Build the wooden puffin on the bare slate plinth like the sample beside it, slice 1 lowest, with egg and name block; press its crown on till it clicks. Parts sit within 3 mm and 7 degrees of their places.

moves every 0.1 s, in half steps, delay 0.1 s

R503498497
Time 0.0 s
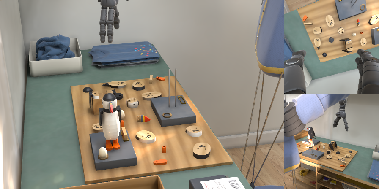C525 R461649718501600500482500402152t500408677i515590678m485590678e527533800

B499503500
B497509500
B493518500
B489528500
B486536499
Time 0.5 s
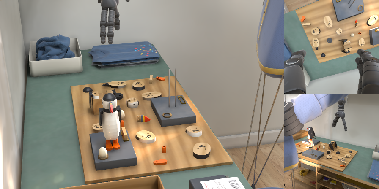C525 R461649713501600500481500402152t500408677i515590678m485590678e528533796

R502496494 B484544499
B481550500
B479556500
B477560499
B476564499
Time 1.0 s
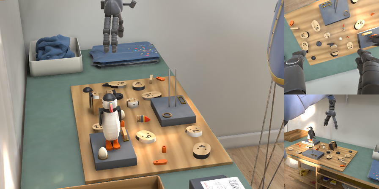C525 R466649685501600500481500402152t500408677i515590678m485590678e533533771

B475565500
B475565500
B476563499
B477560499
B479557500
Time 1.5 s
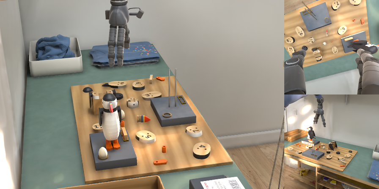C525 R473649649501600500481500402152t500408677i515590678m485590678e540533735

B481551500
B483545500
B486537500
B489529499
B492519499
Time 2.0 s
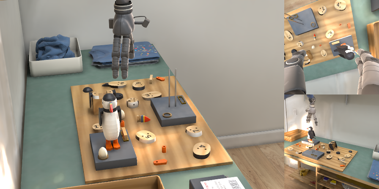C525 R478649624501600500481500402152t500408677i515590678m485590678e544533708

B496510500
hold
hold
hold
hold
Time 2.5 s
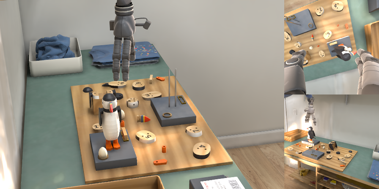C525 R478649621501600500481500402152t500408677i515590678m485590678e546533702

hold
hold
hold
hold
hold
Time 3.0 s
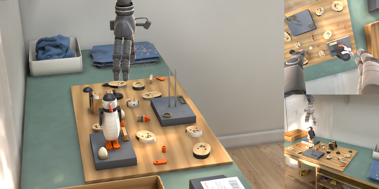C525 R478649620501600500481500402152t500408677i515590678m485590678e546533702

hold
hold
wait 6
R510504485502498501500t500505500i500495500m500495500
R521512473500494503500t500512500i500488500m500488500
R526530464502492504500
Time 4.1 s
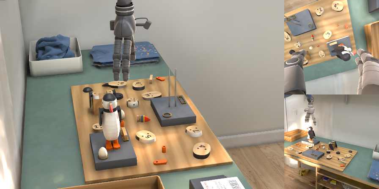C525 R479649620500600500481500402152t500409677i515589678m485589678e545533702

R527546463500492506500t500510499i500490499m500490499
R529556461500492506500t500508499i500490499m500490499
R529558461500492506500t500507500i500489500m500489500e480530483
R529556461500492503500t500506500i500488500m500488500e480528480
R527558463500492503500t500506500i500487500m500487500e479532481
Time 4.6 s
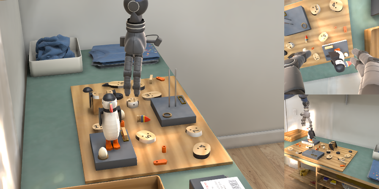C525 R486662611496600501489500401122t500426676i515571678m485571678e542539699

R526556464500492506500t500507500i500488500m500488500
R527558463500492506500t500508500i500488500m500488500
R529558464499492504500t500508500i500488500m500488500
R526558464499492504500t500509500i500488497m500488497
R527558463500492506500t500509500i500488491m500488491e481534473
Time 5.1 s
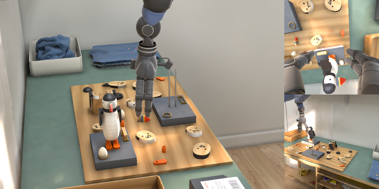C525 R493678601492600500496500400094t500436677i515553678m485553678e536547693

R527556463500492506500t500510500i500487485m500487485e482532469
R527556463499492504500t500510500i500488485m500488485e483536471
R529558464499492504500t500511495i500489490m500489490
R526556467499494504500t500512489i500490496m500490496
R526556467499494504500t500512485i500496499m500496499
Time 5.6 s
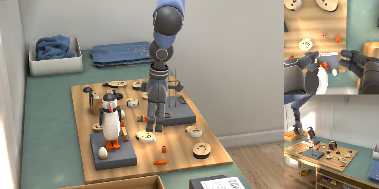C525 R499694592488599500504500400059t500451676i515533661m485533661e531556685

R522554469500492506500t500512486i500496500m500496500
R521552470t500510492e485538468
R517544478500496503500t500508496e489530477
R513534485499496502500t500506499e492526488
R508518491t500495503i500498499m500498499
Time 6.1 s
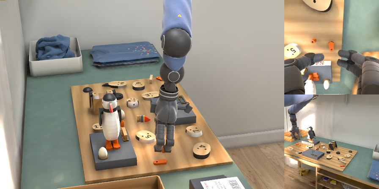C525 R505708585485599499509500400035t500469659i515526660m485526660e528566677

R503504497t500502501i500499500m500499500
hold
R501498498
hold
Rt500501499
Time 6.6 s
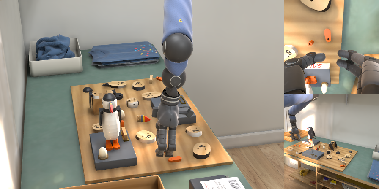C525 R506711584485599498510500400031t500472659i515525660m485525660e527568676

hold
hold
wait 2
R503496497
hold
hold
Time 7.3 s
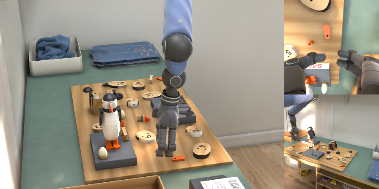C525 R506711584485599498510500400030t500473658i515525660m485525660e527568676

R503498497
hold
R504496498
R513484503502498501500
R527474508502494501500
R556482518500490500500
R577500525500486500500e505492528
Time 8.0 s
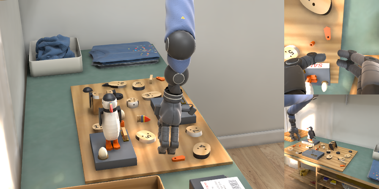C525 R508708584484599498512500401030t500473658i515525660m485525660e528565677

R565516523500488500500
R539520513500492500500
R519514503
hold
R503498497
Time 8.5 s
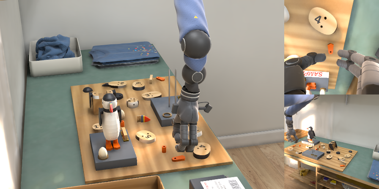C525 R521711589484599496520500402030t500473658i515525660m485525660e528566681

hold
hold
hold
hold
R500514497
R500532497
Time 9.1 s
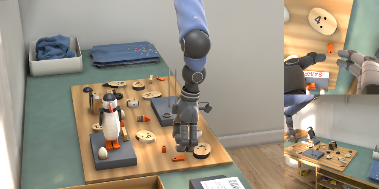C525 R521711589484599496520500402030t500473658i515525660m485525660e528566681

R501550498
R500556500e491544489
R500548500
R503532500
R503516497500502500500
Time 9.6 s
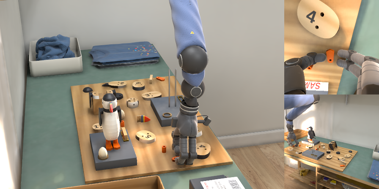C525 R521724589485599497520500402030t500473658i515525659m485525660e526575679

R503508500i500501502
Ri500502503
Rt500500501
Ri500503504
Ri500503505
hold
Ri500504505
Ri500504506
Ri500505506
Rt500504500i500500504m500496500
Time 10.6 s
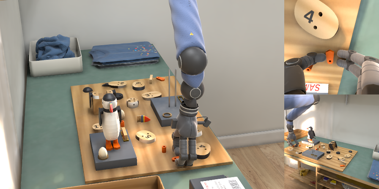C525 R521724589485599496519499402029t500473659i515524658m485525660e526576680

Rt500505500i500497502m500495500
Rt500505500m500495500
Rt500504500i500497502m500495500
Ri500497502m500495500
Rt500503500m500495500
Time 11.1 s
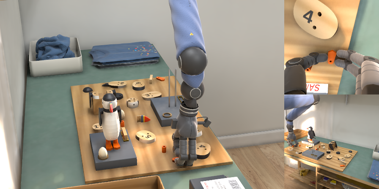C525 R521724589485599496519499402020t500479659i515523658m485519660e526576680

Rt500503500i500502502m500495500
Rt500498500m500499500
Rt500501499i500499501m500498499
hold
Rt500502499i500498501
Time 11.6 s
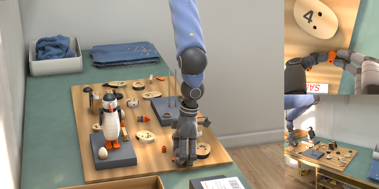C525 R521725589485599496519499402017t500480658i515523658m485516660e526576679

hold
hold
R502486513502502501500i500498502
R503466530502508501500
R505444555502520501500m500498499e516454549
R509430577502530501500t500502500i500498500m500497499e523446571
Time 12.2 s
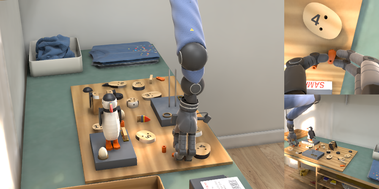C525 R521720593485599497514500401016t500481658i515522659m485516660e527574682

R509426593500534500500t500503499m500496498e531444589
R508430600501538498500t500504499i500498499e536448596
R506432602501540498500i500498499m500495498e541450595
R508432600501540498500t500505498i500497499m500494498e547450595
R508430600501538498500e553450594
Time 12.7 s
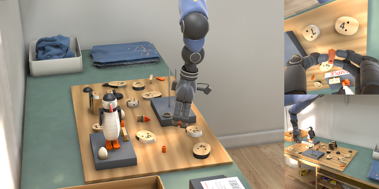C525 R523702620484599502481499402014t500481658i515520659m485516660e535559705

R508428603501540498500t500506497i500497499m500493497e560452595
R507430604501540498500t500507497i500496499e564456594
R507430604500540497500m500492496e571458592
R508432603501540498500t500508496i500495498m500491496e572462590
R508432603501540498500e578466587
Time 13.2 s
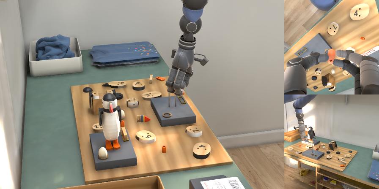C525 R525684648487599507447499415014t500481659i515519659m485515660e552546731

R506438599501538498500t500510495i500494498m500490496e577472582
R506446590501536498500e573480572
R505474563501526498500e544496547
R504498535501514498500t500511494i500493497m500489494
R499506513t500510494i500494497m500490494
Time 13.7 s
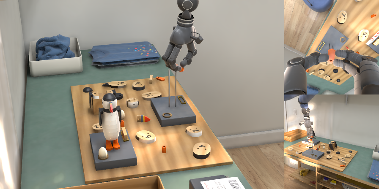C525 R527672670490599510425499434013t500481659i515519660m485515661e571539751

R499502502503502500500t500508495i500495498m500491495
hold
hold
hold
hold
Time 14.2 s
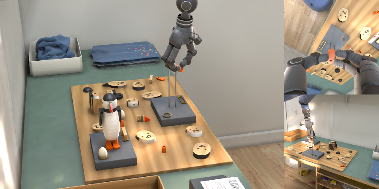C525 R526673672491599511424500435013t500481659i515519660m485515661e571540751

hold
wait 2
R502498501500490500500
R501498508502482501500
R501498511502482501500
R501498508502484501500
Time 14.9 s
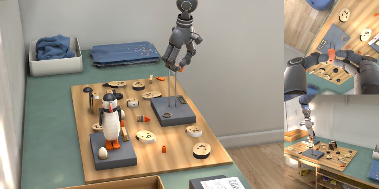C525 R526673673490599510428500430013t500481659i515519660m485515661e572540753

R500502503502490501500
R501506498
R501512496
R503514497
R503510497
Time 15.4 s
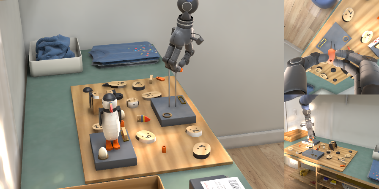C525 R526675674488599510434500425013t500481659i515519660m485515661e572541754

Rt500510494
Rt500509495i500496498
hold
hold
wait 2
R501516498e496512502
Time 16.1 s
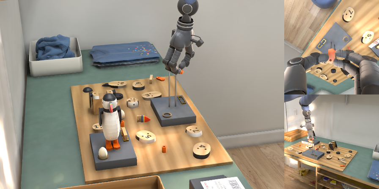C525 R526676674488599510433500425013t500481659i515519660m485515661e571542754

R501536498e487524502
R501552498e480538501
R501574498i500494499e472554502
R500590497t500510499i500492497m500489496e467564501
R498578499t500508498i500493497m500492497e473556500
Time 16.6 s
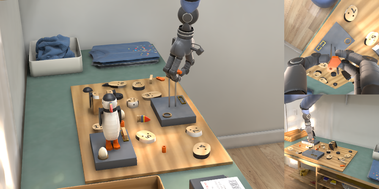C525 R526688674489599510433500425004t500487655i515516658m485510658e568547753

R503560497e480544501
R508558497t500504499i500496499m500495499e480546501
R507560498t500503500m500495499e482550503
R503560500t500504500i500497500m500494499e485568511
R502558501i500497500m500493498e491584522
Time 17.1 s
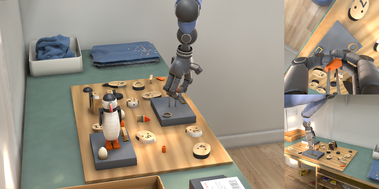C525 R526705673488599511434500425000t500493654i515510656m485507657e560560751

R502550501t500504499i500497500m500493498e496572520
R504536501i500497500m500492498
R504520501t500504499i500497500
R503508500t500504498i500497499m500492497
Rt500505498i500496499m500491497
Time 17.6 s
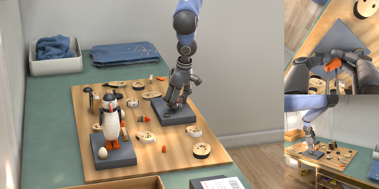C525 R526715674488599511434500425000t500495655i515508657m485505659e558573753

hold
hold
Rt500506497i500496499m500491496
hold
hold
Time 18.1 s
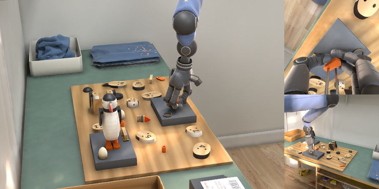C525 R526716674488599510434500425000t500495656i515507657m485504659e558574753

R507500492t500504498i500498499m500492497
R509502484t500503499i500499500m500494498
R507502480t500501500i500500501m500495498
R506500478t500499501i500502501m500501499
R507498477t500499501i500503501m500502499
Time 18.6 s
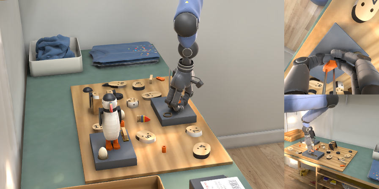C525 R527716671488599510433500425000t500494657i515507658m485504660e556575752

R510498474m500501499
R508498473i500501501
R507498474t500501500
R507498474m500498499e488500484
R508496475e487496481
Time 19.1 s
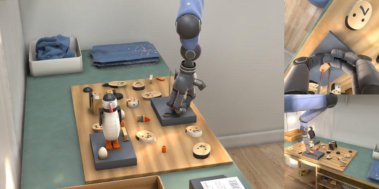C525 R529716665488599510433500425000t500494657i515508658m485506660e553575747

R507480480
R506464487
R504456493
R503462497
R501476498t500499500i500501500m500499499
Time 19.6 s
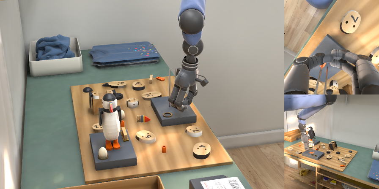C525 R530709661488599510434500425000t500494657i515508659m485506660e551571744

hold
hold
R509498505
R515496513t500493502i500506501m500507501
R518496516t500481503i500517501m500514500
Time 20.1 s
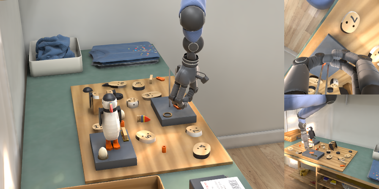C525 R531708662488599510434500425000t500493657i515509659m485506660e553569745

R517498515t500478501i500524501m500527500
R510498506t500477500i500520500m500523500
R504498501m500516500
hold
hold
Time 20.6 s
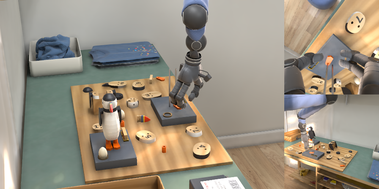C525 R533708665488599510434500425045t500465659i515533660m485533660e555569748

hold
hold
hold
R492508506t500508500i500495500m500495500
R484518515t500511500
R479524521i500495500m500495500
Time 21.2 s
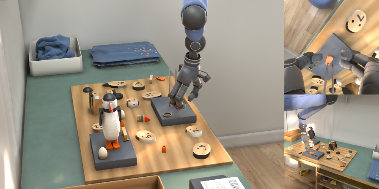C525 R532709666488599510434500425043t500467659i515532660m485532660e555570749

R476524521t500504500i500495500m500495500
R484526515t500501500i500495500m500495500e505518512
R493522505t500497500i500499500m500499500
R497514492t500501498i500498499m500498499
R496506483t500501500i500498500m500498500
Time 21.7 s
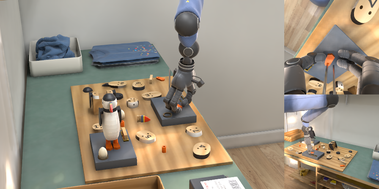C525 R527716670488599510433500425031t500472659i515526659m485526660e556574751

R494502479t500502499i500499501m500497499
R494500476t500506498i500497500m500494498
R496500483t500507497i500497500m500493498
Rt500499501i500504503m500501501
Ri500506504
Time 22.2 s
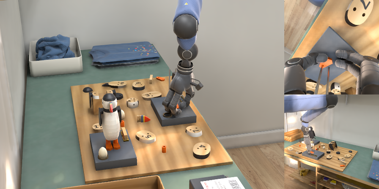C525 R526717667488599510433500425018t500479656i515519657m485520658e553576748

R503498497i500508505
Ri500508505
Ri500509505
Rt500499501i500510505
Ri500510505
Ri500511505
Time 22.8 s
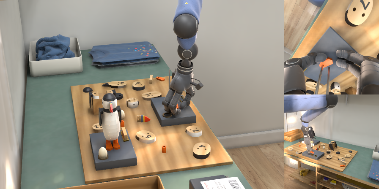C525 R526716667488599510434500425026t500474658i515521658m485524660e553576748

R503498497500504500500
R501496498500508500500i500511506
R501496498500512500500
R500498497500514500500i500509505
R500500497498514499500
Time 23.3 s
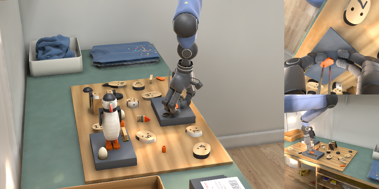C525 R526716667489599510430499429028t500474659i515526660m485524660e554575748

R500500500500514497500
R502500501501516498500i500507503
R500500500500516500500i500506503e500502500
R500500500498516499500
R500500500498516499500i500504502
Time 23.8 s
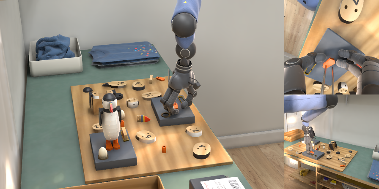C525 R526716667492599510421500438029t500474659i515527661m485524660e554576749

R500500500500516500500
R502500501500516500500i500503502
R502500501500514497500i500502502
R502500501500514497500
R502500501500516500500i500501501
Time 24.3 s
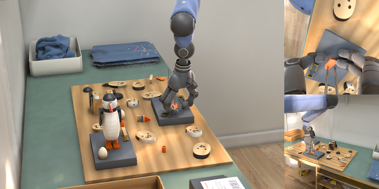C525 R526716667494599509414500449030t500474659i515528661m485524660e554577750

R502500501500516500500i500501501
R502500501498516499500i500500501
R502500501498514499500
R500500500500512500500e500500500
R498500499500508500500i500500501
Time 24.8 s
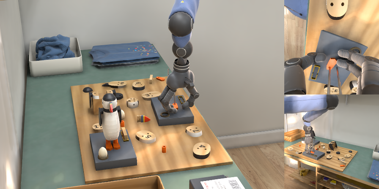C525 R526716668496600508408500462030t500474659i515526661m485525660e555578751

R501500496i500501500
R507500495500502500500i500501500m500499500
R510498495i500501500
R510498495
Ri500499500
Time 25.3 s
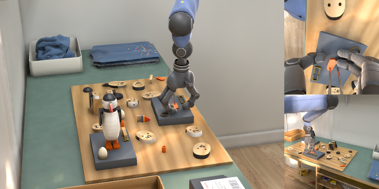C525 R527716667496600508406499465029t500474659i515526661m485525660e555578751

Rt500500499m500499500
Ri500499499
Ri500499499
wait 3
Rt500492500i500508500m500509500
Rm500510500
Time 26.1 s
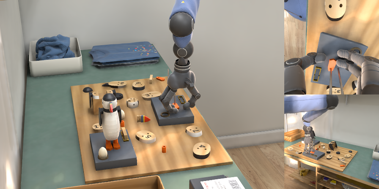C525 R527716667496600508406499465028t500474658i515525660m485524660e555578750

hold
Rm500503500
hold
Rm500499500
R503486497
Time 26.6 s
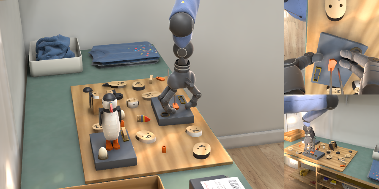C525 R527716667496600508406499465045t500466658i515532660m485533660e555578750

R503466497
R501438498
R501408498e525440511
R502386501501498498500e532422512
R502380507e539426519
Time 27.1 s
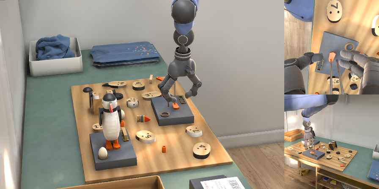C525 R527701667496600508406499465044t500466658i515533660m485533660e558570752

R500380516500494500500e551430527
R497384527498490499500e560432532
R493408553500482497500
R488450586500470497500
R486486610498462499500
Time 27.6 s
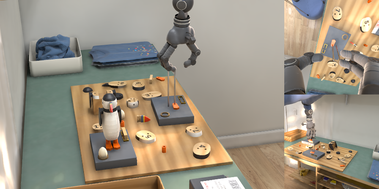C525 R526673677496600507411500455044t500466658i515533660m485533660e572551759

R485506620498460499500e586526578
R485510617500460497500e579524567
R485508614500458497500e574526558
R485510617500458497500e573528554
R485510617501458498500e565528547
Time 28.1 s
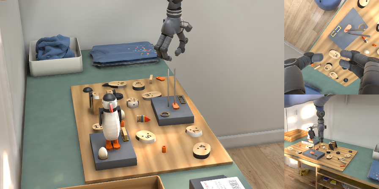C525 R522675709496600502434500425044t500466658i515533660m485533660e594556779

R485510617501458498500e559522539
R483510619501458498500e553520533
R485510617501460498500e546520527
R485510617501460498500e535518520
R484518612501460498500e524520516
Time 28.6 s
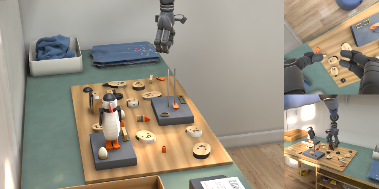C525 R517679741498600500467499405044t500466658i515533660m485533660e610562788

R486534600501464498500e514522512
R491558577503472500500e498528506
R495580549503482500500e486536504
R496594526503490500500e477540501
R498596509e476542500
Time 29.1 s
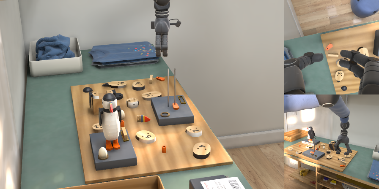C525 R514694763500600499493499400044t500466658i515533660m485533660e613568791

R500582500502498501500e482548503
R503560497e488556505
R501534496e499540507
Re496522502
hold
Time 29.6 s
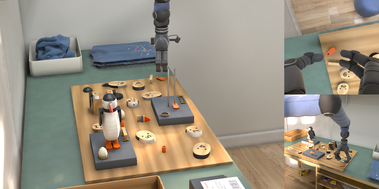C525 R514711764500600499494500400044t500466658i515533660m485533660e609579792

R501496496502500501500
hold
hold
R501496498
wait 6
R498510499e496524502
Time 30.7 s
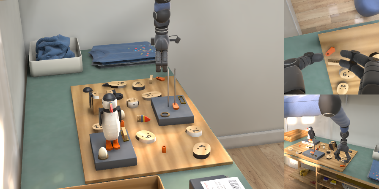C525 R514711764500600500494500400044t500466658i515533660m485533660e609579792

R496528499500498500500e490544502
R496550499500496500500
R493556499500494500500
R496548499
R500532497
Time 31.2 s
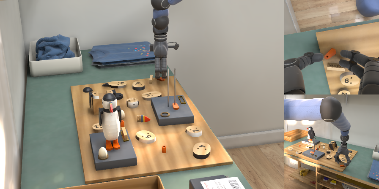C525 R512721764500600500497500400044t500466658i515533660m485533660e606587792

R501512496
R503502497
hold
Ri500501501
Rm500501501
Rt500501501
Ri500501502
hold
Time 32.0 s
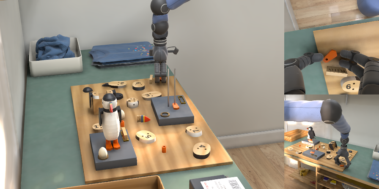C525 R512725764500600500498500400044t500466659i515532660m485532660e605589792

Ri500501502m500501502
hold
Rt500505500i500497501m500497501
Rt500506500i500495500m500495500
hold
Rt500504500i500495500m500495500
Ri500495500m500495500
Ri500495500m500495500
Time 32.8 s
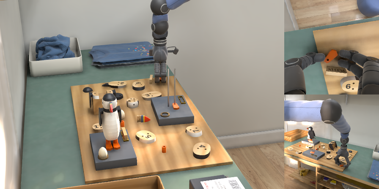C525 R512725764500600500498500400035t500471659i515529660m485529660e605589792

Rt500503500i500495500m500495500
Ri500496500m500495500
Rt500503500i500496500m500495500
Rt500504500i500496500m500495500
Rt500504500i500496500m500495500
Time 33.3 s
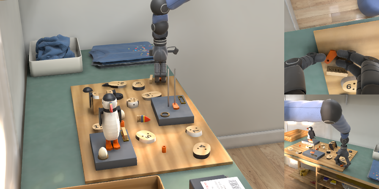C525 R512725764500600500497500400027t500473658i515523659m485522660e605589792

Rt500504500i500496500m500496500
Rt500504500i500496500m500496500
Rt500505500i500496500m500496500
Rt500505500i500496500m500496500
Rt500499500i500501500m500496500
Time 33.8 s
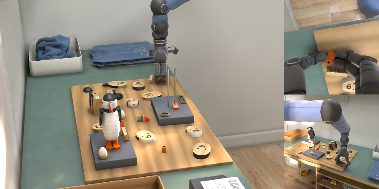C525 R512725764500600500497500400018t500476658i515518660m485516660e605589792

Rt500499500m500496500
Rt500501500i500499500m500500499
Rt500504499i500498500m500499500
Rt500506498i500496499m500498499
hold
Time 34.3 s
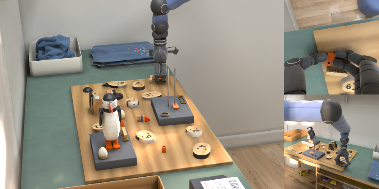C525 R512725764500600500497500400016t500478658i515518659m485514659e605589792

Ri500496499m500497499
hold
hold
R511500496
R521500494
hold
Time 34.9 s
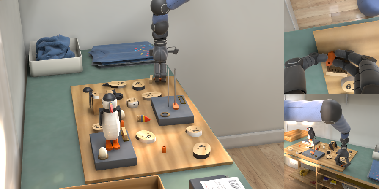C525 R513725764500600500497500400015t500478658i515516659m485514660e605589792

hold
hold
Rt500504499i500499500
Rt500501500m500499500
Rt500499500i500501500m500501500
Rt500497500i500502500m500502500
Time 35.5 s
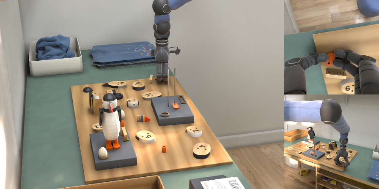C525 R514725763500600500498500400014t500478658i515516659m485514660e607589792

Rt500496500i500504500m500504500
R504500498t500495500i500505500m500505500
Rt500493502i500510501m500512501
Rt500493502i500510501m500513501
Rt500494503i500510502m500512502
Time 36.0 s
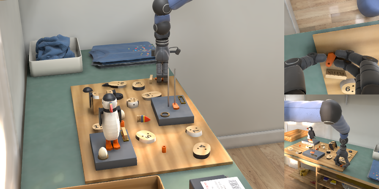C525 R514725763500600500498500400023t500474657i515520659m485519659e607589792

Rt500495502m500509501
Rt500495502i500505502
R503500497500506503500
R503500497500514506500t500500501i500501501m500501501
R503500497501518508500t500504500
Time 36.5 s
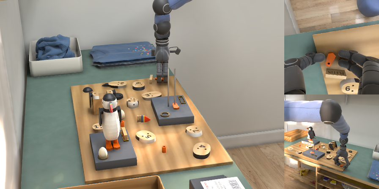C525 R514725763499600500496500400037t500470658i515527659m485530659e607589793

R503500497501518508500t500506499i500498500m500497500
R501502496502518507500t500507498i500497500m500495499
R500500497502518507500i500498500e512504505
R498500499502518507500
R498498499502518507500t500502500i500500501
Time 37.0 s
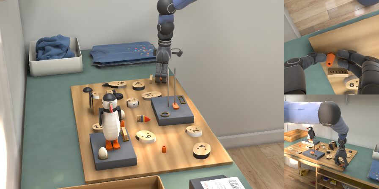C525 R514725763493600501480500402027t500476657i515524658m485527659e612590795

R500498497503518508500i500500501m500499499
R500498497503518508500t500496502i500504503m500499501
R501498496502516507500i500504504
R500498494502516507500i500506504
Rt500497501i500507505
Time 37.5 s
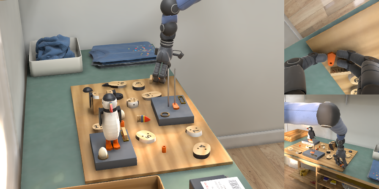C525 R514725763487599505465500406026t500476658i515522657m485526660e615592796

Rt500497501i500508505
Ri500509506
hold
Rt500498501i500510506
Rt500498501i500511506
Ri500512507
Ri500513507
Rt500499501
R495502496i500514507
R488502495t500500501i500515508
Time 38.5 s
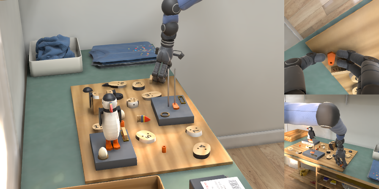C525 R514724763486599505462500408029t500472659i515522658m485525660e616592796

Ri500515508
Ri500515508
Ri500515507
Rt500501500i500516507
hold
Ri500516508
Ri500517508
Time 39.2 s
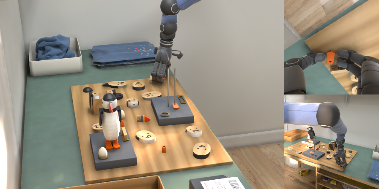C525 R513724763486599505462499408030t500473659i515524659m485525660e614592796

Rt500500499
Rt500505499i500504505m500496500
Rt500506499i500498502m500495500
Rt500505500i500496501m500495500
Rt500503500i500496501m500495500
Rt500502500i500497501m500495500
Rt500498500i500497502m500495500
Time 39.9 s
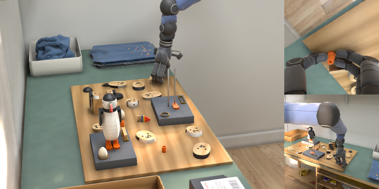C525 R512725762486599505462499408019t500478659i515520658m485519660e614592796

Ri500502502m500495500
Rm500495500
Rm500495500
Rt500501500m500500499
Rt500504499i500499501m500499499
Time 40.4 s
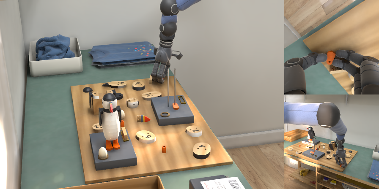C525 R512725762486599505461500408018t500477658i515521658m485513660e614592796

hold
Ri500498501
Rm500498499
Rt500503499i500498501m500497499
Rt500504499i500497501
Ri500497500m500496498
R502498501
R502480501t500505498i500496500m500495498
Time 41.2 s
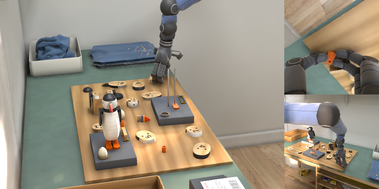C525 R512725762486599505461500408016t500479658i515520658m485514660e614592796

R503456497502502501500e509484502
R503430479502506501500t500507497i500496499m500493497e506472500
R504416456500514500500i500495498e494468495
R504420426500524500500t500508496m500492496e478472489
R502430403501530498500i500494497e458470481
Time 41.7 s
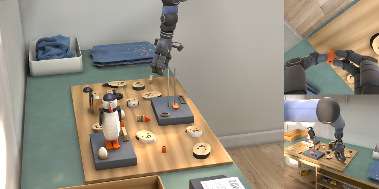C525 R512710757485599507454499411015t500479659i515519659m485514660e616587796

R504440389500536497500t500509496m500491496e437474471
R503442385498538499500i500493497e434468466
R505444382498538499500t500510495m500490495
R505442382498538499500i500492497
R505440382498538499500t500511494i500492496e420464448
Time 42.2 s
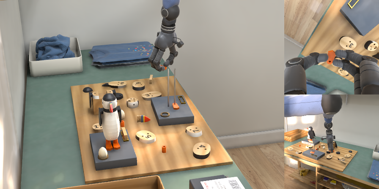C525 R514695728488599511428499431014t500479659i515519659m485514661e601578788

R505442382498538496500e420462446
R505444385498538496500e424466444
R504448389498536499500e429454438
R505448392498536499500e436412422
R507444389498536499500e441374400
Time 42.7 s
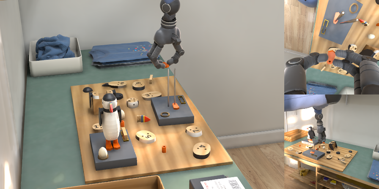C525 R515681699493599513408499460014t500479659i515519660m485514661e581567773

R506448391498536499500e451368390
R505454395498534499500e457406404
R505474419498528499500e465458434
R504500453498516499500e474502472
R503510479497508500500e485512492
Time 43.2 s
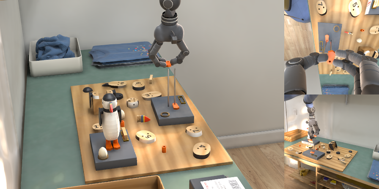C525 R516671674498599515401500488014t500479659i515519660m485514661e567540747

Rt500509495i500493496m500491495
Rt500508496i500494497m500492496
R502496494
hold
hold
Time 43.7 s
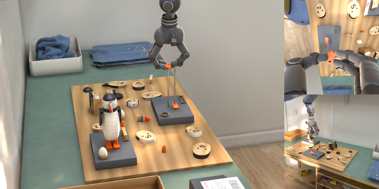C525 R516672672498599514400500490014t500479659i515519659m485514661e565540745

hold
hold
R501498498
hold
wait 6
R503498497500490500500
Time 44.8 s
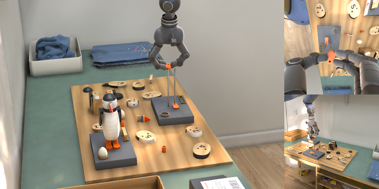C525 R516672672498599514400500490014t500479659i515519659m485514661e565541746

R505500497500482500500
R505500497500480500500
R505500497500484500500
R504502498
R501506498500498500500
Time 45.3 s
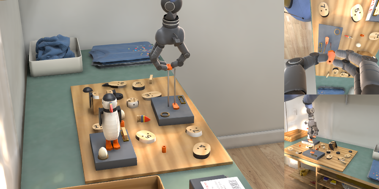C525 R517673672497599513403500477014t500479659i515519659m485514661e566541746

R500512497
R501514498
R503508497i500493496
hold
hold
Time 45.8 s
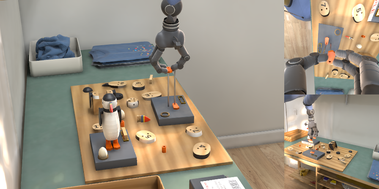C525 R517676672497599513403500476014t500479659i515519659m485514661e565543747

hold
hold
R501516498
R501536498e489524501
R501550498e483532498
R500554497e480540501
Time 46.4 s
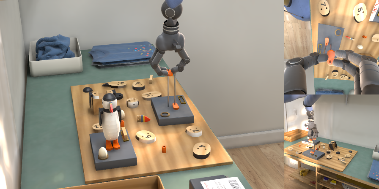C525 R517680672497599513403500476014t500479659i515517658m485514661e563545746

R503558497e479542500
R501560498e480542501
R501560496e480546501
R501558496e482546500
R501558498e483544501
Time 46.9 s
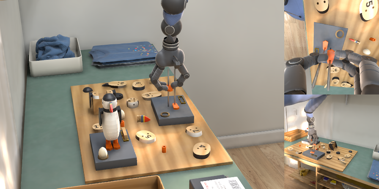C525 R517696672497599513403500476014t500479659i515517658m485514661e557555745

R501558498i500496498m500493497
R500554497e486562509
R503546497e494572522
R501532498t500509495e500556521
R501520498t500510494i500495497m500492496e499532510
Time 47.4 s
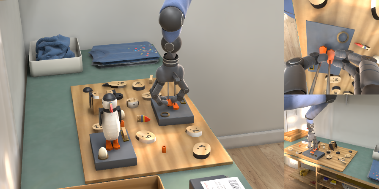C525 R517711672497599513403500476014t500479659i515517658m485513661e553569746

Rt500511494i500494497m500491496e502512507
Rm500490495
Rt500508495i500496498m500493496
R501498498
hold
hold
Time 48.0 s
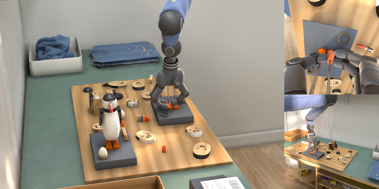C525 R517714672497599514403500476013t500479659i515517658m485513661e552572746

hold
Rt500504498i500498499m500496498
Rt500499500i500499500m500499500
Rt500498500i500502500m500502500
Rt500497500i500503500m500503500
Rt500495500i500506500m500507500
Ri500506501m500511499
Rt500497499m500509499
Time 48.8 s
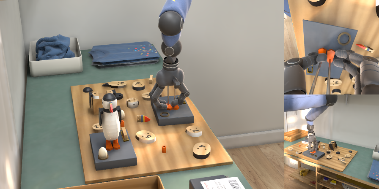C525 R517714672497599514403500476021t500475659i515521658m485518661e552572746

hold
Ri500501501m500502500
Ri500501501
R503490497
R503474497t500501500
R501462498
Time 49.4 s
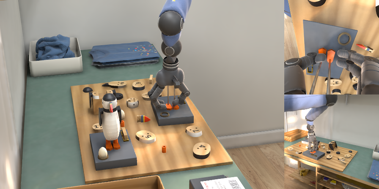C525 R517714672497599514403500476029t500473658i515524660m485525660e553572746

R501462498
R501472498
hold
hold
hold
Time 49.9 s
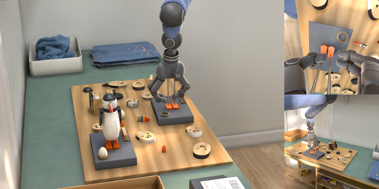C525 R517707672496599513403500476028t500474658i515524660m485525660e555568747

hold
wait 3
R503480497
R503466497e510476504
R501460498
R500466497
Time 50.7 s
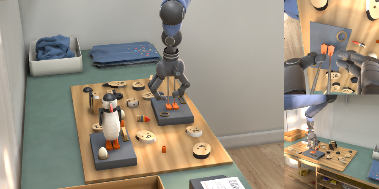C525 R517704672496599513403500476028t500474658i515524660m485525660e556565748

R500478497
hold
hold
hold
R503498497
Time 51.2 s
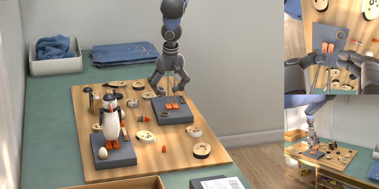C525 R516699672497599513403500476028t500474658i515524660m485525660e557562748

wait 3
Rt500497503i500503503m500502503
Rt500484513i500516513m500516513
Rt500463520i500540520m500540520
Rt500447516i500551516m500551516
Rt500451506i500545506m500545506
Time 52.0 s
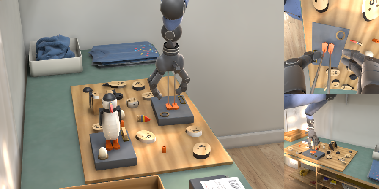C525 R517699672497599513403500476078t500450676i515550677m485550677e557562748

hold
Rt500485497i500516497m500515497
Rt500495498m500508498
Ri500505499
R501486498t500508500i500491500m500492500
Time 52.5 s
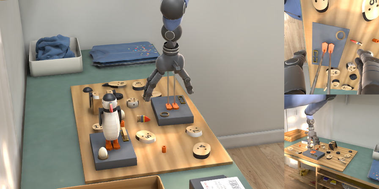C525 R517699672497599513403500476152t500409677i515590678m485589678e557562748

R501466498t500512500i500488500m500488500
R503442497t500512500i500489500m500489500
R503420497t500509499i500490499m500490499e525454508
R503406497t500506499i500489499m500489499e529442507
R503400497t500506500i500489500m500489500e532442507
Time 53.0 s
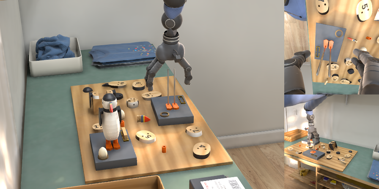C525 R517686672496599513403499476128t500423677i515574678m485574678e560556749

R490408496500496497500t500506500i500488500m500488500e530436497
R470420495497492497500t500507500i500488500m500488500e526426480
R443444492497486497500t500508500i500488500m500488500e508450475
R411470489494480498500t500508500i500488500m500488500e487488475
R392496490493476496500t500509500i500488500m500488500e469518475
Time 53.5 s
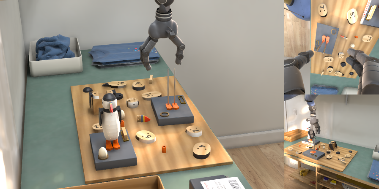C525 R508666671497599510405500468101t500433677i515556678m485556678e567538746

R383508490491472498500t500509500i500488500m500488500e461524468
R390524489491472498500t500509500i500488500m500488500e455530463
R402544491493476499500t500510500i500488500m500488500e449556471
R420568491494482500500t500510500i500488500m500488500
R442586494497486500500t500511500i500495500m500495500
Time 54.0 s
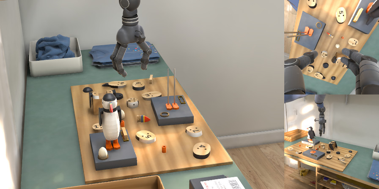C525 R479673669500600502415501447069t500447677i515539678m485539678e556545736

R461596495497490500500t500512500i500495500m500495500
R476600494499492502500t500512500i500497500m500497500e467570487
R486598498t500508500i500499500m500499500e472566489
R493598496500498503500t500504499i500495499m500495499e475566492
R497582497t500503500i500499500m500499500e481560497
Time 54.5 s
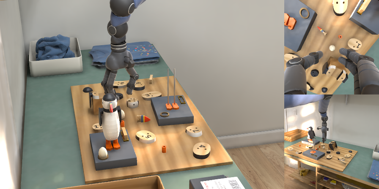C525 R470699668501600501419501441048t500463677i515533678m485533678e546562731

R503560497t500505499i500497499m500497499e486544495
R504534498t500511498i500493499m500493499
R503512497499500502500t500501500i500499500m500499500
Rt500499501i500502501m500502501
hold
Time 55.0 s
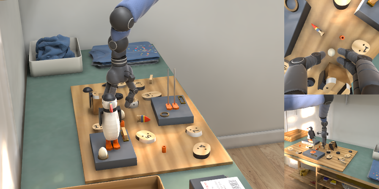C525 R470711668500600500419500441036t500469676i515528677m485528677e543571730

hold
hold
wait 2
R499516502
R496536505
R496546505
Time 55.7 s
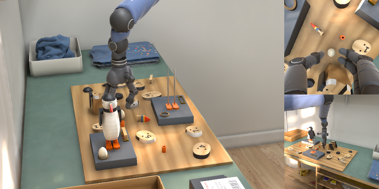C525 R469714668500600500419500441042t500467677i515531678m485531678e542572730

R497538500
R501520498
hold
R503502497i500501500m500501500
hold
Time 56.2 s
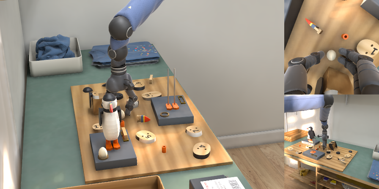C525 R469720669500600500419500441042t500467677i515531678m485531678e541578730

Rm500501500
Ri500501500
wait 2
Rt500508500i500492500m500492500
Rt500501500i500499500m500499500
Rt500505499i500497500m500497500
Rt500509498i500496499m500495499
R507492495499492502500t500510498i500494499m500494499e500492497
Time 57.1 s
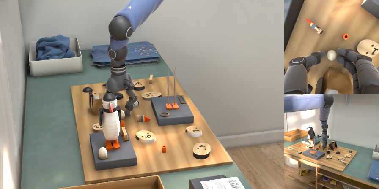C525 R469720669501600500419501441037t500468677i515528678m485528678e541578729

R521476492500480500500i500495499
R543462487502458501500t500506499i500495499m500495499e514470515
R568456483500432500500t500504499i500496499m500496499e523478534
R571462483500428500500t500501502i500498501m500497501
R542480489500456500500t500497502i500502501m500502501
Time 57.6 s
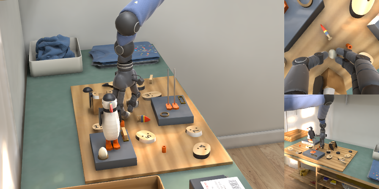C525 R477714667500600500441500419019t500479675i515521677m485521677e544572733

Rt500499501i500501501m500501501
Rt500500501i500499501m500499501
Rt500502499i500499500m500498500
R503496497t500505498i500497499m500496499
Rt500501500i500499500m500499500
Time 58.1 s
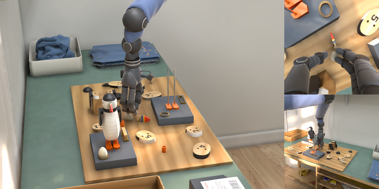C525 R482712666500600500458500409019t500479676i515521678m485520678e546569735

R500488497502496501500t500496501i500502500m500503500
R497476495502492501500i500503501
R492470485502478507500
R484476473504456511500
R479486466504438517500e493476475
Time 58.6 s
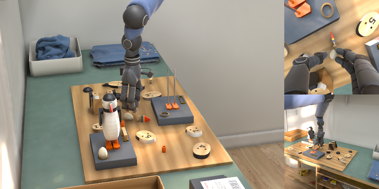C525 R481708665498600501465500406023t500477676i515522678m485522678e546566734

R476494463503432518500e494480479
R476500463500432518500e500510506
R477506466498438517500e505538528
R481512476498450514500
R489516482496466510500
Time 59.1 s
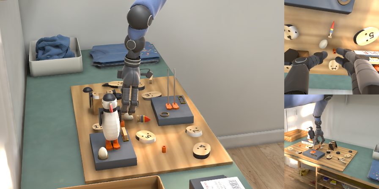C525 R474707655483598496523500403023t500476677i515522678m485522678e546565732

R495512488498482506500
hold
hold
hold
hold
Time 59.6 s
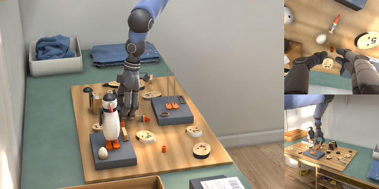C525 R472710653479597491539500408023t500476677i515522678m485522678e546568734

hold
hold
hold
R504520495500498500500e496538510
R505540494e494566516
R504548495
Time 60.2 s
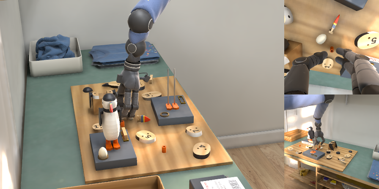C525 R472712653479597491540500408023t500476677i515522678m485522678e545570735

R501540496
R502522494
hold
hold
Ri500503502
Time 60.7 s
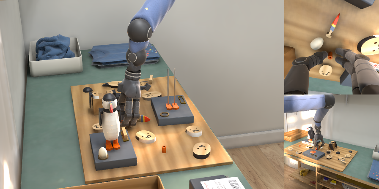C525 R473719652480598491540499408022t500476677i515520676m485522678e544578735

Ri500504503
hold
Ri500505503
Ri500505503
hold
Ri500506504
Rt500504500i500501503m500496500
Rt500505500i500498502
Rt500505500i500497501m500496500
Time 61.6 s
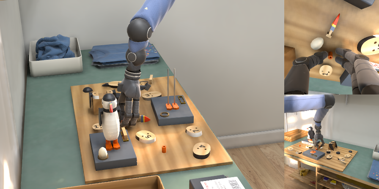C525 R473719652480598490540499408020t500478677i515520677m485521678e544578736

Rt500505500i500496501m500496500
Rt500504500m500496500
Rm500496500
Rt500502500i500496501m500497500
hold
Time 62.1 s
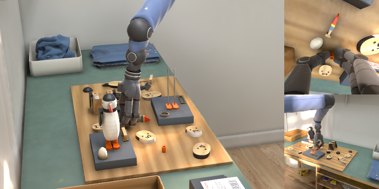C525 R473719652480598490540499408011t500484677i515519677m485516678e544579735

R500510503t500501500m500501500
Rt500502499i500499500m500499499
Rt500505498i500497499m500496499
Rt500507497i500495499m500493498
R500506503t500507497i500494499
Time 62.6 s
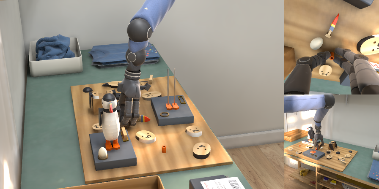C525 R473719652481598490540499408009t500486676i515519677m485515678e544579736

R500486503
R503460503t500505498
R513422503t500504499i500498500e519450514
R527394508502498501500t500501500i500502501m500496499e531432525
R545386518502496501500e545430540
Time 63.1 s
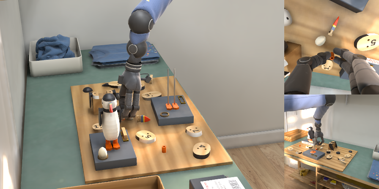C525 R474709653479597491540500408005t500487676i515514676m485515678e547573738

R561394527500496500500t500502499m500495498e557436553
R577408536500494500500t500503499i500500499e566444561
R588420543501492498500t500504498i500499499m500494497e572452566
R594428545500492497500t500505498i500498499m500494498e580460570
R597432548500492497500t500506498e585464570
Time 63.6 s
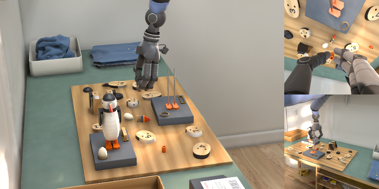C525 R493684663479597490545501411006t500486676i515515676m485515678e563556752

R597434548501492498500e588468567
R598434546501492498500i500499500m500493498e592472565
R595440544500492497500i500499500m500492497e593480561
R586450541501494496500e587488555
R563476529501496496500e559500539
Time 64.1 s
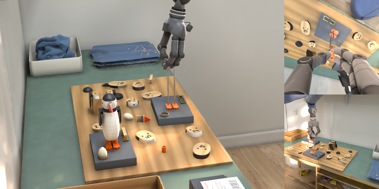C525 R518667675479597488551500414004t500487676i515513676m485515678e587546770

R536500516e530510524
R514508505501498498500t500504498e511510512
Rt500502499i500502501m500494498
Rt500501500m500495499
hold
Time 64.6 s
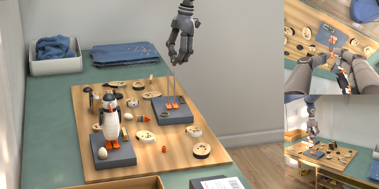C525 R524667679480597488553500415005t500486676i515513676m485515678e595547775

hold
Ri500501500
R501498498m500497499
hold
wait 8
R504502498
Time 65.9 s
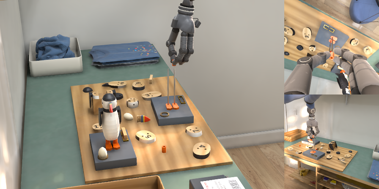C525 R524667679480597488553500415007t500485677i515515677m485515678e595547775

R504508498
R504510498
R503508497
R503510497
R503512497
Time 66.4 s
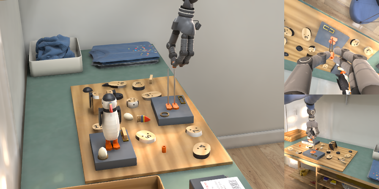C525 R525669679480597488553500415007t500485677i515515677m485515678e595548775

R501508498
hold
hold
hold
hold
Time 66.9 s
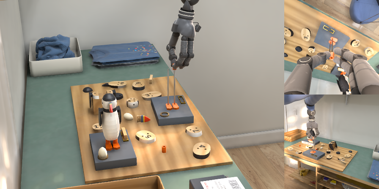C525 R525671679480597488553500415007t500486677i515515677m485515678e594549776

hold
hold
R501516496
R501538496
R501558498e482534503
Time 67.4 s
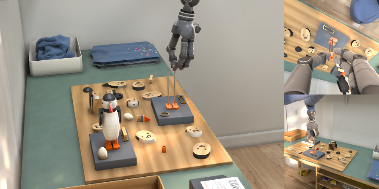C525 R525674679480597488553500415007t500486677i515515677m485515678e593550775

R501572498e479540503
R503578497500500500500e478548504
R503578497e478554504
R501578498e478554504
R503576497e484574512
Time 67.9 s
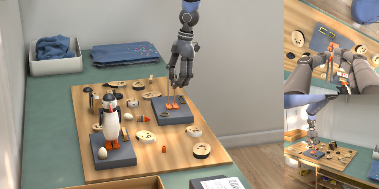C525 R525694679481597488553500415007t500486677i515515677m485515678e586560775

R503564497e493580517
R501552498e495562512
R501532498e498534506
R503516497
R503506497
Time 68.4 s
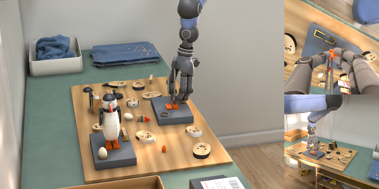C525 R525708679481597488553500415007t500486677i515515677m485515678e582575776

hold
hold
hold
hold
Rt500501499m500498499
Rt500499500m500499500
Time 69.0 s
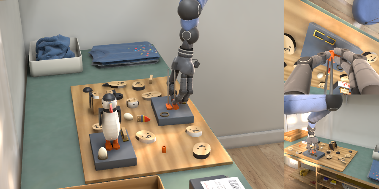C525 R525709679481597488553500415007t500486677i515515677m485515678e582576776

Rt500498500i500502500m500502500
Rt500497500i500503500m500503500
Rt500496500i500505500m500504500
Rt500491500i500509501m500508500
Rt500486500i500514501m500513500
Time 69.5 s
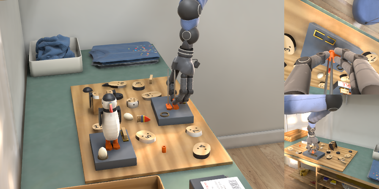C525 R525709679481597488553500415013t500483677i515518677m485518678e582576776

Ri500510501
hold
hold
hold
hold
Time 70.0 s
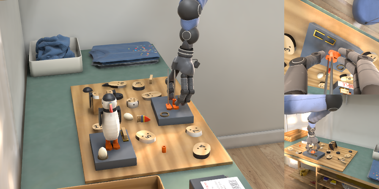C525 R525709679481597488553500415039t500469677i515530678m485530679e582576776

R501486498
R501464498
R501438496
R501416496e524454506
R503402497m500499500e530444505
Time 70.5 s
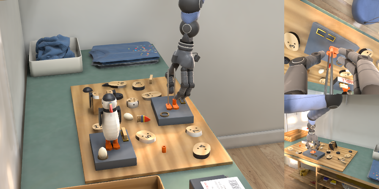C525 R525700679480597488553500415039t500469677i515530678m485531679e584572777

R501396498e533444505
R503400497e531448504
R500400497e531450504
R487418494496510502500e527468505
R465456488489528506500e513496506
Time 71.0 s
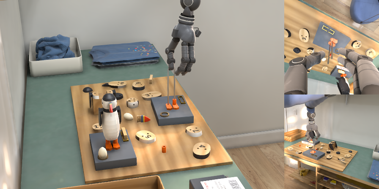C525 R524674679480597488552500415038t500469677i515530678m485530679e592557778

R444500482484544512500e495526506
R429532478480554517500e477546501
R423552475481558521500e461554495
R420560472483560525500e445556481
R422560471488560529500e430556468
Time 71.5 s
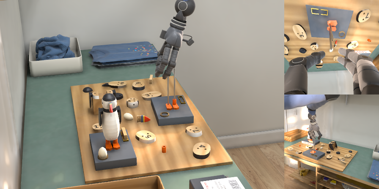C525 R507679674461591487511490401038t500469677i515530678m485530679e588562776

R423560469491560532500e412554446
R424562471493558532500e394548420
R430560473499552528500
R435560474502548525500e388560394
R442568475503544524500e394576388
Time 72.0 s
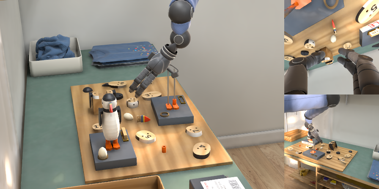C525 R485695668438578508464481409038t500469677i515530678m485530679e562573758

R450578478506538521500e403578383
R469568484505524515500e435560413
R488546489503510508500e466546457
R500522497e486526485
R504508498502502501500e498512496
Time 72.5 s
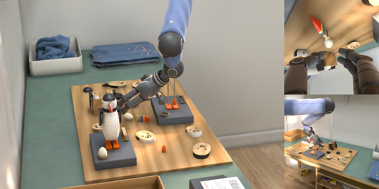C525 R476711665433570525446477419038t500469677i515530678m485530679e543588735

hold
hold
R500498497
hold
hold
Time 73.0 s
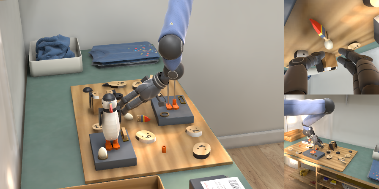C525 R476711665433569525446477419038t500469677i515530678m485530679e542589733

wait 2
Rt500499500i500501500m500497501
Rm500493498
hold
Rm500493498
Rm500494498
Rm500494498
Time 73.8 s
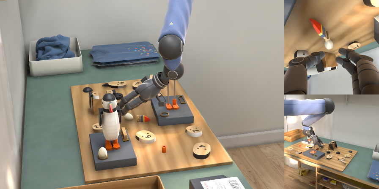C525 R476711665433569525446477419036t500468677i515531678m485523677e542589733

Rm500494498
Rm500494498
Rm500494498
Rm500494498
Rm500494497
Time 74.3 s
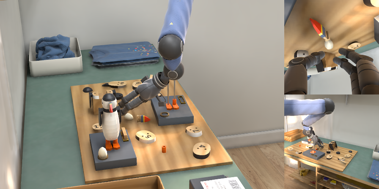C525 R476711665433569525446477419032t500468677i515531678m485514674e542589733

Rm500494497
R503498497m500492496
R501504498m500492496
R498512499m500492496
R498514499m500492496
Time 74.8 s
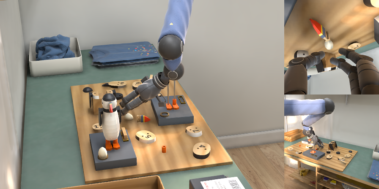C525 R476712665433569525446477419027t500468677i515531678m485504669e542590733

R501512498m500492495
R501506498m500493495
Rm500493495
Rm500493495
Rm500493495
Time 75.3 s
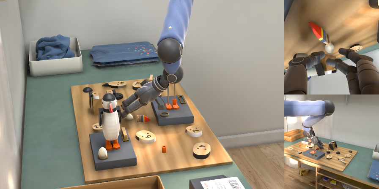C525 R475715665433569525446477419022t500468677i515531678m485493663e541592733

Rm500493495
Rm500494495
Rm500495495
hold
Rm500498497
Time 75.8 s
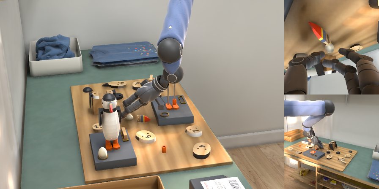C525 R475715665433569525446477419017t500468677i515531678m485484655e541592734

Rm500499497
Rm500502500
Rm500503501
hold
hold
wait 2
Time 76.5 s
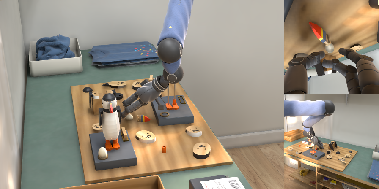C525 R475715665433569525446477419018t500468677i515531678m485485654e541592734

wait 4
R501504496
R501510496
R498512496
R498510496
R500510494
R501508496
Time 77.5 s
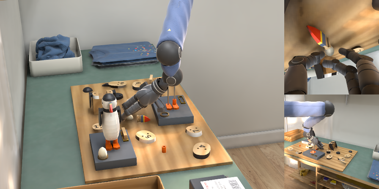C525 R475718665433570526446477419018t500468677i515531678m485485654e541594733

R501506496
Rt500501500
hold
Rt500501500
hold
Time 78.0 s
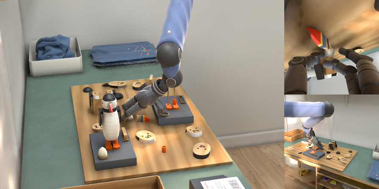C525 R475718665433569526446478419017t500468676i515531678m485485654e541595732

Rt500501500
hold
Rt500502501
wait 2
R500502494
R501498496t500501500
R504498495t500501499
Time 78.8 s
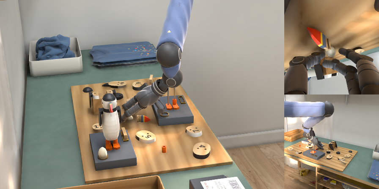C525 R475718665433569527446479419017t500468677i515531678m485485654e540595732

R505496497t500501498e503496508
R508496497
R511496496t500499499
Rt500499501
Rt500499501
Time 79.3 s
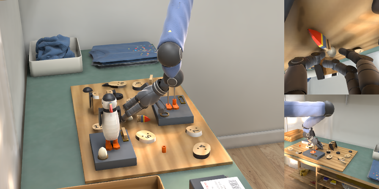C525 R476718664433569526446477419016t500469675i515531678m485485654e541594732

hold
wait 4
Ri500496501
hold
Ri500495501
Ri500494500
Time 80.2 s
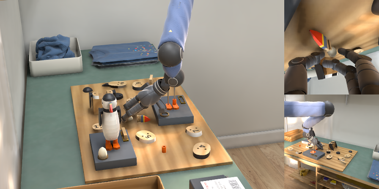C525 R476718665433569525446477419016t500468676i515528679m485485654e541594733

Ri500493499
Ri500493499
Ri500493499
Ri500493499
Ri500493499
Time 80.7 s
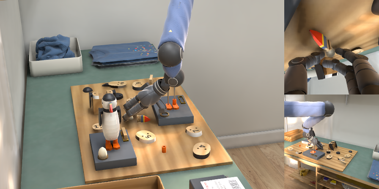C525 R476718665433569525446477419011t500468676i515518678m485485654e541594733

Ri500493498
Ri500493498
Ri500493498
Rt500501500i500493498
Rt500502500i500493498
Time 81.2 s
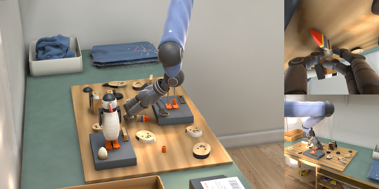C525 R476718665433569525446477419008t500467677i515511677m485485654e541594733

Rt500504499i500493497
Rt500506498i500492497
Rt500507498i500492496
hold
R501492498
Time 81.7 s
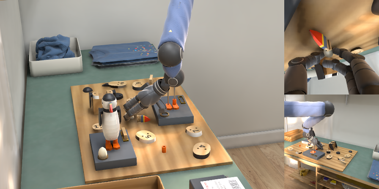C525 R476718665433569525446477419007t500468676i515510676m485485654e541594733

R503486497
R503476497
R503470497
R501464498
R503460497e505472504
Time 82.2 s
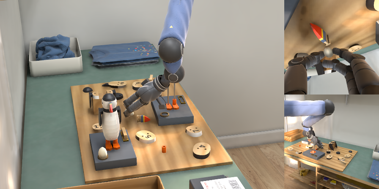C525 R476713665433569525446477419007t500468676i515510676m485485654e541592733

R503462497
R500468497
R501482498
R501490498
hold
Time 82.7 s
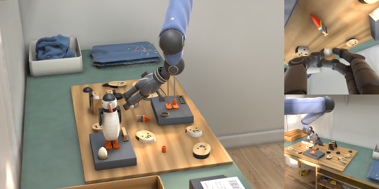C525 R476706665433570525446477419007t500468676i515510676m485485654e542586734

hold
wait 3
R505476497498500496500
R508460497497502492500
R515466495492506482500
R522486493486508474500
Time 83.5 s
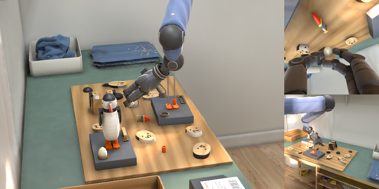C525 R477702665435572525445478420007t500468676i515510676m485485654e543583735

R522494493482508469500e525490538
R521498494484506467500
R522498493484506467500
R525498493482506466500
R524498494482504466500e515488519
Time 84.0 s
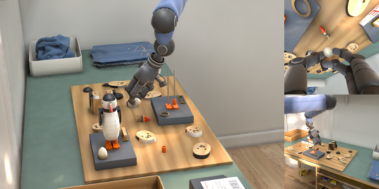C525 R483701663458589517434483426007t500468676i515510676m485485654e548580742

R521498494484504467500e509472505
R522498493484502467500e509482508
R522498493484502464500
R522498496484502464500
R522500496485500466500
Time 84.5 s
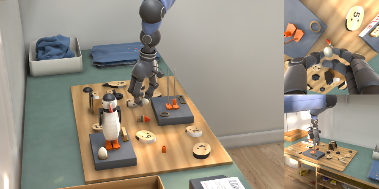C525 R490702662488599504428494430007t500468676i515510676m485485654e550577744

R522502496484500467500
R524502494485500466500e492504491
R524502494485498466500e486488477
R522498493484496467500e483500474
R524502494484496467500e481514476
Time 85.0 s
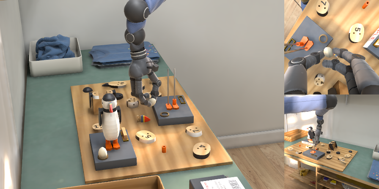C525 R496702661519598490429507430007t500468676i515510676m485485654e549578743

R524504494484496467500e477510466
R522502496484494467500e473500458
R524502494484494467500e470506452
R524502494484494467500e469516451
R525504493484492467500e464512439
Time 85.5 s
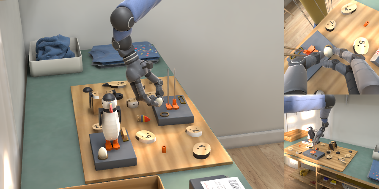C525 R503703659548585477436517425007t500468676i515510676m485485654e544579735

R522510493484492470500e460506425
R519518493486492474500e460514422
R514528496490494484500e469526441
R508534497497498492500
R504522498
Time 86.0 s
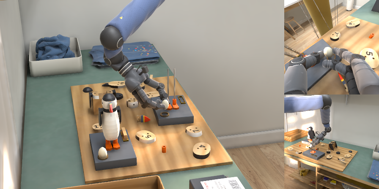C525 R508707658569567471445521419007t500468676i515510676m485485654e536582720

R504508498500500500500
hold
hold
hold
hold
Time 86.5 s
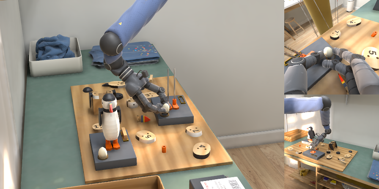C525 R509710658569566471446521419007t500468676i515510676m485485654e535585719

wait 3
R501500496
R501504496
R501508496
R503506497
R503506497
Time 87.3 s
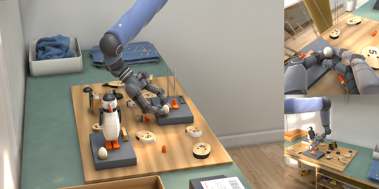C525 R509712658569566471446521419007t500468676i515510676m485485654e535586719

R503504497
hold
hold
hold
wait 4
Rt500492500i500504499
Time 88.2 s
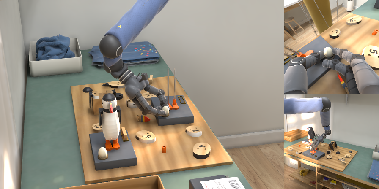C525 R509713657569566471446521419007t500468676i515510676m485485654e535587719

hold
Rt500492500
R503498500i500504500
Rt500500501i500507501
Rt500503500i500508502
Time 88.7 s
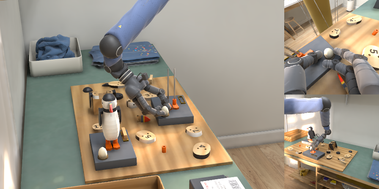C525 R509713658569566471446521419018t500460676i515515675m485485654e535587719

Rt500505499i500508502
Ri500506502
Rt500503499
Rt500501500
Rt500499500
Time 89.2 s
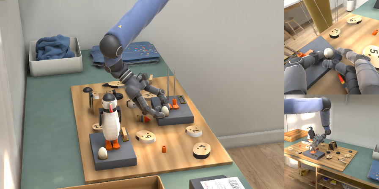C525 R509713658569566471446521419018t500465676i515524678m485485654e535587719

Rt500498501
R501496498t500498501
R496488502
R490474505502500501500
R485452505505502510500
R482434505510504516500
R485436505510504516500
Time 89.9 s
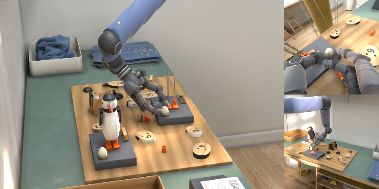C525 R506708659567568471445521419020t500462677i515524678m485485654e536583720

R489450501508504512500
R494474498505502507500e506480505
Re498490493
hold
hold
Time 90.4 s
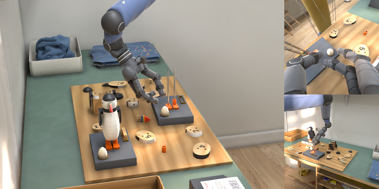C525 R503698660560576474441520422020t500462677i515524678m485485654e540574726

hold
R504496498
hold
hold
hold
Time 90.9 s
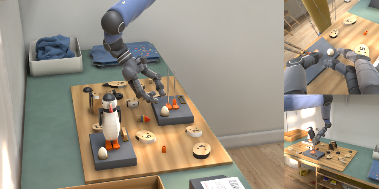C525 R503698660560576474441520422020t500462677i515524678m485485654e540574726

R503488487503494505500t500509500i500498500m500537524
R505480473506484511500t500512500
R508482451510470516500t500512500
R510492434511460523500t500501499i500497499m500512505
R511502424510454531500t500503500i500499500m500505502
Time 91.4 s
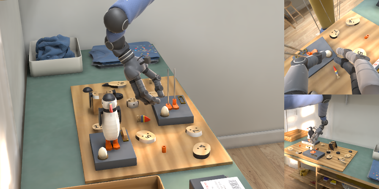C525 R504696653556582486452519414025t500474677i515523678m485520677e539569721

R512508423508452534500t500503499i500498500m500499500e484456427
R515512425505450534500t500509498i500496499m500496499
R514510424501448535500t500511497i500493498m500492498
R515512425496448534500t500499501i500502501m500502501
R514512427494448534500t500496502i500504501
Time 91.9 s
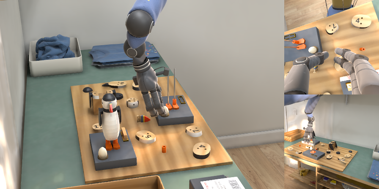C525 R506699634528595510491513401013t500482674i515517676m485517677e535557703

R512512428489450533500e500480473
R514512427485448532500e502484483
R514512430482448529500e503492497
R514514433481446528500m500501500
R512516436478448526500
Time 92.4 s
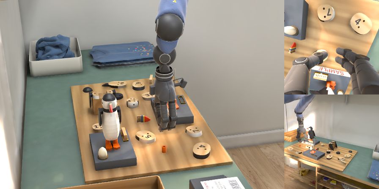C525 R509703615496600504536506407023t500476677i515522678m485522678e535552695

R511520443479454521500
R507522458482466514500
R504520474488478508500
R502514489493490505500
hold
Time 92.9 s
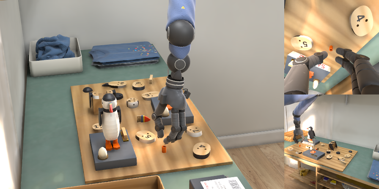C525 R510709603483598486564500423023t500476677i515522678m485523678e534557700

R501498498
hold
hold
hold
hold
R502518504e496514502
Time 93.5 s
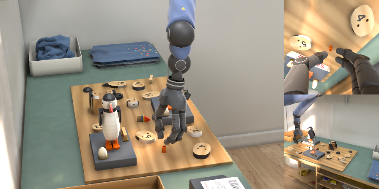C525 R510709603482597486564500423023t500476677i515522678m485523678e534559701

R502538510e492530503
R502544507e490538505
R502538501e492532503
R503522500
hold
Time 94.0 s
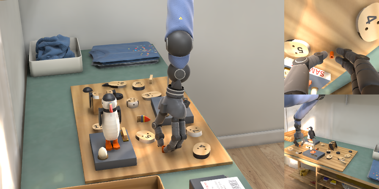C525 R510719605482597486564500423023t500476677i515522678m485523678e532564701

hold
hold
Ri500501501
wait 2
Rt500505500i500496501m500494500
Ri500495500
Rt500505500i500495500
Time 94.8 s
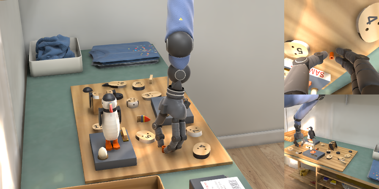C525 R510719605482597486563500423022t500477677i515522678m485522678e532565700

Rt500505500i500494500m500495500
Rt500504500i500494500
Rt500503499i500496499m500497499
Rt500505498i500493498m500495498
Rt500507497i500493497m500493497
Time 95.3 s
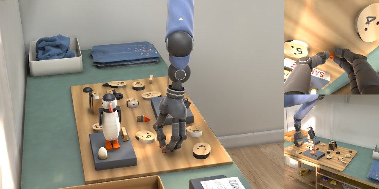C525 R511718605483597486563500423010t500484677i515518679m485515679e532565701

R500490503500494500500
R501472511500484500500t500505498m500494498
R502452528500464500500t500502500i500501501m500496499
R503440548502440501500t500501500e538446566
R504438562500424500500e547440571
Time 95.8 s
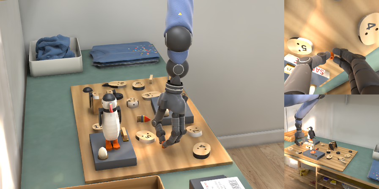C525 R510714608485597483573500432005t500486676i515511676m485515678e535561706

R503442566500418500500t500503499e550442568
R506448566501416498500t500504498i500499499m500495498e546448554
R504446568501414498500e544444541
R503444566501412498500e541440526
R503444569501412498500t500505499i500499500m500494498e538438512
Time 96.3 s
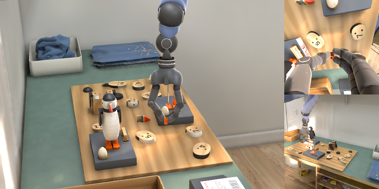C525 R512699626500597478600500500005t500486676i515512677m485514678e548544721

R503444569501414498500t500506498i500498500m500493498e534436495
R504444568500412500500m500492498e530432481
R504446565503412500500t500505498m500493498e526432467
R503444566503412500500t500503499i500501500m500494498e526432456
R503444566503414500500t500502499m500495498e526430446
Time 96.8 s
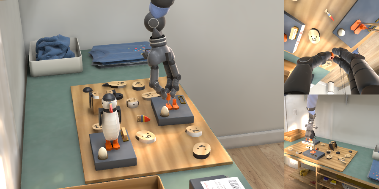C525 R513685645516597484569501573003t500487676i515510676m485515679e558525720

R504446565503416500500t500501500i500503501e525436450
R505448563503416500500t500501500m500496499e523454467
R507450562501416498500t500501500e520470486
R505452563501418498500i500502501m500497499e521476494
R505456561503422500500e520478499
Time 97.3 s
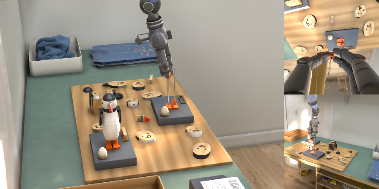C525 R514671663522598500497501600006t500485677i515512677m485514679e566510712

R506466551503430500500t500501499e514486502
R506490532503452500500e500500503
R502508515503476500500e489512501
R500508506e489512498
R500502500503498500500t500503499i500499499e493508499
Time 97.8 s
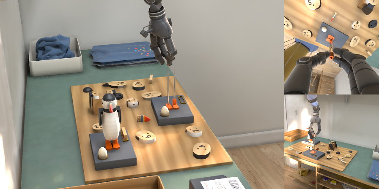C525 R515666675519598511448501585007t500484677i515514678m485514678e570507713

Rm500496498e496504499
hold
Rm500496499
hold
hold
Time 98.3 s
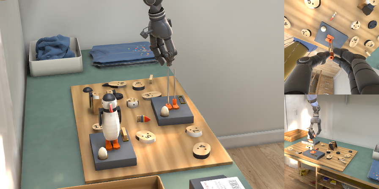C525 R515666676519597512447500585006t500485676i515513677m485514678e570507713

hold
hold
R501504496e491514511
R500508494e486524519
R498512496e484528524
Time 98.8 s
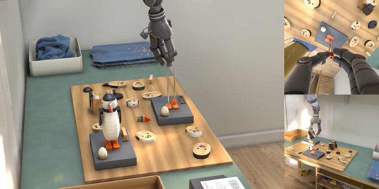C525 R515667676519597512447500585006t500485676i515513677m485514679e569508714

R500510497e487528523
R501510498e487528523
R503512497e487528521
Re490520515
hold
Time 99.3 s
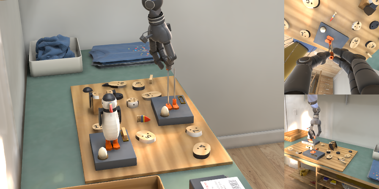C525 R514671675519597512447500585006t500485676i515513677m485514679e566514719

hold
hold
hold
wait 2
R501518498e485530517
R503538497e474558536
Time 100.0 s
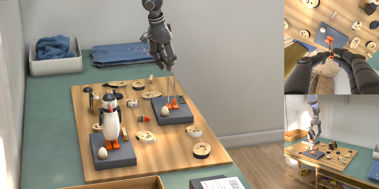C525 R514671675519597512447500585006t500485676i515513677m485514679e566515720

R500560497e463586548
R500572497e459602552
R503580497e460614555
R503578497e465616552
R503578497e469618544
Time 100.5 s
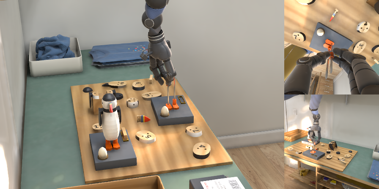C525 R514689675520597512447500585006t500485676i515513677m485514679e557537731

R503576497e474602530
R503564497
R501548496
R501530496
R501518498
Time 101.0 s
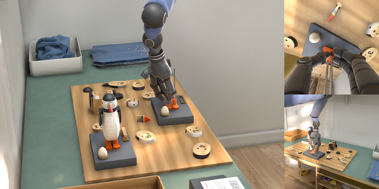C525 R514707675520597512447500585006t500485676i515513677m485514679e550559737

R501508498
hold
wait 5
Rt500501500m500498499
Rt500501500m500499500
Rt500498500i500502500m500502500
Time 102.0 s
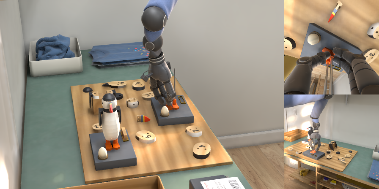C525 R514709675519597512447500585006t500485676i515513677m485514679e549561737

Rt500497500i500503500m500503500
Rt500496500i500505500m500504500
Rt500493500i500508501m500508500
Rt500494500
Ri500505501m500505499
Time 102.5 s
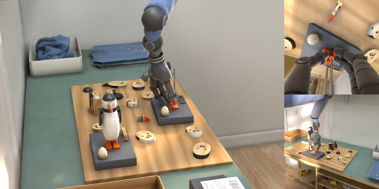C525 R514709675519597512447500585015t500480677i515517677m485519679e549561737

Rt500498500
Ri500502500m500500499
R501484498
R501462498
R503436497
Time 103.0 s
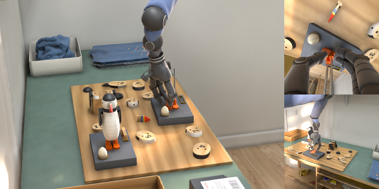C525 R514708675519597512447500585024t500476677i515523678m485523678e550560737

R503412497
R503398497e530438505
R503394497e531434501
R501396496e531440501
R500396497e533442502
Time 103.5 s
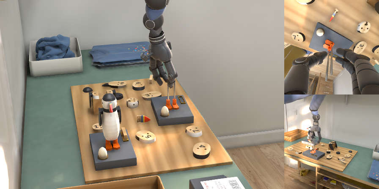C525 R515686675519598512447500585025t500476677i515523678m485523678e557546739

R498416517500514500500e537462519
R493450550499538502500e544492552
R490492584496562505500e552530583
R485530604496578507500e554558599
R485552614501584508500
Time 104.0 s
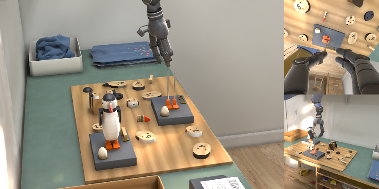C525 R513669685519598506470500596025t500476677i515523678m485523678e569539749

R485556614502586510500
R484554612502586510500
R486554610503586508500e560566574
R484554612506588508500e555560562
R484554612508588509500e550558552
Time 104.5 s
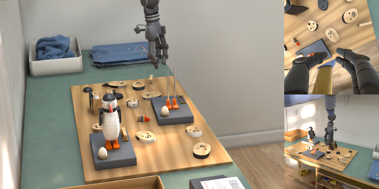C525 R508684716511599493548500588025t500476677i515523678m485523678e585557773

R484554612509586508500e544556544
R483556613510586506500e535556536
R484556609510584504500e526550528
R484554603510582504500e511548518
R485548583509566502500e504542511
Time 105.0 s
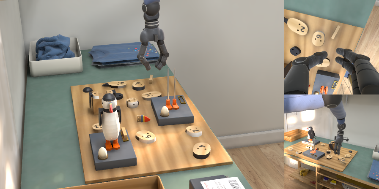C525 R503700746502600495597499526025t500476677i515523678m485523678e596571784

R490540550506540502500e496532505
R496524523506520502500
hold
R500498497
hold
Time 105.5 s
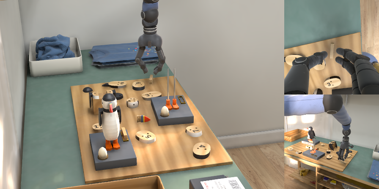C525 R501709760500600500600500490025t500476677i515523678m485523678e597577786

R503498497500500500500
R501496498
hold
hold
hold
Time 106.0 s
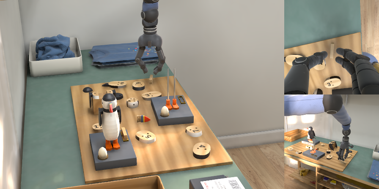C525 R501709760500600500600500491025t500476677i515523678m485523678e597577786

hold
hold
R501496496
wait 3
R503518497
R504538498500502500500e495540503
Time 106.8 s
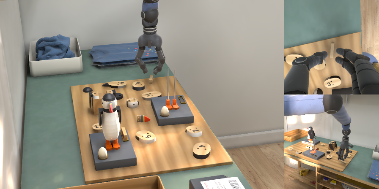C525 R501709760500600500600500491025t500476677i515523678m485523678e597577786

R504548498e498552506
R503542500e493544502
R501520498e493524499
R503504497
hold
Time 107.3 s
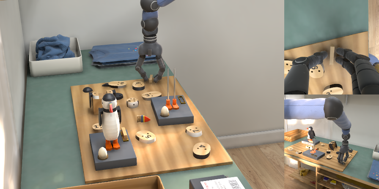C525 R501720760500600500599500490025t500476677i515523678m485523678e595586786

hold
hold
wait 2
Rt500505500i500496500m500496500
hold
Rt500505500i500496500m500496500
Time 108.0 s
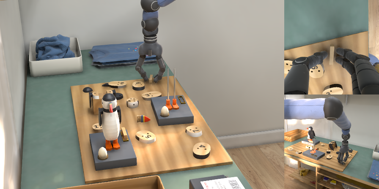C525 R501720760500600500599500490023t500477677i515522678m485523678e596586787

Rt500505500i500496500m500496500
Rt500505500i500496500m500496500
Ri500496500m500496500
Rt500503500i500495500m500496500
Rt500502499i500499500m500499500
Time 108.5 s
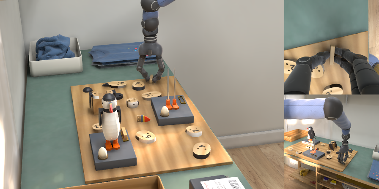C525 R501719760500600500599500490010t500484677i515517678m485517678e596586787

Rt500506498i500497499m500498499
Rt500510496i500495498m500495498
R504490493t500510496i500493497m500493497
R509476481502498501500t500510496i500492497m500492497
R520466456502496504500
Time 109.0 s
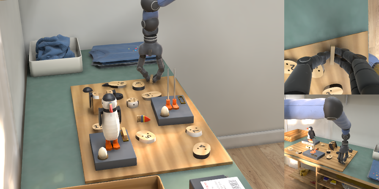C525 R501719759500600500599500490008t500486676i515516678m485516678e596586787

R534466428502494507500
R544470408503492508500
R546474399503490508500e512492505
R546478394502490510500e504492501
R548480391502490510500e498494499
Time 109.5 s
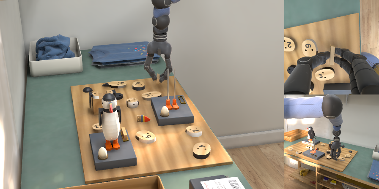C525 R510711741493600503600507496007t500486676i515516678m485516678e601583789

R550480392501490508500e495494496
R550480395501490508500
R549480396501490508500
R547480395501490508500
R546486396501490508500e462492477
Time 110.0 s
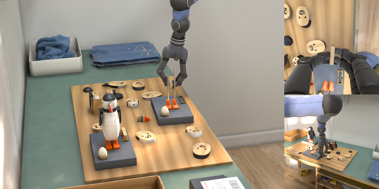C525 R522706713484599504599516505007t500486676i515516678m485516678e598580787

R543488402501490508500
R535494421502492507500
R525504447499494504500
R514506472
R506504490
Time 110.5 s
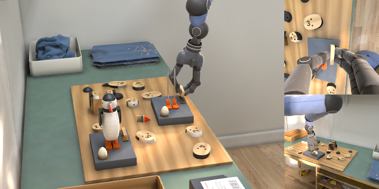C525 R532705691476597503596523513007t500486676i515516678m485516678e587579780

R503500497500500500500
hold
hold
hold
hold
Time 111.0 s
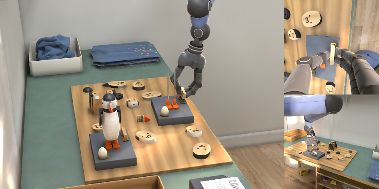C525 R533706690476597503596523513007t500486676i515516678m485516678e586580780

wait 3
R498504496501500498500
R497510497503502497500
R497514497
R500510497
R501506496
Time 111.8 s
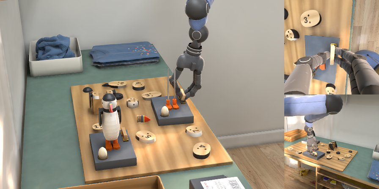C525 R532708690478597504597522513007t500486676i515516678m485516678e584581779

R502502494499500502500
R504502495493500499500
R504500501489500498500
R506500502491500498500
R504498501495500496500e512498505
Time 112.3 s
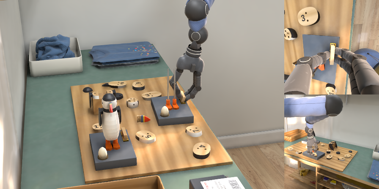C525 R532710690478598500597522512007t500486676i515516678m485516678e588583781

R501498498501500487500e488488492
R497498497503500481500
R494500498504500474500
R493502496504500471500
R494502498503500476500
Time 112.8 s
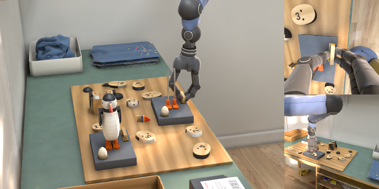C525 R532710690491600499599509512007t500486676i515515678m485516678e583581778

R494502498503500481500
R497500497502500489500
hold
hold
hold
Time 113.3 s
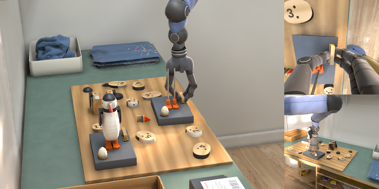C525 R531711690506600501599494512007t500486676i515515678m485516678e576580772

hold
Rt500505499i500496499m500496499
Rt500499500i500499500m500499500
Rt500499500i500502500m500502500
Rt500497500i500503500m500503500
Rt500497500i500504500m500504500
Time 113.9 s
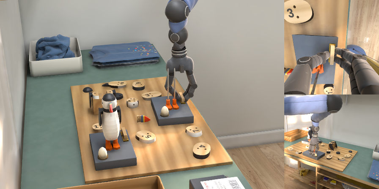C525 R531711690506600501599494512010t500484677i515516678m485516678e576580772

Rt500490500i500508500m500508500
Rt500481499i500513500m500514500
Rt500480499i500511500m500510500
Rt500483499
Rt500496500m500502500
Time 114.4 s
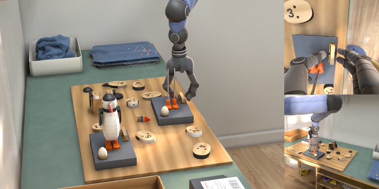C525 R531711690506600501599494512038t500468676i515528678m485529678e576580772

R501486498t500503501
R503462497t500506501
R503434497e517462505
R500412497e520446502
R497396495500502500500
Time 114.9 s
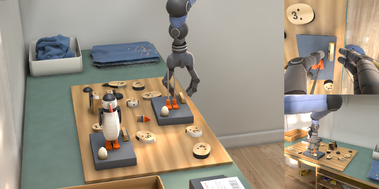C525 R531704690506600501599494512042t500467677i515531678m485531678e578575773

R491392492500506500500
R484392488500510500500
R472392483500516500500e506444484
R454404473501524498500e489422461
R431422458500536500500e472400432
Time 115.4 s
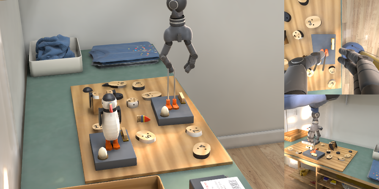C525 R527676688505600500600495504041t500467677i515531678m485531678e582560772

R409452446502546501500e451424422
R397490441500554503500e435480429
R391516439500558503500
R389524442500558503500
R391524442502558504500
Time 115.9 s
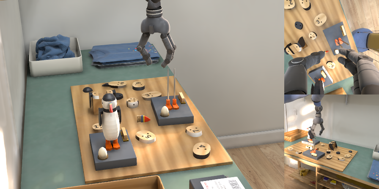C525 R503668674504600499592496461041t500467677i515531678m485531678e567546752

R393524437502558504500
R394524436500558506500e428540421
R391526436500558506500
R394534441502556504500
R403552447503552503500
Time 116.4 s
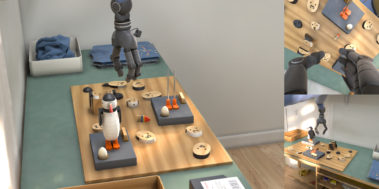C525 R473674658502600498559497419041t500467677i515531678m485531678e548556730

R418570454502544504500
R438588464502534504500e455574439
R460598476502524504500
R476602484502514504500
R490592494502508504500
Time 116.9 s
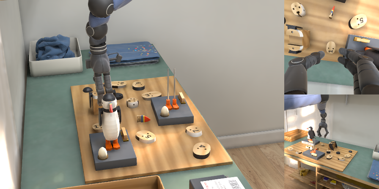C525 R452694647501600500526499403041t500467677i515531678m485531678e534573711

R497570497
R503540500
R504516498
hold
hold
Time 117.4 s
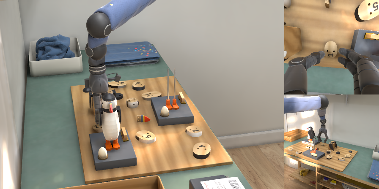C525 R451710647500600500523500403041t500467677i515531678m485531678e531583709

hold
hold
hold
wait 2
R503520503500498500500t500496500i500504500m500504500
R502540507t500489500i500511500m500512500e494528492
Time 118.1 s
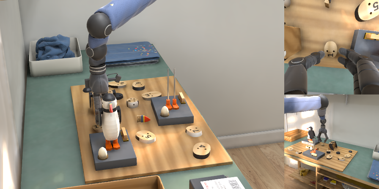C525 R451710646500600500523500403041t500467677i515531678m485531678e531584709

R502548507500498500500e494532492
R502540501e495528493
R503524500
hold
Ri500501500
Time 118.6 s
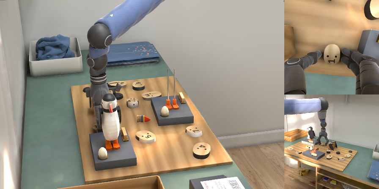C525 R451720648500600500524500403063t500457677i515542678m485542678e531589708

R503498497i500501500
hold
Ri500502500
hold
hold
Ri500502500
Ri500502500
R501500498
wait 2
Rt500505500i500496500m500495500
Ri500495500
Rt500505500
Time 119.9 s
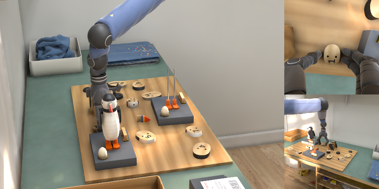C525 R451720648500600500524500403061t500458677i515542678m485542678e531589709

Rt500505500i500495500m500495500
Rt500505500i500495500m500495500
Rt500505500i500495500m500495500
Rt500506500i500495500m500495500
Rt500506500i500495500m500495500
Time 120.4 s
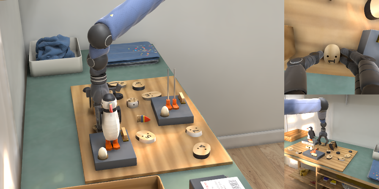C525 R451720648500600500524500403050t500464677i515536678m485536678e531589709

Rt500506500i500495500m500495500
R503500497t500502499i500499500m500499500
Rt500507498i500497499m500496499
Rt500511496i500494498m500493498
Rt500514496i500492498m500491498
hold
R503486497t500512497i500491498m500491498
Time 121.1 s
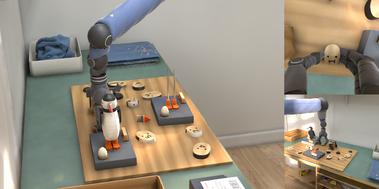C525 R451720648500600500524500403044t500467676i515533678m485534678e531589709

R503466497
R506432500500498500500
R513402503500494500500
R532390512500482500500
R557394523501466498500e534420549
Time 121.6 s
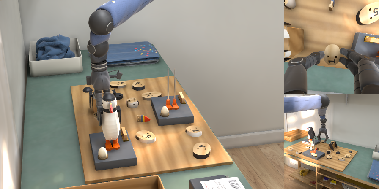C525 R453704649499600500528500404044t500467676i515533678m485534678e533581712

R582412535501452498500e544420562
R598432541501442498500e551432572
R605444544500438497500e557442577
R606446546500436497500e561444575
R606446546500436497500e564446570
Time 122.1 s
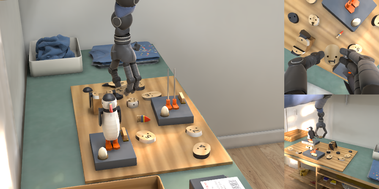C525 R476684659499600500570501428044t500467676i515533678m485534678e546561731

R609446546501436496500e568450568
R612446545503434497500e574450568
R609446546501434498500e576454565
R606448546500436497500e579460564
R605452544501438496500e579466562
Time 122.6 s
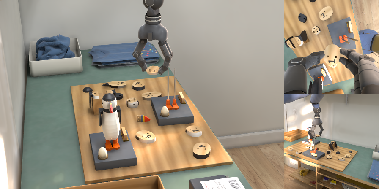C525 R504670672498600500598502480044t500467676i515533678m485534678e566546750

R584470534501450496500e561482546
R552498519501468496500e532498528
R523514507500484497500
R507510501
R504500498501500498500
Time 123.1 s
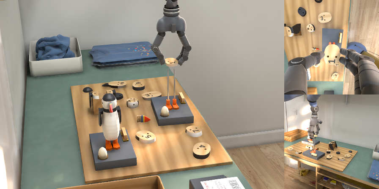C525 R519667679500600499599500513044t500467676i515533678m485534678e579541760

hold
hold
hold
hold
hold
hold
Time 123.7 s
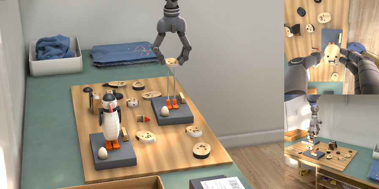C525 R520667679500600500599500512044t500467676i515533678m485534678e579541760

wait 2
R498504496
R497512495498500499500
R498514496
R500510497
R503510497
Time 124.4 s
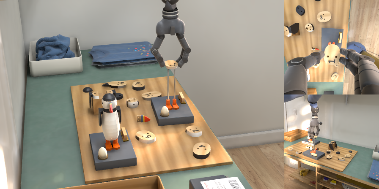C525 R519670678501600499599499512044t500467676i515533678m485534678e578543760

R503516497
R503528497
R501542498
R501558498e480538501
R501574498e474542496
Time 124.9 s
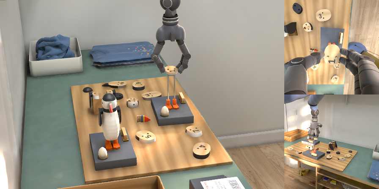C525 R519677678501600499599499512044t500467676i515533678m485534678e575547760

R503580497
R503578497
R501568498
R501554498
R503534497
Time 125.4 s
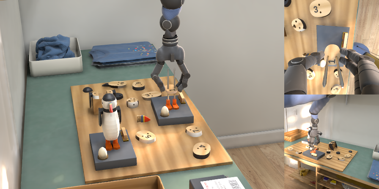C525 R519697678501600499599499512044t500467676i515533678m485534678e568559759

R503518497
R501506498
R501500498
hold
hold
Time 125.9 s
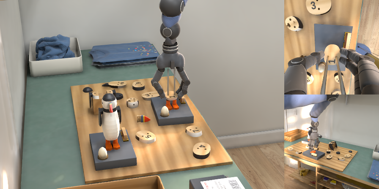C525 R519703678501600499599499512044t500467676i515533678m485534678e567563760

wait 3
Rt500506499i500495499m500495499
Rt500499500i500499500m500499500
Rt500499500i500502500m500502500
Rt500498500i500503500m500503500
Rt500497500i500504500m500504500
Rt500491500i500508500m500508500
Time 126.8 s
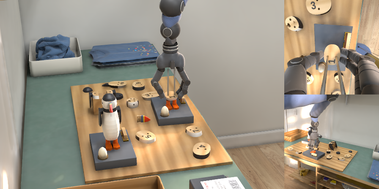C525 R519703678501600499599499512048t500465677i515535678m485536678e567563760

Rt500489500i500509500m500508500
Rm500506500
hold
hold
R501486496e500490494
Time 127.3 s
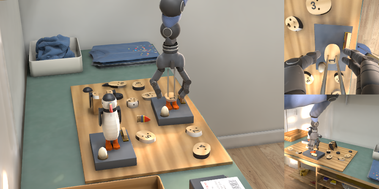C525 R519703678501600499599499512068t500454677i515544678m485544678e567563760

R501466496
R501438498
R503414500
R501400498e530446502
R503400497e530440497
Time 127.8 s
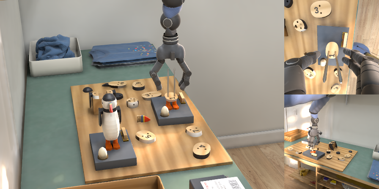C525 R519691678500600499599500512068t500454677i515545678m485545678e571556760

R496406502501496498500e528450501
R487418515501488498500e530460505
R468454539501478498500
R449498564501464498500
R434532581500456500500
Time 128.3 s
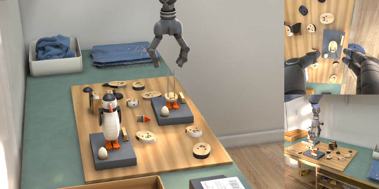C525 R516670683501600500598499521069t500454677i515545678m485545678e579543761

R428546588500452500500
R429548587502452501500e490552518
R429550587502452504500e487554515
R430550585502452504500e485552511
R430550585502452504500e482562511
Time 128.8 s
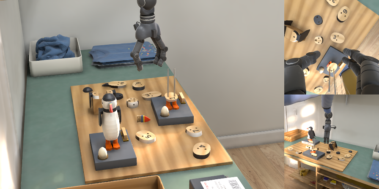C525 R497682706502600499580499560069t500454677i515545678m485545678e577553765

R430552588503452503500e478558504
R429552589503450503500e475564502
R427550585500450503500e470562495
R430550585500452503500e467562489
R433550585502454504500e465562485
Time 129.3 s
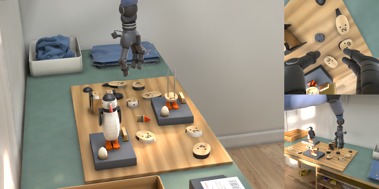C525 R477696730502600499545500589069t500454677i515545678m485545678e571567765

R438552579502458504500e463554478
R449548561502466504500e463540473
R466536539503476503500e470532476
R484522518503486503500
R495508506
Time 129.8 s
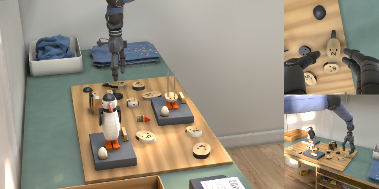C525 R462709748501600499512501599069t500454677i515545678m485545678e563578760

hold
R503498497
hold
hold
hold
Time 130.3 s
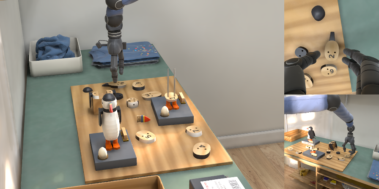C525 R461710749500600500510500599069t500454677i515545678m485545678e562579759

hold
R503516497
R505536497500498500500
R504546498
R501536498
R503520497
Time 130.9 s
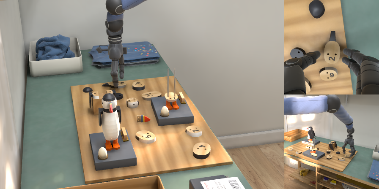C525 R462717749500600500509500600069t500454677i515545678m485545678e561583759

hold
hold
hold
hold
Rt500505500i500495500m500495500
hold
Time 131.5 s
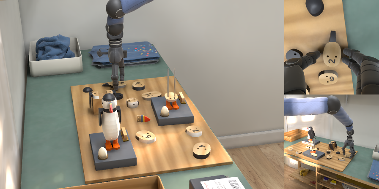C525 R462720749500600500509500600069t500454677i515545678m485545678e561584759

R501496498500498500500t500505500
Rt500505500i500495500m500495500
Rt500505500i500495500m500495500
Rt500505500m500495500
Rt500505500i500495500m500495500
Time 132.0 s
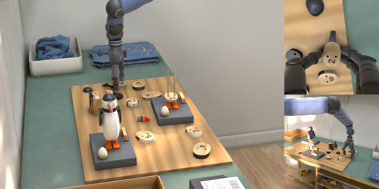C525 R462720749500600500508500600054t500461677i515538678m485539678e561584759

Rt500501500i500500501m500495500
Rt500503499i500499500m500498500
Rt500507498i500495499m500495499
Rt500512497i500492498m500493498
Rt500513497i500491498m500491498
R504486495500502500500i500490498m500491498
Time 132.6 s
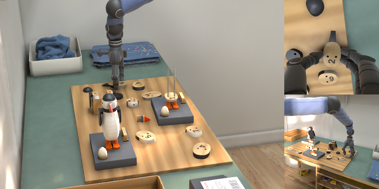C525 R462720749500600500508500600050t500464676i515536678m485537678e561584759

R507466492500504500500
R517442480500510500500
R533424460500520500500
R549420442500532500500
R560424425500540500500
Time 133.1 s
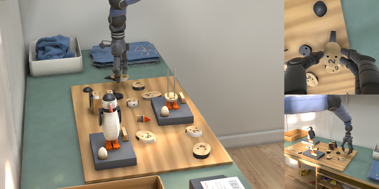C525 R467707743500600500520500598050t500464676i515536678m485537678e565578762

R567434418498544499500
R568440414498546499500e527478518
R568442414500546497500
R570444412498548496500
R569444409497548497500
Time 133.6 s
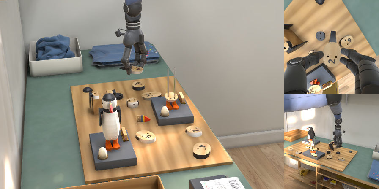C525 R484691722499600501557500582050t500464676i515536678m485537678e575570769

R571444411498548499500
R572442412500546497500e507482501
R571442411498548496500e502476494
R569444409497548497500e499478492
R571446411498548499500e498480490
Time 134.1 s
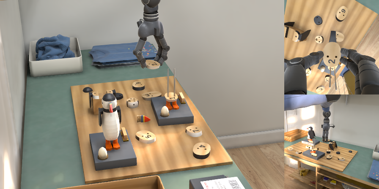C525 R502676699499600500587501549049t500464676i515536678m485537678e579564771

R568446414498546499500e496458480
R566454417498544496500e497426468
R552470432498534496500e498416460
R535494454500522497500e498440469
R517508478498512499500e499470483
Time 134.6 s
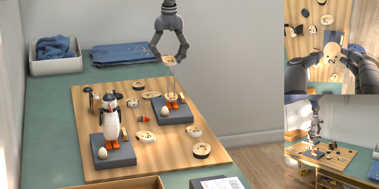C525 R518666680499600501599501515049t500464676i515536678m485537678e578549764

R507506492
hold
hold
hold
hold
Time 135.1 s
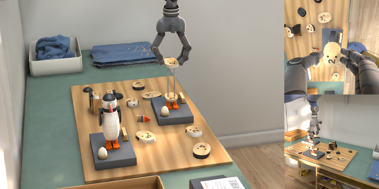C525 R519667678500600500599500511049t500464676i515536678m485537678e578544762

hold
R503498497
R503498497
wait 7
R501506496500502500500
R503514497497502500500
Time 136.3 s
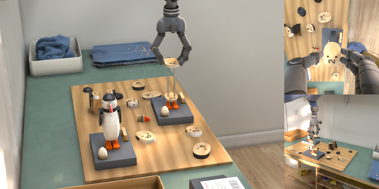C525 R519667678500600500599500511049t500464676i515536678m485537678e578544761

R501516498
R501510498
R503510497
R503516497
R503528497
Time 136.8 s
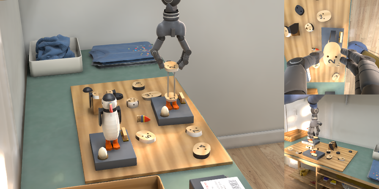C525 R519671678500600499599500510049t500464676i515535678m485537678e577547762

R501540496
R501556496e483532501
R501570496e479540500
R501578496e477550501
R503576497e477552499
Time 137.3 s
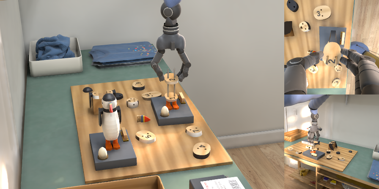C525 R519686678500600499599500510049t500464676i515536678m485537678e573554762

R503564497
R504548495
R504532495
R501518496
R501508496
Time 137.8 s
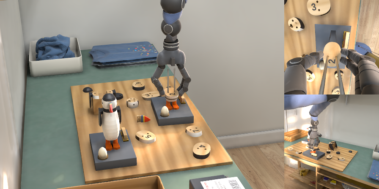C525 R519700678500600499599500511049t500464676i515535678m485537678e569564762

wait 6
Rt500506499i500495499m500495499
Rt500500499i500499500m500499500
Rt500498500i500502500m500501500
Rt500497500i500503500m500503500
Rt500497500i500504500m500504500
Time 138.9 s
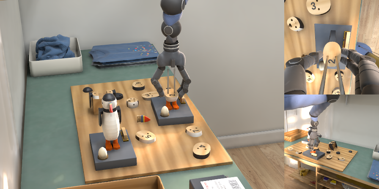C525 R519701678500600498599500510052t500462676i515537678m485538678e568565762

R501498498t500492500i500508500m500508500
Rt500484500i500515500m500515500
Rt500478500i500521500m500521500
Rm500516500
Rt500490500m500509500
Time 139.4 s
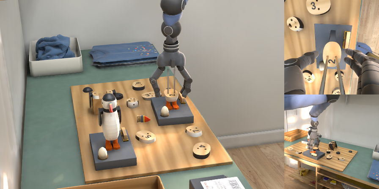C525 R519701678500600498599500510089t500444676i515555678m485556678e568565762

hold
hold
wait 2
R503486497
R503466497
R501442498e517468505
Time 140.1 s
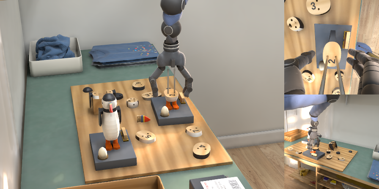C525 R519701678500600498599500510101t500438676i515561678m485561678e568565762

R501422498e523456504
R503408497e527450503
R501402496e527448500
R498418506
R489442522501496498500
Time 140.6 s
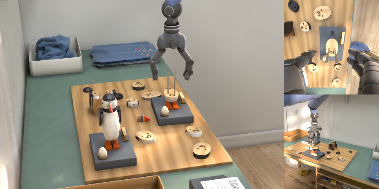C525 R520680678499600498599501510101t500438676i515561678m485561678e575552762

R479484542501492498500
R470530561500488500500
R466566572502486501500e506542524
R465580576503486500500e500546521
R465580573503486500500e497550519
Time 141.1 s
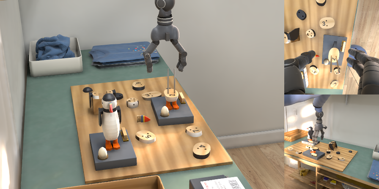C525 R513681691500600499598500518101t500438676i515561678m485561678e579554767

R466578572502486501500e498548517
R468580570502486501500e500562521
R470576564503486503500e500576524
R478568552503490503500e498566517
R485548532500494503500
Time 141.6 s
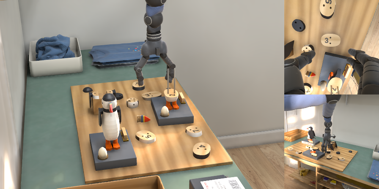C525 R504702710501600499595499531101t500438676i515561678m485561678e579568772

R494526513
R500508503
R501500498
R501498498502500501500
hold
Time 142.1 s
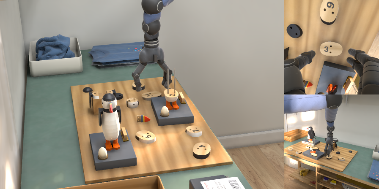C525 R502710715500600499594500534101t500438676i515561678m485561678e579574773

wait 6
R501496498
hold
hold
hold
R500518500
R497538503
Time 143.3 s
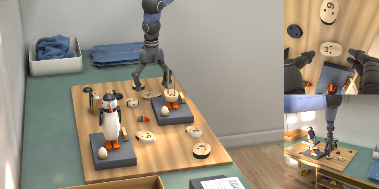C525 R501710715500600500594500534101t500438676i515561678m485561678e579573773

R497546503
R498538499500502500500
R501520498
R503504497
hold
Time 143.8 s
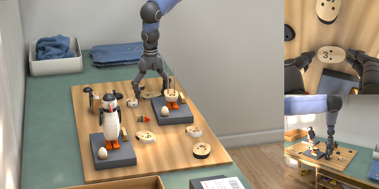C525 R501720716500600500594500533101t500438676i515561678m485561678e576579772

hold
R501498498
hold
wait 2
Rt500507500i500495500m500495500
hold
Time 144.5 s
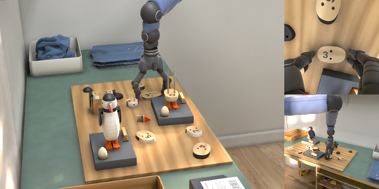C525 R501720716500600500594500533101t500438676i515561678m485561678e576580773

Ri500495500m500495500
Rt500502500i500495500m500495500
Ri500495500m500495500
Ri500495500m500495500
Rt500502500i500495500m500495500
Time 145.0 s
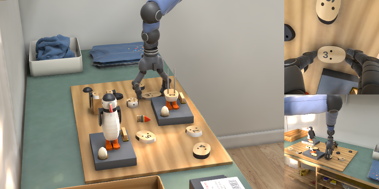C525 R501720716500600500594500533088t500444676i515554678m485555678e576580773

Rt500505500i500495500m500495500
Ri500495500m500495500
Rt500499500i500499500m500495500
Rt500504500i500497500m500497500
Rt500512499i500491499m500492499
Rt500520498i500486499m500487499
Rt500521498i500484499m500485499
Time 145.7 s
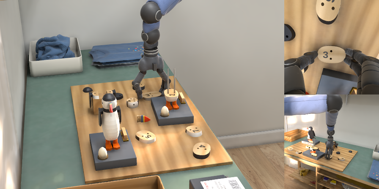C525 R501720716500600500594500533081t500447676i515550678m485550678e576580773

R501486498t500521497i500483498m500484498
R503468497500498500500m500483498
R505440491500492500500e507464498
R509412481500486500500
R512394471502474501500
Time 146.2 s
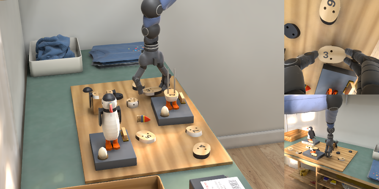C525 R501711715500600500593500537079t500448676i515550678m485550678e578576773

R522394460501462498500
R525396447501450498500
R529402437501440498500e505438483
R534406428500432497500e503436479
R536410425500428497500e501436474
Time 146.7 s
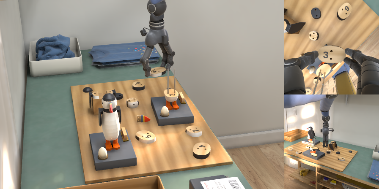C525 R507684703499600500569500573079t500448676i515550678m485550678e581559771

R538412424498426499500e503438473
R539414422500424500500e502440470
R538432424501426498500e495450469
R536456425500428497500e488464468
R527486442500446497500e484484478
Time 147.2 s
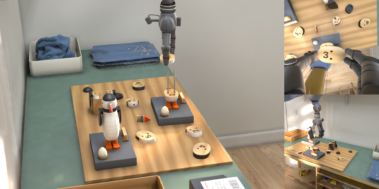C525 R517664683499600501507499600079t500448676i515550678m485550678e582541763

R514514469498472499500e485506492
R504522490
R501512498
hold
hold
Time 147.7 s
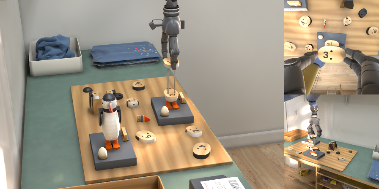C525 R520667678500600500488500599079t500448676i515550678m485550678e579540759

R504496495
R503498497
hold
R501500498
hold
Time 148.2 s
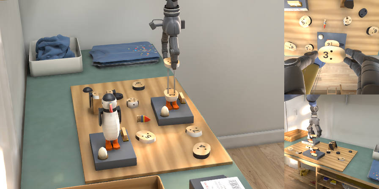C525 R520667678500600500488500599079t500448676i515550678m485550678e579540759

hold
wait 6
R501504496
R501510496501500498500
R500512497
R500510497
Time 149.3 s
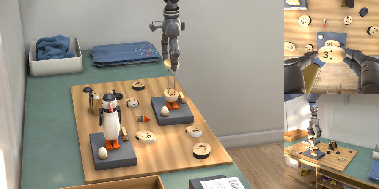C525 R520669677501600500488500599079t500448676i515550678m485550678e578541759

R501510498
R503510497
R503506497
hold
hold
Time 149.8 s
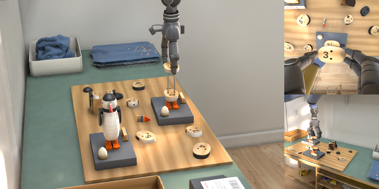C525 R520672677501600500488500599079t500448676i515550678m485550678e576543759

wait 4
R501520498
R501546498
R501572498e476544500
R500582497e471548496
R503580497
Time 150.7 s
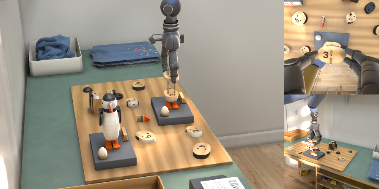C525 R520683678501600500488500599079t500448676i515550678m485550678e573548759

R503566497
R504546498
R503524497
R503508497
hold
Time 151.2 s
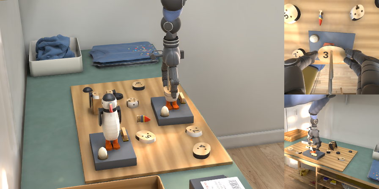C525 R520697677501600500488500599079t500448676i515550678m485550678e568558758

hold
hold
hold
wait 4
R500496497
hold
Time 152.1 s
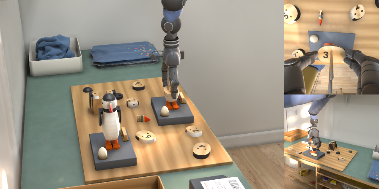C525 R520697677501600500488500599079t500448676i515550678m485550678e568558758

hold
R501496498
hold
Rt500515499i500487499m500488499
Rt500505500i500496500m500496500
Rt500499500i500501500m500501500
Rt500498500i500502500m500502500
Rt500497500i500503500m500503500
Rt500496500i500504500m500504500
Rt500493500i500508500m500508500
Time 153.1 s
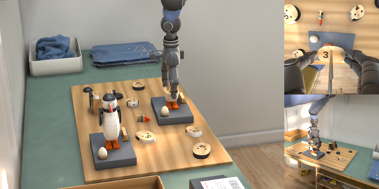C525 R520697678501600500488500599084t500445677i515552678m485552678e568558758

Rt500495500i500506500m500506500
hold
hold
R503494497
R503476497
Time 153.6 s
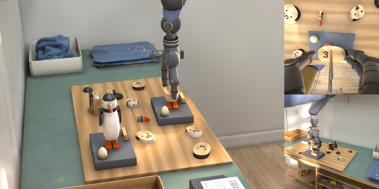C525 R520697677501600500488500599097t500439677i515559678m485558678e568558758

R503454497
R502422494502498501500e523454501
R506398487500496500500e528438495
R509390465500488500500e522434484
R515402444501476498500e507440471
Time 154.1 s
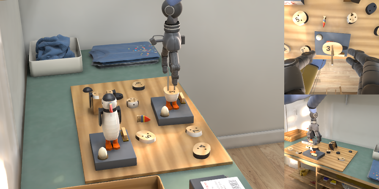C525 R520679676500600500486500599097t500439677i515559678m485558678e573548758

R523436416501464498500e480454450
R529478395501456498500e455474436
R530514385501452498500e437496429
R532532385498450499500e434508423
R533538387498450499500
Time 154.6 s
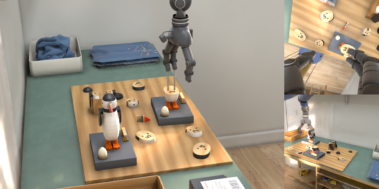C525 R527670651500600501451499587097t500439677i515559678m485558678e565537743

R534538386498452499500
R534540386497452500500
R533540387497452500500e440522405
R531542389499452502500
R530548393500454500500
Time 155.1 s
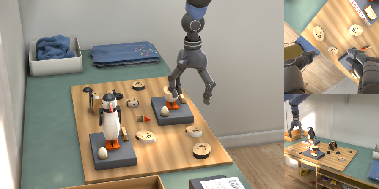C525 R535681622500600501418500557097t500439677i515559678m485558678e547541717

R527560409498460499500
R523574422497466500500
R515584444499476502500e459562437
R512584462499486502500e467564452
R507568480499494502500e477556475
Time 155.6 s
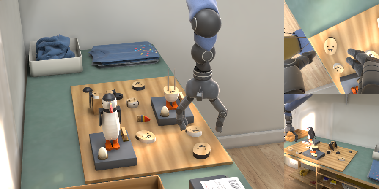C525 R541701601500600501404500528097t500439677i515559678m485558678e534553692

R505546494e486542495
R501522498e493522505
R501506498500500500500e497510503
Re500502503
hold
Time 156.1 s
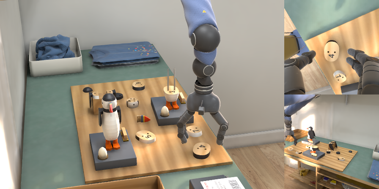C525 R541710600500600500404500527097t500439677i515559678m485558678e530562687

hold
hold
hold
R503520503t500510500i500492500m500492500
R503540505500498500500t500503500i500499500m500499500
R503546503t500509500i500494500m500494500
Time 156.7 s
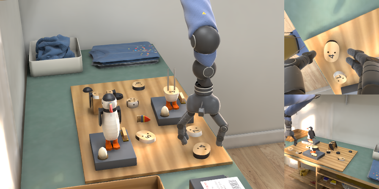C525 R541713600500600500404500527090t500443677i515556678m485555678e530563687

R503540500t500504500i500495500m500495500
R503522500i500495500m500495500
Rt500504500i500495500m500495500
R503498497t500501500i500499500m500499500
Rt500509499i500493499m500493499
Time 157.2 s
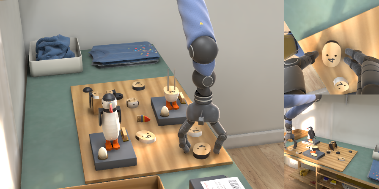C525 R541719601500600500403500526078t500449677i515550678m485550678e528569687

Rt500502500i500497500m500497500
Rt500506500i500495500m500495500
Rt500498500i500500501m500500501
Rm500501500
R501498498i500501500
Rt500499500i500501500
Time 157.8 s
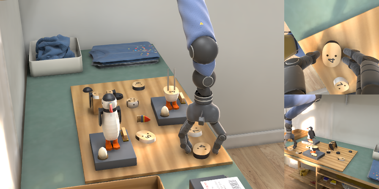C525 R541719601500600500403500526071t500452676i515546678m485546678e528570687

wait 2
Rt500505500i500495500m500495500
hold
Rt500505500m500495500
Rt500505500i500495500m500495500
Rt500505500i500495500m500495500
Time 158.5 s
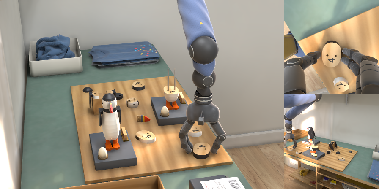C525 R541719601500600500403500526063t500457676i515542678m485542678e528570687

Rt500505500i500495500m500495500
Rt500505500i500495500m500495500
Rt500499500i500495500m500501500
Rt500502500i500498500m500499500
Rt500507499i500495499m500495499
Rt500512497i500492498m500491498
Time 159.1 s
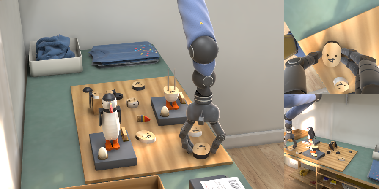C525 R541719601500600500403500526055t500461677i515538679m485539678e528570687

Rt500513497i500491498m500490498
R500488503500506500500t500513497i500490498m500490498
R497470513500516500500
R492448533500536500500e517468553
R485432559500562500500e529456582
R479424578500580500500e541454605
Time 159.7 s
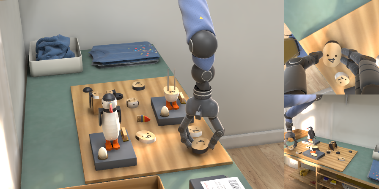C525 R540714604500600500408500539053t500462676i515538678m485538678e530566692

R478426585500588500500e547462610
R476428585500590500500e551466606
R476428585501592498500e555466601
R476430585501592498500e559468597
R476430585501590498500e561470594
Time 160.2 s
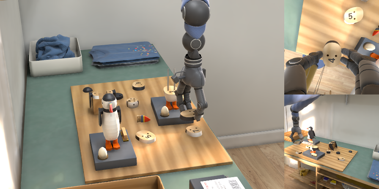C525 R534695627500600499464501593053t500462676i515538678m485538678e543554720

R478430585501590498500e564474588
R478430585503590500500e565476584
R477430586503590500500e567478578
R476430585502590501500e570478575
R477432584500590500500e568482565
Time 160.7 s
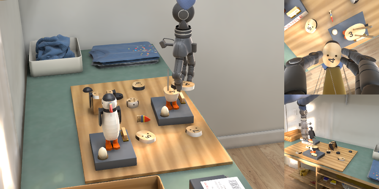C525 R527676651500600500546500589053t500462676i515538678m485538678e561547744

R478434582501590498500e565486560
R478448579501586498500e556498555
R479474575503580500500e543508545
R482500556503562500500
R490524529503534500500
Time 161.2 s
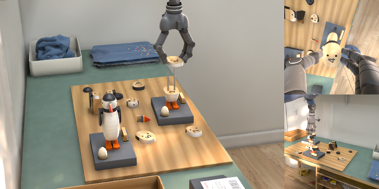C525 R521662674500600499596500527053t500462676i515538678m485538678e577544760

R499528507
hold
hold
R503496497
hold
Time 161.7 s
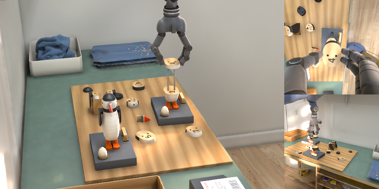C525 R520667678500600500599500513053t500462676i515538678m485538678e577547762

hold
hold
hold
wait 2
R498504496
R497512495498500499500
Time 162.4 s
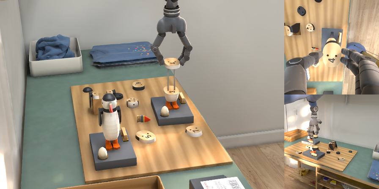C525 R520667678500600500599500513053t500462676i515538678m485538678e577547762

R498514496
R501510496
R503510497
R503514497
R503528497
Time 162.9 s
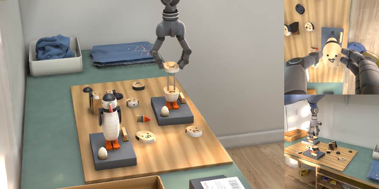C525 R519671677501600500599499513053t500462676i515538678m485538678e576550762

R503542497e487524499
R501560498e483532498
R501572498
R503568497
R503554497
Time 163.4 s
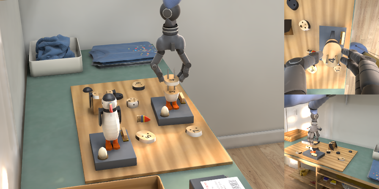C525 R519686677501600500599499513053t500462676i515538678m485538678e572557762

R503534497
R503520497
R501506498
hold
hold
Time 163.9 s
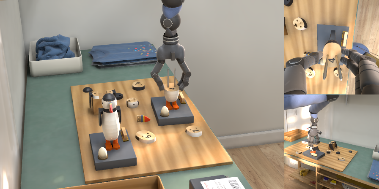C525 R519694677501600500599499513053t500462676i515538678m485538678e569563762

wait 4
Rt500506499i500495499m500495499
Rt500501500i500499500m500499500
Rt500498500i500502500m500502500
Rt500497500i500503500m500503500
Rt500496500i500504500m500504500
Rt500492500i500507500m500507500
Rm500505500
hold
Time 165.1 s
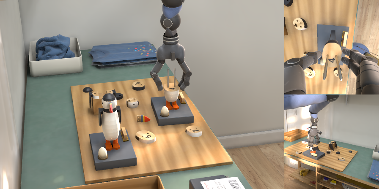C525 R519694677501600500599499513066t500455677i515544678m485544678e569563762

hold
hold
R501488496
R501468496
R501440496e516464500
R500412494e523448499
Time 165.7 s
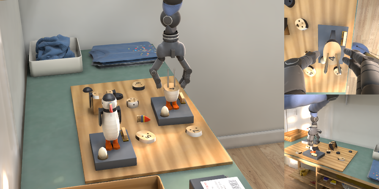C525 R519690677501600500599499513071t500452676i515546678m485546678e570562762

R493398481500494500500e516444490
R483402461501488498500e497446470
R469440438501480498500e467464450
R459502419500474500500e439498436
R455548412500472500500e423524427
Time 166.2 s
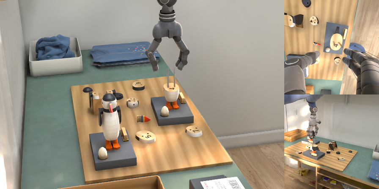C525 R514669668501600500597499524072t500452676i515547678m485546678e570548756

R455570418500474500500e423538427
R461576420500474503500
R461576420500474503500
R462574422499474502500
R461576420499474502500
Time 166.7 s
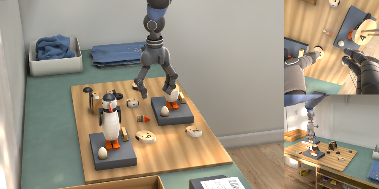C525 R503689646502600501588498547072t500452676i515547678m485546678e550556735

R463576424499476504500e447550427
R467572431500478503500
R475560446499482502500
R485546466499490502500
R493526483497496503500
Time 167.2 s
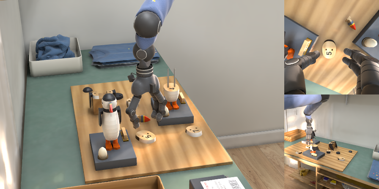C525 R494707629501600501577499563072t500452676i515547678m485546678e536568715

R500510494
hold
R501498498502500501500
hold
hold
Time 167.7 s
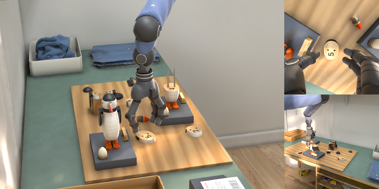C525 R493710628500600500577500564072t500452676i515547678m485546678e535571713

hold
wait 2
R500520497
R500540497
R501548498
R501540498
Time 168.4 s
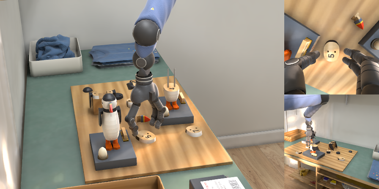C525 R493714628500600500577500564072t500452676i515547678m485546678e534574713

R500520497
R503504497
R503498497
hold
hold
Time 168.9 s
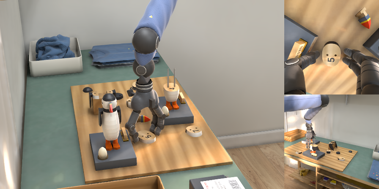C525 R493720628500600500577500564072t500452676i515547678m485546678e533578712

Rt500505500i500495500m500495500
hold
Rt500505500m500495500
Rt500505500i500495500m500495500
Rt500505500i500495500m500495500
Rt500505500i500495500m500495500
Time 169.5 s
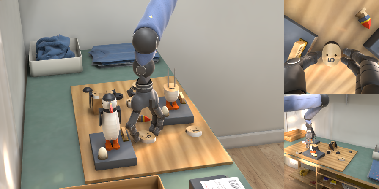C525 R493720628500600500577500564061t500458677i515543678m485540678e533578712

Rt500505500i500495500m500495500
Rt500499500i500495500m500500501
Rt500499500i500495500m500501500
Ri500494500
Ri500494500
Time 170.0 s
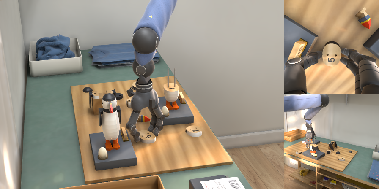C525 R493720628500600500577500564056t500460677i515538678m485538678e533578712

hold
Rt500503499i500498499m500498499
Rt500508498i500495498m500494499
Rt500512498i500492498m500491499
Rt500512498i500490498m500491499
R501486498t500512498i500490498
R501464498i500489498m500491498e506474505
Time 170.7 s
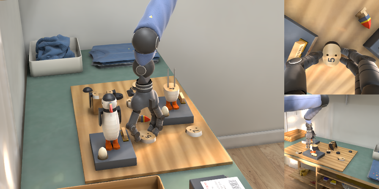C525 R493720628500600500577500564052t500462676i515536678m485537678e533578712

R503432500
R506400505500502500500
R514382515500506500500
R519378530500510500500e538426542
R527386545501516498500e546430554
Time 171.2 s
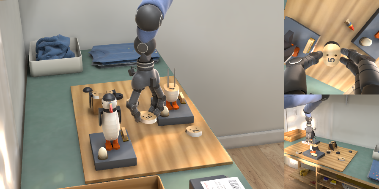C525 R494697630499600500579501562052t500462676i515536678m485536678e538565717

R535398566501522498500e555442570
R545416582500528497500e563458585
R554432596500532497500e571470595
R559446600501534498500e576480599
R559450603501536498500e581484598
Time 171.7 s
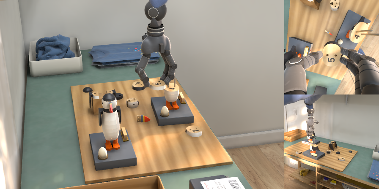C525 R505674651499600499591501542052t500462676i515536678m485536678e554550737

R556454600501536498500e582488591
R556460597501534498500e583492584
R546476578500528497500
R529498549501518496500
R514510523503510497500
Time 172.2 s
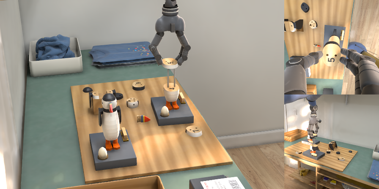C525 R519665675499600499599501514052t500462676i515536678m485536678e576547760

R506506505
R503500500
hold
hold
hold
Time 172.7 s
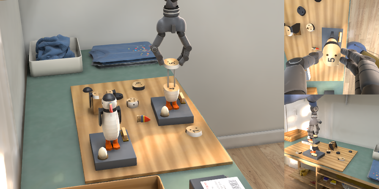C525 R520667677500600500599500512052t500462676i515536678m485536678e577548763

hold
hold
hold
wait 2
R503504497
R502512494497498500500
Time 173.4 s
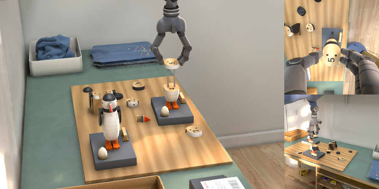C525 R520667678500600500599500512052t500462676i515536678m485536678e577548763

R502514494
R503510497
R501510498
R501516498
R503526497
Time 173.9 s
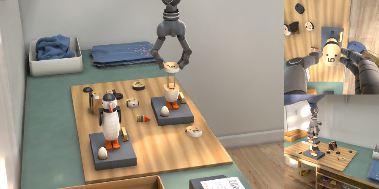C525 R520671677500600499599500512052t500462676i515536678m485536678e577551763

R503534497e492520501
R501550498e487530502
R500562497e483538501
R503558497
R503542497
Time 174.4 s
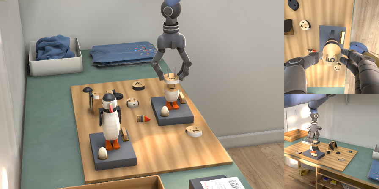C525 R520685677501600499599499512052t500462676i515536678m485536678e573557763

R503526497
R503514497
R503506497
hold
hold
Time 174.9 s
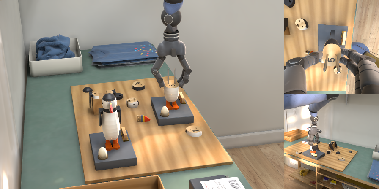C525 R520690677500600499599500512052t500462676i515536678m485536678e571562763

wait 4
Rt500506499i500495499m500495499
Rt500501500i500499500m500499500
Rt500499500i500502500m500502500
Rt500497500i500503500m500503500
Rt500496500i500504500m500504500
Rt500492500i500508500m500508500
Rt500494500
Rm500505500
hold
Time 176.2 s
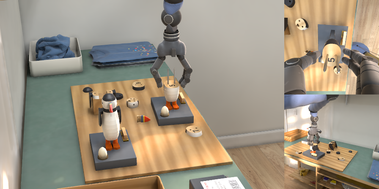C525 R520690677500600499599500512069t500453677i515545678m485545678e571562763

hold
R501486498
R501468498
R503442497
R503420497e523454501
R495422509
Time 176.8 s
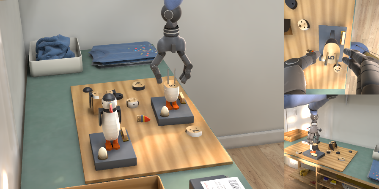C525 R520684677500600498599500512070t500453677i515546678m485546678e573559764

R484446534
R470484561501502498500
R461518580
R455542591500502500500
R453550592502502501500e516534527
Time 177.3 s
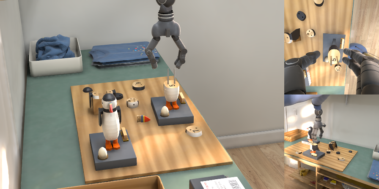C525 R514675689501600499599499512070t500453677i515546678m485546678e580554768

R458550591e511532521
R456550589503502503500e508534518
R455552591e507536517
R454552595502502501500e502534513
R454554595502504501500
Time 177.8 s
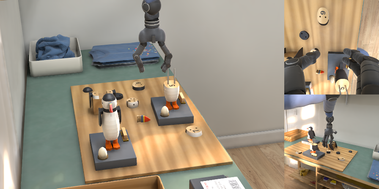C525 R501689714501600499599499510070t500453677i515546678m485546678e583563773

R455552591
R457554588503502503500
R460552579e488554505
R470546561e489560506
R480536541
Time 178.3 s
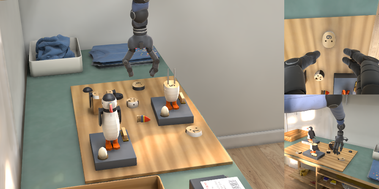C525 R489704739501600499600499508070t500453677i515546678m485546678e581573775

R490522518
R497506503
hold
R501496496502502501500
hold
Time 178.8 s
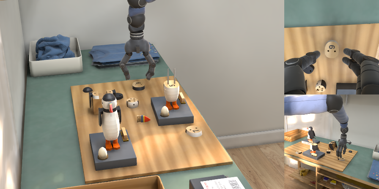C525 R486710745501600500600500508070t500453677i515546678m485546678e581579776

R501498498
hold
hold
hold
R501518498
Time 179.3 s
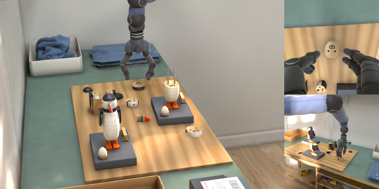C525 R486710745500600500600500507070t500453677i515546678m485546678e581579776

R503538500
R503546500
R501536498
R501520498
hold
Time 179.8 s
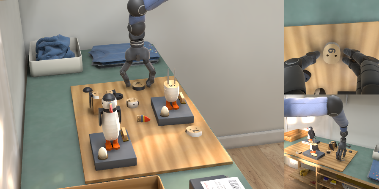C525 R486720745501600500600499507070t500453677i515546678m485546678e579584775

R503498497
hold
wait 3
Rt500505500i500495500m500495500
hold
Rt500505500
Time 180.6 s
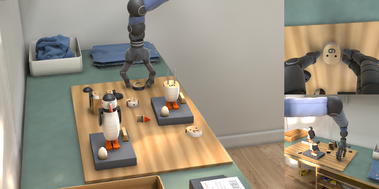C525 R486720745501600500600499507067t500455677i515545678m485545678e579584775

Rt500505500i500495500m500495500
Rt500505500i500495500m500495500
Rt500505500m500495500
Rt500505500i500495500m500495500
Rt500505500i500495500m500495500
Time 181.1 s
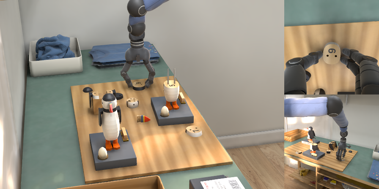C525 R486720745501600500600499507056t500462677i515541678m485538678e579584775

Rt500505500i500495500m500495500
Rt500500499i500495500m500501500
Rt500499500i500495500m500500499
Rt500504499i500498500m500498500
Rt500510498i500496499m500494499
Rt500514497i500492499m500491499
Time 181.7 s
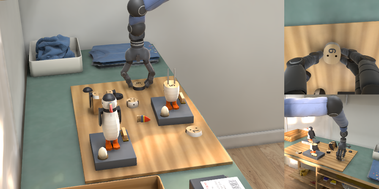C525 R486720745501600500600499507051t500464677i515537678m485538678e579584775

R504488493499506502500t500513497i500491498m500490498
R508470485499516502500i500490498m500489498
R515450471500536500500
R524434449500560500500
R530430439500576500500
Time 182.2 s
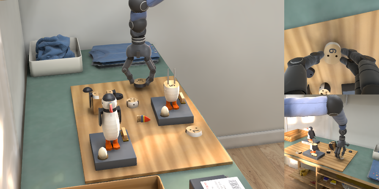C525 R488713741500600500599500488049t500466676i515537678m485537678e581583777

R531436437500580500500
R533442436500580497500
R531444437500578497500
R531446437498578499500
R531446437498578499500e498486496
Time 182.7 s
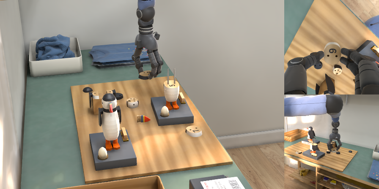C525 R496697724499600500566501424049t500466676i515537678m485537678e585581779

R531444437498578499500
R530442436498578499500e492480491
R530444436498578499500e491466486
R530446439500576497500e487444478
R530446439500574497500e489442477
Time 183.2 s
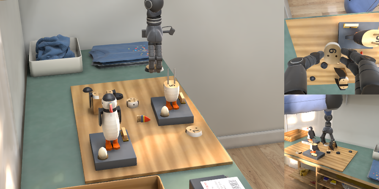C525 R504683708499600500499500400049t500466676i515537678m485537678e584574777

R530444439498576499500e493442478
R530446439498576499500e495454482
R529446440498576499500e493456481
R529448440498576499500e494450476
R529446437498578499500e494452476
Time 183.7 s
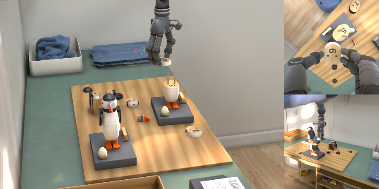C525 R512669693500600500435500424049t500466676i515537678m485537678e582559771

R531452437498578499500e491464476
R530470439498576499500e490460472
R529492443498570499500e486472474
R520514459500548500500e485488481
R510530482500522500500e491490486
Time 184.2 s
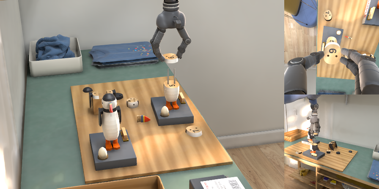C525 R520662677500600500402500482049t500466676i515537678m485537678e579547763

R502522494e500492497
Re503500503
R503498497
hold
hold
hold
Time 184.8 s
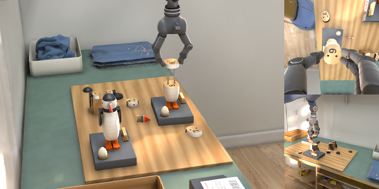C525 R520666676500600500401500487049t500466676i515537678m485537678e577545761

hold
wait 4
R503504500
R504512501502500501500
R504512501
R501510498
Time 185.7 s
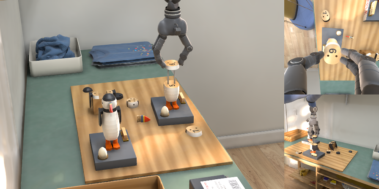C525 R520668677500600501401500487049t500466676i515537678m485537678e577546761

R503512497
R503516497
R503530497e492518503
R501544496e486524501
R500554497e483536504
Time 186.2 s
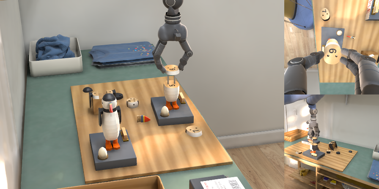C525 R521675677500600501401500487049t500466676i515537678m485537678e575549761

R501558498e483540504
R501542498e489530504
R503522497e495518503
R503506497
R503500497
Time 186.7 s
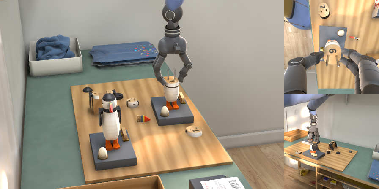C525 R520686677500600501401500487049t500466676i515537678m485537678e571555760

hold
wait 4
Rt500506499i500495499m500494499
Rt500501500i500499500m500499500
Rt500499500i500502500m500502500
Rt500498500i500503500m500503500
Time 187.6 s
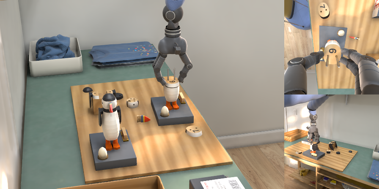C525 R520686676500600501401500487050t500465677i515537678m485537678e571556761

Rt500496500i500504500m500504500
Rt500490500i500508500m500508500
Ri500505500m500505500
Rm500503500
hold
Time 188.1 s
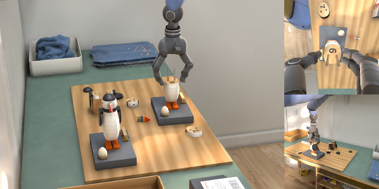C525 R520686677500600501401500487065t500456677i515544678m485544678e571556761

hold
R501488498
R501468498
R503444497
R503422497e526460504
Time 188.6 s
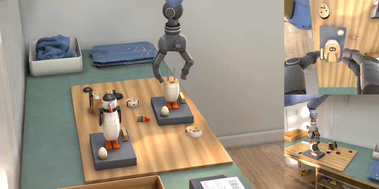C525 R520682677499600501401499487068t500454677i515544678m485545678e572554761

R510438480500496500500e514464496
R522482450500490500500e484488478
R529530427501484498500e454514465
R532556419501484498500e439530454
R534570416498484499500e438538453
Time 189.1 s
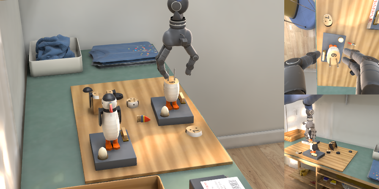C525 R525677666499600501402499479068t500454677i515544678m485545678e570548756

R536574417498482499500
R539574420498482499500
R536574420499482502500
R533572423499484502500e439556439
R531570429498486499500e445552438
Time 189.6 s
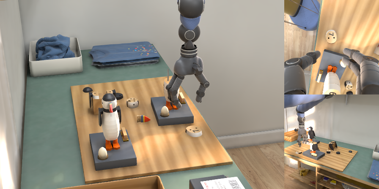C525 R534698645500600501407500463068t500454677i515544678m485545678e552560740

R525558445498488499500e460546457
R518544465e474542472
R510526482499496502500e488528489
hold
hold
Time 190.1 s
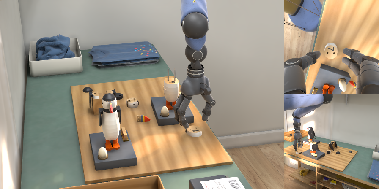C525 R539710634500600500410500456068t500454677i515544678m485545678e541570727

hold
hold
R500498497
hold
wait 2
R502518504500498500500
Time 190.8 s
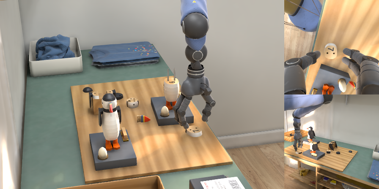C525 R538710634500600500410500456068t500454677i515544678m485545678e541570728

R501538508
R501546508500498500500
R500538503e496530505
R502522501502498501500
R501506498
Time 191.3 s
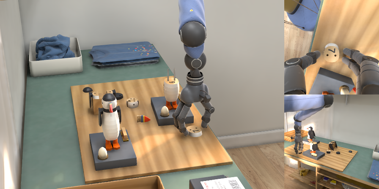C525 R538719636501600500411500455068t500454677i515544678m485545678e541577729

hold
hold
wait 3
Rt500505500i500495500m500495500
hold
Rt500505500
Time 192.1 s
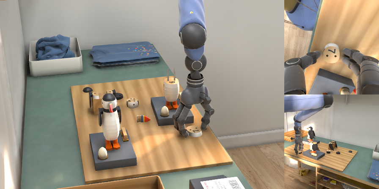C525 R538720636500600500411500454066t500455677i515544678m485544678e540578728

Rt500505500i500495500m500495500
Rt500506500i500495500m500495500
Ri500495500m500495500
Rt500506500i500495500m500495500
Rt500506500i500495500m500495500
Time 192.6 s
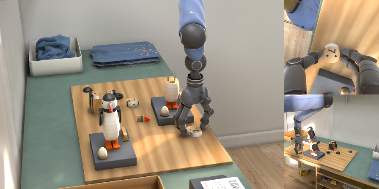C525 R538719636500600500411500454056t500460677i515539678m485537678e540577728

Rt500506500i500495500m500495500
Rt500506499i500495500m500495500
Rt500507499i500495500m500495500
Rt500502499i500495500m500499500
Ri500495500
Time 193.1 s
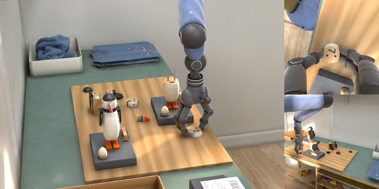C525 R538719636500600500411500454047t500464677i515535678m485533678e540577728

Ri500494500
hold
Rt500501500i500494500
Rt500502499i500497499m500498499
Rt500507498i500494498m500494498
Rt500512497i500491497m500491498
Rt500513497i500489497m500490498
R503486497i500490498
R501464498
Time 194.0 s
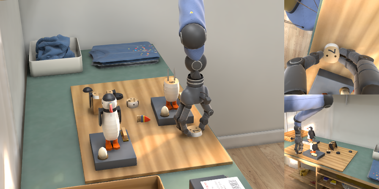C525 R538720636500600500411500454045t500464676i515532678m485532678e540578728

R499432504500502500500i500491498e519450514
R496400510500504500500e533426526
R491380522500506500500e547416541
R484378536501510498500e557418553
R475384553501514498500e566426561
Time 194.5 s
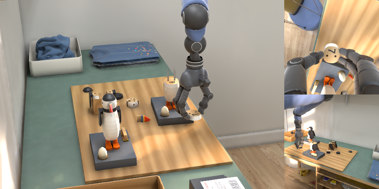C525 R537700639499600500410499457045t500465676i515531678m485532678e547563733

R468398570501518498500e574440570
R461412583500520500500e578454574
R456422592500524500500e578464572
R458432593501524498500
R459438592501524498500
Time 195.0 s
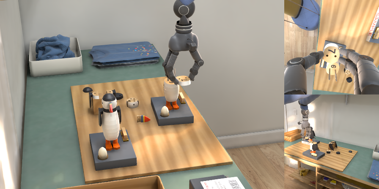C525 R528674659500600499404499473045t500465676i515532678m485532678e567547751

R465458576501520498500
R478486550503514500500
R489504522
R496504505502502501500
Re503496500
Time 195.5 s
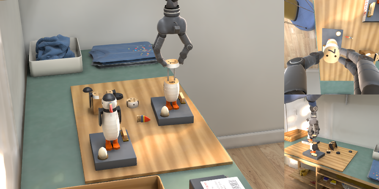C525 R520667676501600500401501487045t500465676i515532678m485532678e577546761

hold
hold
hold
hold
hold
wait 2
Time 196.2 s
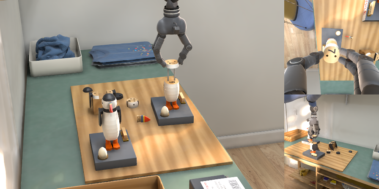C525 R520667676500600500401500488045t500465676i515532678m485532678e577545761

hold
R503504497502498501500
R501510496502496501500
R501512496502496501500
R503510497
R503512497
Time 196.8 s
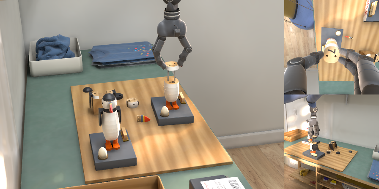C525 R520669676499600501401499485045t500465676i515532678m485532678e576546760

R503516497
R501526498
R501536498
R503540497
R503538497
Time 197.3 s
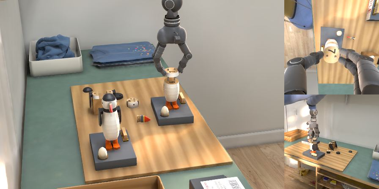C525 R520677676499600501401500485045t500465676i515531678m485532678e574550760

R503530497e492518501
R501518498
R503506497
R503500497
hold
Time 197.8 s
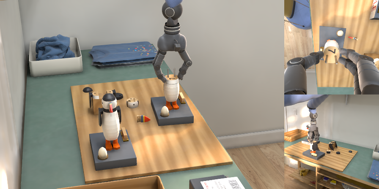C525 R520683676499600501401499485045t500465676i515532678m485532678e572554760

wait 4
Rt500506499i500496499m500495499
Rt500499500i500499500m500499500
Rt500498500i500502500m500502500
Rt500498500i500503500m500503500
Rt500497500i500504500m500504500
Rt500493500i500509500m500509500
Rt500495500
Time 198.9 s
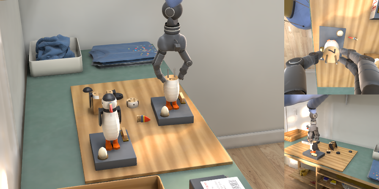C525 R520683676499600501401499485052t500461676i515535678m485536678e572554760

Rt500496500
Ri500503500
hold
R501486498
R501466498
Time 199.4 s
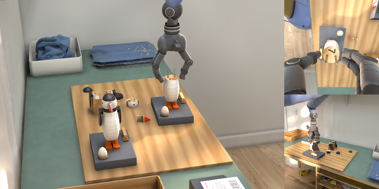C525 R520683676499600501401499485063t500456676i515542678m485542678e572554760

R498442499
R491420498e521462500
R466432502e509466489
R427472507e481488476
R397510514501498498500e460514470
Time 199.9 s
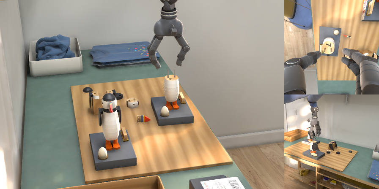C525 R514668677499600500401499485064t500456676i515542678m485542678e575546760

R383526517e451524465
R382532519500498500500e450530464
R383532517e446530458
R389532517500498503500e446532455
R390538515e446538452
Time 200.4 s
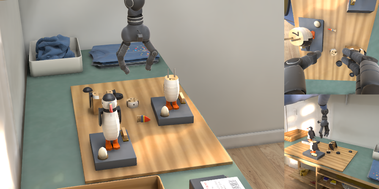C525 R483676682501600500401501484064t500456676i515542678m485542678e563551749

R396546515500498503500e446544450
R409558513e447550451
R437558508
R468550503502498504500
R492532501
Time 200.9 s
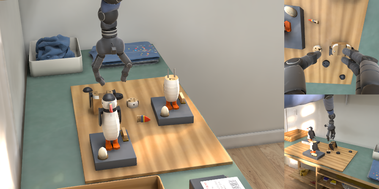C525 R460690686502600499402501483064t500456676i515542678m485542678e549561736

R501512498
R503502497
hold
hold
hold
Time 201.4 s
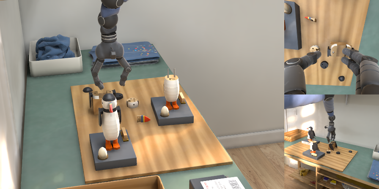C525 R460693686500600500402500482064t500456676i515542678m485542678e548564736

hold
hold
R502514501t500505500i500495500m500495500
R499534504
R497540503t500505500i500495500m500495500
R499532502t500505500i500495500m500495500e490522494
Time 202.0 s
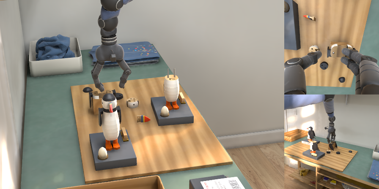C525 R459697687500600500402500482058t500459676i515539678m485540678e547567736

R501516498t500505500i500495500m500495500
R503502497t500502500i500498500m500498500
Rt500506499i500495499m500495499
Rt500510497i500492498m500492498
Rt500512497i500491498m500490498
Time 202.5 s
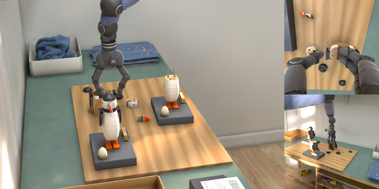C525 R459701687500600500402500482047t500465676i515534678m485535678e546569736

Rt500497501i500502501m500501501
hold
Rt500492503i500506502m500506502
Rt500497501i500505501m500505501
R501498498m500504501
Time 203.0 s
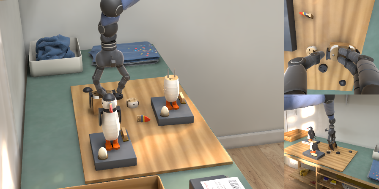C525 R459702687500600500402500482043t500466677i515532678m485531678e546569736

Rm500504501
hold
hold
hold
hold
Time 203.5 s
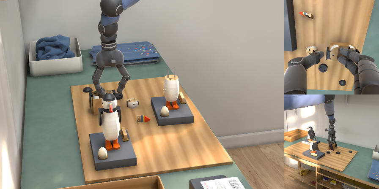C525 R459701687500600500402500482046t500465677i515534678m485533678e547569736

hold
Ri500500501
hold
hold
Rm500502500
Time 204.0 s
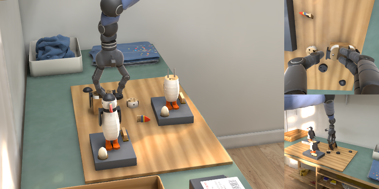C525 R459701687500600500402500482046t500465677i515534679m485534678e547569736

Rm500501500
Ri500499500
hold
Rm500499500
hold
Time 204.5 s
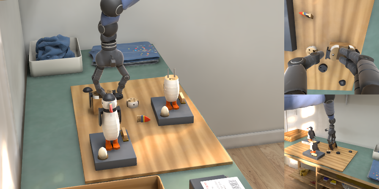C525 R459701687500600500402500482047t500465677i515534679m485535679e547569736

Ri500499499
Rm500498499
hold
hold
hold
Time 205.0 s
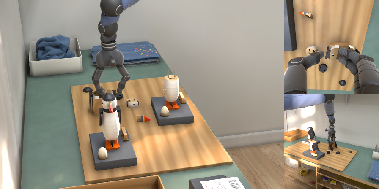C525 R459702687500600500402500482045t500465677i515532678m485534678e547569736

Rm500499500
Ri500501501
hold
hold
hold
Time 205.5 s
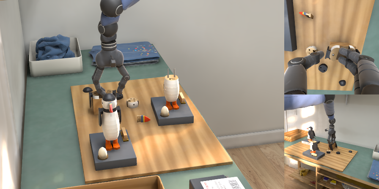C525 R459701687500600500402500482045t500465677i515533678m485533678e547569736

hold
hold
Rt500505499i500496500m500497500
Rt500506500i500495500m500496501
hold
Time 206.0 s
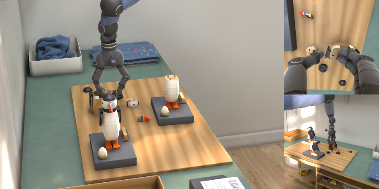C525 R459701687500600500402500482044t500466677i515532678m485532678e547569736

Rt500505500i500495500m500496500
Rt500505500i500495500m500495500
Rt500501500i500499500m500494500
Rm500495500
Rt500505498i500496499m500497499
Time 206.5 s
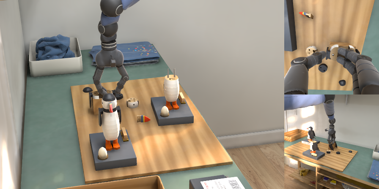C525 R459701687500600500402500482033t500472677i515528678m485527678e547569736

Rt500513496i500491498m500493498
Rt500520493i500485496m500487496
R503498497t500521492i500484495m500485495
R503490497i500484495
R501482498m500485495
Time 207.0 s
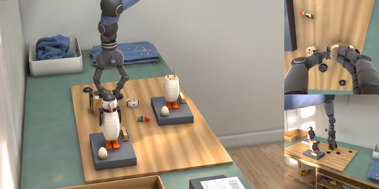C525 R459701687500600500402500482030t500474676i515527678m485526678e547569736

R501472498t500519493
R503466497
R503444497
R505422497e510460495
R518410495e519450503
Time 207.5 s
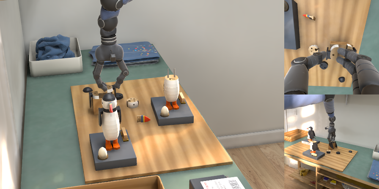C525 R459694687500600500402500482030t500474676i515527678m485526678e548565736

R538412493e526452515
R565422490e537458530
R587434486e547460541
R601442485e551466545
R609440482e554466545
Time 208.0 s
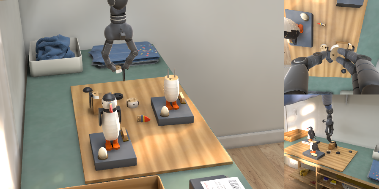C525 R472673685499600500402499482030t500474676i515527678m485526678e558550744

R612442482e555470543
R612442482e553470539
R611444480e555474540
R612448482e555476538
R614464480e550484536
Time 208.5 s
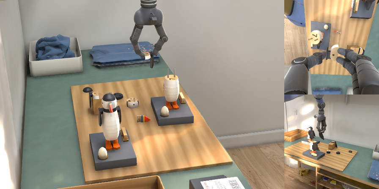C525 R501658681498600500402499482030t500474676i515527678m485526678e575541756

R609486482e540498533
R587530486e520516526
R557564489
R528568493
R510550495
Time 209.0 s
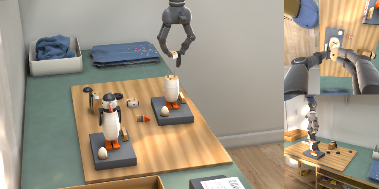C525 R525660678499600500402499482030t500474676i515527678m485526678e583541763

R503524497
hold
hold
hold
hold
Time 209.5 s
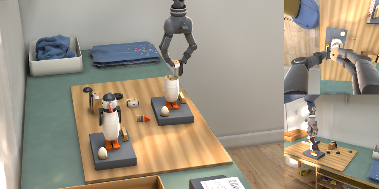C525 R526667678500600500402500482030t500474676i515527678m485526678e581545764

hold
hold
hold
hold
R497504497500502500500
R491510498501504498500
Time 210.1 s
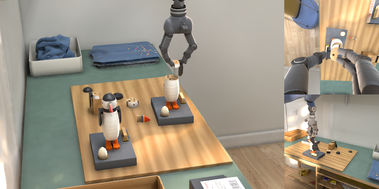C525 R526667678500600500402500482030t500474676i515527678m485526678e581545764

R493512496501504498500
R498508496
R503510497
R504512498
hold
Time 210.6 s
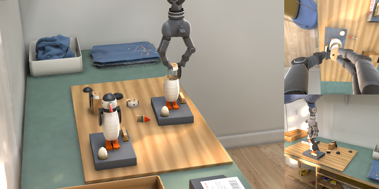C525 R524670677501600500401501484030t500474676i515527678m485526678e578547763

hold
hold
hold
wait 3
R501512498e499506502
R501524498
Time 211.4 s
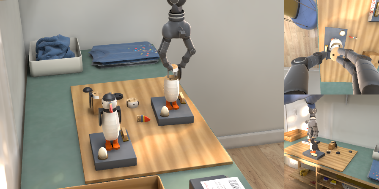C525 R525671678501600500401501484030t500474676i515527678m485526678e578548763

R503528497
R503524497
R503518497
R503512497
hold
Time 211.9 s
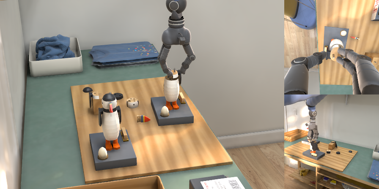C525 R524678678501600500401501484030t500474676i515527678m485526678e576551763

R503500497
hold
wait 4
Rt500509498i500491498m500492498
Rt500499500i500499500m500499500
Rt500499500i500501500m500501500
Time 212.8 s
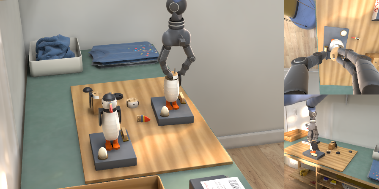C525 R525679678501600500401501484030t500474676i515527678m485526678e576552763

Rt500498500i500503500m500503500
Rt500497500i500504500m500504500
Rt500494500i500506500m500506500
Ri500504500
Ri500502500m500503500
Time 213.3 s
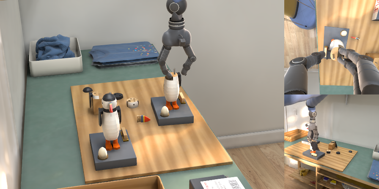C525 R525679678501600500401501484041t500468677i515533678m485531678e576552763

hold
hold
R501486498
R501464498
R497440497500494500500e518468500
R486426498500482500500e518458495
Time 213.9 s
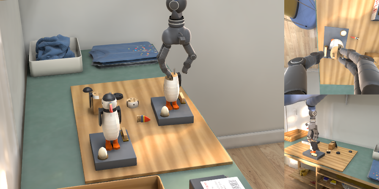C525 R525676678501600500401501484045t500466677i515534678m485533678e577550763

R467438498500462500500e506466487
R445472499500438500500e487484478
R429502502500422500500e474484466
R424514502502418501500e469482459
R425514503502418501500e468488461
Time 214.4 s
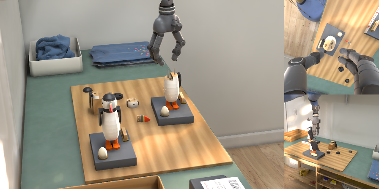C525 R513666678501600500417501444045t500466677i515534678m485533678e576542758

R428514503502416501500e467498465
R428514503500416503500e467500465
R426516502500414503500e463500460
R424516502500412503500e462500456
R422516503502412501500e460502452
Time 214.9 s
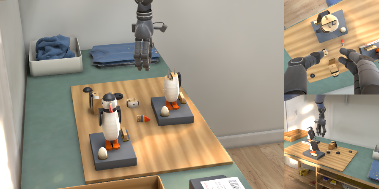C525 R493670680501600500481500402045t500466677i515534678m485533678e567539746

R422516503502412501500e460502446
R424518502500412503500e461502444
R424516502500410503500e461502442
R422516503500410503500e458504436
R419518504502410501500e455508431
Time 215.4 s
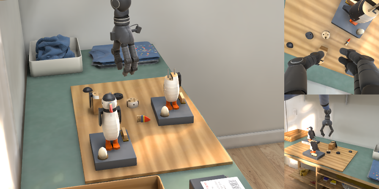C525 R471676681501600500559499419045t500466677i515534678m485533678e556538731

R419518504502408501500e454512428
R421522502500408503500e456518426
R425532503500414503500e454546446
R434546503500422503500e452580473
R451552502500442503500e460588494
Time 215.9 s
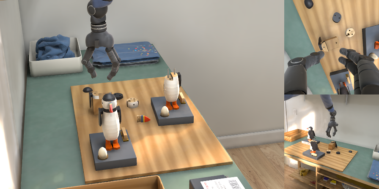C525 R449682682501600500599499489045t500466677i515534678m485533678e545542713

R476550500500468503500e471578506
R494532498e485552511
R503510497502498501500e492528503
R505500497502500501500
hold
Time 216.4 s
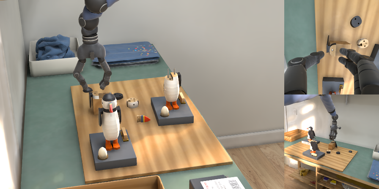C525 R442693683501600500598499518045t500466677i515534678m485533678e539556713

hold
hold
hold
hold
R497512500500502500500e490534502
R493530505e485558508
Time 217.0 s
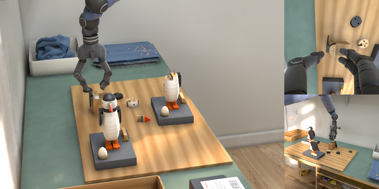C525 R442693683500600500598500518045t500466677i515534678m485533678e539556713

R495542506500502500500e485566511
R497534503e489558512
R503518500e492540506
hold
Ri500499500
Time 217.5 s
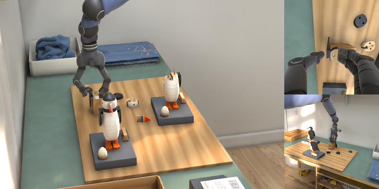C525 R441701684500600500599500516045t500466677i515534678m485533678e537568717

hold
hold
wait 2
Rt500505500i500494500m500495500
hold
Rt500505500m500495500
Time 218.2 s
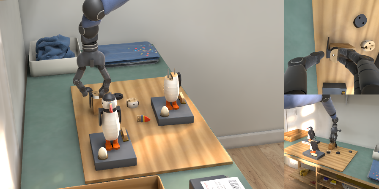C525 R441701684500600500599500516043t500467677i515532678m485533678e537568717

Rt500505500i500494500m500495500
Rt500505500i500494500m500495500
Rt500501500m500494500
Rt500507498i500495498m500495498
Rt500514495i500490496m500490496
Rt500521492i500485495m500486495
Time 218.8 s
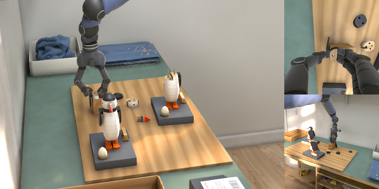C525 R441701684500600500599500516032t500472677i515526679m485526679e537568717

hold
R503492497i500485495m500485495
R503484497e497510500
R501474498e499512504
R501468498e501518511
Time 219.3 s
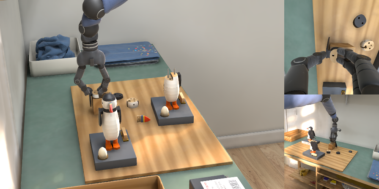C525 R441700684500600500599500516030t500473676i515525678m485526678e537568718

R501450498e501514511
R503426497e505490504
R514410496
R535410494
R566426492501502498500
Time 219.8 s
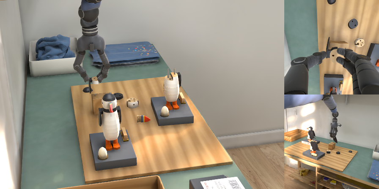C525 R443683684500600500599500516029t500473676i515525678m485526678e541564722

R594446487e544452552
R614462489498502499500e554454563
R624466487498504499500e557462566
R628470485e556472563
R628470482500502497500
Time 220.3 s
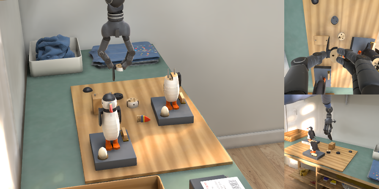C525 R470670681499600500599501514029t500473676i515525678m485526678e555550739

R626472484
R625472485498502496500
R625476485498502496500e551488548
R621482484500502497500e548488542
R594496487500502497500e532500531
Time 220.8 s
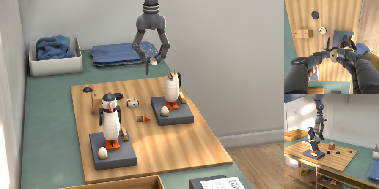C525 R503663678499600500599501512029t500473676i515525678m485526678e571544754

R553518491e511514518
R521526494
hold
hold
R503496497
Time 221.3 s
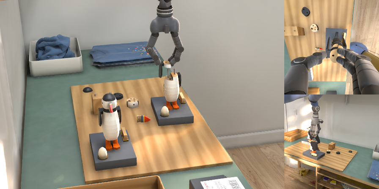C525 R513667677500600500599500512029t500473676i515525678m485526678e575545759

hold
hold
hold
hold
hold
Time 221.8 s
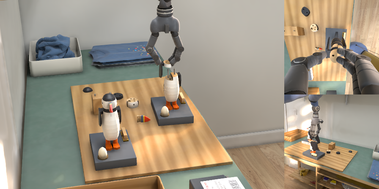C525 R513667677500600500599500512029t500473676i515525678m485526678e575545759

hold
hold
R510506498500502506500
R517514499501502508500
R514514499502502507500
R506510500500502503500
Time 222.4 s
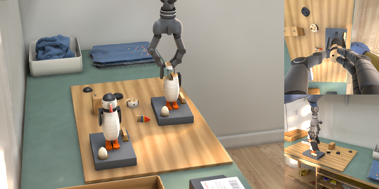C525 R515669677496600500599504511029t500473676i515525678m485526678e576546760

R503512497
R501514498
hold
R503500497
hold
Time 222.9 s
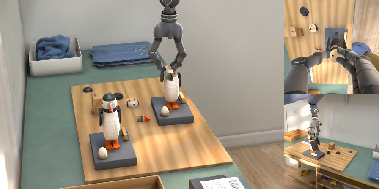C525 R515672677496600500599504510029t500473676i515525678m485526678e575548761

hold
hold
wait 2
R501508498
R501520498
R503522497
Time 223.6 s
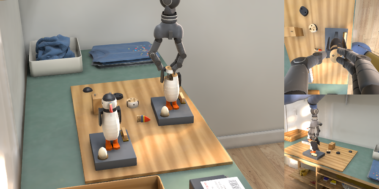C525 R515673677496600500599504510029t500473676i515525678m485526678e575549761

R501516496
hold
R503500497
hold
hold
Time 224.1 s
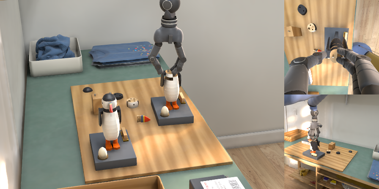C525 R515677677496600500599504510029t500473676i515525678m485526678e574551761

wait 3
Rt500510497i500492498m500493498
Rt500499500i500499500m500499500
Rt500498500i500502500m500501500
Rt500498500i500503500m500503500
Rt500498500i500504500m500504500
Rt500493500i500509500m500509500
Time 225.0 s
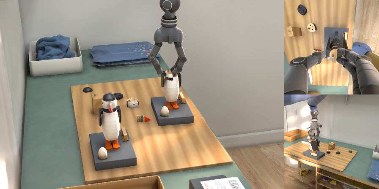C525 R515677677496600500599504510034t500471677i515527678m485527678e574551761

Rt500488500i500516500m500515500
Ri500517500m500516500
Ri500514500m500514500
Ri500510500m500510500
R501488498i500501500m500503500
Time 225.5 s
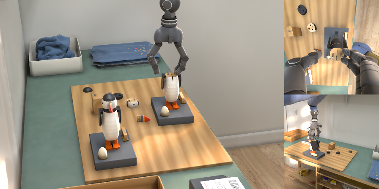C525 R515677677496600500599504510061t500459677i515543678m485543678e574551761

R501468498m500500501e511482502
R496444502502502501500i500495501m500495501
R488426508500506500500i500495500m500495500
R469446523500514500500m500495500
R443496543500524497500e496510502
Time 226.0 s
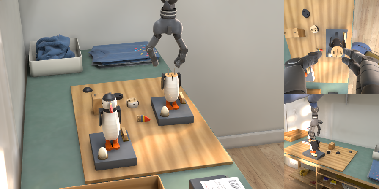C525 R514666678495600500600504508062t500458677i515543678m485543678e577545761

R426540557500530497500i500499500e480532498
R422562559501530498500
R424570559500532500500
R426572557500532500500
R427572558500532500500e467554492
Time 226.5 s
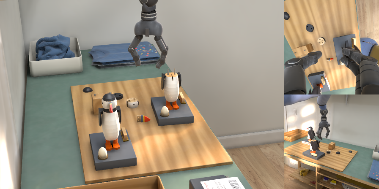C525 R496676692498600500598502483060t500458677i515541678m485540678e573553761

R428572557502530501500
R428572557502530501500
R428572557502530501500
R430572555502530501500
R437570551500528503500
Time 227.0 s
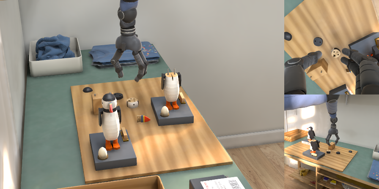C525 R476695708500600500590500456060t500458677i515541678m485540678e563567758

R451560537500522503500e471552482
R470544525502514501500e478536483
R485526511502506501500e486522488
Re494518498
hold
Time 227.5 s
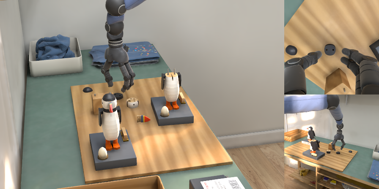C525 R464710717501600500581499441060t500458677i515541678m485540678e557578753

hold
hold
hold
hold
hold
R498518499500496500500
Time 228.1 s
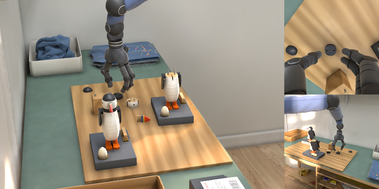C525 R464710718500600500581500441060t500458677i515541678m485540678e557578754

R494538500500492500500
R496546502
R499538502
R501520498
hold
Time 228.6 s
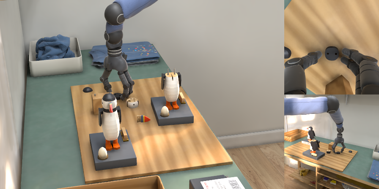C525 R463720718501600500583499444060t500458677i515541678m485540678e555584752

R503498497
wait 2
Rt500505500i500495500m500495500
hold
Rt500505500
Rt500505500i500495500m500495500
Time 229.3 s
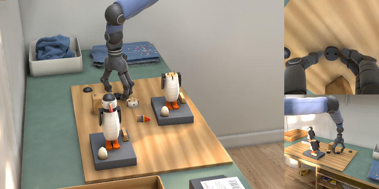C525 R463720718501600500583499444054t500461677i515538678m485539678e555584752

Rt500505500i500495500m500495500
Rt500505500i500495500m500495500
Rt500505500i500495500m500495500
Rt500505500i500495500m500495500
Rt500502500i500500501m500495500
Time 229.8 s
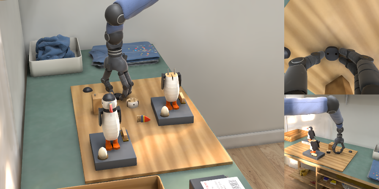C525 R463720718500600500583499444042t500468677i515531678m485534678e555584752

Rt500500499i500501500m500495500
R503500497500498500500m500495500
Rm500495500
Ri500499500m500499500
Rt500505499i500496499m500497499
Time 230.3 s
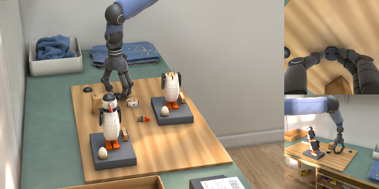C525 R463720718501600500583499445040t500467676i515531678m485529678e555584752

Rt500509498i500493498m500495498
R501498498t500511498i500492498m500493498
R501488498t500509498m500492498
R503468497e503484500
R511438491502498501500e509462502
R522410484500494500500
R538398472500488500500
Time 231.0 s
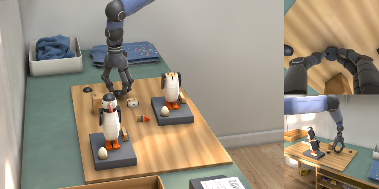C525 R464714718500600500584500445037t500469676i515530678m485528678e556580753

R551402460500482500500
R566414449501476498500
R577424440500472497500e529448512
R582434437500470497500e529452512
R587438435500470497500e528458511
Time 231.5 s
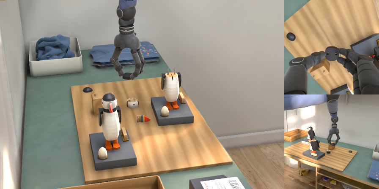C525 R478690707499600500592501461037t500469676i515530678m485528678e566564759

R587442435500470497500e526462510
R586442432500470497500e524462506
R585442434500470497500e523464504
R588442434500468497500e521464503
R587446435500468497500e518466500
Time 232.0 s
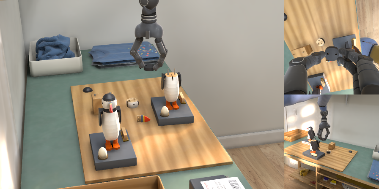C525 R501675690499600500599501488037t500469676i515530678m485528678e574552761

R580454437500472497500e514470496
R563472449498478496500e508482497
R540494466498486496500
R519508482500492497500
hold
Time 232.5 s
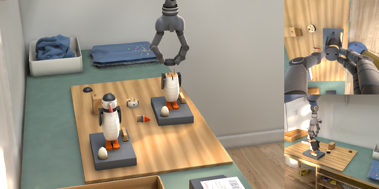C525 R519666677500600500599500510037t500469676i515530678m485528678e577544761

hold
R503496497
hold
hold
hold
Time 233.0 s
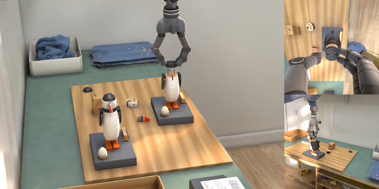C525 R519667676500600500599500512037t500469676i515530678m485528678e577545760

hold
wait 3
R503504497499502502500
R503512497
R503512500500502500500
R501510498
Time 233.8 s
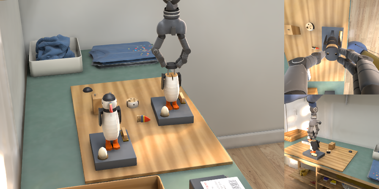C525 R519669676500600500599500511037t500469676i515530678m485528678e577546761

R501512496
R503514497
R503518497
R501520498
R501516498
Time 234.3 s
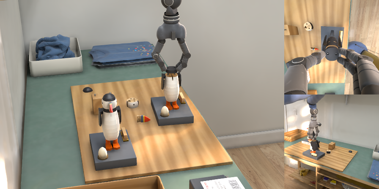C525 R520674676500600500599500510037t500469676i515530678m485528678e575549761

R503512497
R503506497
hold
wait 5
Rt500504499i500496499m500496499
Rt500501500i500499500m500499500
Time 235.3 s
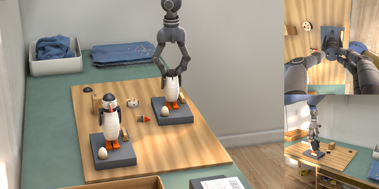C525 R519676676500600500599500510037t500469676i515530678m485528678e574551761

Rt500499500i500502500m500502500
Rt500498500i500503500m500503500
Rt500496500i500504500m500504500
Rt500492500i500508500m500509500
Rt500490500i500509500m500511500
hold
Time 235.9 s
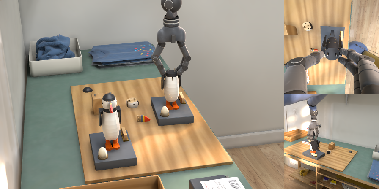C525 R520676676500600500599500510047t500464677i515535678m485533678e574551761

hold
hold
R503486497
R503468497e511482502
R493448502500508500500e517472502
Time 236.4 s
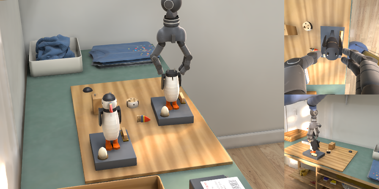C525 R520675676500600500599500510062t500457677i515541678m485542678e574550761

R476436509500520500500
R452456521500538500500
R428502533500556500500
R415544542500568500500e470542495
R412564542500570500500
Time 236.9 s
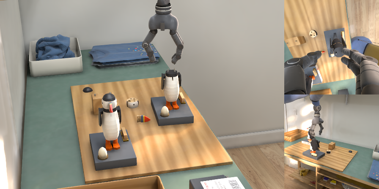C525 R510666681500600499599500483062t500457677i515541678m485542678e576547761

R416570541502568501500
R423574539502566501500
R431578533502558501500e462562488
R444584528503548503500e464562487
R456590520502536504500e468564488
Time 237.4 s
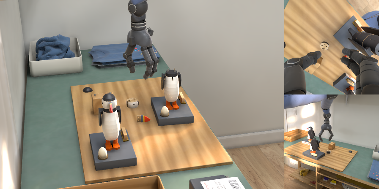C525 R488686692502600499571498430062t500457677i515541678m485542678e565562757

R470596513500526503500
R483582507500516503500
R495558503
R501534498
R503512497
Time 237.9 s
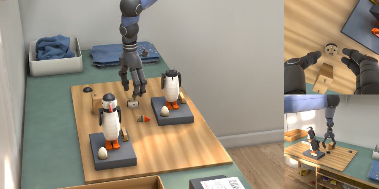C525 R480708696501600500554499416062t500457677i515541678m485542678e559576755

hold
hold
hold
hold
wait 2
R501518498
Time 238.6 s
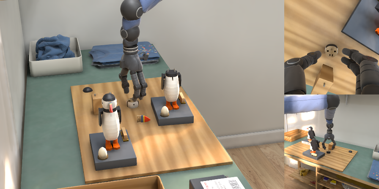C525 R480710696500600500555500416062t500457677i515541678m485542678e559577756

R503538500500502500500
R503546500
R500538500e490524494
R501522498
hold
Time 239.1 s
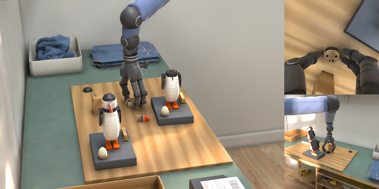C525 R480719696500600500554499416062t500457677i515541678m485542678e557583755

hold
hold
hold
Rt500504500i500496500m500496500
Rt500505500m500495500
Rt500505500i500495500
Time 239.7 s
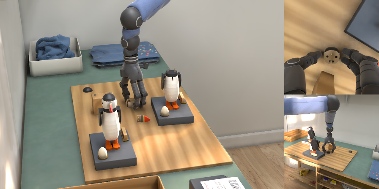C525 R480720696500600499554500416059t500458677i515540678m485541678e557583755

Rt500505500i500495500m500495500
Rt500505500i500495500m500495500
Rt500505500i500495500m500495500
Rt500505500i500496500m500495500
Rt500505500i500496500m500495500
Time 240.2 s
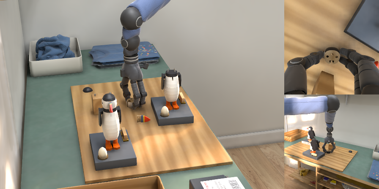C525 R480719696500600499554500416045t500466677i515533678m485533678e557583755

Rt500501500i500499500m500499500
Rt500505498i500496499m500497499
Rt500510497i500493498m500493498
Rt500513497i500491498m500491498
R501494498
R503476497t500512497i500491498m500491498
R503454497i500490498m500490498
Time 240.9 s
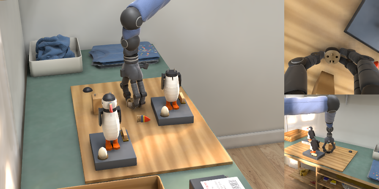C525 R480719696500600499554500416042t500468676i515533678m485532678e557583755

R505424497500496500500
R511400494501494498500e516444503
R515384489501488498500e518430500
R522380484501482498500
R533384481500474500500
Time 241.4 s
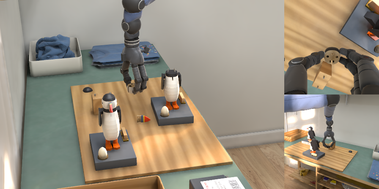C525 R482699695500600500558500419042t500468677i515532678m485532678e562570757

R545392476500464500500
R565404469501450498500e533434505
R578418460501438498500
R590438452501428498500
R599456448500422497500
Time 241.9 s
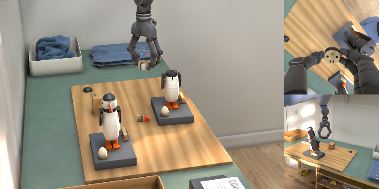C525 R495672689499600500584501446042t500468677i515532678m485532678e572552760

R596468449500422497500e524468506
R586478453500430497500e520472502
R562496466500450497500
R536510481500472497500
R514512491
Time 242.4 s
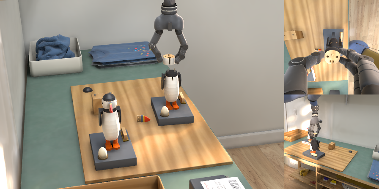C525 R518665678499600500600501506042t500468677i515532678m485532678e578544761

R504504495
hold
hold
hold
hold
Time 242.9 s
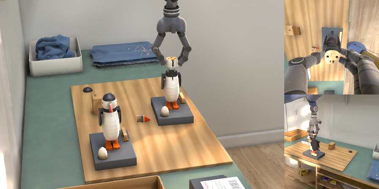C525 R520667677500600500599500511042t500468677i515532678m485532678e578545761

hold
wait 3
R500506497497498497500
R498512496494496495500
R498514499
R501510498
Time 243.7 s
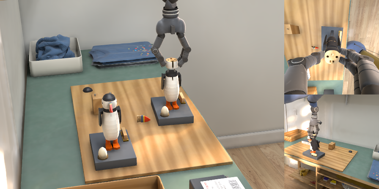C525 R519668677502600497599498512042t500468677i515532678m485532678e577547762

R503512497500500500500
R504514495
R503514497
R501512498
hold
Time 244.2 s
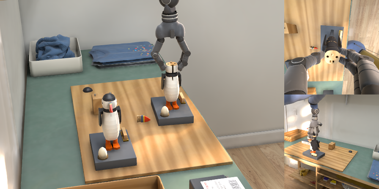C525 R519673677503600497599497513042t500468677i515532678m485532678e576550762

R501500496
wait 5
Rt500506499i500495499m500495499
Rt500499500i500499500m500499500
Rt500498500i500501500m500502500
Rt500497500i500503500m500503500
Rt500497500i500504500m500504500
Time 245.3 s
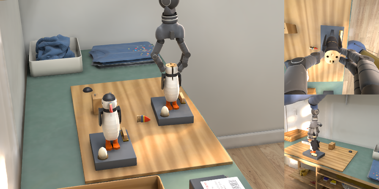C525 R519674677503600497599498513045t500466677i515533678m485533678e576550762

Rt500493500i500507500m500506500
Ri500505500
hold
Ri500501500
hold
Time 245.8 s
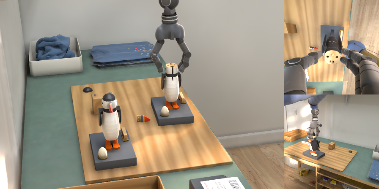C525 R519674677503600497599498513058t500459677i515540678m485539678e576550762

R501486498
R501466498
R492448491497492497500e508472494
R474440478495478493500
R450452464492460488500
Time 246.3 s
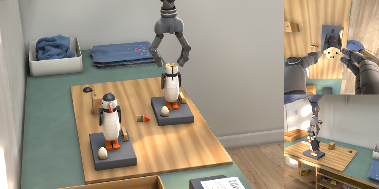C525 R518666676504600495598497517059t500459677i515540678m485540678e577547762

R427482449489444482500
R417514443489438479500
R420544443492438479500
R435566453495448482500
R455586466496460486500
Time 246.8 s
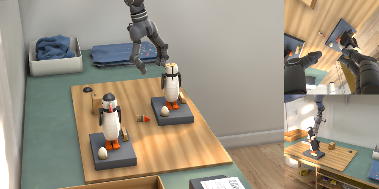C525 R499669663525597494575484564059t500459677i515540678m485540678e558545739

R473596479498474493500
R483602485500484497500
R492600491501490498500
R495600493500494500500
R497586495
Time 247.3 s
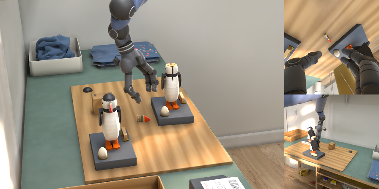C525 R492695658533594499560480577059t500459677i515540678m485540678e541560721

R501562496e486562504
R501536498e492542503
R503514500502500501500e496522502
hold
hold
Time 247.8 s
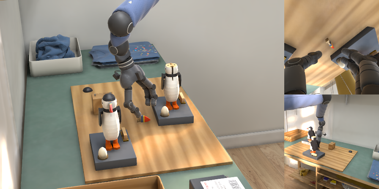C525 R492707658533594499560480578059t500459677i515540678m485540678e538571721

hold
hold
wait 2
R503512500500498500500t500508500i500493500m500492500
R503528503t500512500i500488500m500488500
R502536504500498500500t500512500i500488500m500488500
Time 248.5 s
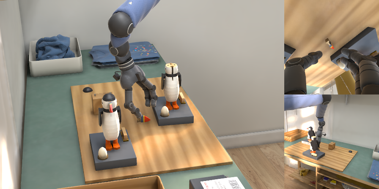C525 R492710658533594499559480578052t500462677i515537678m485537678e538572721

R500532503t500502500i500499500m500498500
R503528500t500505499i500496499m500496499
R501520498t500501500i500499500m500499500
Rt500506499i500495499m500495499
R503502497t500509497i500493498m500493498
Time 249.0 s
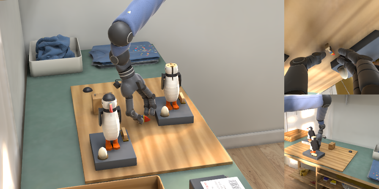C525 R492717659533594499559480578034t500471676i515528678m485528678e537578721

R503498497t500501500i500500501m500499500
R503498497500498500500t500503500i500498500m500498500
Rt500497502i500500501m500501501
Rt500501500m500499500
Rt500498501m500501501
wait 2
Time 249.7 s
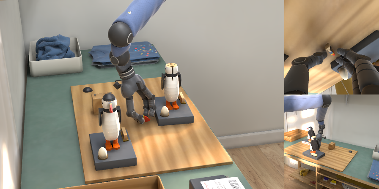C525 R492718659533594499558480579028t500474677i515525678m485525678e536578720

Rt500505501i500496501m500506500
Rm500505500
Rt500506501i500496501
Rt500507499i500495500
Rt500508499i500495500
Rt500509498i500494499
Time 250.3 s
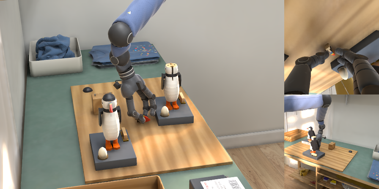C525 R492718659533594499558480579020t500482677i515519679m485530678e536578720

Ri500494499
Ri500494499
Ri500494499
Rt500502500i500494499
Ri500493498
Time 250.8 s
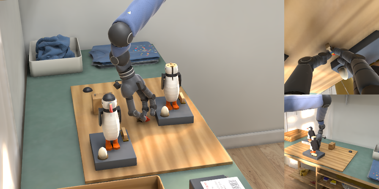C525 R492718659533594499558480579010t500489676i515513678m485530678e536578720

Rt500504499i500492497
hold
hold
R501494498t500504498i500492497
R501476498
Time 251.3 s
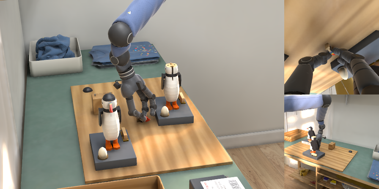C525 R492718659533594499558480579009t500489676i515511678m485530678e536578720

R501452498t500505498
R503418497500502500500
R506392500500506500500
R511376502500514500500e528430522
R519378503501524498500
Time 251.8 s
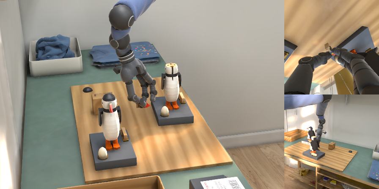C525 R493699659532595498561481577008t500490676i515511678m485530678e540568724

R530390508501544498500e551450561
R545408513498566499500e568462589
R556424518498580499500e582484612
R561436516498584499500e587514622
R562442515497588497500e593530622
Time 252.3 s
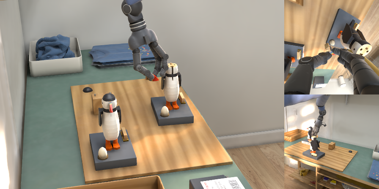C525 R503674662526595483592481535008t500490676i515511678m485530678e556555744

R560442513497586497500
R559446512498584499500
R556452512498580499500
R543476509498560499500e569524561
R526504504498534499500e538520533
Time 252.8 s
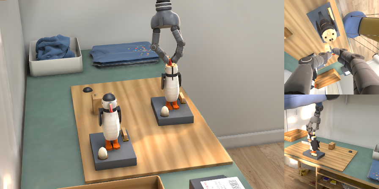C525 R517660666506595468591482462008t500490676i515511678m485530678e582561772

R510512498500514497500e512514513
hold
R501500496498500499500
R503498497
hold
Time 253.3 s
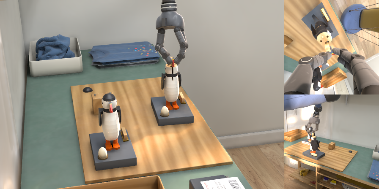C525 R519662666504594467586480453008t500490676i515511678m485530678e586564776

hold
hold
hold
hold
R501504496503502497500
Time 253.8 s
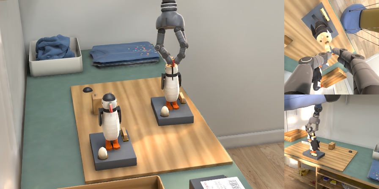C525 R519662666504594467586480454008t500490676i515511678m485530678e587564776

R501512493502504494500
R501514493
R501510496501500498500
R501510498
R501512498
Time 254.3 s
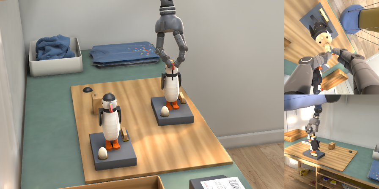C525 R519665666507595468585478452008t500490676i515511678m485530678e584565775

R503508497
R503502497
hold
hold
hold
hold
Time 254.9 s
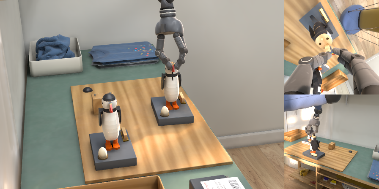C525 R519667666506595468585478452008t500490676i515511678m485530678e583566775

hold
R500510497
R501520498
R503522497
R503514497
R503506497
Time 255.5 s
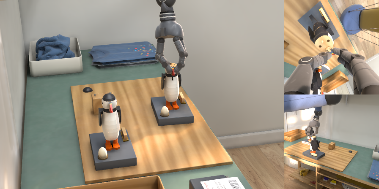C525 R519671666507595468585478452008t500490676i515511678m485530678e583568775

hold
hold
hold
hold
hold
hold
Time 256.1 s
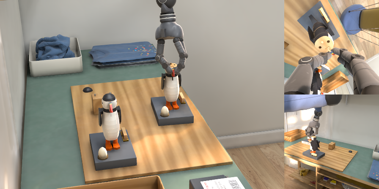C525 R519672666506595468585478452008t500490676i515511678m485530678e583569775

Rt500496502i500501501m500503501
Rt500477508i500516505m500517504
Rt500449508i500549507m500539504
Rt500434502i500561504m500544502
Rt500446496i500562496m500543496
Rt500467493
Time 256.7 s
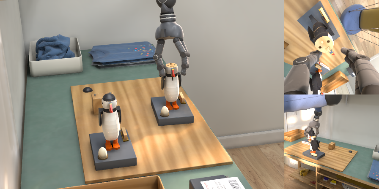C525 R519672666506595468585478452089t500445685i515550686m485563683e583569775

Rt500482494i500521494m500515496
Rt500489496
Rt500493497
R500486497t500507499i500493499m500492499e504490501
R498464499500502500500t500513499i500489499m500488499
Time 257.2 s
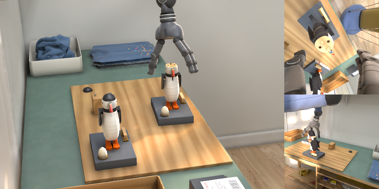C525 R519672666506595468585478452152t500407677i515589679m485590678e583569775

R481454515503514500500t500512500i500490499
R450462541506534500500t500510499i500490499m500489499
R423486560508550499500t500507500i500489500m500488500e508502507
R412518569508558499500t500507500i500488500m500487500e497510500
R411540571511560499500t500506500i500488500m500487500
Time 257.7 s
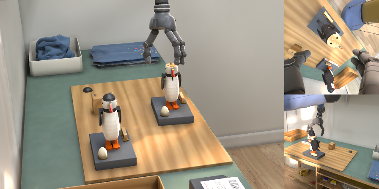C525 R509664674500596471572480434126t500424677i515573678m485572678e585565775

R410550572511560499500t500507500i500488500m500487500
R409550569510558498500t500507500i500488500m500487500
R411550571511560496500t500508500i500488500m500487500e462524477
R411550571511560496500t500509500i500488500m500487497e457524473
R409550569511560496500t500509500i500488495m500488492e453530469
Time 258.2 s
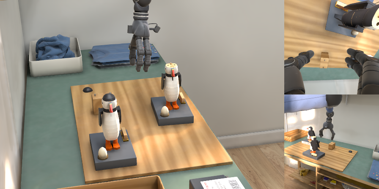C525 R484677694491598482526485405097t500434677i515555678m485553678e578571772

R409552569510558495500t500510500i500488490m500487485e447532461
R408550571508558494500t500510500i500487484m500494491e442534454
R408550571508558494500t500510499i500496492m500496492e439540449
R410550572508560494500t500511492i500497493m500498495e432540438
R409552569507558492500t500512487i500499496
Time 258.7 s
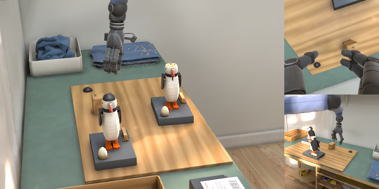C525 R459691714491599494472492404065t500449677i515536664m485537665e564578761

R409550569504558493500t500511484e421546411
R416550565504554493500t500507496i500498498m500498499e420532397
R427544558504546495500t500499501i500500499m500500499e422528389
R435538549504540495500t500500498e425542386
R453532536504530498500t500501498i500499499m500499500e441562397
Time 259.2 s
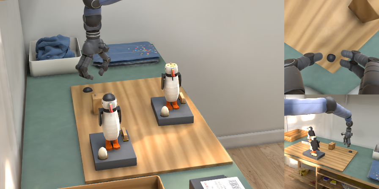C525 R437705732499600498429498429049t500463664i515534660m485534660e544587738

R470526522503518500500t500504498i500497499m500497499e457566422
R488516511502510501500t500501497i500500501m500500501
Rt500500497i500501500m500501500
hold
Ri500501500m500501500
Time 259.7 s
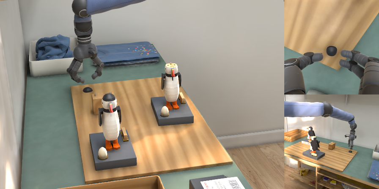C525 R429712738500600499419500442046t500465660i515534660m485533660e536596723

R504498495
hold
hold
hold
R504486498500510500500
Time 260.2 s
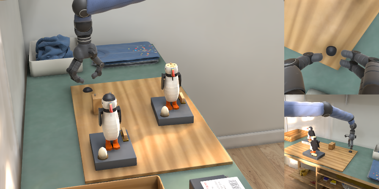C525 R429712738500600500419500442048t500464659i515535660m485534660e536596724

R504474498500526500500
R504474498500548500500
R506484500501566498500
R505494497501576498500
R504498498500580500500e487526478
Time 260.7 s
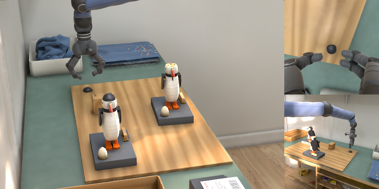C525 R429707738500600500404500471048t500464659i515535660m485534660e536596723

R506498500500582500500e490518478
R506498500500582500500e490514475
R504498498500582500500
R506500500500580500500e487520475
R507506498500576500500
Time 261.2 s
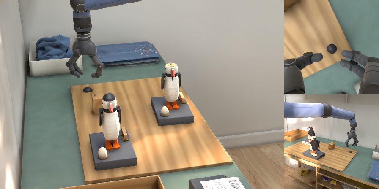C525 R428708739500600500411500545048t500464659i515535660m485534660e535599722

R506506500500570500500
R505512497500550500500
R505512497500530500500
R507508495502514501500
hold
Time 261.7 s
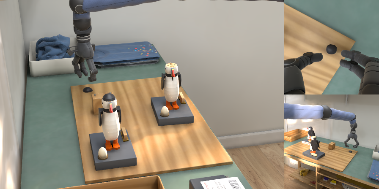C525 R428711739501600500446501584048t500464659i515535660m485534660e534603720

hold
hold
hold
hold
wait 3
R511496496
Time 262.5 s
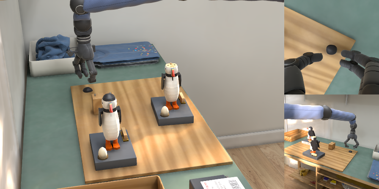C525 R428711739500600500448500585048t500464659i515535660m485534660e535603721

hold
hold
hold
R507514495
R507530495
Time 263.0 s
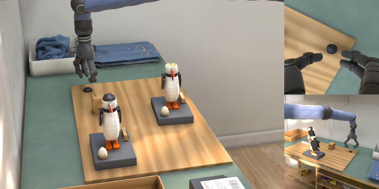C525 R429711739500600500448500585048t500464659i515535660m485534660e536603723

R505548497
R504554498500498500500e481556446
R507548495e483552450
R505530494e488538460
R508512497e490526472
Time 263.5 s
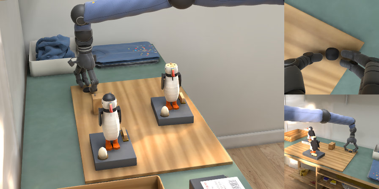C525 R429724739501600500447500585048t500464659i515535660m485534660e534612717

Re491520476
Re492518479
hold
hold
Rm500501501
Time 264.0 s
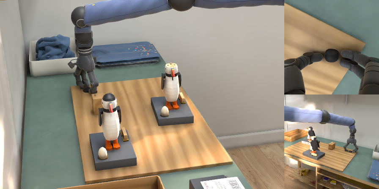C525 R428725739500600500447500585048t500464659i515535660m485534660e533613716

Ri500500501
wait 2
Rt500505500i500495501m500496501
hold
R510504495i500495500m500495500
Rt500506500i500495500m500495500
Ri500495500m500495500
Ri500495500m500495500
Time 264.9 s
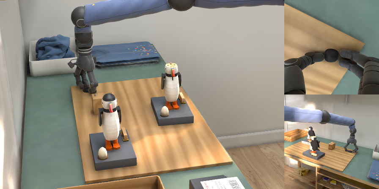C525 R428725739500600500447499585040t500469659i515531660m485531660e534613716

Rt500503500i500495500m500495500
Rt500499500i500499500m500499500
Rt500501499i500498499m500498499
Rt500502498i500497499
Rt500502499
Rm500497499
Rm500497500
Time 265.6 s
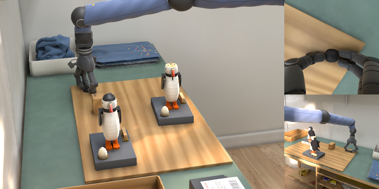C525 R428725739500600500447500585036t500471658i515529659m485529659e533613716

hold
R511496494
R511488494
R510478495
R510470495
R522466490500490500500
R537460479500476500500
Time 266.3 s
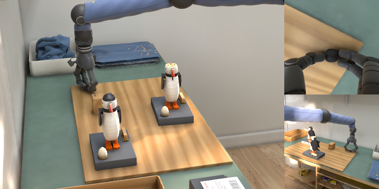C525 R428722739500600500447500585035t500470658i515529660m485528660e534610719

R546452472500466500500
R556452461498456499500
R564452455498448499500
R572450449498440499500
R581446441498430499500e543450557
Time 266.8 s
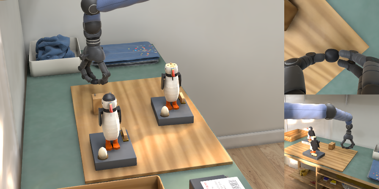C525 R441711731499600501422499562035t500470658i515529660m485528660e547597742

R591442436500422497500e544446552
R596440433500418497500e544448547
R598440431498418496500e542450540
R599442430498416496500e537450530
R596440430498416496500e536450526
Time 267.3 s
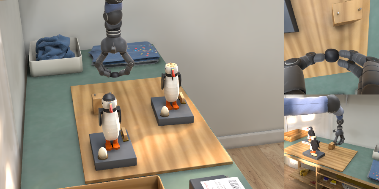C525 R464696715499600501400499497035t500470658i515529660m485528660e560582758

R598440431500416497500e531454519
R598440431500416497500e531458519
R598440431498416496500e528458514
R595440432498418496500e525456508
R596440430500416497500e523460507
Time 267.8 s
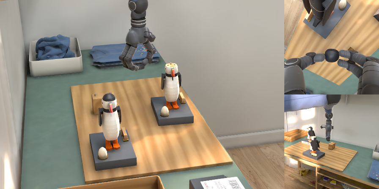C525 R490681697499600500431499428035t500470658i515529660m485528660e571568765

R596442430500418497500e520462504
R596446433501418496500e515458498
R587452438501424496500e512460495
R564472452500444497500e509460489
R542490468498464496500e506460487
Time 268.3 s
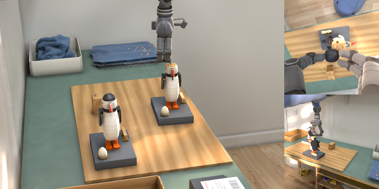C525 R515667681499600501498501400035t500470658i515529660m485528660e576556765

R520496483498482496500e502476491
R507496492
hold
R503498497500500500500
R503498497
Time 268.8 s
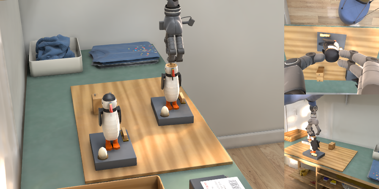C525 R521666677500600500515500401035t500470658i515529660m485528660e577550763

hold
hold
hold
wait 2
R497504497499500502500e503500503
R494512498499500504500e506496502
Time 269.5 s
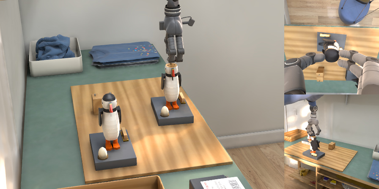C525 R521666676500600500515500401035t500470658i515529660m485528660e577550763

R496514499e504492498
R501510498t500503499i500497499m500497498e503492497
R501510498e500498500
R503512497
R501508498
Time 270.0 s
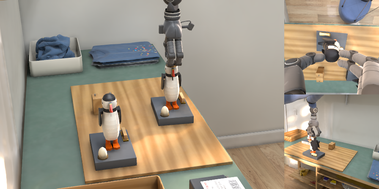C525 R520670677499600499515500401035t500470658i515529660m485528659e577547762

R501504498
hold
hold
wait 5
R498498496
R497498497
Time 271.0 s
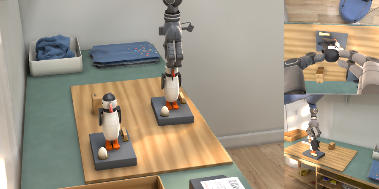C525 R520671677499600499515500401035t500470658i515529660m485527659e577548762

hold
hold
Rm500498500
Rt500501500i500499500m500499500
Rt500499500i500501500m500501500
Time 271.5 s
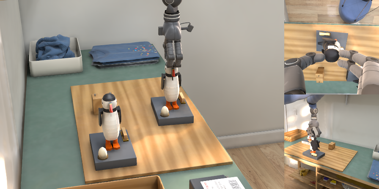C525 R519671677499600499515500401035t500470658i515529660m485528659e576548762

Rt500498500i500502500m500502500
Rt500496500i500503500m500504500
Rm500503500
hold
Rm500501500
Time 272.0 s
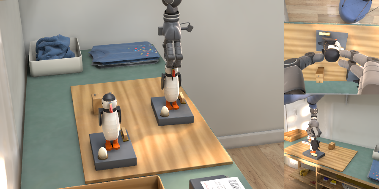C525 R519672677499600499515500401041t500467658i515531660m485530659e576548762

hold
R503488497m500501501
R503478497
R501472498501500498500
R502474501
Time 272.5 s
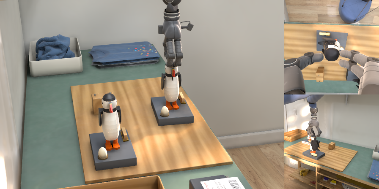C525 R519670677498600499515500401043t500466658i515532660m485532660e577547762

R503482500500500497500
R503492500
hold
hold
hold
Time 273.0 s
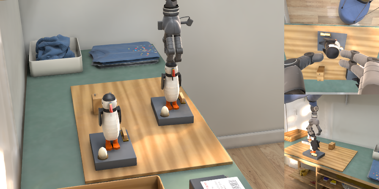C525 R519666677500600499515499401043t500466658i515532660m485532660e578546762

hold
Rt500506500i500495500m500495500
hold
Ri500495500m500495500
Rt500503500i500495500m500495500
Rt500502500i500495500m500495500
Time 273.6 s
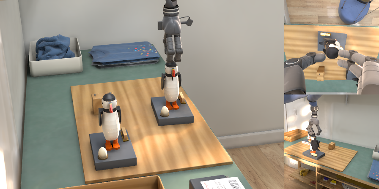C525 R519666677500600499515499401033t500472658i515527660m485527660e578546762

Rt500502500i500495500m500495500
Rt500503500i500495500m500495500
Rt500503500i500495500m500495500
Rt500504500i500495500m500495500
Rt500504500i500495500m500495500
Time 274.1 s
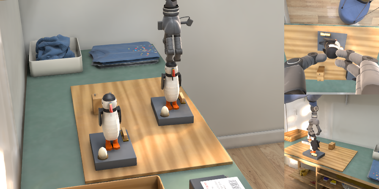C525 R519666677500600499515499401022t500476659i515520660m485520660e578546762

Rt500504500i500495500m500495500
Rt500504500i500495500m500495500
Rt500504500i500495500m500495500
Rt500504500i500495500m500495500
Rt500505500i500495500m500495500
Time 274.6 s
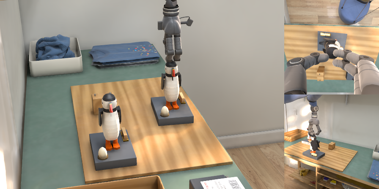C525 R519666677500600499515499401009t500481659i515513660m485513660e578546762

Rt500505500i500495500m500495500
Rt500505500i500496500
Rt500505500
Rt500505500
Rt500501499i500499499m500498499
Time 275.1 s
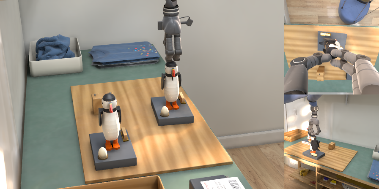C525 R519666677500600499515499401000t500489659i515507660m485507660e578546762

Rt500505496i500495497m500495497
Rt500510492i500490494m500490494
Rt500515489i500487492m500487492
Rt500511493i500491495m500491495
Rt500506497i500496498m500496498
Rt500501500i500499500m500499500
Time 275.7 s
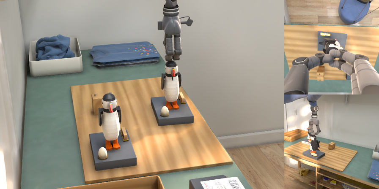C525 R519666677500600499515499401000t500493656i515503658m485503658e578546762

R503500497t500498501i500502501m500502501
R503508497t500496501i500504501m500503501
R501516498t500497501i500503501m500503501
R501520498t500499501e493508496
R503520497t500501500i500499500m500499500e493508496
R501526496t500507498i500493497m500494497e490518499
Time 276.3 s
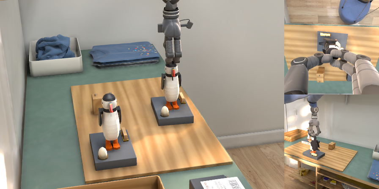C525 R519669678500600500515500401000t500491655i515506659m485506659e577546762

R500532497t500512494i500489494m500489494e487526499
R501538498501500498500t500513494i500488495m500489494
R503540497t500512496
R504540495
R504534495
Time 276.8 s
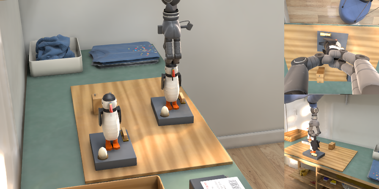C525 R519670678500600500515500401000t500494651i515502654m485502655e576547761

R504524495
R504510495
R504498495
R502486494
R504478493
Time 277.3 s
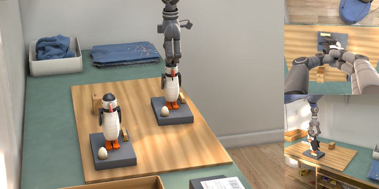C525 R519669678501600500515500401000t500495654i515502657m485503657e577547761

R505478494t500510495i500491495m500491495
R505484497t500507496i500493496m500493496
Rt500506497i500494497m500494497
hold
Rt500506497i500494497
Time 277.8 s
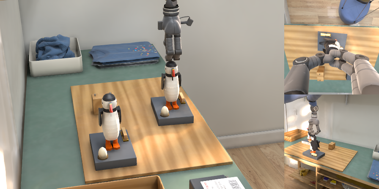C525 R519666677500600500515500401000t500495655i515503658m485504658e578545761

Rt500504498i500495497m500495497
Rt500503499i500497498m500496498
Rt500501500i500499499m500498499
Rt500499500i500500499m500500499
Rt500497501i500502500m500502500
Rt500496502i500503501m500502501
Rt500497502i500502501m500502501
Rt500496503i500503502m500502502
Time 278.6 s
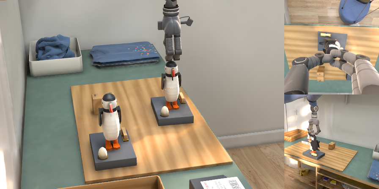C525 R519666677500600500515500401000t500492656i515505659m485505659e578545761

Rt500487509i500513508m500513507
Rt500473515i500530515m500528513
Rt500465515i500536515m500535514
Ri500528509m500526508
Rt500486503i500514503m500516504
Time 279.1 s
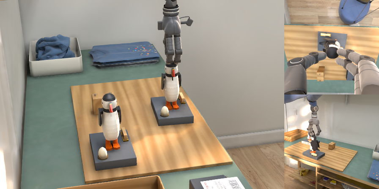C525 R519666677500600500515500401041t500467671i515531673m485530672e578545761

Rt500496501m500507502
hold
hold
hold
R501492498
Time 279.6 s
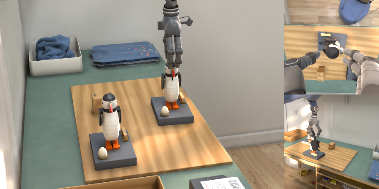C525 R519666677500600500515500401069t500453675i515545676m485546677e578545761

R501478498
R503458497e514478499
R502434494e522460496
R501418496e532434485
R501414496e536428484
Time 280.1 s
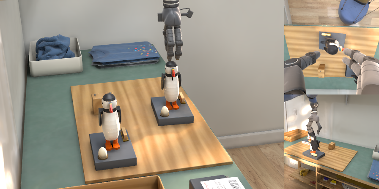C525 R519656677500600500515500401069t500454675i515545676m485546677e581540761

R503424497e529448488
R501446498
R500468500
R501486498
hold
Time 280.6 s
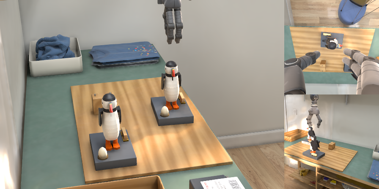C525 R519641678500600500515500401069t500453675i515545676m485546677e587527758

hold
hold
hold
hold
hold
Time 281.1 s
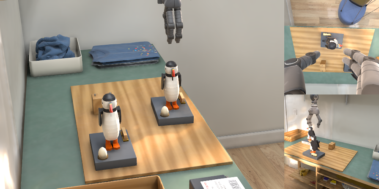C525 R519641677500600500515500401069t500453675i515545676m485546677e587527758

hold
hold
hold
hold
hold
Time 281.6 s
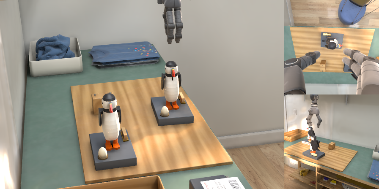C525 R519641677500600500515500401069t500453675i515545676m485546677e587527758

done
